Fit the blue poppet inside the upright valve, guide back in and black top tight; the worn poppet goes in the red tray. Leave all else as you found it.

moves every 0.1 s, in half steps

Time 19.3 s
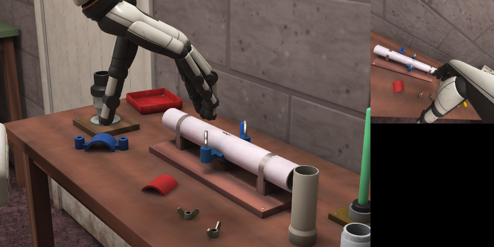C520 R483583495500600500596500527136t521485675i530648677m506649678r482650673l460647646e371486535

hold
Ri499500500m500497500
Ri497500500m500473498r500485502l500497502
Ri494500500m501438479r501441491l502469509
Ri493500499m502424446r502417458l509424494
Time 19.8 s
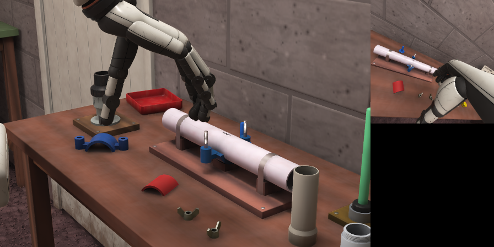C520 R483583495500600500596500527126t521485675i527648677m506615673r482625674l461637651e371486535

Rm503446440r503431425l510415454
Rm502478458r502470436l506447436
Rm501496484l501487453
Rm500499491r501500492l500501479
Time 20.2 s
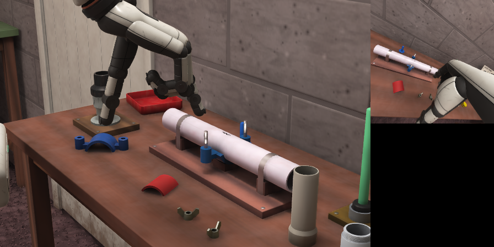C520 R483583495500600500596500527097t521484675i522643678m509562612r485557597l469554593e371486535

Ri500501500m500500494r501500497l501501493
R500500510500504500500t500506501i500496500l501501495
R500500527500508500500t500511501i500490500
R498498553500516500500t500513501i500488500
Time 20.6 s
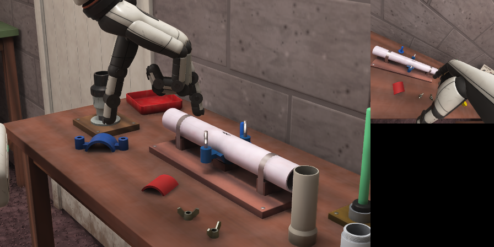C520 R483583498500600500597500524087t522491676i522637678m509562606r486557594l470555585e369487536

R497498575500526500500t500513500i500489500
R497498585498528499500t500512500i500488500
R497498575498526499500t500512500i500488500
R498498566500524500500t500513500i500489500
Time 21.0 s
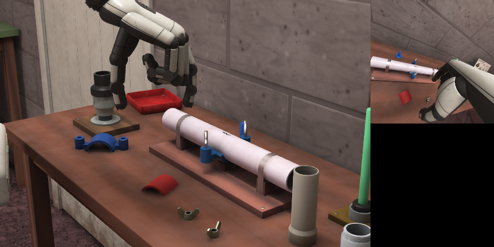C520 R482583514500600499600500505063t522507677i522621678m509562606r486557594l470556585e356488539

R499500562503524500500t500512500i500496500
R500500560503524500500t500509500i500495500
R501498556500524500500t500503500
R499498554500524500500t500499500i499500500
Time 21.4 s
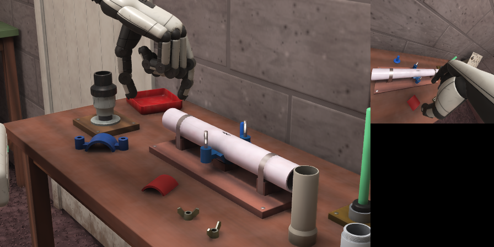C520 R482583527500600499599500486048t522519677i522614678m509562606r486557594l470556585e350489536

R500500557501526498500t500506500i500493500m500500498r500500498l500500499
R501500558501526498500t500501500i500499500m500500499r499500500l501500500
R499500564502528501500t500505500i500495500r500500499
R495500576502532501500t500499500i500502500m500500501r500500501
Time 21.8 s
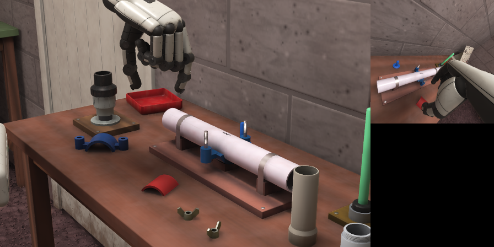C520 R482583540500600500594500467044t522521677i522611678m509562605r486557593l470556584e351489530

R492500588500536500500
R486498592500536500500
R482500591502536501500
R478502583502536501500
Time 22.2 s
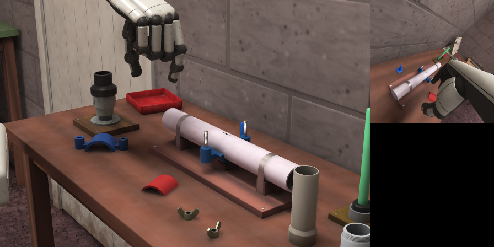C520 R478583560502600499582498442045t522521677i522612678m509562606r486557594l470556585e362487527

R474502578502538504500
R467502575502538504500
R457502578502538504500
R450502577502536504500
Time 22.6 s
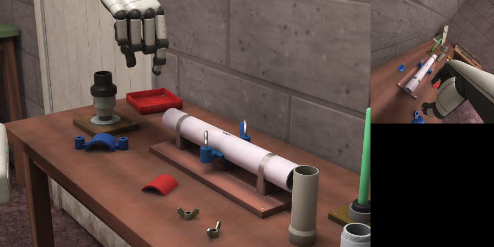C520 R471583577502600499562498421045t522521677i522612678m509562606r486557594l470556585e374486534

R445502577502534504500
R444504575502532504500
R448504563502528504500
R463502543504520505500
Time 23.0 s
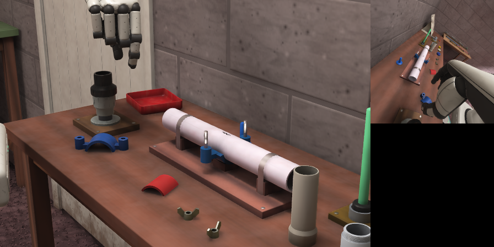C520 R459583593502600498541498409045t522521677i522612678m509562606r486557594l470556585e381487544

R478500523504512505500
hold
R497500498
R500500497
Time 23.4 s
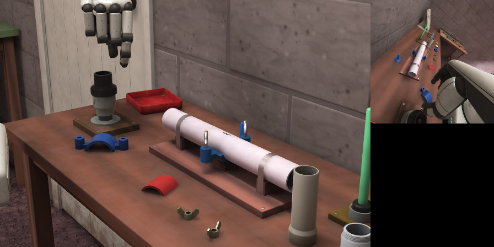C520 R456583596500600499536499407045t522521677i522612678m509562606r486557594l470556585e382488546

hold
hold
hold
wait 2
R498498496
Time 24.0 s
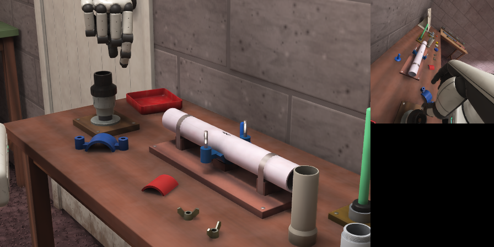C520 R456584596500600500537500407045t522521677i522612678m509562606r486557594l470556585e382488546

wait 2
R500498497
hold
R498498499t500503500i500498500
R491502508500504500500t500505500i500496500m500500499r500500499
R480506523500510500500t500502500i500498500m501500500r499500500
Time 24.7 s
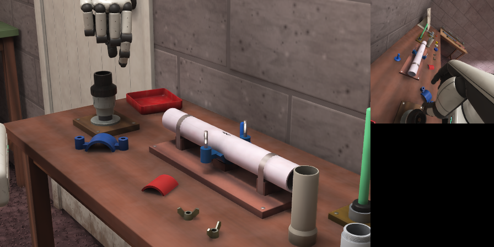C520 R455583597500600500535500407042t522523677i522610678m509562605r486557594l470556585e382488546

R467512541500516500500m501500500
R458520553500520500500m500500501
R461526546500520500500m499500500
R469530535502518501500
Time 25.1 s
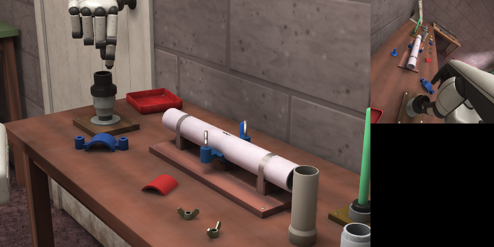C520 R448588607501600499522499403041t522523677i522610678m509562606r485557594l470556585e385490555

R482534521502512501500
R491538508502504501500
R497536500
R500528497
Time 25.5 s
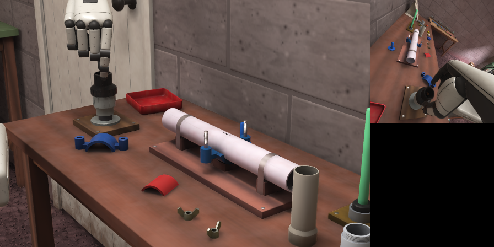C520 R445596610500600499517499401041t522523677i522610678m508562605r485557594l470556585e387492559

R500516497
R498506499
hold
hold
hold
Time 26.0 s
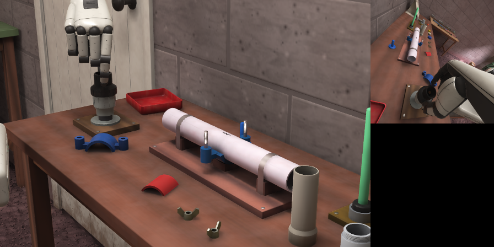C520 R445598610500600500517500402041t522523677i522610678m508562605r485557594l470556585e388492560

R500500497500498500500t500506500i500495500
R500502497500494500500
R500502497i500494500
R498502496500496500500t499504500i499494500
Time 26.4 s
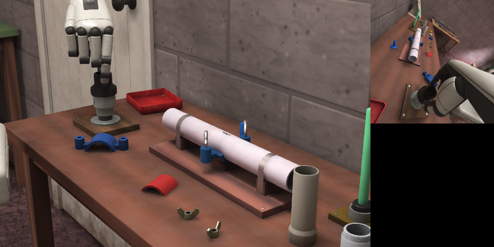C520 R445599610500600500520500402033t522529677i522604678m508562605r485557594l470556585e388492560

Rt499504500i499494500
R500502497500496500500t500504500i500494500
Rt500504500i500493500
R498502499501496498500t500504500i500493500
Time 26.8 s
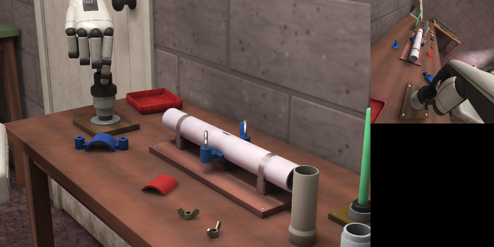C520 R445599610500600499523499403024t521534677i522597679m509562605r485557594l470556585e387492559

Rt500504500i500493500
R498502496500498500500t500505500i500498499
R498502496502498501500t500506499i500491498
R498502496502494501500t501519495i502479494m500500497r500501497l500500497
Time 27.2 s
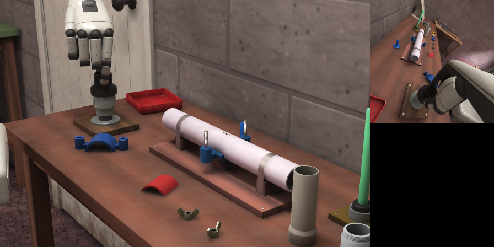C520 R445600610500600500525500403021t522536677i521595678m509562605r485557594l470556585e387491559

R500502497500482500500t503531490i505468489m500499495r501500496l501500496
R498500499500468500500t503535488i506465487r501500496
R500500497500452500500t502535489m500500495r500500496l501501496
R500500497500440500500t502534489i505465487m500500495r500500496
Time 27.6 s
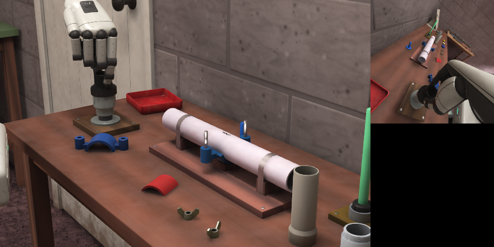C520 R445600609500600500552500414019t522537676i523593678m509561599r486557588l470556579e383490554

R500500497500434500500r500500496l501501497
R498500499500434500500m500500496r500501496l500501497
R498500499501434498500m500500496r500501496l500501497
R500500497503438500500
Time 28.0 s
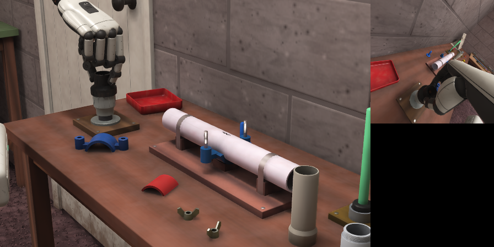C520 R445600609500600499586500449019t523537676i522594678m509561593r486558583l470558575e377487542

R498500496502460501500m500501496r499501497l500501497
R497500498
hold
Rt500534489m500502498r500502498l500501499
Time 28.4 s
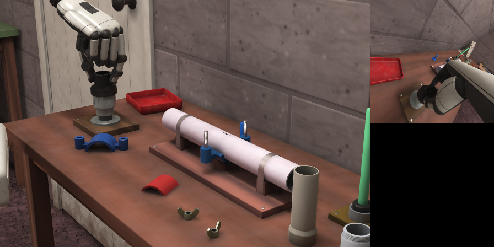C520 R445600609500600499591500460019t523537676i522594678m509563590r486558581l469559573e374487536

R498500499500496500500t500531491i505467489
R498500499500472500500t499526493i504472491r500502499
R500500497502446501500t499523494i503475493r499502499
R498500496502424501500t500520495i503477493
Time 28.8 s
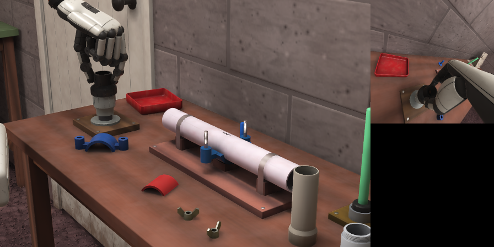C520 R445600610500600499599500487021t522537676i521594678m509564589r486561579l469560572e371486531

R498500496502414501500t499519495i503479494
R498500496502426501500t499517496i503479495
R496500495503450500500t499516496i503480495
R496502495502460501500i503481495
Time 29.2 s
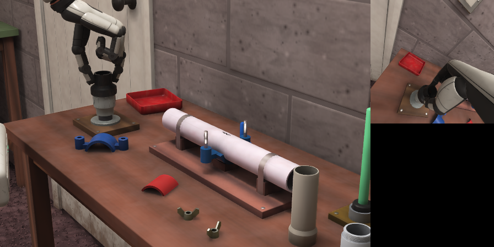C520 R445600610501600499593500536021t522538676i521595679m509564588r485561579l469560572e363488519

R498502496502460501500t498515497
R498502496502462501500t498514497i503481495
R498502496502466501500
R498502496500470503500
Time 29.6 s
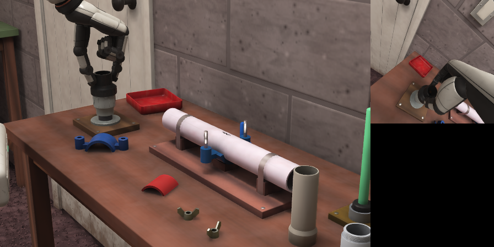C520 R445600610501600499580500560021t521537676i521595678m509564588r485561579l469560572e359489518

R498502496500474503500
R498502496500474503500t499513497
R499502494500472503500
R498502496500472503500
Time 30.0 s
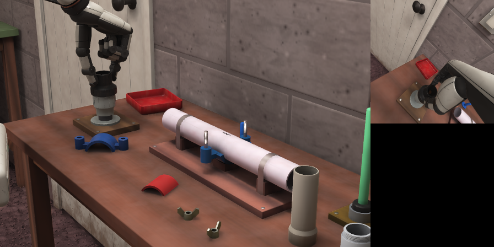C520 R445600610501600500566500575021t522537676i521595678m509564588r485561579l469560572e358489520

R498502496500470503500
R498502496500468503500
R498502496500466503500
R498502496500464503500
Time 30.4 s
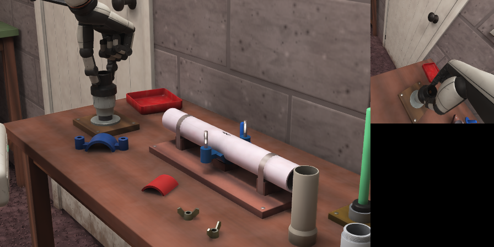C520 R445600610501600500545500589021t521537676i521595678m509564588r485561579l469560572e360488524

R498502496500464503500
R498502496500464503500
R498502496500454503500
R498502496500442503500
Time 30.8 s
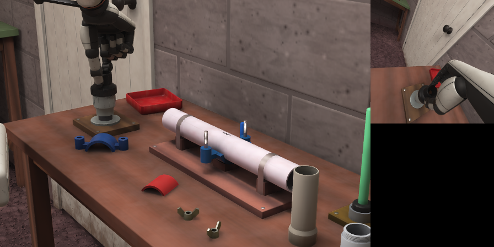C520 R445600610501600500515500599021t521537676i521595678m509564588r485561579l469560572e365487529

R498502496499432504500
R498502496498418503500
R500502497498410503500
R500502497499406504500
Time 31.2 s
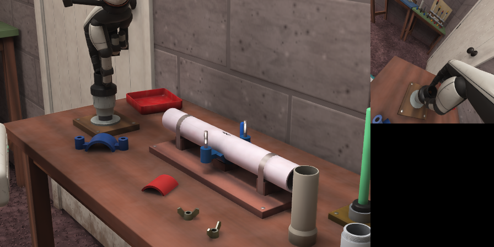C520 R445600610502600501454500589021t520537676i521595678m509564588r485561579l469560572e381487538

R501502496499402504500
R501502496498402503500
R500500497495408504500
R500500497495442504500
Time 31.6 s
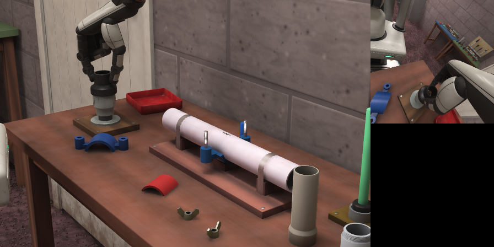C520 R445600610501600501408501540021t520536677i521594678m509564588r485561579l469560572e397491549

hold
hold
hold
R500498497500504500500t501508498i502491498
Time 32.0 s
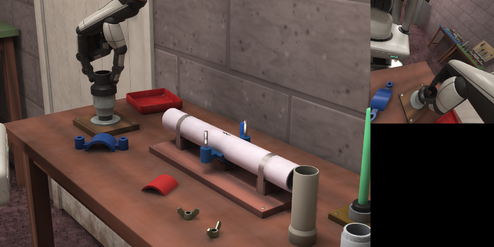C520 R445600610500600500407500537022t519536676i521594678m509564588r485561579l469560572e399492551

R501496498500506500500t501500500i500499500
Rt500499500i500501500
R502494497500506500500t500499500i500501500
R501494498500518500500t500498500i500502500
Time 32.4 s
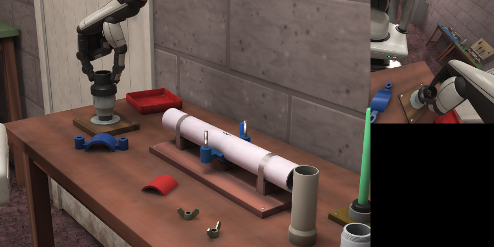C520 R445599610500600500409500542025t519535677i521597679m509564588r485561579l469560572e399492550

R501496498500536500500t500497500i500502500
R500498497500564500500t501494500i500507499m500498506r500498505l501497503
R498498496501590498500t501496500i500507499m500497510l500498504
R498496496501604498500t501498500i500504500m500498512r500497509l501497508
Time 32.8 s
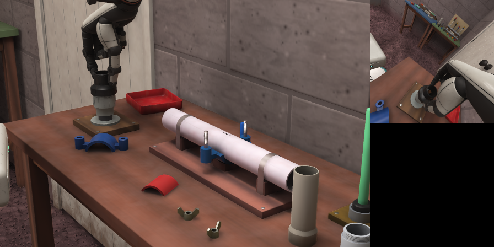C520 R445599610499600499444501583032t520529677i521604678m509561596r485559584l469557576e390489543

R497496498502602497500t501500500m500500509r500500506l501500505
R498498499502594497500i500499500m500501506r500500505l501500503
R498498499502582497500m500500503r500500503l501500502
R498496499502574497500m500500502r500500503l500500502
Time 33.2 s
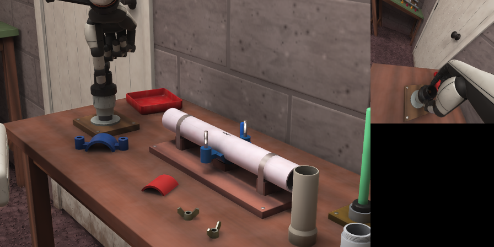C520 R445599610498600499509501600032t521530677i521604678m509562604r486558591l469556581e372486533

R498496499501558496500r500500503l500500502
R498498499501544496500r500499502l500500502
R498500499500540497500m500500501
R498498499500538497500r500499501l501499501
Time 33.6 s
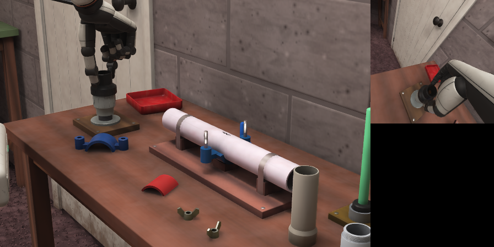C520 R445599610499600499542501591032t521530677i521604678m509561605r486557593l469556583e362487526

R498498499500536497500l501499501
R498498499501534498500
R500498500501530498500
R501498498498528499500
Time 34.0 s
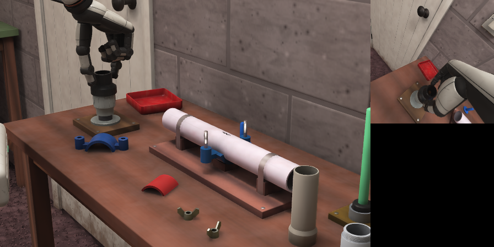C520 R445599610499600500564500577032t521530677i521604678m509561605r486557594l470555584e358488522

R498500499498528499500
R498500499500530500500
R500500500500530500500
R501498498498530499500
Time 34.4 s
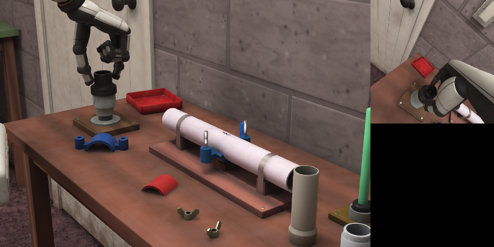C520 R445599610499600500579501561032t521530677i521604678m509561605r486557594l470555584e358489519

R500498500498532499500
R500498500500536500500
R501500498500538500500
R501500498498538499500
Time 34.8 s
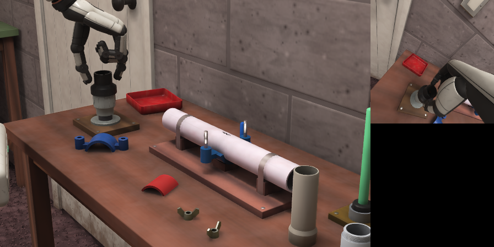C520 R445599610499600500593500537032t521530677i521604678m509561605r486557594l470555584e361489518

R500500500498538499500
R500500500498548499500
R501500498498568499500
R501500498500584500500
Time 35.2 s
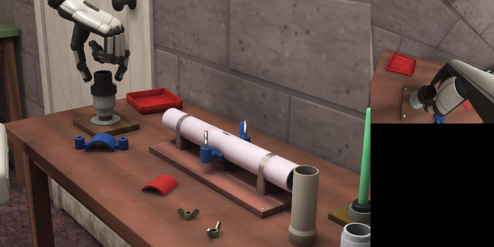C520 R445599610500600501600500495032t521530677i521604678m509561605r486557594l470555584e367487523

R500502500499596502500
R498502499497602500500
R497504500496604502500
R498504499498606503500
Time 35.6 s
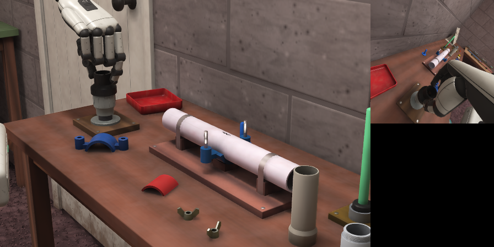C520 R445599610501600501568500427032t521530677i521604678m509561605r486557594l470555584e378487544

R498504499499606504500
R498502499500606503500
R497502498500606503500
R497502498499604504500
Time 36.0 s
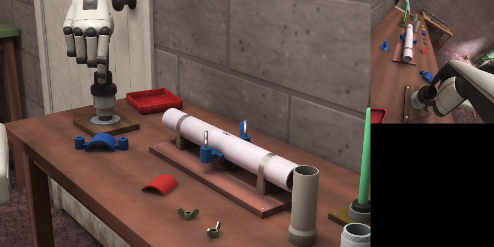C520 R445599610502600500495500400032t521530677i521604678m509561605r486557594l470555584e389492561

R498502499499606504500
R500502500500598503500
R498502499502562504500
hold
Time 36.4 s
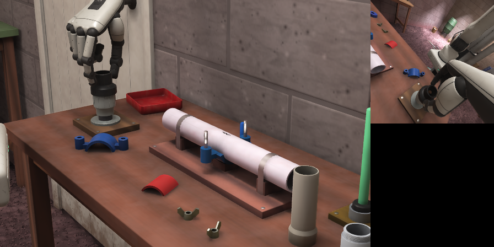C520 R445599610501600499442499419032t521530677i521604678m509561605r486557594l470555584e399497566

R496498499503502502500
R498498499
Rt500503500i500498500
R500500497500498500500t500505500i500495500
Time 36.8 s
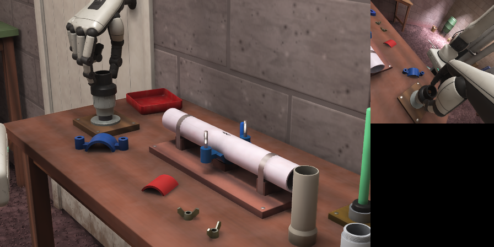C520 R445599610500600500442500418030t521531677i521603678m509561605r486557594l470555584e399497566

R500498497500494500500
Rt500504500i500495500
R498498499500496500500t500504500i500495500
Ri500495500
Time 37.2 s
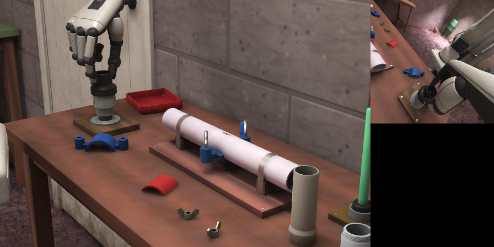C520 R445599610500600500445500416022t521536677i522598678m509561605r486557594l470555584e399497566

R498500499500494500500t500499500i500495500
R500498497500482500500t500504499i500495499m500501499r500500499
R500498497500466500500t501510498i501490498m500500496r500500496l501501497
R500498497500436500500t501515496i502486496m500500495l501501496
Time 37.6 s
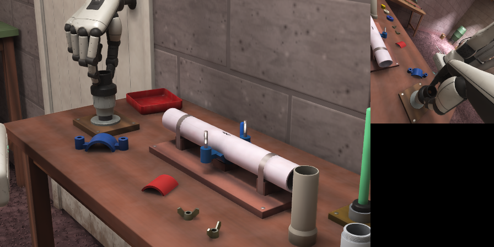C520 R445599610500600500463500407020t522537676i521596678m509562603r486557591l470556582e397496566

R500498497500410500500t501514497m500500495r500500496
R500498497501398498500t501515497i502485497m500500495r500500496l501501496
R500496497501396498500i502486497m500500496r500500496
R500496497500396500500m500500496r500501496l501501497
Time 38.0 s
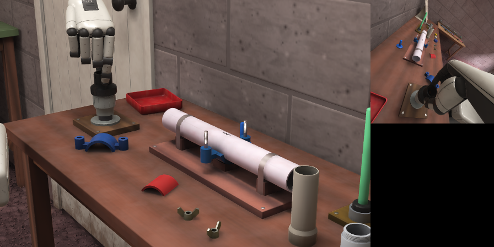C520 R445599610499600500539500408020t522537676i522595678m509562596r486557586l470557578e386491558

R500498497500398500500m500500496r500501496l500501497
R500496497501396498500m500500496r500501496l500501497
R500496497501396498500m500500496r500501496l500501497
R500498497501398498500
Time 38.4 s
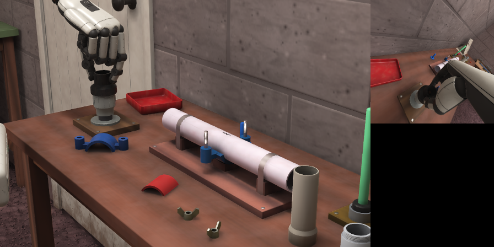C520 R445599610499600499593500463020t522537676i522595678m509562591r486558582l469559574e375487538

R500498497503404500500t500515496m500501497r499502498l500501498
R500496497503416500500
R500496497503428500500
R500498497504436501500i502485496m500501500r500502499
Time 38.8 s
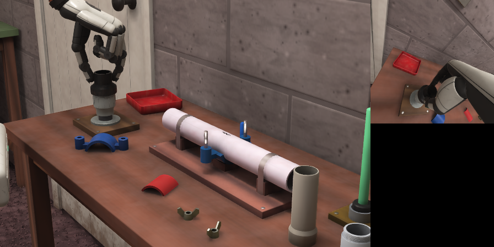C520 R445599610500600498597501525020t522538676i521596678m509563589r486560580l469559573e365488522

R500498497504446501500
R500498497503464500500
R501498498503472500500
R501498498503474502500
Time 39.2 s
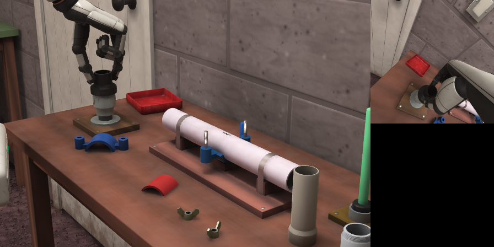C520 R445599610501600499585500552020t522538676i521596678m509564589r486561580l469559572e360489518

R501496498503474502500t499514497
R501496498502472501500
R500498497500470500500
R500498497502472501500
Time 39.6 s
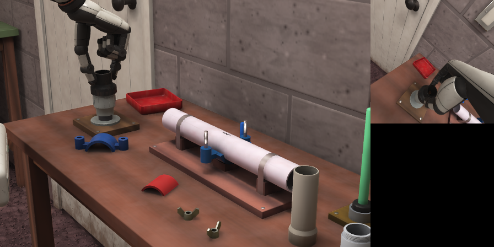C520 R445599610501600499572500569020t522538676i521596678m509564589r486561580l469559572e358489519

R501498498500472503500
R501498498500470503500
R500498497502470501500
R500498497502472501500
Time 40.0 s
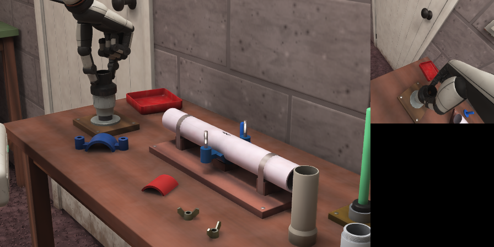C520 R445599610501600500555500583020t522538676i521596678m509564589r486561580l469559572e358488522

R501498498500470500500
R501498498500470503500
R500498497500464503500
R501496498502454501500
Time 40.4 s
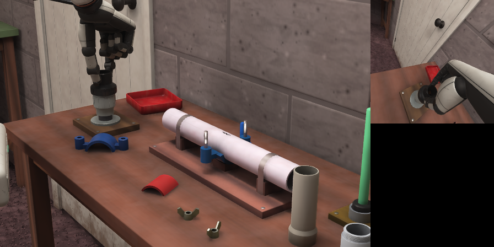C520 R445599610501600500532500595020t522538676i521596678m509564589r486561580l469559572e361487526

R501496498502448501500
R501496498500446503500
R501496498499434502500
R500496500499418502500
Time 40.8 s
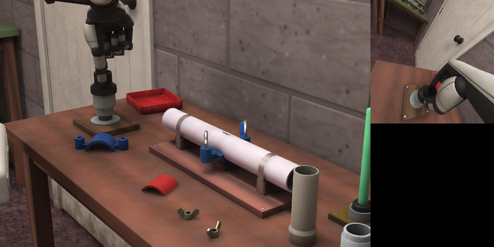C520 R445599610502600500485500599020t522538676i522595678m509564589r486561580l469559572e372486533

R501496498499408504500
R501496498498402506500
R501496498498398503500
R500496497498394503500
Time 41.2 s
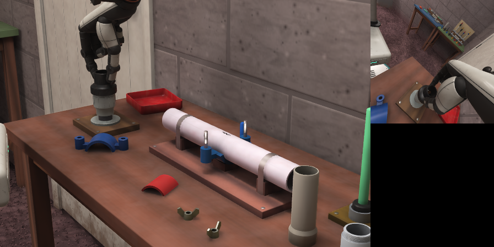C520 R445598610502600501422501563020t522538676i522596678m509564589r486561580l469559572e391489544

R500496497496414505500
R500496500496456505500
hold
R500496497
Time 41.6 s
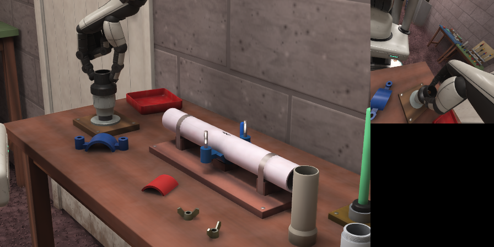C520 R445599610500600501407500537020t522538677i522595678m509564589r486561580l469559572e399492550

R500496497497500500500
hold
hold
R500496497500502500500t499508498i501492498
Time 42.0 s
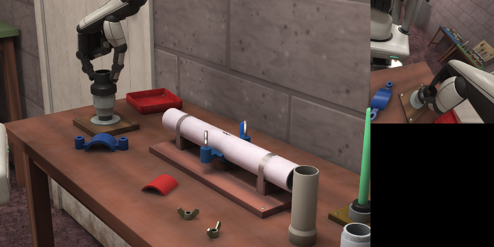C520 R445599610500600500407500538020t521538676i522595678m509564589r486561580l469559572e399492551

R500496497500506500500t500501500i500499500
Rt500499500i500501500
R500498497500506500500t500498500i500501500
R498498499500518500500t500498500i500502500
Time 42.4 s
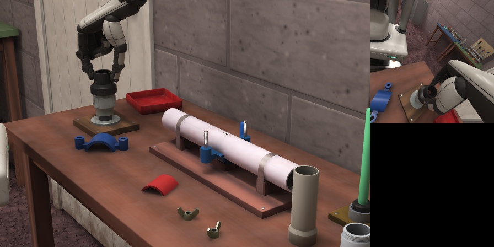C520 R445598610500600500410500543024t521536677i521598678m509564589r486561580l469559572e399492550

R498498499500534500500t500498500i500502500
R498498496500564500500t500494500i500506500m500499505r500499502l500499502
R498498496501590498500i500504500m500499508r500500505l500499505
R498498496501604498500m500499508r500499507l500498504
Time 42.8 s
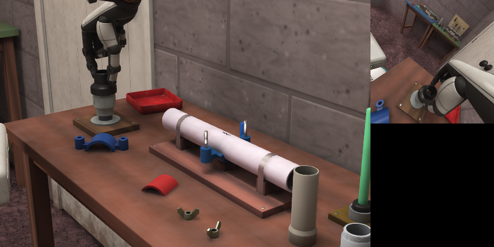C520 R445598610499600499444501583031t521530677i521603678m509562596r486561584l469558576e390489543

R498498496502604497500m499500509r500499504l501497507
R498498496502594497500m499499508r500496506l501499505
R497498498502582497500m500499505r500497505l500501504
R498498499502570497500m500500503r500498505l501500502
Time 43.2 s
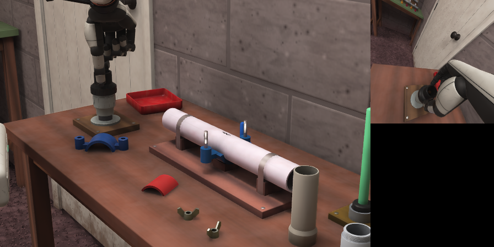C520 R445599610498600499508501600031t521529677i521603678m509561604r486557591l469557582e371486533

R500498497501558496500r500500503l501499503
R500498497501546496500r500500502
R498498499500540497500
R498498499500538497500
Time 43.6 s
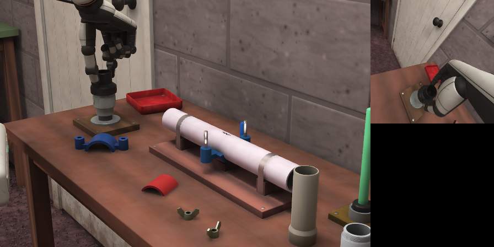C520 R445598610499600500543501590032t521529677i521603678m509562605r486557593l470556584e362487526

R498500499500538497500
R498500499500534497500
R498500499500530497500
R500498500498528499500
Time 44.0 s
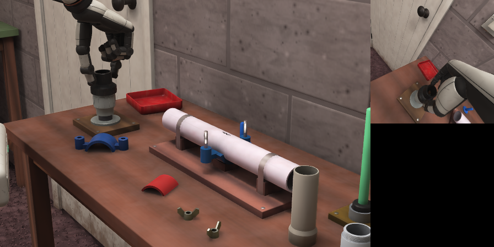C520 R445598610500600500564500577032t521529677i521603678m509562605r486557593l470556584e358489521

R498498499500530500500
R500500500500530500500
R498500499500528500500
R501498498498528499500
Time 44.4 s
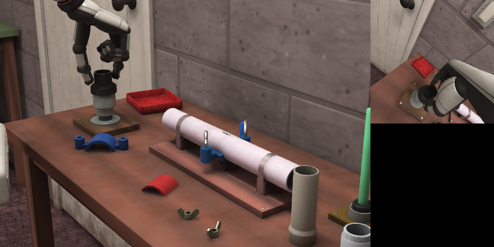C520 R445599610499600500579501561032t521529677i522603678m509562605r486557593l470556584e358489519

R501498498498532499500
R500498500500538500500
R500500500500538500500
R501500498498538499500
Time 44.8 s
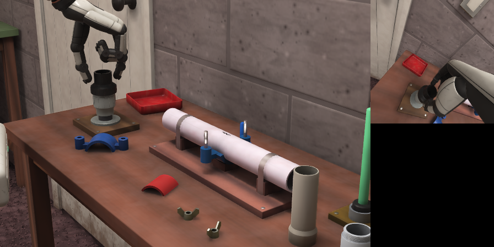C520 R445598610499600501593500537032t521529677i521603678m509562605r486557593l470556584e361489518

R501500498498540499500
R501500498498548499500
R500500500498570499500
R498502499499588502500
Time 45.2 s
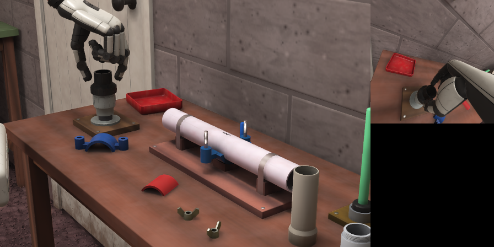C520 R445598610500600501600500493032t521529677i522603678m509562605r486557593l470556584e367487523

R500502500499598502500
R500502500497604500500
R497502500496606502500
R497504498498606503500
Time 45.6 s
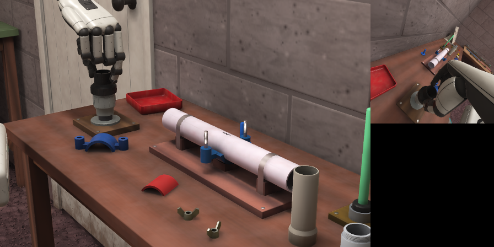C520 R445598610501600501567500425032t521529677i522603678m509562605r486557593l470556584e378487544

R497504498498606503500
R498504499498606503500
R498502499500606503500
R498502499502604504500
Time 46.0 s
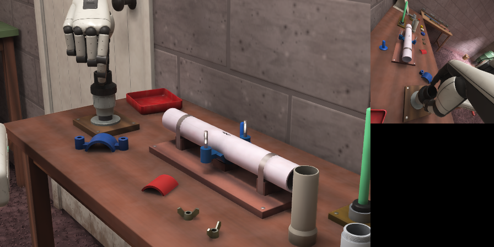C520 R445598610502600500494500400032t521529677i522603678m509562605r486557593l470556584e390493562

R497502498502606504500
R498502499500596503500
R498500499500558503500
R498500499502520504500
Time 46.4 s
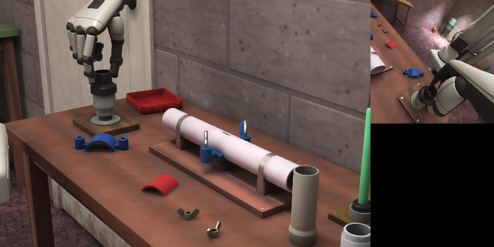C520 R445599610501600499442500419032t521529677i522603678m509562605r486557593l470556584e399497566

hold
hold
R498498499502496501500t501504500i500496500
R498498499502494501500t501505500i500494500
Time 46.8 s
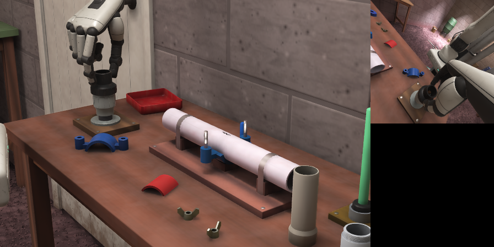C520 R445599610500600500443500418029t521531677i522602678m509562605r486557593l470556584e399497566

Rt500505500
R500498497500496500500t500504500i500494500
Rt500504500i500494500
R498500499500494500500t500504500i500494500
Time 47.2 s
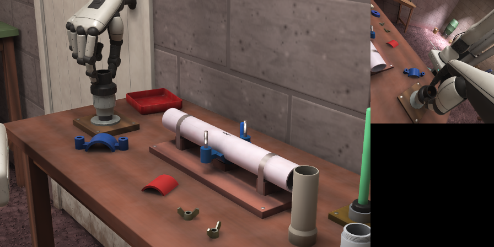C520 R445599610500600500446500416022t522536677i522596679m509562605r486557593l470556584e399497566

R498500499500482500500t500502500i500496499
R498498499501466498500t500507498i501491497m500500498r500501498l500500498
R500498497501436498500t500512497i502485496m500500495r500500496l501500496
R500498497500410500500t500514497i502484496r500500496
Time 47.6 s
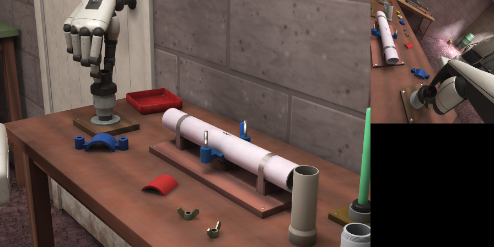C520 R445599610500600500479500402020t522537676i522595678m509562602r486557590l470556581e395495565

R500496497500398500500i502484496m500500495r500500496l501501496
R500496497500394500500m500500496r500500496l501501496
R498496499500394497500m500500496r500501496
R500496500500392497500m500500496r500501496l500501497
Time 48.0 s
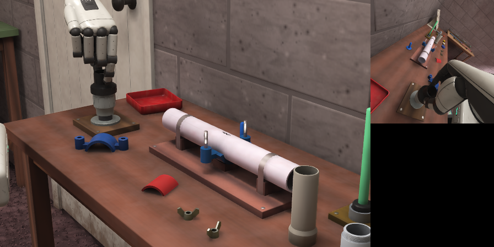C520 R445599610499600500555500417020t522537677i522595678m509562596r486557585l470557577e383489554

R501494498501394498500m500500496r499501496l500501497
R500494497501394498500m500500496r499501496l500501497
R500494497501394498500t501514496m500500496l500501497
R498492499503400500500
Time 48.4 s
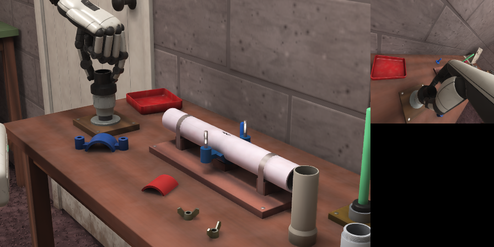C520 R445599610499600499598501481020t522537676i522595678m509562591r486558581l469559573e372486533

R498492499503412500500m500502498r500502498
R500492497503428500500
R498492499503438500500
R500492497503446500500t499514497m500501499r499502499
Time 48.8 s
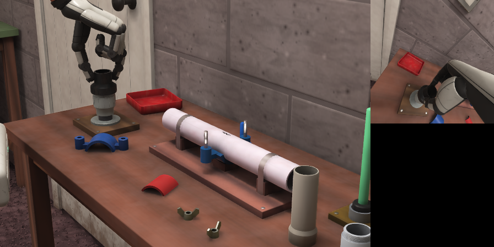C520 R445598610499600498594501534021t522537676i521595678m509564590r486560580l469559573e363488520

R500492497503460500500
R500492497503468500500
R500492497503470500500
R500492497503470500500
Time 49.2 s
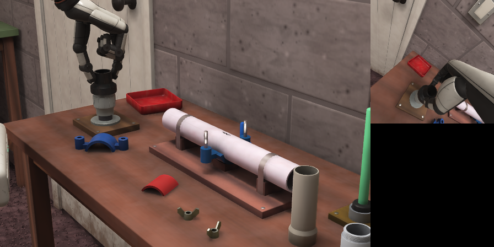C520 R445598610500600499582500557021t522538676i521595678m509565589r485561579l469559572e359489518

R500492497502470501500
R500492497502472501500
R500492497502472501500
R500492497502470501500
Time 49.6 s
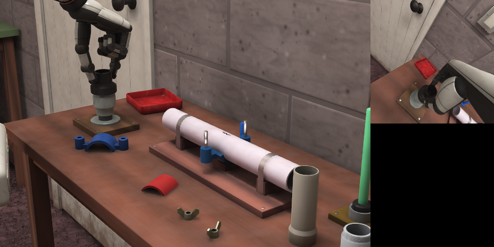C520 R445598610500600499568501574021t522538676i521596678m509565589r485561579l469559572e358489519

R501492498502470501500
R501492498502470501500
R501492498502470501500
R501492498502470501500
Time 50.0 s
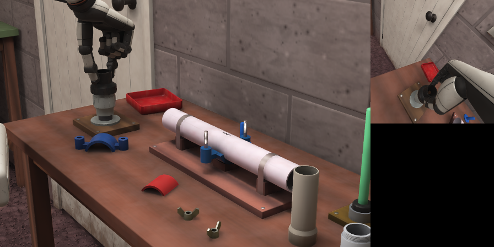C520 R445598610501600499549501587021t522538676i521596678m509565589r485561579l469559572e359488523

R501492498502468501500
R500492497500460503500
R501492498503450502500
R501492498503446502500
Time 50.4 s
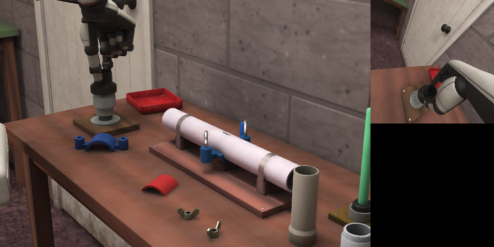C520 R445598610501600500518500598021t521538676i521596678m509565589r485561579l469559572e364487528

R501492498500442503500
R501492498500430503500
R501492498500416503500
R501492498500406503500
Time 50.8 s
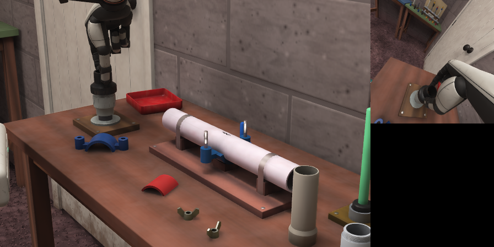C520 R445598610502600500461501592021t521538676i521596678m509565589r485561579l469559572e378487536

R501492498499400504500
R500492500499398504500
R500492500498400503500
R498488499498432503500
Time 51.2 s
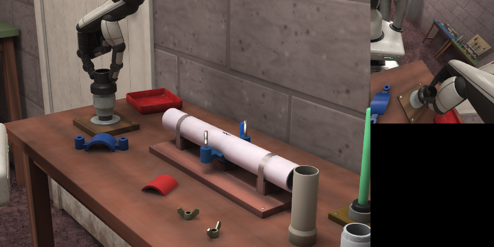C520 R445598610501600501409501542021t521538676i521595678m509565589r485561579l469559572e396491548

R498486499498474503500
R500486497
hold
R500488497
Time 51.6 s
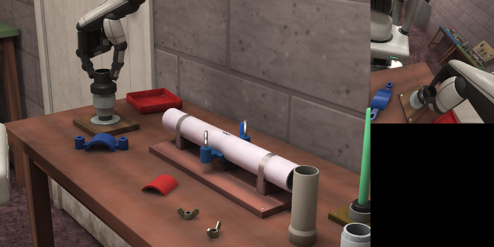C520 R445597610500600500407500537021t521538676i521595678m509565589r485561579l469559572e399492550

hold
hold
R498494499500502500500t500511497i502486497
R498496499500506500500t500505499i501494499
R500500497t500499500i500501500l500500501
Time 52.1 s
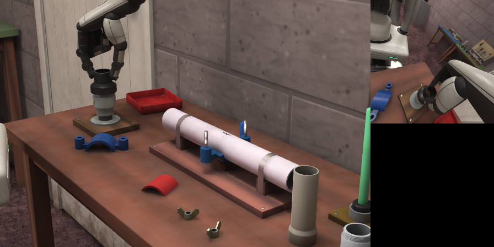C520 R445597610500600500408500539022t521537676i522595678m509565589r485561579l469559572e399492550

R500502497500506500500l500500501
R500502497500518500500t501498500i500502500l501500500
R500502497501534498500t500498500i500502500l501500500
R498500496501552498500t500496500i500504500m500500501r500499500
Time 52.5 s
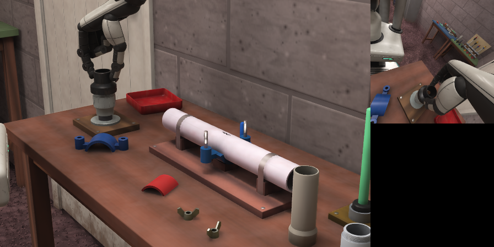C520 R445598610500600499414500552025t521535677i522598678m509565589r485561579l469559573e397491548

R498498496501568498500t500495500i500506500m500499507r500500504l501497504
R500498497501576498500i500504500m500499508r500499506l501496505
R498498499501576498500m500500508r501496507l501498507
R497498498501576498500m500499508r500498508l501500505
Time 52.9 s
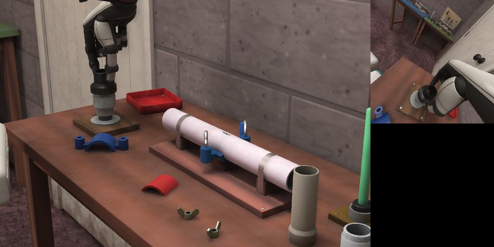C520 R445598610499600499453501588032t521530677i522603678m509564597r486559586l469555578e385488540

R498498496502570497500m500499507r500499507l501499504
R498498496502544497500m500500503l501500502
R498498499502516497500m500500503r500500503l500500503
hold
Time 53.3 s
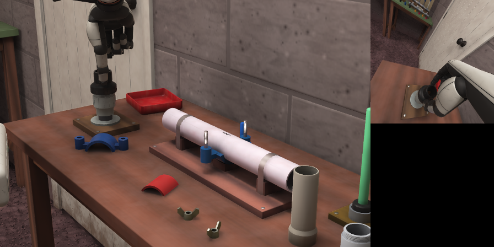C520 R445598610499600500486500599032t521530677i522604678m509563603r486558593l470555583e375486535

hold
R500498497500496500500t500503500i499496500l501500501
R500498497500494500500t500505500i499494500
R498500499500494500500i500494500
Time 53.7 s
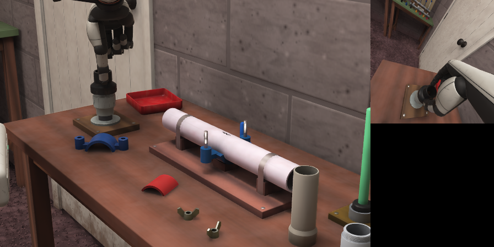C520 R445598610500600500484500599027t521533676i521601679m509562605r486558594l470555585e375486535

R498500499500496500500t500504500i500493499
R500500497500496500500t500504500i500493499
R501498498500494500500i500498500
R501496498500484500500t501500500i500498500
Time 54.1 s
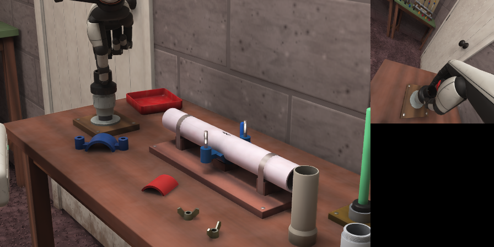C520 R445598610500600500480500598022t521536677i521597678m509562605r486558594l470555585e376487535

R500496497500468500500t500505499i501492498m500499499r500500498l500500499
R500496497500448500500t501511498i502486497m500499495r500500496l501500496
R498496499499432502500t500514497i502483496r500500496
R500496500500426503500i502485496m500500495r500500496l501501496
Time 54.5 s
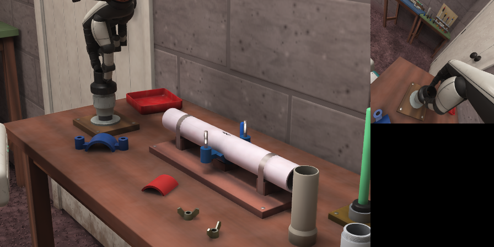C520 R445597610501600500447501585020t522537677i521595678m509562601r486557590l470555581e385488540

R500498500500424503500t501515496i502484496m500500495r500500496l501501496
R501498498499426502500r500500496
R498498499496432502500m500500496r500501496l500501497
R498496499498458503500m500500496r500501496l500501497
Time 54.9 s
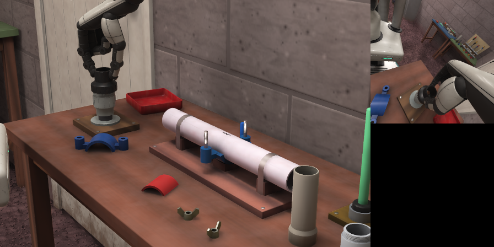C520 R445597610501600501410500544020t521537676i521594678m510562596r486557586l470557577e397491549

R498494499499484502500
R500494497m500501496r499501496l500501497
R500496497
hold
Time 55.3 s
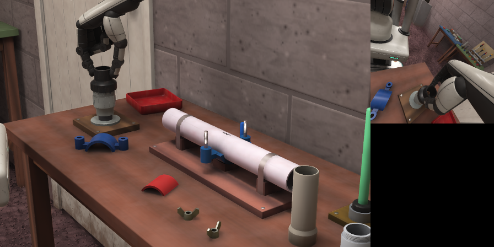C520 R445596610500600500407500537020t521537676i521594678m510563591r486559581l469558573e398492550

Rm500501498r500502498l500501499
hold
R498498499
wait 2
R500484497
R497468500500502500500
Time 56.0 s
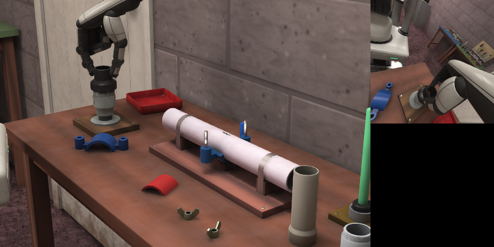C520 R445595610500600500407500537021t521537676i521594678m510564589r486560579l469559572e398492550

R495454514500508500500
R493450532500516500500
R487462560500520500500
R482484584500522500500
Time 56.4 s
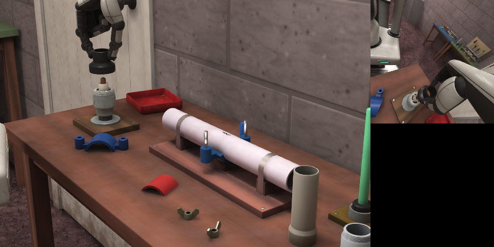C520 R443585618500600500412500547021t521537676i521594678m510564589r486560579l469559572e395491550

R480504590500524500500
R482518588503528500500
R484546568504530498500
R489574549504530498500
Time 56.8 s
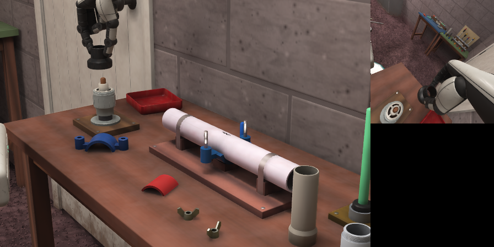C520 R440590636500600498423501563021t521537676i521594678m510564589r486560579l469559572e397492555

R491592528506526499500
R495596514506522499500
R498584503504516498500
R498574499504514498500
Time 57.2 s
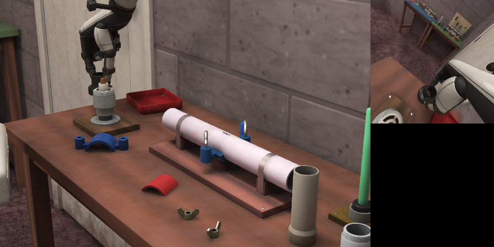C520 R438610641499600498434501575021t521537676i521594678m510564589r486560579l469559572e400495559

R500554497504510498500
R499538494502506497500
R499524494
R498518496
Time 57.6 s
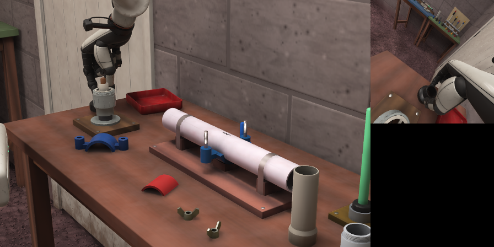C520 R438619641500600499438500579021t521537676i521594678m510564589r486560579l469559572e402496561

R500510497
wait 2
Rt501511498i502488498
R498502499t500504499i500496499
Rt500499500i500501500
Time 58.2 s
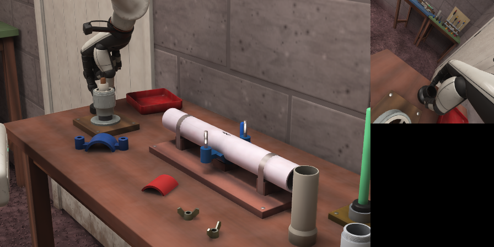C520 R438621641500600500438500579022t521536676i521595678m510564589r486560579l469559572e402496561

R500498497t500499500
R500484497t500498500i500502500
R500466497t500498500i500502500
R500446497500504500500t500494500i500506500m500499503r500499502l500499502
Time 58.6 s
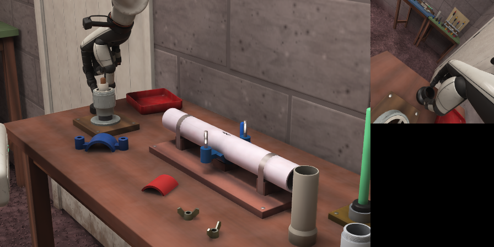C520 R438616641500600500439500579026t521534676i521598678m510564589r486560580l469559572e401495560

R500434497500510500500t500495500m500499508r500496504
R501418496500516500500t500497500m499497510r500498508l501497507
R501408486500520500500m499499510r500499506l501499504
R507412460500526500500m499500508r500500504l502497505
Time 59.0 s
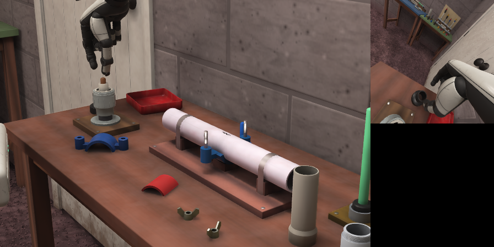C520 R439598639500600500449500586031t521530676i521603678m509561601r486557587l469557578e393491552

R513432432499530502500m500500503r500500503l501498504
R518464409499528502500m500501503r500500503l501498504
R518492402500524500500r500500503
R520508400498522499500r500500503l500501502
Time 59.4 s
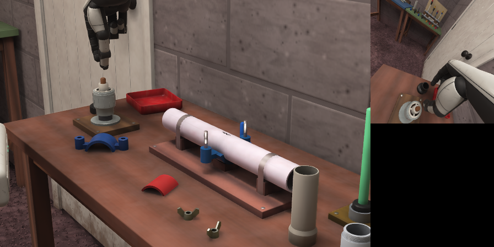C520 R443592620500600501468499595031t521530676i521604678m509562604r486557591l470554583e380487539

R517518410497520500500r500500503
R510534443497518500500m500500501l500501502
R503544480497514500500
R500540497
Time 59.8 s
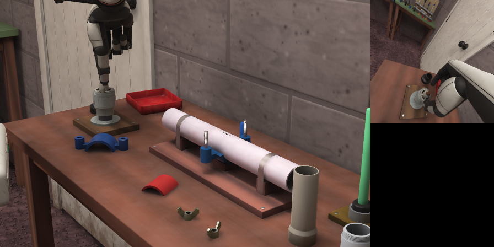C520 R445599610500600501481499598031t521530676i521604678m509561605r486557594l470555585e376487535

R498530499
R500516500498500499500
hold
hold
R500498497
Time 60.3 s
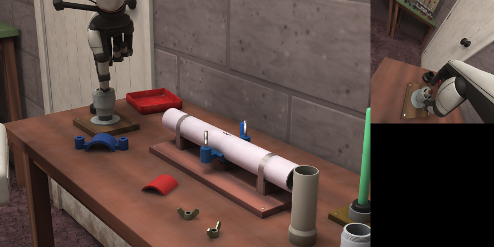C520 R445602610500600500481500598031t521530676i521604678m509561605r486557594l470555585e378487536

hold
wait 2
R500500497t500504501i500494500
R501502498
Rt500505500i500494500
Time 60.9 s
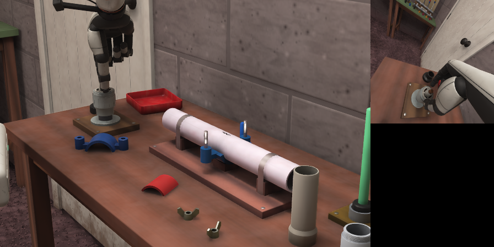C520 R445603610500600500481500598026t521533677i521599678m509561605r486557594l470555585e378487536

Rt500506500i500494500
Rt500506500i500494500
Rt500505500i500494500
Rt500505500i500493500
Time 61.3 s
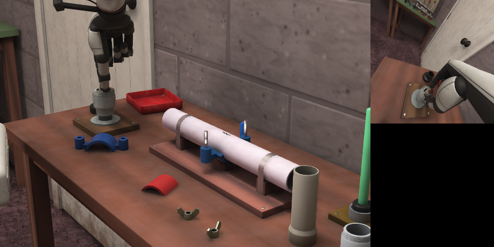C520 R445603610500600500481500598016t521540677i522592679m509561605r486557594l470555585e378487537

Rt500505500i500493500
Rt500505500i500493500
Rt500505500i501493500
Rt500501499i500497499
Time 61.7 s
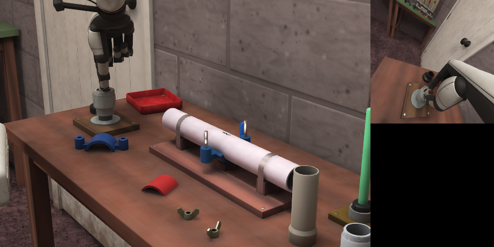C520 R445603610500600500481500598008t521544677i522586679m509562605r486557594l470555585e378487537

Rt500505498i501494498m500500499r500500499l501500499
Rt500509498i501491497m500500496r500500496l501501496
Rt501512497i502489497
R500496497m500500495r500500496l501501496
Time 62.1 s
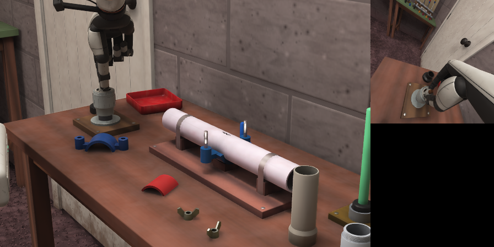C520 R445603610500600500481500598007t521545677i522585679m509562602r486557590l470556581e378487537

R500484497t501510497m500500495r500500496l501501496
R500470497r500500496
R498456499m500500496r500501496l500501497
R503452500500502500500m500500496r500501496l500500497
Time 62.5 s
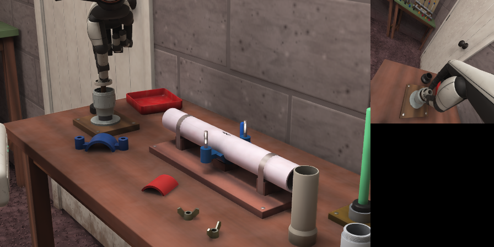C520 R445595610500600500481500598007t521545676i523585679m509562596r486558585l470558577e376487535

R524456501500508500500
R552470501500512500500m500500496r499501496l500501497
R578484503500514503500
R595496503500516500500m500501496r499502498l500501498
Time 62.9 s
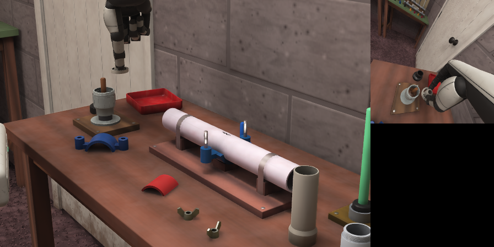C520 R458590611499600500490500599007t521545676i523585679m509563592r486559581l469558573e379487537

R599506504500520500500
R598514503501522498500m500501498r500502499l500501499
R579542501500524497500
R556572502500524497500
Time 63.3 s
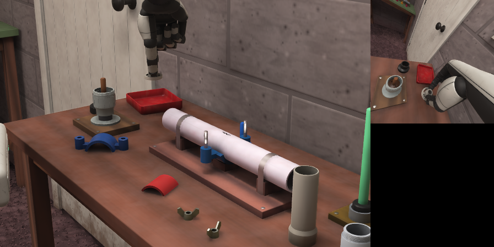C520 R477597612498600499507501600008t521545676i523585679m509564590r486561580l469560572e393489542

R534592501501522496500
R518594499501518496500
R507588498501514496500
R501576498501510496500
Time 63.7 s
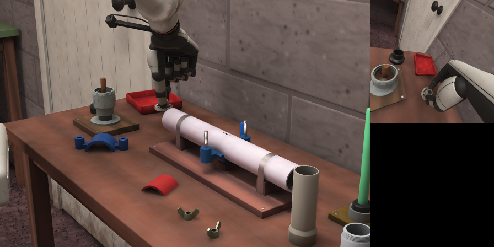C520 R482617612498600499519501598008t521545676i523585679m509564590r486561580l469560572e403493546

R497556498501508496500
R496536499t502510498m500500499
R496526499
R497520498501502498500
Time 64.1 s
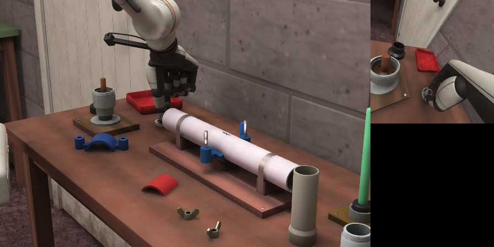C520 R482625612500600500522500598008t522545677i523585679m509564589r486561580l469560572e407494548

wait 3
R498500499
hold
hold
R498502499t500505499i500495499
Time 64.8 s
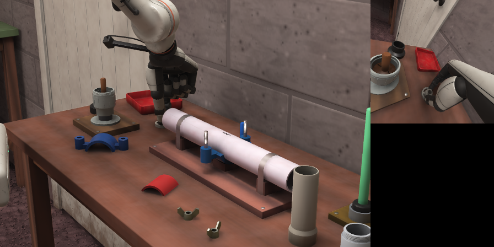C520 R481625612500600500523500597008t522545677i523585679m509564589r486561580l469560572e407494548

Rt500499500i500499500
Ri500501500
R498498499t500498500i500502500
R498484499t500498500i500502500
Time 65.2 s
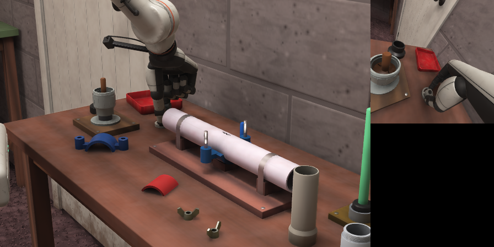C520 R481626612500600500523500597011t522543677i522586679m509564589r486561580l469560572e407495548

R500466497t500498500i500503500
R500450497500502500500t500493500i499509500m500499506r500499502l501497503
R498438499500506500500t500490500i499513499r500497509l500498504
R500422500500510500500t500493500i499510499m500498511l501497508
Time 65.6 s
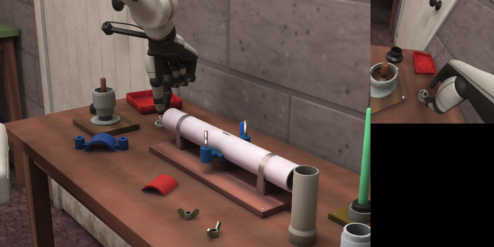C520 R481616612500600500525500597021t522536677i522595679m509563593r486559583l469557575e401492545

R496408499499514502500m499500506r500499504l500499505
R484402498499518502500i500501500m499501506r500500503l501500503
R467406498500520500500m500500503r500500503l501500502
R438436496500522500500m500500503l501500502
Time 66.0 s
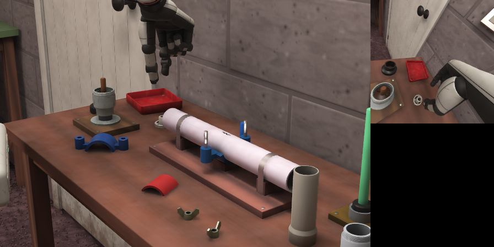C520 R478596612500600500537500593027t522533677i522601678m509562601r486558590l469556581e386488540

R412466494500522500500m500500503r500500503l500500502
R398486494498518499500m500500503r500500503l500500503
R398496494497516500500
R405506494499516502500m500500502
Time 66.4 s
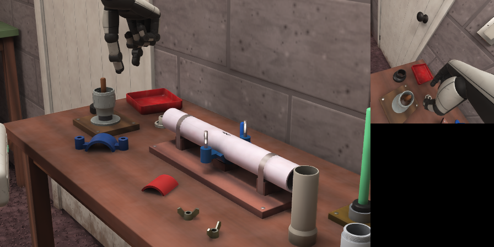C520 R457591611501600500551499586027t522533677i522600678m509562604r486558593l469556584e365487528

R415516494500516503500l501499501
R445530497500514503500
R481538498499510502500
R500536500
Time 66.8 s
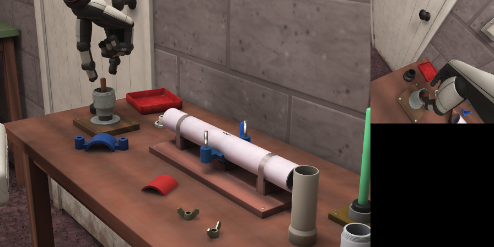C520 R445597610501600500560499580027t522533677i522600678m509562605r486558594l470555585e358489521

R503526500
R500516497
hold
R500500500
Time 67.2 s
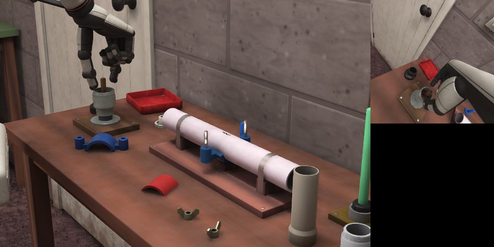C520 R445601610500600500560500580027t522533677i522600678m509562605r486558594l470555585e360488523

hold
hold
hold
R501502498t500506500i500495500
R501504498
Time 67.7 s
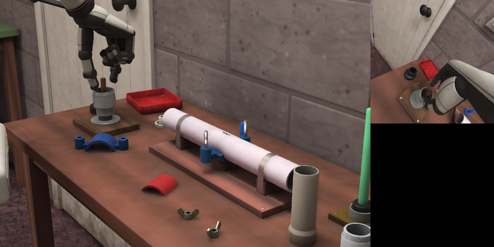C520 R446602610500600500560500580023t522536677i522598678m509562605r486558594l470555585e360488523

Rt500506500i500495500
Rt499505500i499495500
Rt499505500i499495500
Rt500505500i500495500
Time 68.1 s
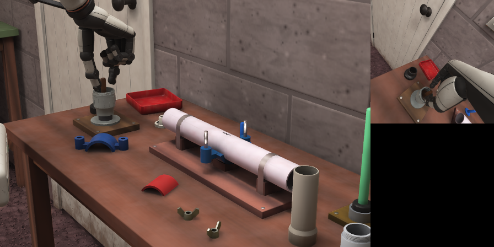C520 R446602610500600500560500580013t521542677i521592678m509562605r486558594l470555585e360488523

Rt500505500i501494500
Rt500505500i501494500
Rt500505500i501494500
Rt500505500i500494500
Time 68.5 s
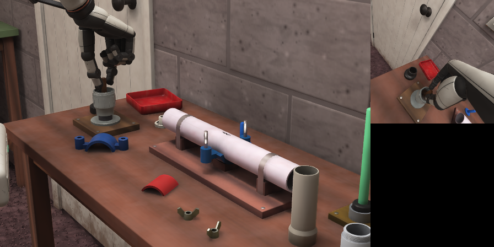C520 R446602610500600500560500580003t522549677i523585678m509562606r486558594l470555585e360488523

Rt500505500i500494500
Rt500505500i501494500
Rt500502499i500498499
Rt500506498i501495498m500500498r500500499l500501498
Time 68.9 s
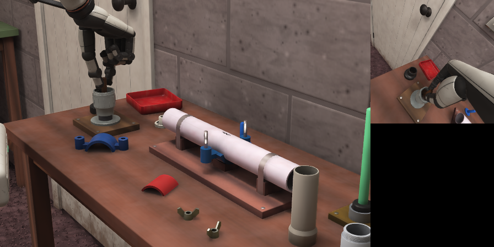C520 R446602610500600500560500580000t521551677i523582679m509562606r486558594l470555585e360488523

Rt500509497i501491497m500499495r500500496l501500496
Rt501511497i502490497l501501496
R501498498m500500495r500500496l501501496
R501484498t501511497i501490497m500500495r500500496l501501496
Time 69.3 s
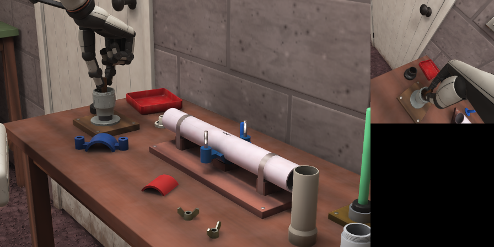C520 R446602610500600500560500580000t521552677i523581678m509562600r486557589l470556580e360488523

R500470500r500500496
R504458505500504500500m500500496r500501496l500501497
R509456514500508500500m500500496r499501496l500500497
R527466540500510500500m500500496r499501496l500501497
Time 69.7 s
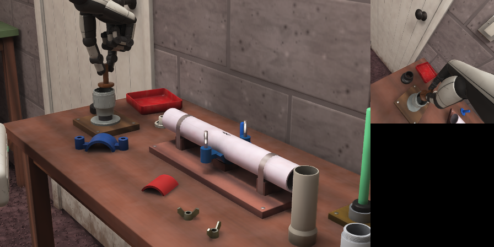C520 R447593613500600500563500578000t521552677i523581678m509562594r486558584l470557576e358489521

R542486564499512502500m500500496r499501496l500501497
R552496581500514500500
R553498587501516498500m500501497r500502498l500501498
R554498588501516498500
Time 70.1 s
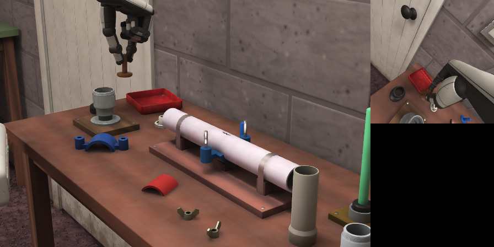C520 R458592631499600499571501570000t521552677i523581678m509563591r486559580l469559573e372486533

R554502585501516498500m500502498r500502499l500501499
R554512582502518497500
R550526577504520498500
R537552557504522498500
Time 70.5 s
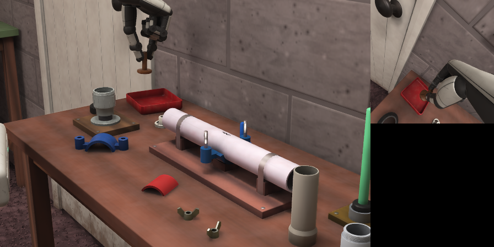C520 R469596648499600499580502560000t521552677i523581678m509564589r486561580l469560572e386489550

R523576537502520497500
R511584518502516497500
R504576505502512497500
R500558497501508498500
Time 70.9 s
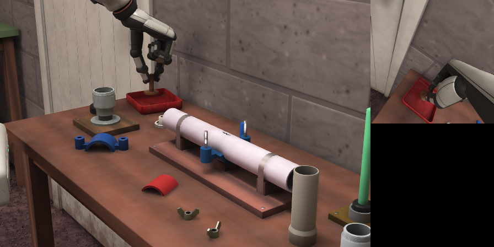C520 R472614653499600499587501550000t521552677i523581678m509564589r486561580l469560572e393493561

R498538496501506498500
R498524496
R498518496
hold
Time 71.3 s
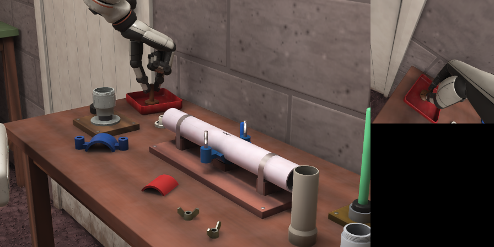C520 R472619653500600500587500549000t521552677i523581678m509564589r486561580l469560572e395495564

R500502497
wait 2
Rt501508498i501492498
Rt500503499i500497499
Rt500499500i500501500
Rt500499500i500501500
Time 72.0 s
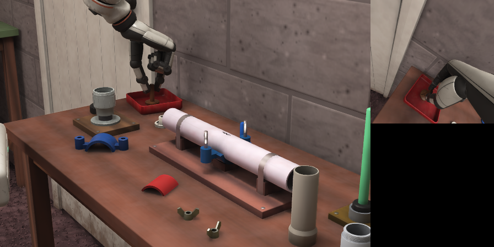C520 R472619653500600500587500549001t521550677i522582679m509564589r486561580l469560572e395495564

R500486497t500498500i500502500
R500466497t500498500i499503500
R504450491500504500500t500495500i499506500m500499502r500499502l500499502
R513448480500510500500t500491500i499510500m500501505r500498506
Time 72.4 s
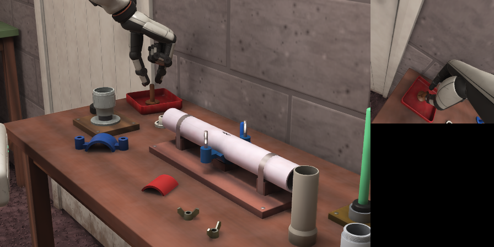C520 R472612651500600500588500547007t521546677i522586679m509564590r486560581l468559573e394493561

R532464454500514500500t500486500i499514500m500499507r500498505l501497507
R550478430500518500500i499512500m499498511r500498510l501499504
R559492414500520500500r500499507l501498507
R560496415500518500500m500500503r500499506l501499506
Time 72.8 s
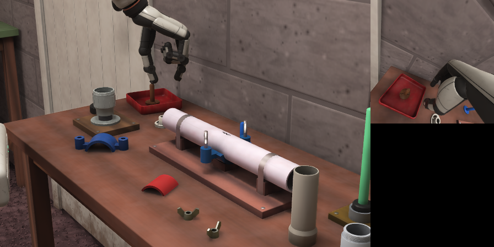C520 R483608636500600501594500534025t521534677i521600679m509562602r486557591l469556581e393492555

R562500414498518499500m500500503r500500503l501499505
R562498414498520499500m500500503
R560498413498520499500l500500501
R562498414498520499500m500500502
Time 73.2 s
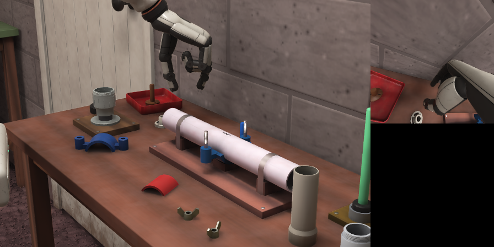C520 R497608618499600501598500521026t521533677i521601679m509562604r486557594l470556584e395491552

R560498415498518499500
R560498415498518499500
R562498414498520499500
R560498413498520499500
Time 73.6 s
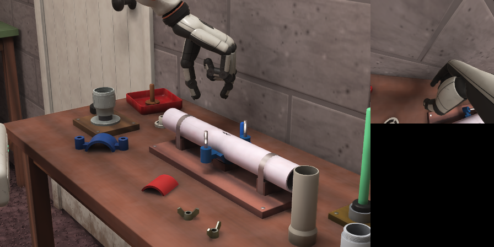C520 R511608600499600501600501506026t521533677i521601679m509562605r486557594l469556584e400492549

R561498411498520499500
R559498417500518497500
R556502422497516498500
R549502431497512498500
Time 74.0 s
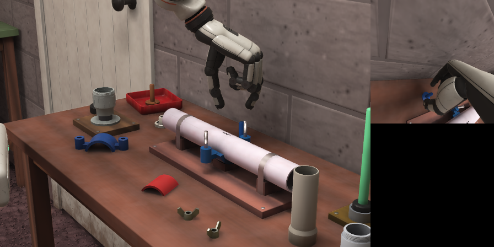C520 R524608583499600500600501494026t521533677i521601679m509562605r486557594l469556584e406494547

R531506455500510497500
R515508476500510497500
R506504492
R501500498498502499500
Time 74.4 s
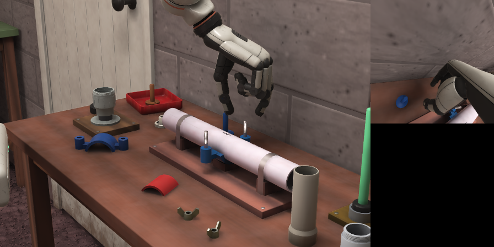C520 R528610578500600501599500488026t521533677i521601679m509562605r486557594l469556584e409495546

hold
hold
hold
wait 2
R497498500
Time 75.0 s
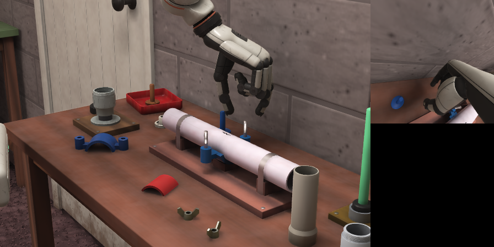C520 R528610578500600500599500488026t521533677i521601679m509562605r486557594l469556584e409495546

hold
hold
hold
R493498510500504500500
R484498525500506500500
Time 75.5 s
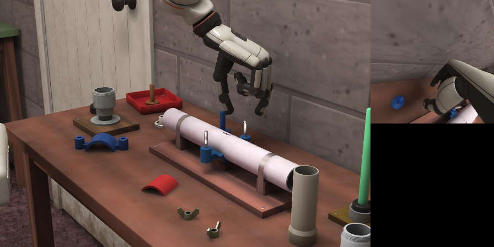C520 R527610579500600500599500487026t521533677i521601679m509562605r486557594l469556584e409495547

R473496543498510499500
R465496557500514500500
R465498561500514500500
R467498558500514500500
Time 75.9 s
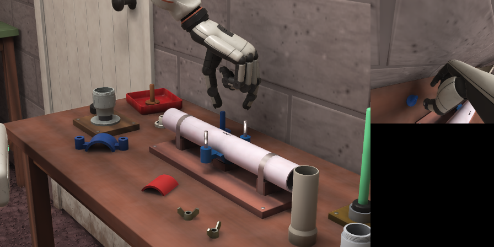C520 R521610590500600500598500478026t521533677i521601679m509562605r486557594l469556584e407495551

R474498545500510500500
R483498527499506502500
R492498511
R498498503502500501500
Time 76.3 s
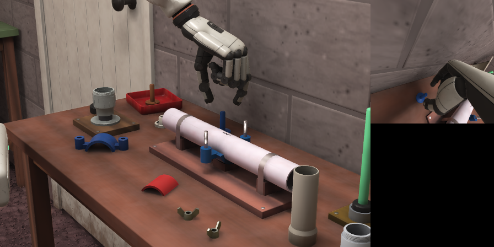C520 R517609597500600499596500472026t521533677i521600679m509562605r486557594l469556584e406496554

hold
hold
hold
R497512498
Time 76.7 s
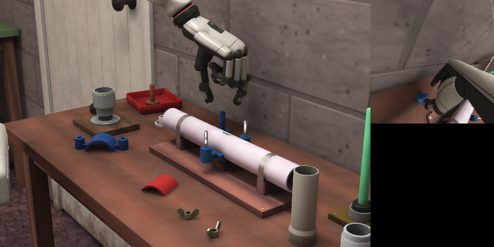C520 R517610598500600500596500472026t521533677i521600679m509562605r486557594l469556584e406496554

R498526499
R498532499
R498530499
R498528499
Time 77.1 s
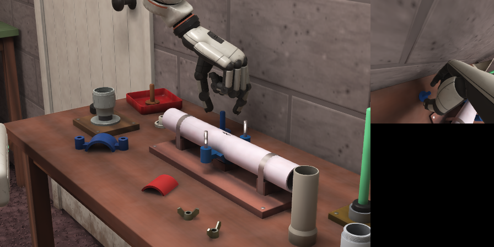C520 R517616598500600500596500472026t521533677i521600679m509562605r486557594l469556584e409497556

R498522499
R497512498
hold
R498498499
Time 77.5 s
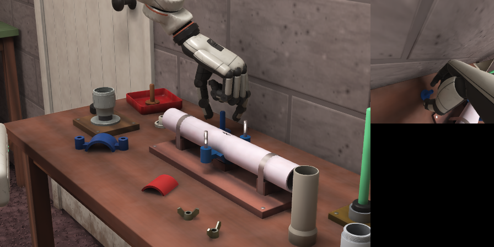C520 R516619598500600500596500472026t521533677i521600679m509562605r486557594l469556584e410498556

hold
Rt500504499i500495499
Rt500507499i500492499
R498500499t500506500
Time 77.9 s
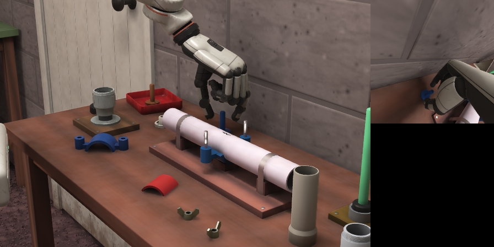C520 R516620598500600500596500472021t521537676i521596678m509562605r486557594l469556584e410498556

Ri500495500
Rt500503500i500496500
Rt500504500i500496500
Rt500505500i500495500
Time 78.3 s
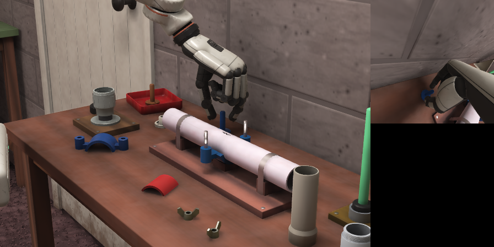C520 R516620598500600500596500472013t521542677i522591678m509562605r486557594l469556584e410498557

Rt500504500i500496500
Rt500505500i500495500
Rt500505500i501495500
Rt500505500i501495500
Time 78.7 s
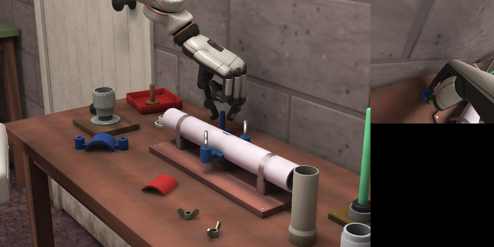C520 R516620598500600500596500472004t521548677i522585678m509562605r486557594l469556584e410498557

Rt500505500i501495500
Rt500505500i500495500
Rt500501500i500499500
R500498497t500504498i500496498m500500499r500500499
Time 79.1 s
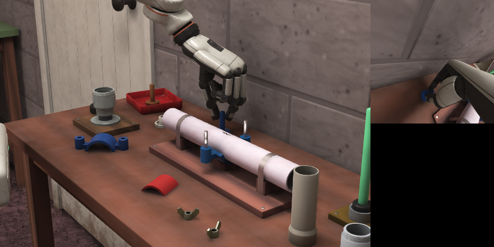C520 R517620598500600500596500472000t521551677i523582679m509562605r486557594l469556584e410498557

Rt501507497i501493497m500500496r500500496l501501496
Rt501509497i501492497m500499495
R498488499i501492498m500500495r500500496l501501496
R498472499m500500495r500500496l501501497
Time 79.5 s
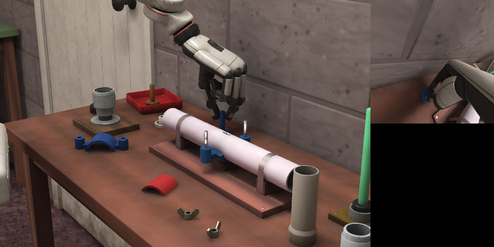C520 R517619598500600500596500472000t521552676i523580678m509562601r486557589l470557580e410498556

R498454499500496500500t501509498m500500496r500500496l501501497
R498444499500486500500i502491497m500500496r500501496l500501497
R497430498500476500500m500500496r500501496l500500497
R494414498500468500500m500500496r499501496l500501497
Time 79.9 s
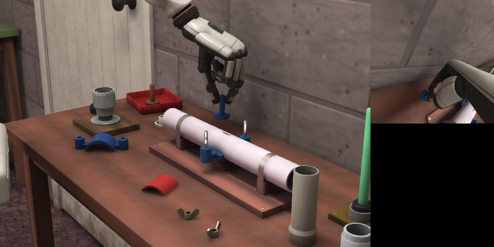C520 R516608598500600500598500482000t521552677i523580678m509562595r486558584l470558576e404494552

R483418500500464500500t501510497m500500496r499501496l500501497
R470432503502464501500m500501496l500501497
R454454508502464501500r500502498l500501498
R438474509502462501500m500502498
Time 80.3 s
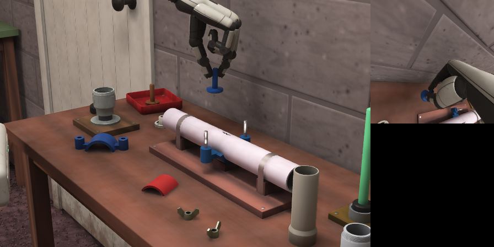C520 R510593599501600500600499509000t521552676i524580678m509563590r486559580l469559573e394490545

R422490512502462501500
R412496514502462501500r499502499
R408500516500464503500
R406500515500464503500
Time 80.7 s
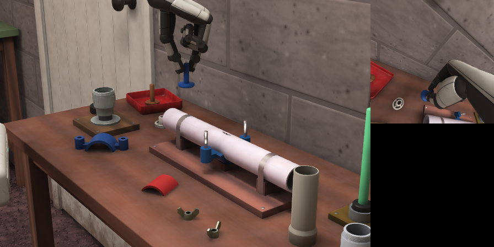C520 R493591602501600499593499537000t521552676i524580678m509564589r485561579l469560572e381487538

R406502515500462503500
R405500517502462504500
R405500517502464504500
R405500517502464504500
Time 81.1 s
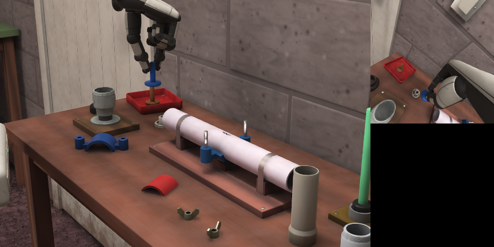C520 R472591605502600500579499561000t521552676i524580678m509564589r485561579l469560572e368487531

R405502517501464506500
R402502517501464506500
R407504518502466504500
R422506514502470504500
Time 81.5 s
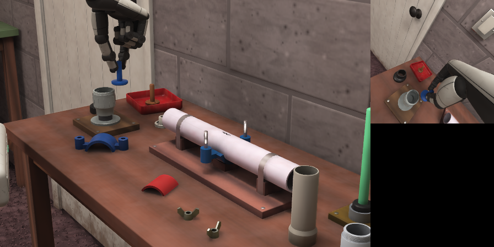C520 R453592609502600500560499580000t521552676i524580678m509564589r485561579l469560572e359488523

R444508508499474504500
R472510504499480504500
R490510500501488506500
hold
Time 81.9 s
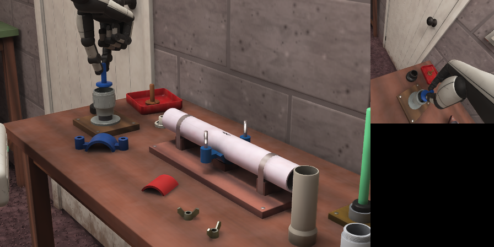C520 R445593610501600500547500588000t521552676i524580678m509564589r485561579l469560572e357489522

hold
R498500499
hold
hold
Rt502509497
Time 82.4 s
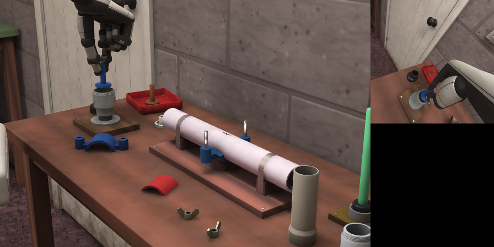C520 R445594610500600500547500588000t521552676i524580678m509564589r485561579l469560572e358488523

hold
hold
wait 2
R501500498
hold
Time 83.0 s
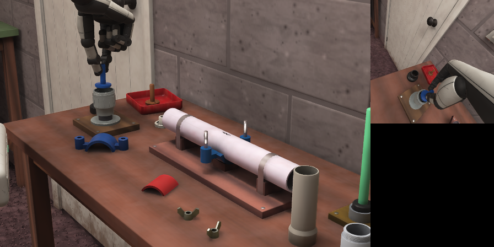C520 R445594610500600500547500588000t522552676i524580678m509564589r485561579l469560572e358488523

hold
R501498498
hold
R501500498
R500508500
R500514500
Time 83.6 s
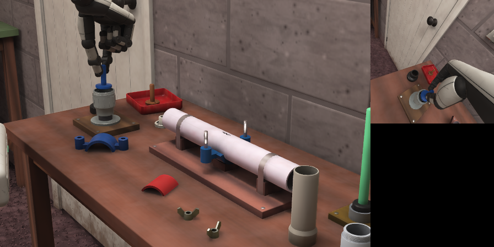C520 R445595610499600500547500588000t522552676i524580678m509564589r485561579l469560572e358488523

R500518500
R501520498
R501520498
R501518498
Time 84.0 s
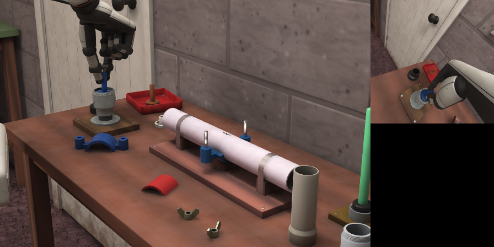C520 R445599611499600500547500588000t522552676i524580678m509564589r485561579l469560572e361488525

R498516499
R498516499
R500510497
hold
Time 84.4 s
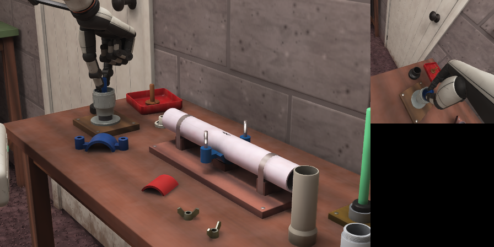C520 R445602610500600500547500588000t522552676i524580678m509564589r485561579l469560572e362487526

hold
hold
R500500500t501505499i500496499
Rt500501500i500499500
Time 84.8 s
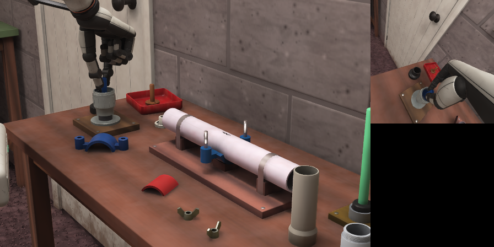C520 R445602611500600500547500588000t522551676i523580678m509564589r485561579l469560572e362487526

Rt500499500i500501500
R501498498t500499500i500502500
R501486498t500498500i500502500
R501470498500498500500t500497500i500503500
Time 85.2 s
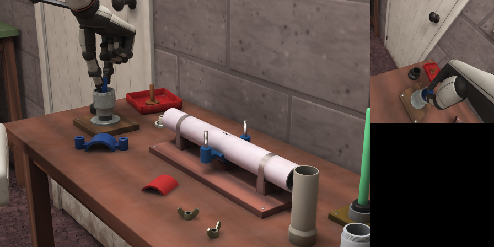C520 R445600611500600500547500588003t522549677i523582678m509564589r485561579l469560572e361488525

R508460499500494500500t500492500i499509500m500497504r500497504l501497503
R523460500500492500500t500487500i498514500m500499505r501496505l500498504
R553474502500488500500t500487500i498514500m500499510r500497509l501497508
R580488502500486500500i499509500m499501507r500499507l500499505
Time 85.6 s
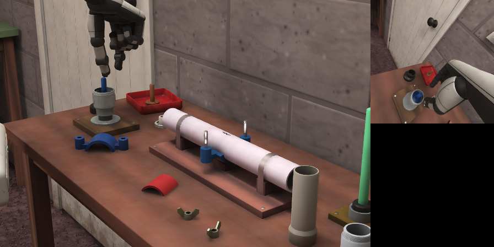C520 R453593611500600500540500592023t521535677i522597678m509562598r486557587l469556579e363487527

R595496503499484502500m499500504r500499505
R596502502500482500500m500500503r500500503l501500502
R592520501501478498500m500500503r500500503l501500502
R580540500501474498500m500500503r500500503l501500502
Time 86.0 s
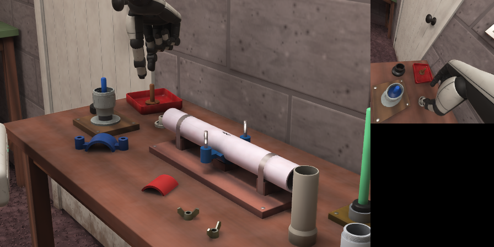C520 R474596612500600499525501597026t521533677i522600678m509562602r486557592l469556582e383487538

R557564500501476498500m500500503l500500503
R537584500501480498500
R517584500501484498500m500500502r500500501
R506572499501488498500m500500502l501499501
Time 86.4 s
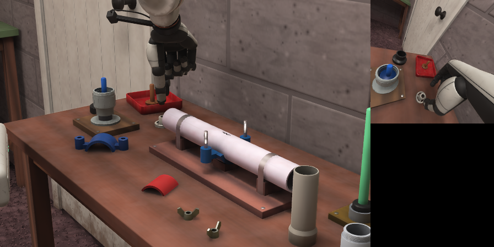C520 R481613613499600499510501599026t521533677i522600678m509562604r486557594l469556584e402492546

R500554497501492498500
R497534498501496498500
R497516498
hold
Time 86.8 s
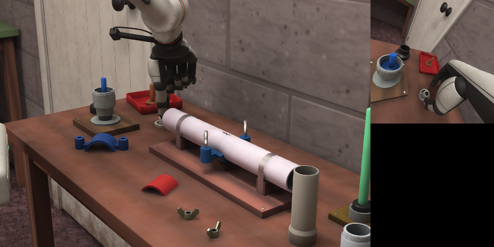C520 R481620612500600500507500600026t521533677i522600678m509562605r486557594l470555585e408495547

hold
hold
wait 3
R497498498
hold
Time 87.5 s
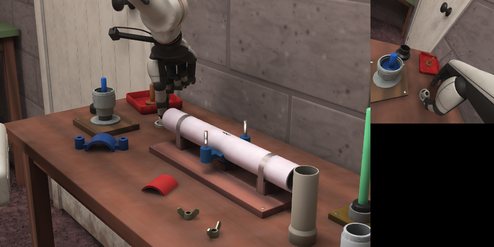C520 R481620612500600500507500600026t521533677i522600678m509562605r486557594l470555585e407495547

hold
hold
R496508499
R494518498
R496522499
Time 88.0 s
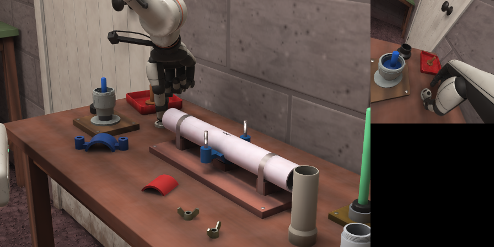C520 R481623612500600500507500600026t521533677i522600678m509562605r486557594l470555585e408495548

R498518499
R498510499
hold
hold
R500498497t500503500i500497500
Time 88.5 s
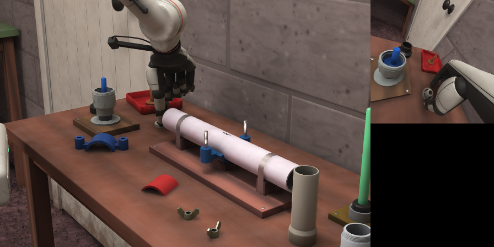C520 R481625612500600500507500600026t521533677i522600678m509562605r486557594l470555585e409496548

R500500497t500505500i500495500
Rt500505500i500495500
Rt500505500i500494500
R498498499t500504500i500494500
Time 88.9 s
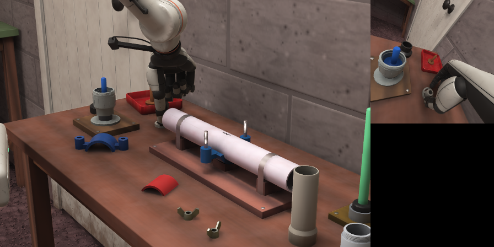C520 R481625612500600500507500600017t522540677i522593678m509562605r486557594l470555585e410496548

Rt500504500i500494500
Rt500504500i500494500
Rt500504500i500494500
Rt499504500i500494500
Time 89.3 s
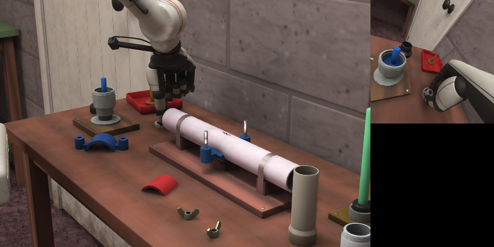C520 R481625612500600500507500600009t522544677i522586679m509562606r486557594l470555585e410496548

Rt499501500i500496500
Rt500503499i501496499m500500499r500501499l500500499
Rt501508498i501493497m500500496r500501496l500501497
R498496499t502511497i502490496m500499495r500500496l501501496
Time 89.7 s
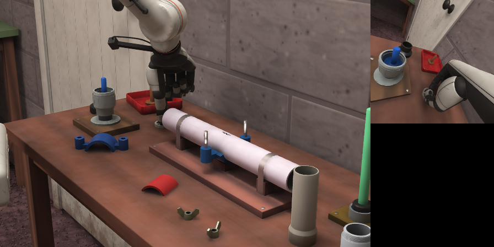C520 R481625612500600500507500600008t521544677i522584678m509562603r486557591l470556583e409496548

R498484499i501491497m500500495r500500496l501501496
R498466499500498500500t501511497i501490497m500500495r500500496l501501496
R498448499500494500500m500500496r500500496
R500434497500492500500m500500496r500501496l500501497
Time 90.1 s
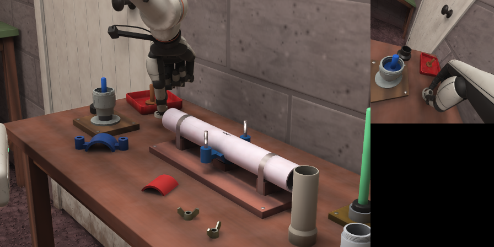C520 R480617612500600500505500600007t521545676i522584678m509562597r486557587l470557578e407494547

R500416497500488500500m500500496r500501496l500501497
R498404499499484502500
R487398498499480502500m500500496r499501496l500501497
R470404497500478503500
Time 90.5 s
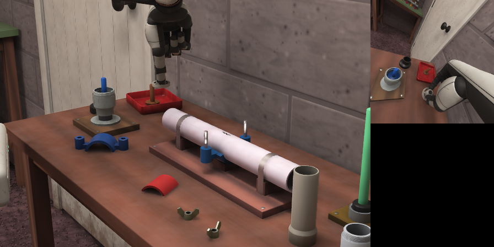C520 R479597612501600500492500600007t521545676i522584678m510563593r486558582l469559574e400491544

R441432496500478503500m500501496r500501497l500501497
R416462495499478502500t502510497r500502498
R399484495499480502500
R398494494500482503500
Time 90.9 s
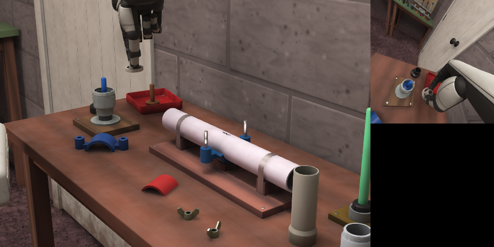C520 R461589611501600500477500597008t522545676i522584678m510564590r486560580l469559572e387488540

R402500494499484504500
R416504495499486504500
R442510497500488503500
R472510497500490503500
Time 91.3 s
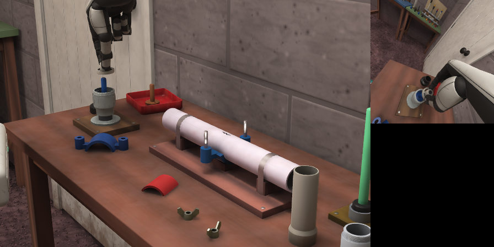C520 R446591610501600500468500595007t522545676i522584678m510564590r486560580l469559572e377487536

R488508499
hold
R498500499
hold
hold
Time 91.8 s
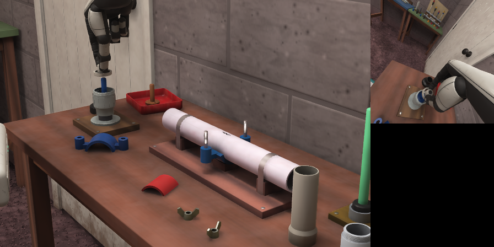C520 R445591610500600500466500594008t522545676i522584678m510564590r486560580l469559572e378487536

hold
hold
R501500498
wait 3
R498506499
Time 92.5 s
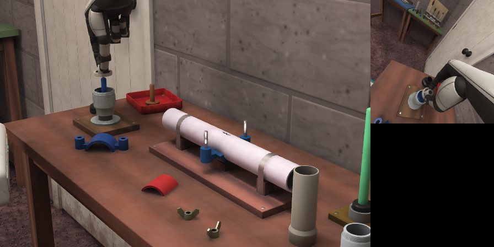C520 R445592610500600500466500594008t522545676i522584678m510564590r486560580l469559572e378487536

R498516499
R498520499
R500520497
R500520497
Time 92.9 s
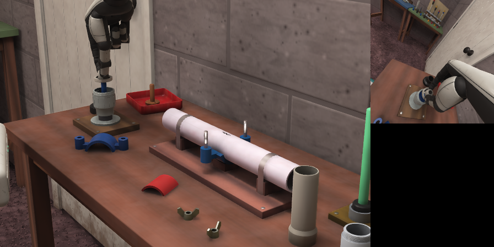C520 R445596610500600500466500594008t522545676i522584678m510564590r486560580l469559572e380487537

R498520499
R500520500
R501520498
R500518497
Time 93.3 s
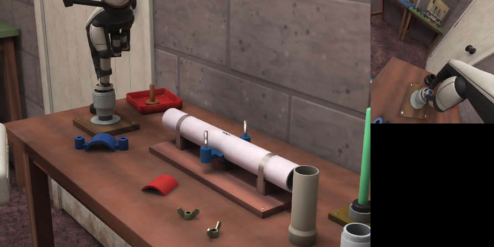C520 R445601610500600500466500594008t522545676i522584678m510564590r486560580l469559572e382487538

R498516499
R498510499
hold
hold
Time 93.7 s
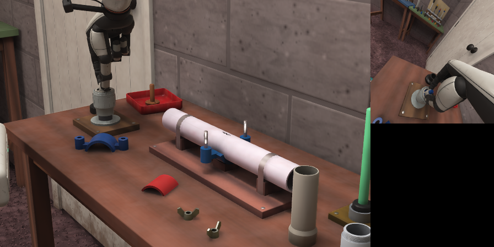C520 R445603610500600500466500594007t522545676i522584678m510564590r486560580l469559572e383487539

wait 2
R500500497t500505499i501495499
Rt500499500i500499500
Ri500501500
R498498499t500498500i500501500
R498486499t500498500i499502500
R500470500500498500500t500497500i499503500
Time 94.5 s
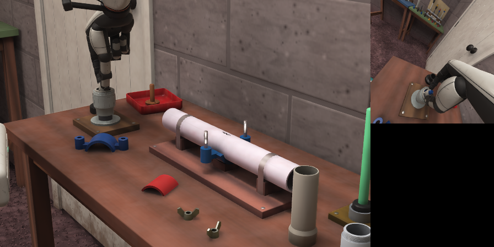C520 R445601610500600500466500594012t522542676i522587678m510564590r486560580l469559572e382487538

R500458507500494500500t500492500i499510500m500500503r500500504l501498504
R496456519500490500500t500487500i500515499m499498510r500498505l500498504
R490468547500484500500t500486500i500516500m499500508r500496506l501498508
R487484575500482500500t500491500i500511500m500500503r500498508l501498506
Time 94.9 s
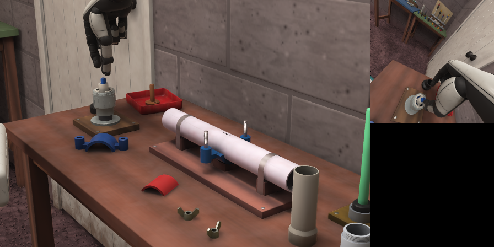C520 R443594618500600500457500590034t522528676i522604678m509563598r486557586l469557579e382487539

R482498591500478500500m500500503l500500504
R481506593500476500500t500499500m500499507r500501505l500500502
R484532582502474501500r500500503l500500503
R487558565503472500500m500500504r500500503l501499503
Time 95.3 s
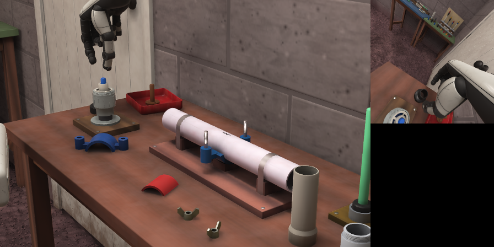C520 R440598637500600498441501581037t522526676i521607678m509562604r486557593l469556583e392490550

R490574540504476501500
R495570516504482501500
R499554504503488500500
R500536500503492500500
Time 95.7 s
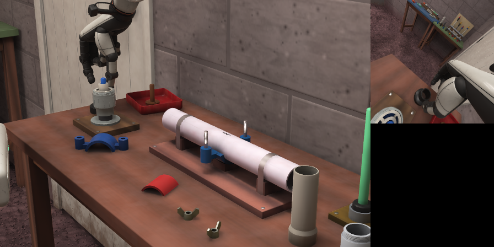C520 R439612641500600499431501572037t522526676i521607678m509562605r486557594l470555584e400495559

R500518497
hold
hold
hold
hold
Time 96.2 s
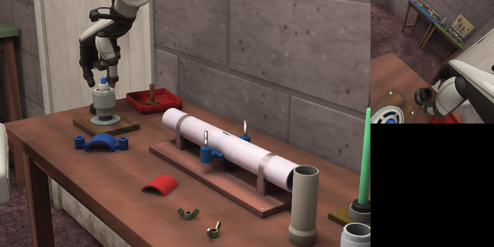C520 R439613641500600500430500572037t522526676i521607678m509562605r486557594l470555584e402496560

R500508497
R500518497
R500522497
R500522497
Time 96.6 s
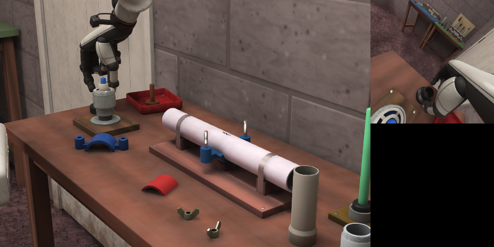C520 R439617641500600500430500572037t522526676i521607678m509562605r486557594l470555584e403496561

R498522496
R498518499
R498508499
hold
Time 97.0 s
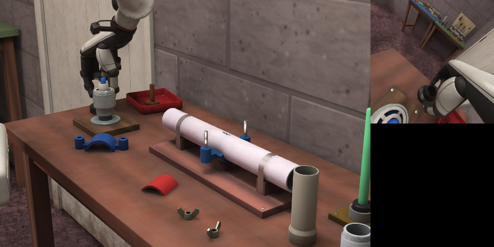C520 R439621641500600500430500572037t522526676i521607678m509562605r486557594l470555584e404497563

hold
hold
R500500497t500503500i500497500
Rt500505500i500495500
Rt500505500i500495500
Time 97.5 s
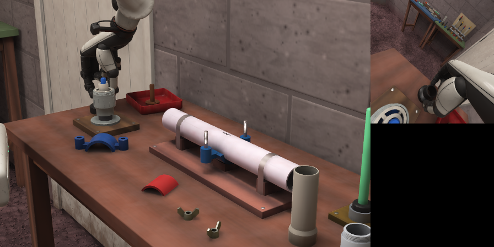C520 R439621641500600500430500572032t522529676i522603678m509562605r486557594l470555584e404497563

Rt500504500i500495500
Rt500504500i500495500
Ri500495500
Rt500503500i500495500
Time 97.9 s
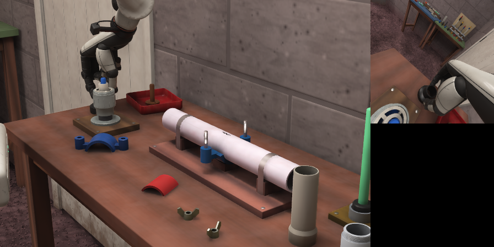C520 R439621641500600500430500572025t522533676i522598678m509562605r486557594l470555584e404497563

Rt500503500i500495500
Rt500504500i500494500
Rt499500500i500498499
Rt500505499i500494498m500500499r500500498l500500499
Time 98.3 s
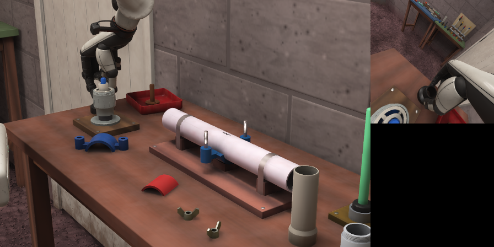C520 R439621641500600500430500572023t521534677i522595678m509562605r486557594l470555584e404497563

Rt501510498i501490497m500500495r500500496l501500496
R498496499t501513497i501489497r500500496
R498484499m500500495r500500496l501501496
R498470499i501489498m500500496r500500496l501501496
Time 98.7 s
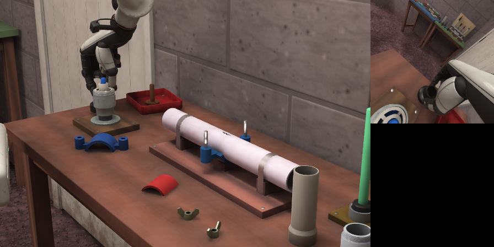C520 R439619641500600500430500572021t521536676i522594678m509562599r486557589l470556580e404497562

R500454497500496500500m500500496r500500496
R500440497500492500500m500500496r500501496l500501497
R500424500500488500500i501488497m500500496r500501496l500501497
R500408497500484500500m500500496r499501496l500501497
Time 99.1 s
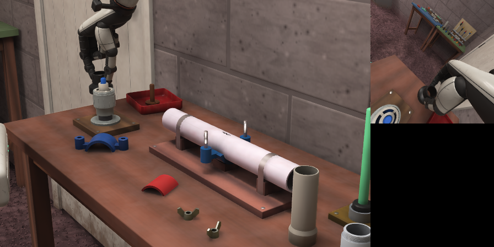C520 R439605641500600501425500567021t521536676i521594678m509562594r486558584l470557575e400495559

R502404491499480502500i502488497m500500496r499501496l500501497
R504408478499480502500
R509428454497478500500m500501497r500502498l500501498
R514450428497476500500
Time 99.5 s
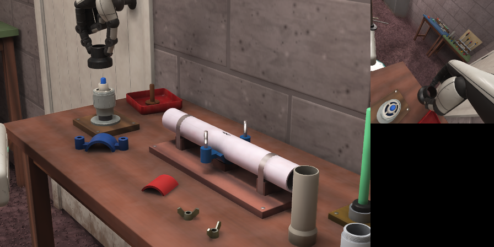C520 R440587634501600501416500554021t521536676i522594678m509563590r486559580l469559572e397493555

R517476410498478503500
R518492406498482503500m500501500r499502499
R514502414496486502500
R513506425497488500500
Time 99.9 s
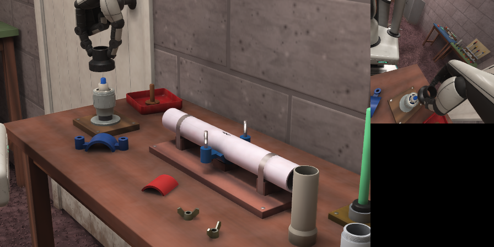C520 R444586615500600502410500543022t521536676i522594678m509564589r485561579l469559572e395491549

R510508450497488500500
R505510474496490502500
hold
R501504496496498499500
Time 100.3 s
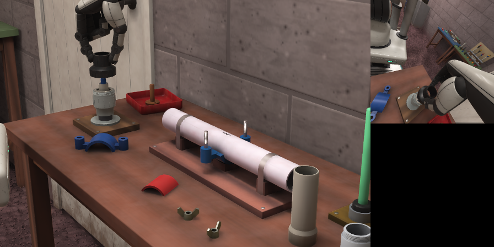C520 R445587610500600500407499538022t521536676i522594678m509564589r485561579l469559572e396491549

hold
hold
hold
R497508498
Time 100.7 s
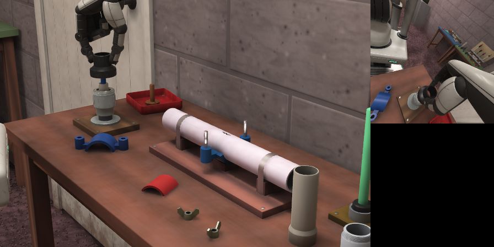C520 R445588610500600499407500537022t521536676i522594678m509564589r485561579l469559572e396491549

R497518498
R498524496
R498524496
R500524497
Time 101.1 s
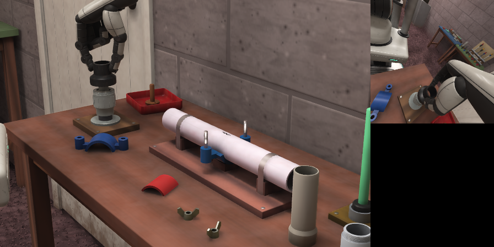C520 R445593610500600499407500537022t521536676i522594678m509564589r485561579l469559572e397491550

R498522499
R498522499
R500520497
R500510497
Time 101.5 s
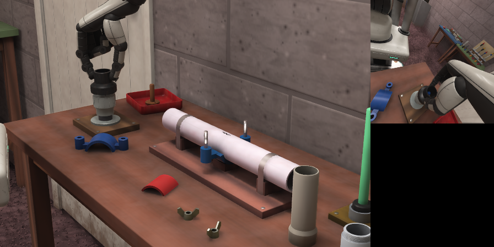C520 R445598610500600499407500538022t521536676i522594678m509564589r485561579l469559572e399492551

hold
R498500496t502511498
hold
R500500497
hold
Rt503513498i502487497
R500500497500502500500t503514497i502486496
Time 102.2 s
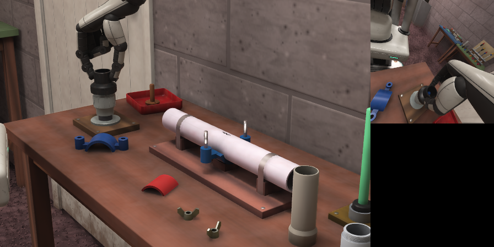C520 R445598610500600500407500538022t521536676i522594678m509564589r485561579l469559572e399492551

R502500497500508500500
R502500497500520500500
R501498496501536498500
R501498496501564498500
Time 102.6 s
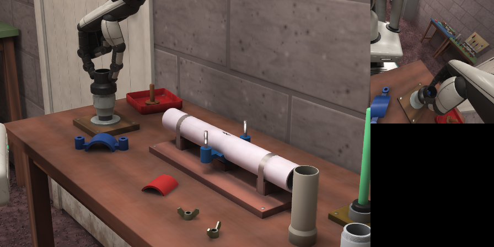C520 R445598610500600499417500556021t521537676i522595678m509564589r485561579l469559572e397491548

R501498496501590498500
R501498496501604498500
R501498496502606497500
R501498496502596497500
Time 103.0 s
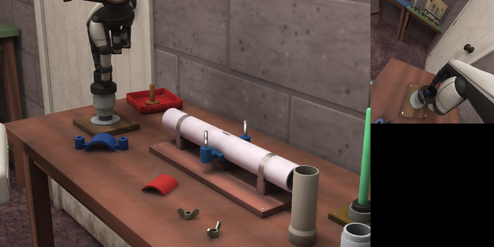C520 R445598610499600499477501597021t522537676i522595678m509564589r485561579l469559572e380487538

R501498496502584497500
R500498497501574496500
R500498497501558496500
R500498497501546496500
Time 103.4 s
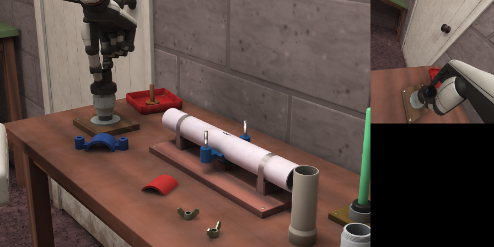C520 R445598610499600500527501596021t522537676i522595678m509564589r485561579l469559572e365487529

R500500497500542497500
R500500497500540497500
R500500497500540497500
R500498497500536497500
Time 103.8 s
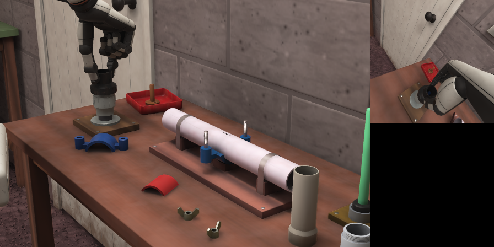C520 R445598610500600500555501584021t522537676i522595678m509564589r485561579l469559572e359488523

R500500497501532498500
R500500497500530500500
R500500497498530499500
R498500499498528499500
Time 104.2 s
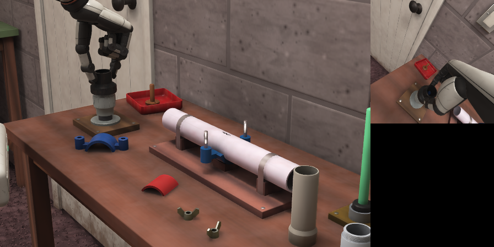C520 R445598610500600500572500569021t522537676i522595678m509564589r485561579l469559572e358489520

R498500499498528499500
R500500497500530500500
R500500497500534500500
R498500499498538499500
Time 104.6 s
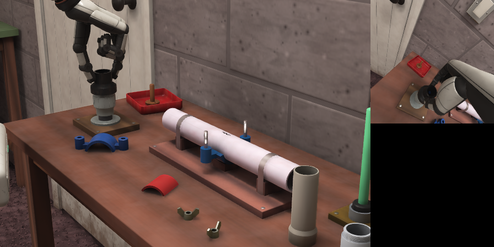C520 R445598610499600500587500550021t522537676i522595678m509564589r485561579l469559572e359489518

R498500499498538499500
R498500499498538499500
R500500500498538499500
R500500500498548499500
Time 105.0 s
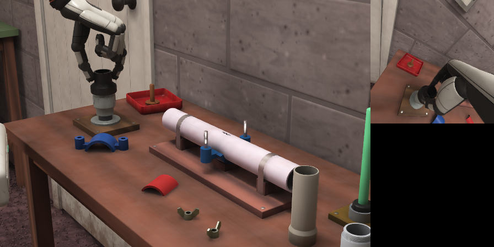C520 R445598610500600500597500523021t521537676i522595678m509564589r485561579l469559572e363488519

R498500499499568502500
R500500500499584502500
R500500500497594500500
R498502499497602500500
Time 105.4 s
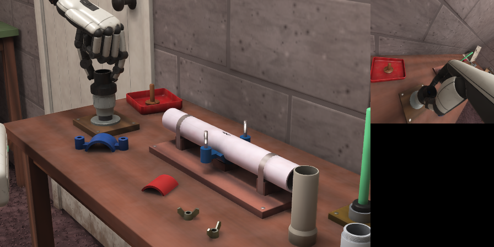C520 R445598610500600501591500460021t521537676i522595678m509564589r485561579l469559572e372486532

R498502499497604500500
R498502499499606502500
R500502500499608502500
R500502500498608503500
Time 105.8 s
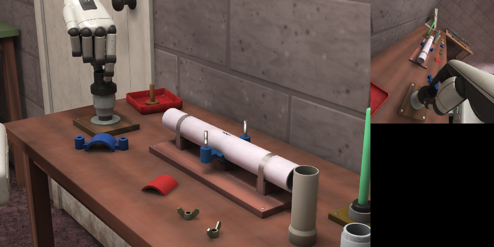C520 R445598610502600501535500406021t521537676i522595678m509564589r485561579l469559572e383489554

R498502499499606504500
R498502499500606503500
R498502499500604503500
R498502499500596503500
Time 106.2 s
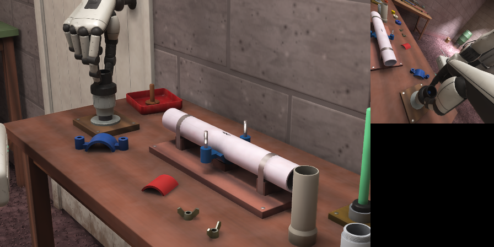C520 R445599610501600499458500409021t521537676i522595678m509564589r485561579l469559572e395495565

R498502499500560503500
R500500500502522504500
R498500499
R498500499502500501500
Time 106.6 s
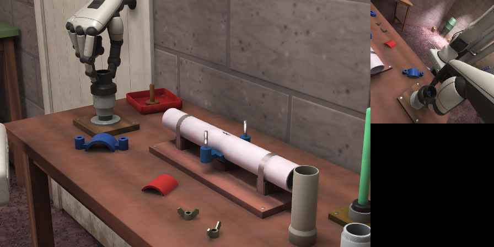C520 R445599610500600499442500418021t521537676i522595678m509564589r485561579l469559572e399497566

hold
hold
R498500499502498501500t501510498i501489498
R500500497502496501500t500503499i500496499
R500498497500494500500t500499500i500501500
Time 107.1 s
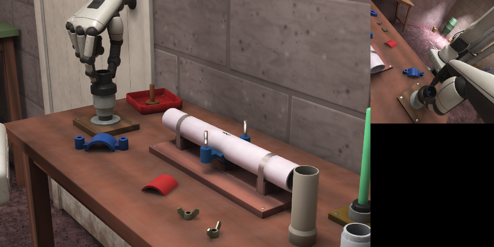C520 R445598610500600500443500418022t521536676i522595678m509564589r485561579l469559572e399497566

R500498497500494500500t500499500
R498498499500482500500t500498500i500502500
R498498499500466500500t500498500i500502500
R498498499500436500500t500495500i500505500m500499502r500499502l500499502
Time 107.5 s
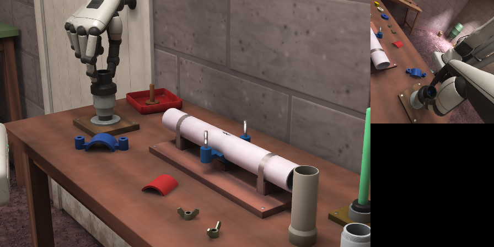C520 R445598610500600500456500410026t521534676i521598678m509564589r485561579l469559572e397496566

R500500497500408500500i500505500m500499508
R498498499500398500500m500497511r500497508l500499506
R498498499500394500500m499498510r500498506l502496506
R498496499501394498500m499500507l501498508
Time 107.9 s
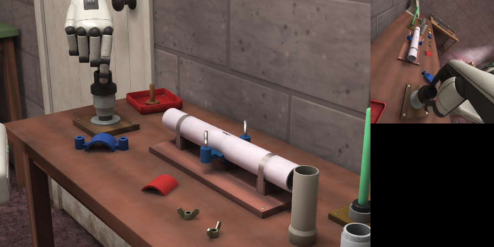C520 R445599610499600500527500404031t521530676i521603678m509561600r486558586l469557578e387491558

R498496499501394498500m500500503r500500503l501499506
R500496497501394498500t500500501m500501503r500500503
R501498498501396498500r500500503l501500502
R501498498501400498500r500500503l501500501
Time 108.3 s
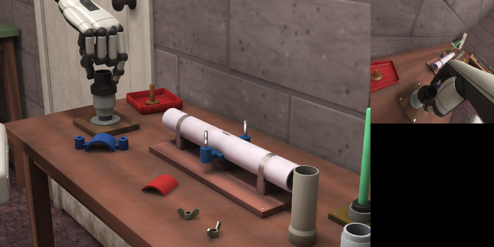C520 R445599610499600500588501452031t521530677i522603678m509562604r486558590l469555584e375487539

R500496497501400498500m500500501r500500503
R498496496503412500500
R498496496503428500500r500499502
R500498497503436500500
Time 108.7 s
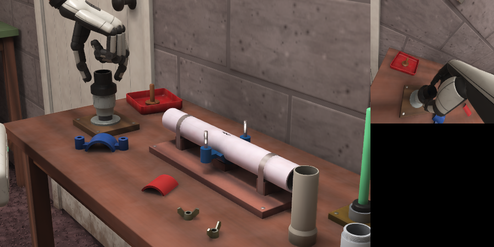C520 R445599610499600498599501517031t521530677i522603678m509561605r486558593l470555584e365488522

R501496498503446500500
R501496498504460498500
R501496498503470500500
R501498496502472501500
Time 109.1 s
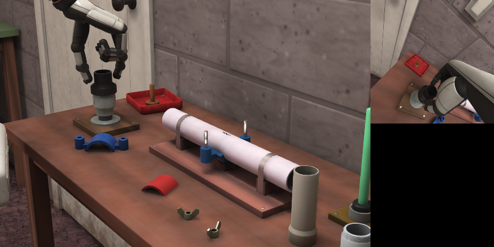C520 R445598610500600499587501549031t521530677i522603678m509561605r486557594l470555584e360489518

R502498497502472501500
R501498498503472500500
R501498498503472500500
R501500498502470501500
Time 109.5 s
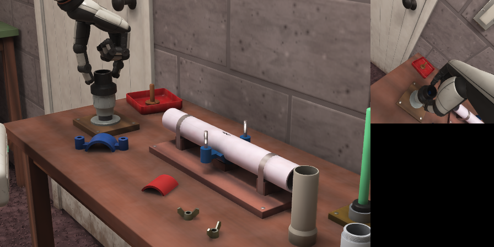C520 R445598610500600499574500567031t521530677i522603678m509561605r486557594l470555584e358489519

R501500498502470501500
R501498498502472501500
R500498497502472501500
R500500497502470501500
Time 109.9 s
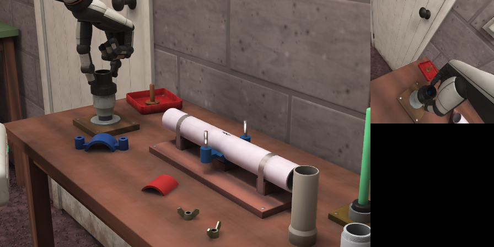C520 R445598610500600500558500582031t521530677i522603678m509561605r486557594l470555584e358488522

R501500498500470500500
R500498500500470500500
R500498500500464503500
R501500498500454503500
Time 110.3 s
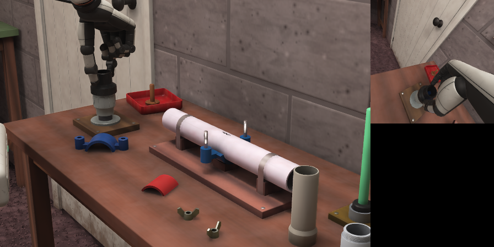C520 R445598610500600500536500593031t521530677i522603678m509561605r486557594l470555584e362487526

R501500498502448501500
R500500497502444501500
R500498497500432500500
R501500498499420502500
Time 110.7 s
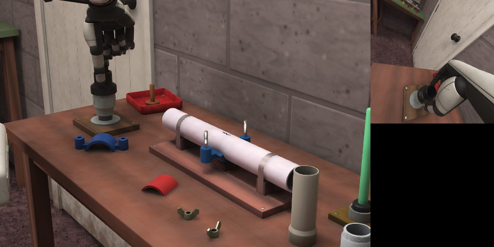C520 R445598610501600500492500600031t521530677i522603678m509561605r486557594l470555584e372486533

R501502498499406502500
R500502497498400503500
R500502497498396503500
R500502497498394503500
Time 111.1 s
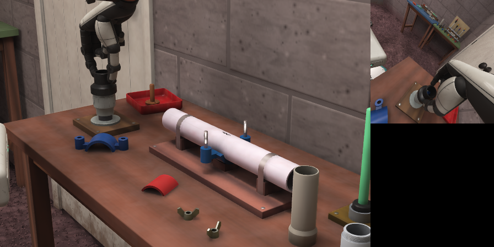C520 R445598610502600501427500569031t521530677i522603678m509561605r486557594l470555584e391489544

R500502497496418505500
R498502499495460504500
R500500497
hold
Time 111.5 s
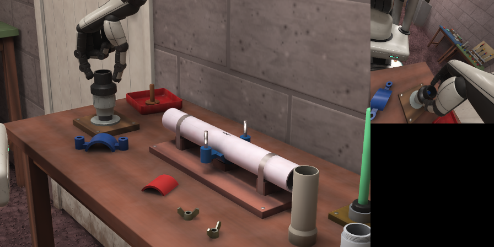C520 R445598610500600500407500537031t521530677i522603678m509561605r486557594l470555584e399492551

hold
hold
R498500499500502500500t500504500i500498500
R498500499500504500500t500506500i500496500
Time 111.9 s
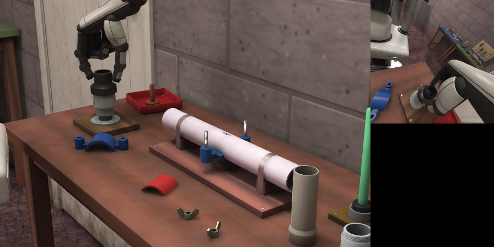C520 R445598610500600500408500538029t521532677i522603678m509561605r486557594l470555584e399492551

R500498497500506500500t500506500i500496500
Rt500505500i500496500
R500498497501504498500t500505500i500496500
R500498497501506498500t500500499i500496500
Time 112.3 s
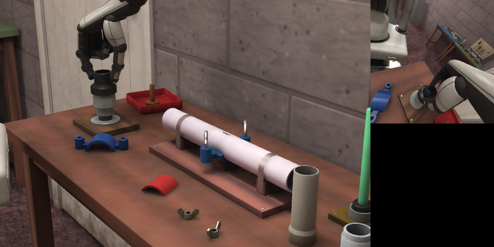C520 R445598610500600500409500542022t521537677i522598678m509561605r486557594l470555584e399492550

R497498498500518500500i499495500
R497500498500534500500t500505499i500497499
R500500497500564500500t501512498i501493498m500500497r500501497l500500498
R500498497501590498500t502517497i502489497m500499495r500500496l501500496
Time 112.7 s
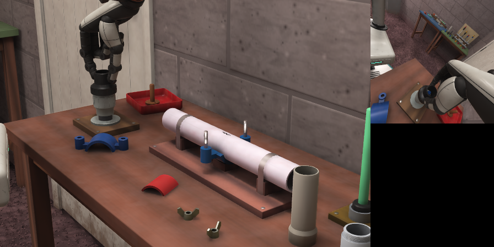C520 R445598610499600499430500571020t521538676i522597678m509562603r486557592l470555583e394490546

R500496497501602498500t502517496i501487497m500500495r500500496l501501496
R498496499502604497500m500500495r500500496l501501496
R498496499502594497500m500500495r500500496l501501496
R498496499502580497500m500500496r500501496
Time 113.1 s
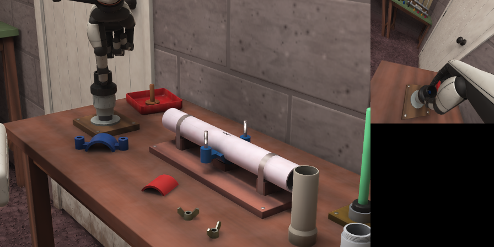C520 R445598610498600499495501600019t521538676i522596678m509561597r486557587l470557578e375487535

R498496499501572496500m500500496r500501496l500501497
R498496499501556496500m500500496r500501496l500501497
R500498500501544496500m500500496r500501496l500501497
R500498500501540496500
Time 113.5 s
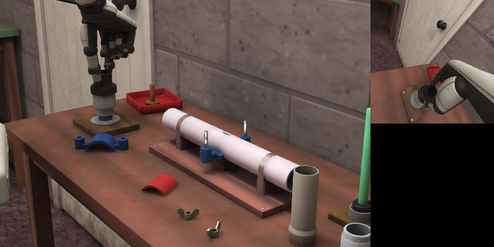C520 R445599610499600500535501594019t521538676i522596678m509561592r486558582l470558574e363487527

R500498500500538497500m500502498r499502498l500501498
R500498500500538497500
R501498498500536497500
R501498498500532497500m500501499r500502498l500501499
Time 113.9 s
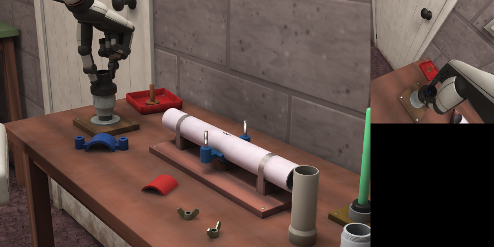C520 R445599610499600500560500580020t521539676i521597678m509563590r486560581l469559573e358488522

R500498500498528499500
R500498500500528500500
R500498500500530500500
R501498498498530499500
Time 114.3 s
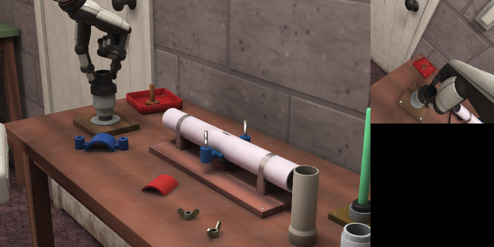C520 R445599610499600500576501565020t521539676i521597678m509564589r486561579l469560572e358489519

R503498500498530499500
R500498500500532500500
R500498500500536500500
R501498498498540499500
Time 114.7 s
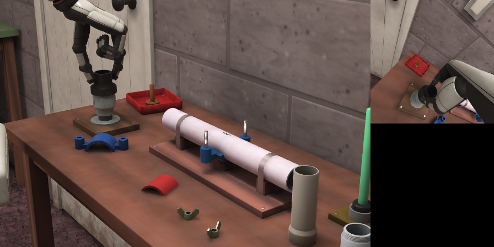C520 R445599610499600500590500544020t521539676i521597678m509564589r486561579l469560572e360489518

R503498500498542499500
R503500500498540499500
R501500498498550499500
R501500498500570500500
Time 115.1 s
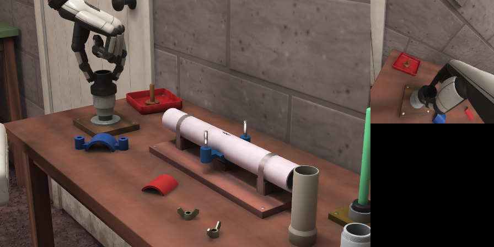C520 R445599610500600501600500509020t521538676i521596678m509564589r486561579l469560572e365488521

R501500498500586500500
R500500500497596500500
R500500500496604502500
R501500498496608502500
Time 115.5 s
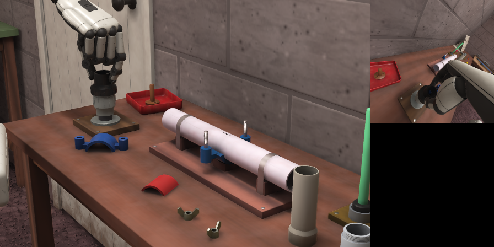C520 R445599610501600501580500440020t520538676i521596678m509564589r486561579l469560572e375487539

R501500498499608502500
R500500497499606502500
R500500497498604503500
R500500497499604504500
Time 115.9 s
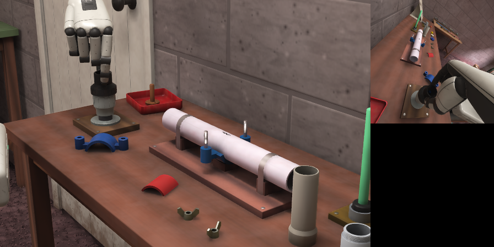C520 R445599610502600500513500401020t520538676i521596678m509564589r486561579l469560572e387491559

R498500496500604503500
R498500496500604503500
R498500496499596504500t504515497i502487497
R498498496501560506500
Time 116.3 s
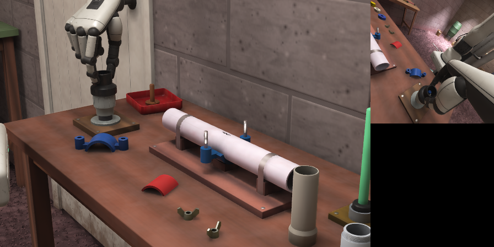C520 R445599610501600499445500416020t520538676i521596678m509564589r486561579l469560572e398496566

hold
hold
R497498498502500501500
R497498498502498501500t501507499i500494499
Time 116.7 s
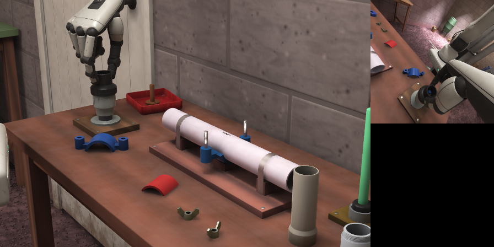C520 R445599610501600500442500418020t521538676i522596678m509564589r486561579l469560572e399497566

R498498496502496501500t499500500i499500500
R498498496500494503500t500499500i500501500
R497500498499494502500t500499500i501502500
R496500499500484500500t501499500i501502500
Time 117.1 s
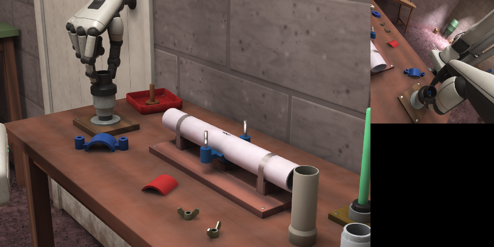C520 R445599610500600500447500415024t520536677i522598678m509564589r486561579l469560572e399497566

R497500498500466500500t500497500i500503500
R498498499500436500500t500493500i500504500m500498506r500499502l500499502
R498500499500412500500t500493499m500497510r500497509l501497507
R498498499500400500500t501496500i500502500m500498511r500498506l501498505
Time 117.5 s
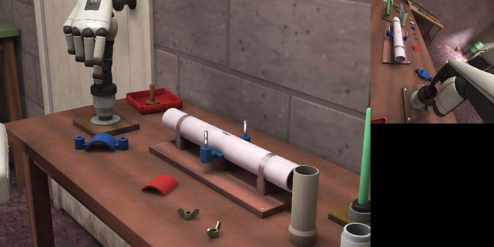C520 R445599610500600500496500400032t521529676i522602678m509561597r486559585l469557576e393494564

R498498499500398500500t501500500i500501500m500500509r500496506l501498507
R498496499500398500500r500497505l501499506
R498498499501400498500m500500503l501499506
R498498499501398498500m500500502r500500503l500500503
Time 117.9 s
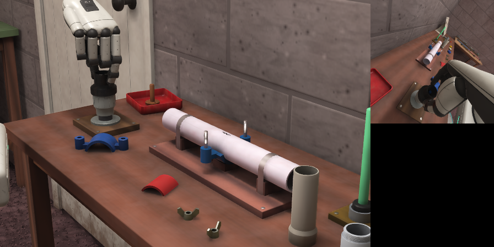C520 R445599610499600500567500426031t521529677i522603678m509561604r486556591l470556583e381489551

R500496497501398498500r500501502l500500502
R500496497501400498500r500501502
R500496497501402498500r500501502
R500498497503412500500
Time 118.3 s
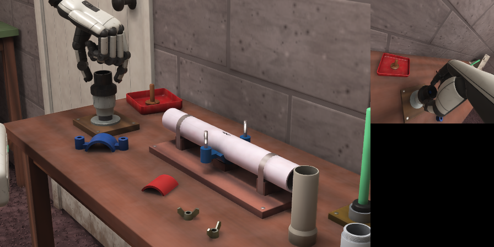C520 R445599610500600499600500492031t521529677i522603678m509561605r486557593l469556585e371487530

R500496497503420500500
R500496497503432500500
R500496497503448500500
R501498498503462500500
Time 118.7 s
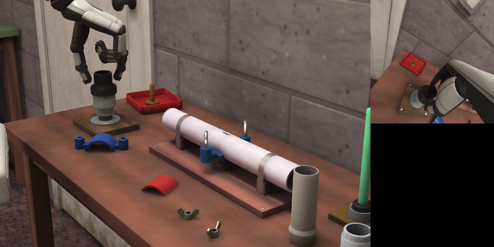C520 R445599610500600499592501538031t521529677i522603678m509561605r486557594l469556585e362488519

R501498498503468500500
R501498496502470501500
R501498496502470501500
R503498500503472500500
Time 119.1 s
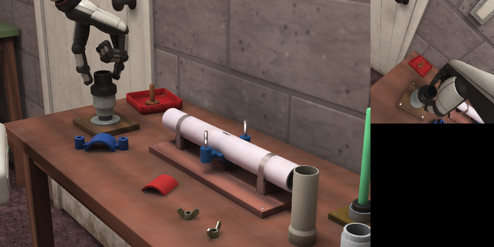C520 R445599610500600499581501559031t521529677i522603678m509561605r486557594l469556585e359489518

R503496500503484500500
hold
hold
hold
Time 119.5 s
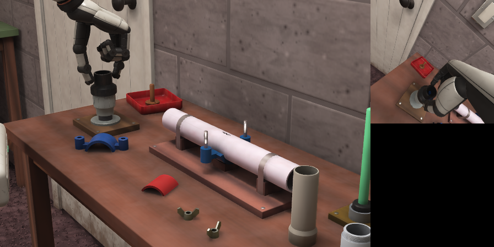C520 R445599610500600500578500562031t521529677i522603678m509561605r486557594l469556585e358489519

R501500498500504500500t500504500i500497500
R501500498500506500500t500505500i500496500
Rt500505500i500496500
R498498499500504500500t500504500i500496500
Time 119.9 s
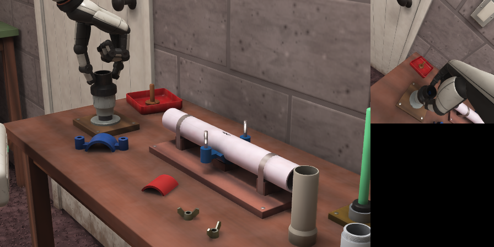C520 R445599610500600500580500560024t522534677i522599678m509561605r486557594l469556585e358489519

R498498499500504500500t500504500i500496500
R501500498500506500500t500504500i500496500
R501500498500518500500t500499500i499495500
R498500499500530500500t500503499i500498499
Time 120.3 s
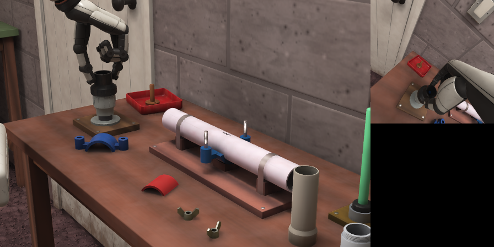C520 R445599610500600500586500552022t521535677i521596678m509561605r486557594l469556585e359489518

R498500499500540500500t501509498i501493498m500500497r500501497l501500497
R501500498500548500500t501515497i501487497m500499495r500500496
R501500498498550499500t501515497i501485497r500500496l501501496
R500500500498554499500m500500495r500500496l501501496
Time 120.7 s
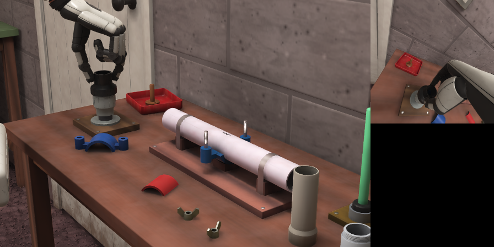C520 R445599610500600500598500518019t521537676i522595678m509561600r486557589l470557581e364488520

R500500500498572499500m500500495r500500496
R500500500499590502500t502515497r500501496l500501497
R500502500499598502500m500500496r499501496l500501497
R500502500497598500500m500500496r499501496l500501497
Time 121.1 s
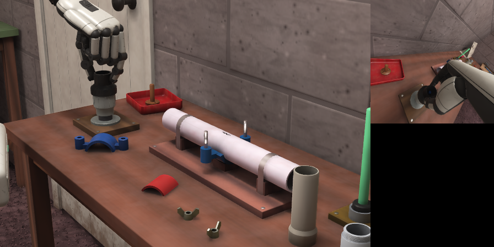C520 R445599610501600501588500453019t521537677i521595678m510561595r486558584l470558577e373486535

R498502499497602500500
R498502499499602502500m500501497r500501497l500501497
R500502497499600504500
R500502497499602504500m500502498r500502498l500501497
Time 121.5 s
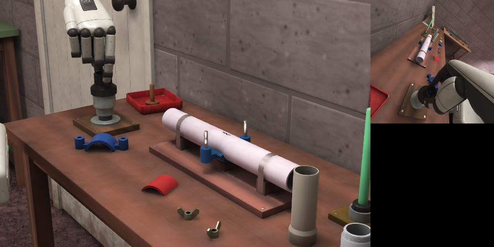C520 R445599610501600501531500405020t521537677i521595678m510562591r486559581l469559573e384490555

R500502497500602503500
R500502497500602503500m500502498r499502499
R500502497500602503500
R498500499500594503500
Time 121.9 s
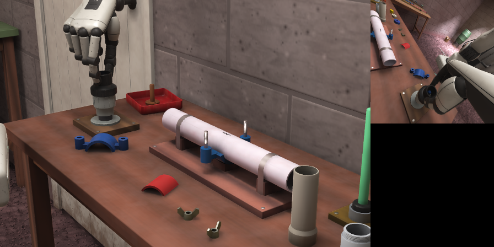C520 R445599610502600499457500410021t521538677i521595678m509564589r485561580l469560572e396495565

R498500499502556504500
R500500497502522504500
hold
hold
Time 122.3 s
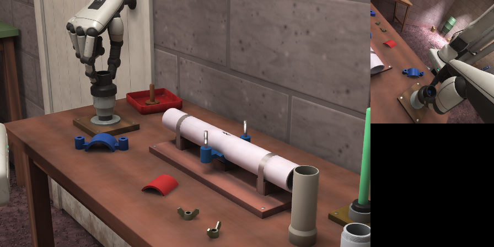C520 R445599610500600499442500419021t521537677i521595678m509564589r485561580l469560572e399497566

R498500499502496501500t501511497i501490497
R498500499500494500500t500504499i500496499
R497500498500494500500t500499500i500501500
R497500498500494500500t500498500
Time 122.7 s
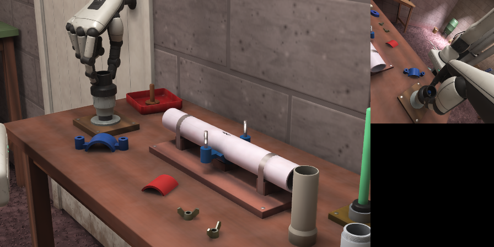C520 R445599610500600500445500417023t521536677i521597678m509564589r485561580l469560572e399497566

R500500497500484500500t499498500i500502500
R500500497500466500500t499498500i500502500
R498498499500438500500t499495500i500505500m500499503r500499502l500499502
R498498499500416500500t500495500i500505500m500499508r500498506
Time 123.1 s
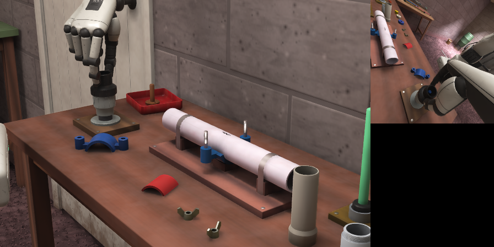C520 R445599610500600500477500403029t521532677i521601678m509563591r485560581l468559573e395496565

R498498499500408500500m500499508r500499505l501497507
R500498497501404498500m499500509r500498510l502496506
R500498497501404498500m499499508l501498507
R498496499500406500500m500500503r500499506l501499505
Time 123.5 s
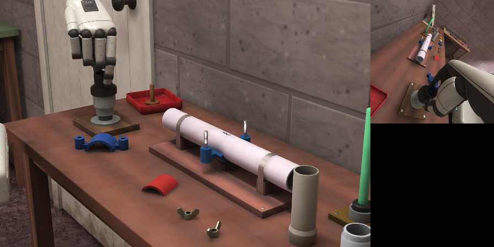C520 R445600610499600500547500412032t521530677i521604678m509562602r486557592l469555581e385490556

R500496500500408500500m500500503r500500503l500501504
R501496498501406498500m500500503l501500503
R500498497501404498500
R500496497501408498500
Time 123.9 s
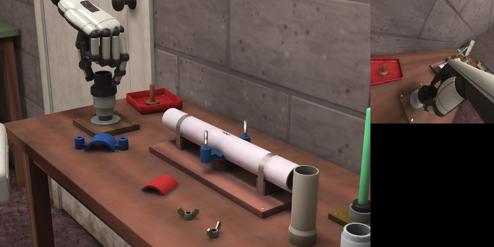C520 R445600610499600499594500465032t521530677i521604678m509562605r486557594l470555585e375487538

R500496497503406500500
R500496497503410500500
R501496496504428498500
R501496498504446498500
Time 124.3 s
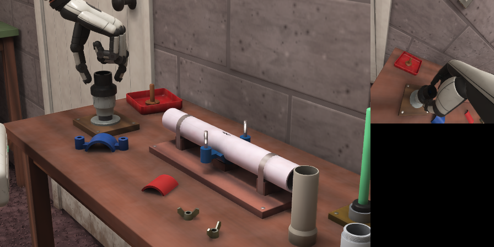C520 R445599610500600499597500526032t521530677i521604678m509562605r486557594l470555585e365488521

R501498498503454500500
R501498498502456501500
R502496497504462501500
R502496497504468501500
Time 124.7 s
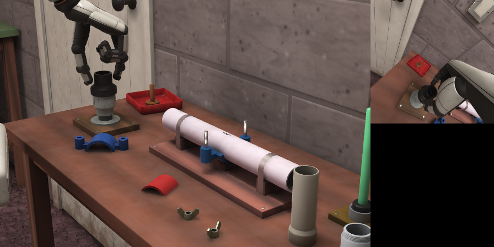C520 R445599610500600499584500554032t521530677i521604678m509562605r486557594l470555585e360489518

R501498498502472501500
R501498498502472501500
R501498498502474501500
R501498498503472500500
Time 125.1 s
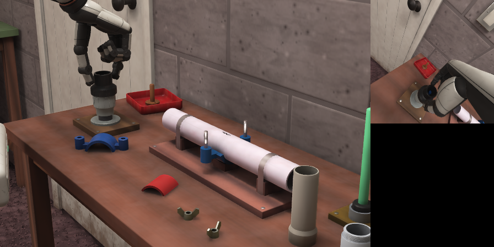C520 R445599610500600499570501571032t521530677i521604678m509562605r486557594l470555585e358489520

R501498498503476500500
R501498498502486501500
hold
R501500498500500500500
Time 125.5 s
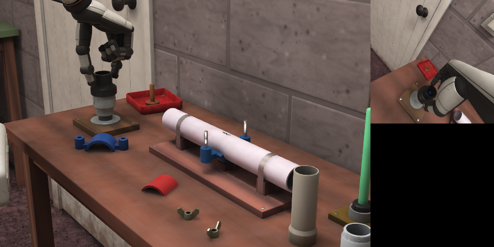C520 R445599610500600500563500577032t521530677i521604678m509562605r486557594l470555585e358489521

hold
hold
R498500499500504500500t500504500i500496500
R498500499500506500500t500505500i500495500
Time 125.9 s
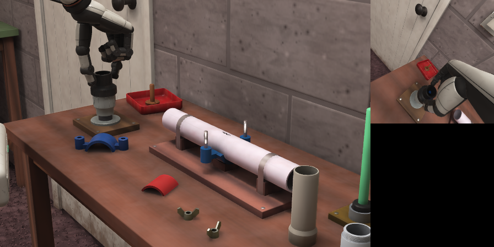C520 R445599610500600500565500576029t521532677i521602678m509562605r486557594l470555585e358489521

R500498500500504500500t500505500i500495500
R501498498500504500500t500504500i500494500
Rt500504500i500494500
R500500497500504500500t500499500i500494500
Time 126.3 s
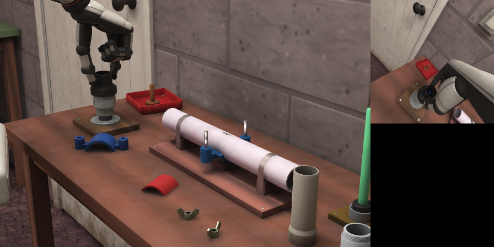C520 R445599610500600500567500574022t521535677i521597679m509562605r486557594l470555585e358489521

R498500499500514500500t500502499i500496499
R498500499500524500500t501508498i501491498m500500497r500500497l500501497
R500500497500530500500t502515497i502486496m500500495r500500496l501500496
R500500497500532500500t502515497i502485496r500500496l501501496
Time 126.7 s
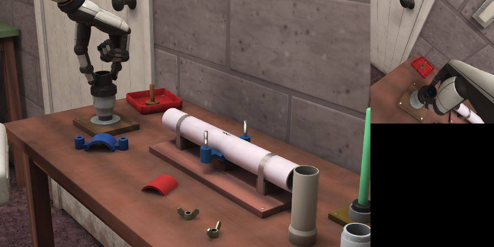C520 R445599610500600500580500560021t521537676i522596678m509562601r486557591l470556582e358489519

R500500500500530500500i502485496m500500495r500500496l501501496
R500500500498530499500m500500496r500500496
R501500498498532499500m500500496r500501496l500501497
R501500498498532499500m500500496r500501496l500501497
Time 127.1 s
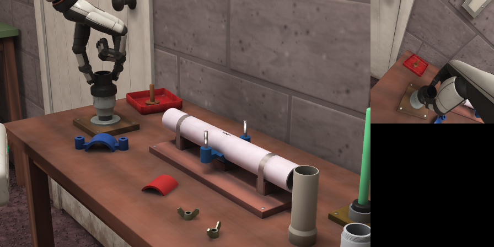C520 R445599610500600500592500540021t520537676i522595678m509562596r486558586l470557577e361489518

R498500499498542499500t503515497m500500496r500501496l500501497
R498500499500558500500m500500496r500501496l500501497
R500500500500570500500m500501496r500501496l500501497
R500500500498582499500
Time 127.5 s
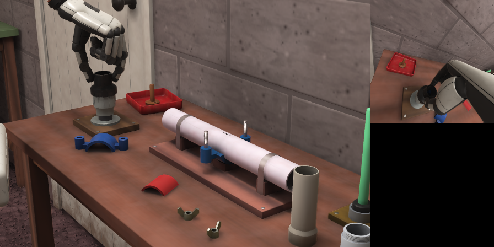C520 R445599610500600501600500495021t521537676i522595678m509563590r486559581l469559573e367487524

R500500500497582500500m500502498r499502498
R500502500497552500500
hold
R498500499499502502500
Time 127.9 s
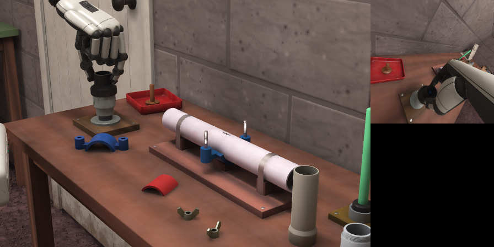C520 R445599610500600500593500464021t520537676i522595678m509564589r485560580l469559573e373486534

hold
R501500498500504500500t505518496i502482495r500501500
R500500497500520500500t506529492i504471491m500499501
R498500499500534500500t506534490i505467489
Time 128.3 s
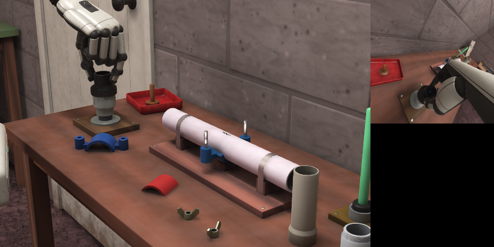C520 R445599610500600500589500455020t521537676i522595678m509564590r486561580l469559573e374487536

R500500500500540500500t505534489
R500500500500540500500i505466488m500501499r500501499
R500500500499540502500
R501500498499540502500
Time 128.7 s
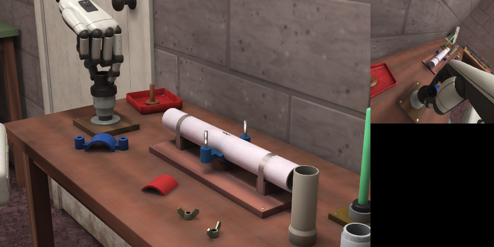C520 R445599610500600500572500430020t520538676i522595678m509564589r486561580l469559573e378487545

R500500497500538500500
R500500497500538500500
R500500497499540502500
R500500500499538502500
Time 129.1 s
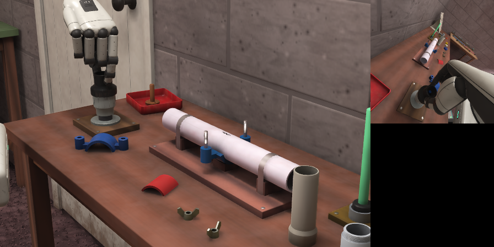C520 R445599610500600500548500413020t520538676i521595678m509564589r486561580l469559573e382489553

R498500499500538500500
R500500497500538500500
R500500497500538500500
R497500498499536502500
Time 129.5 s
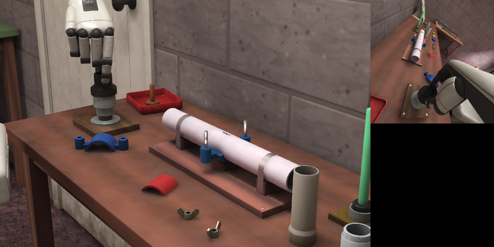C520 R445599610501600500522500402020t517538676i522595678m509564589r486561580l469559573e387491559

R497500498499524502500t511533489
hold
hold
R497500498502514501500
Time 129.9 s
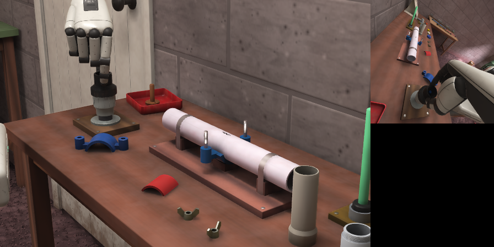C520 R445599610500600500515500401019t516538676i523595678m509564589r486561580l469559573e388492561

R497500498500528500500t513533490
R498500499500534500500
R498500499500532500500
R500500497502532501500t515533490i504467489
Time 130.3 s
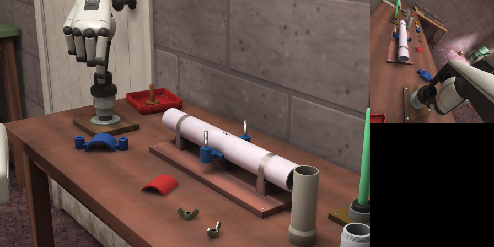C520 R445599610500600499492499400019t515539676i523594678m509564589r486561580l469559573e392494564

R498498499502532501500
R498498499500522500500t518533489
hold
Rt520534489
hold
Rt516526493i501475492
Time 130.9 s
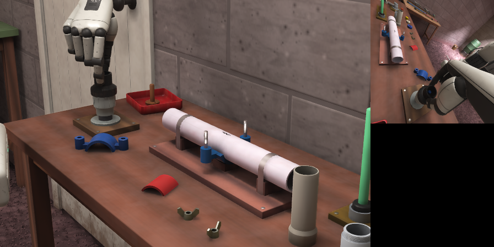C520 R445599610500600499482499402019t513539676i524594678m509564589r486561580l469559573e394495565

R498500499t506509499i500491498
Rt500499500i500501500
Rt500499500i500501500
R498500499502504501500t501498500i500502500
Rt501498500i500501500
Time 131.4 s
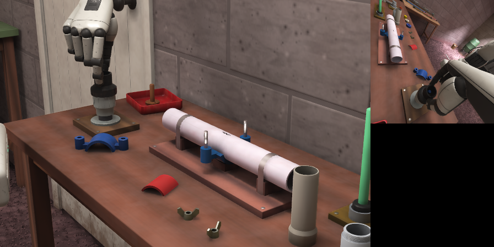C520 R445599610500600500480500402023t513536676i525597678m509564589r486561580l469559573e394495565

R501498498t502493500i500505500m500499502r500499502l500499502
R501486498500494500500t504489501i498512500m500499508r500500505l501498505
R500472497500488500500t505487501i497515500m500499508r500497508l500498504
R500456497501482498500t505491501i498508500m500500509r500498504l501498507
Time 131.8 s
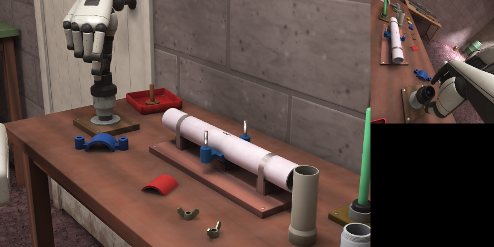C520 R445596610500600500485500401042t518524677i522611678m509563597r486559586l469557577e393494564

R500444497501476498500i499502500m500499508r500496506l501499506
R498438499500472500500t502499500m500499507r500498505l501499506
R498444499500474500500l500500503
R500458497498480499500t501500500r500500503l500500502
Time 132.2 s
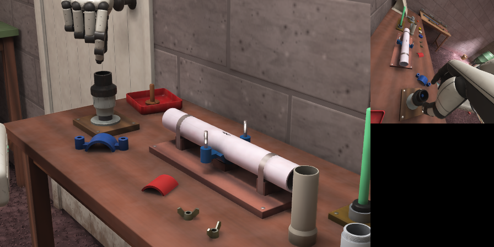C520 R445583610500600501505501400043t521522677i522611678m509562605r486556592l469556584e388491558

R500470497498486499500r500501502
R501486498
hold
R500500497r500500501
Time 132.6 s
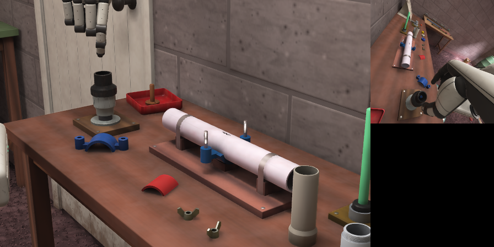C520 R445581610500600500509500400043t521522677i522611678m509562605r486557593l469556585e386490556

hold
hold
hold
hold
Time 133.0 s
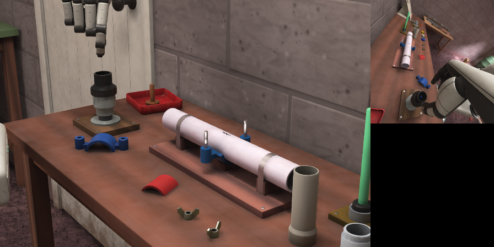C520 R445581610500600500509500400043t521522677i522611678m509562605r486557594l469556585e386490556

Rm500500501
hold
hold
hold
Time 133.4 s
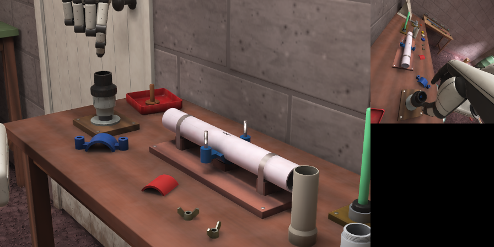C520 R445581610500600500509500400043t521522677i522611678m509562605r486557594l469556585e386490556

done
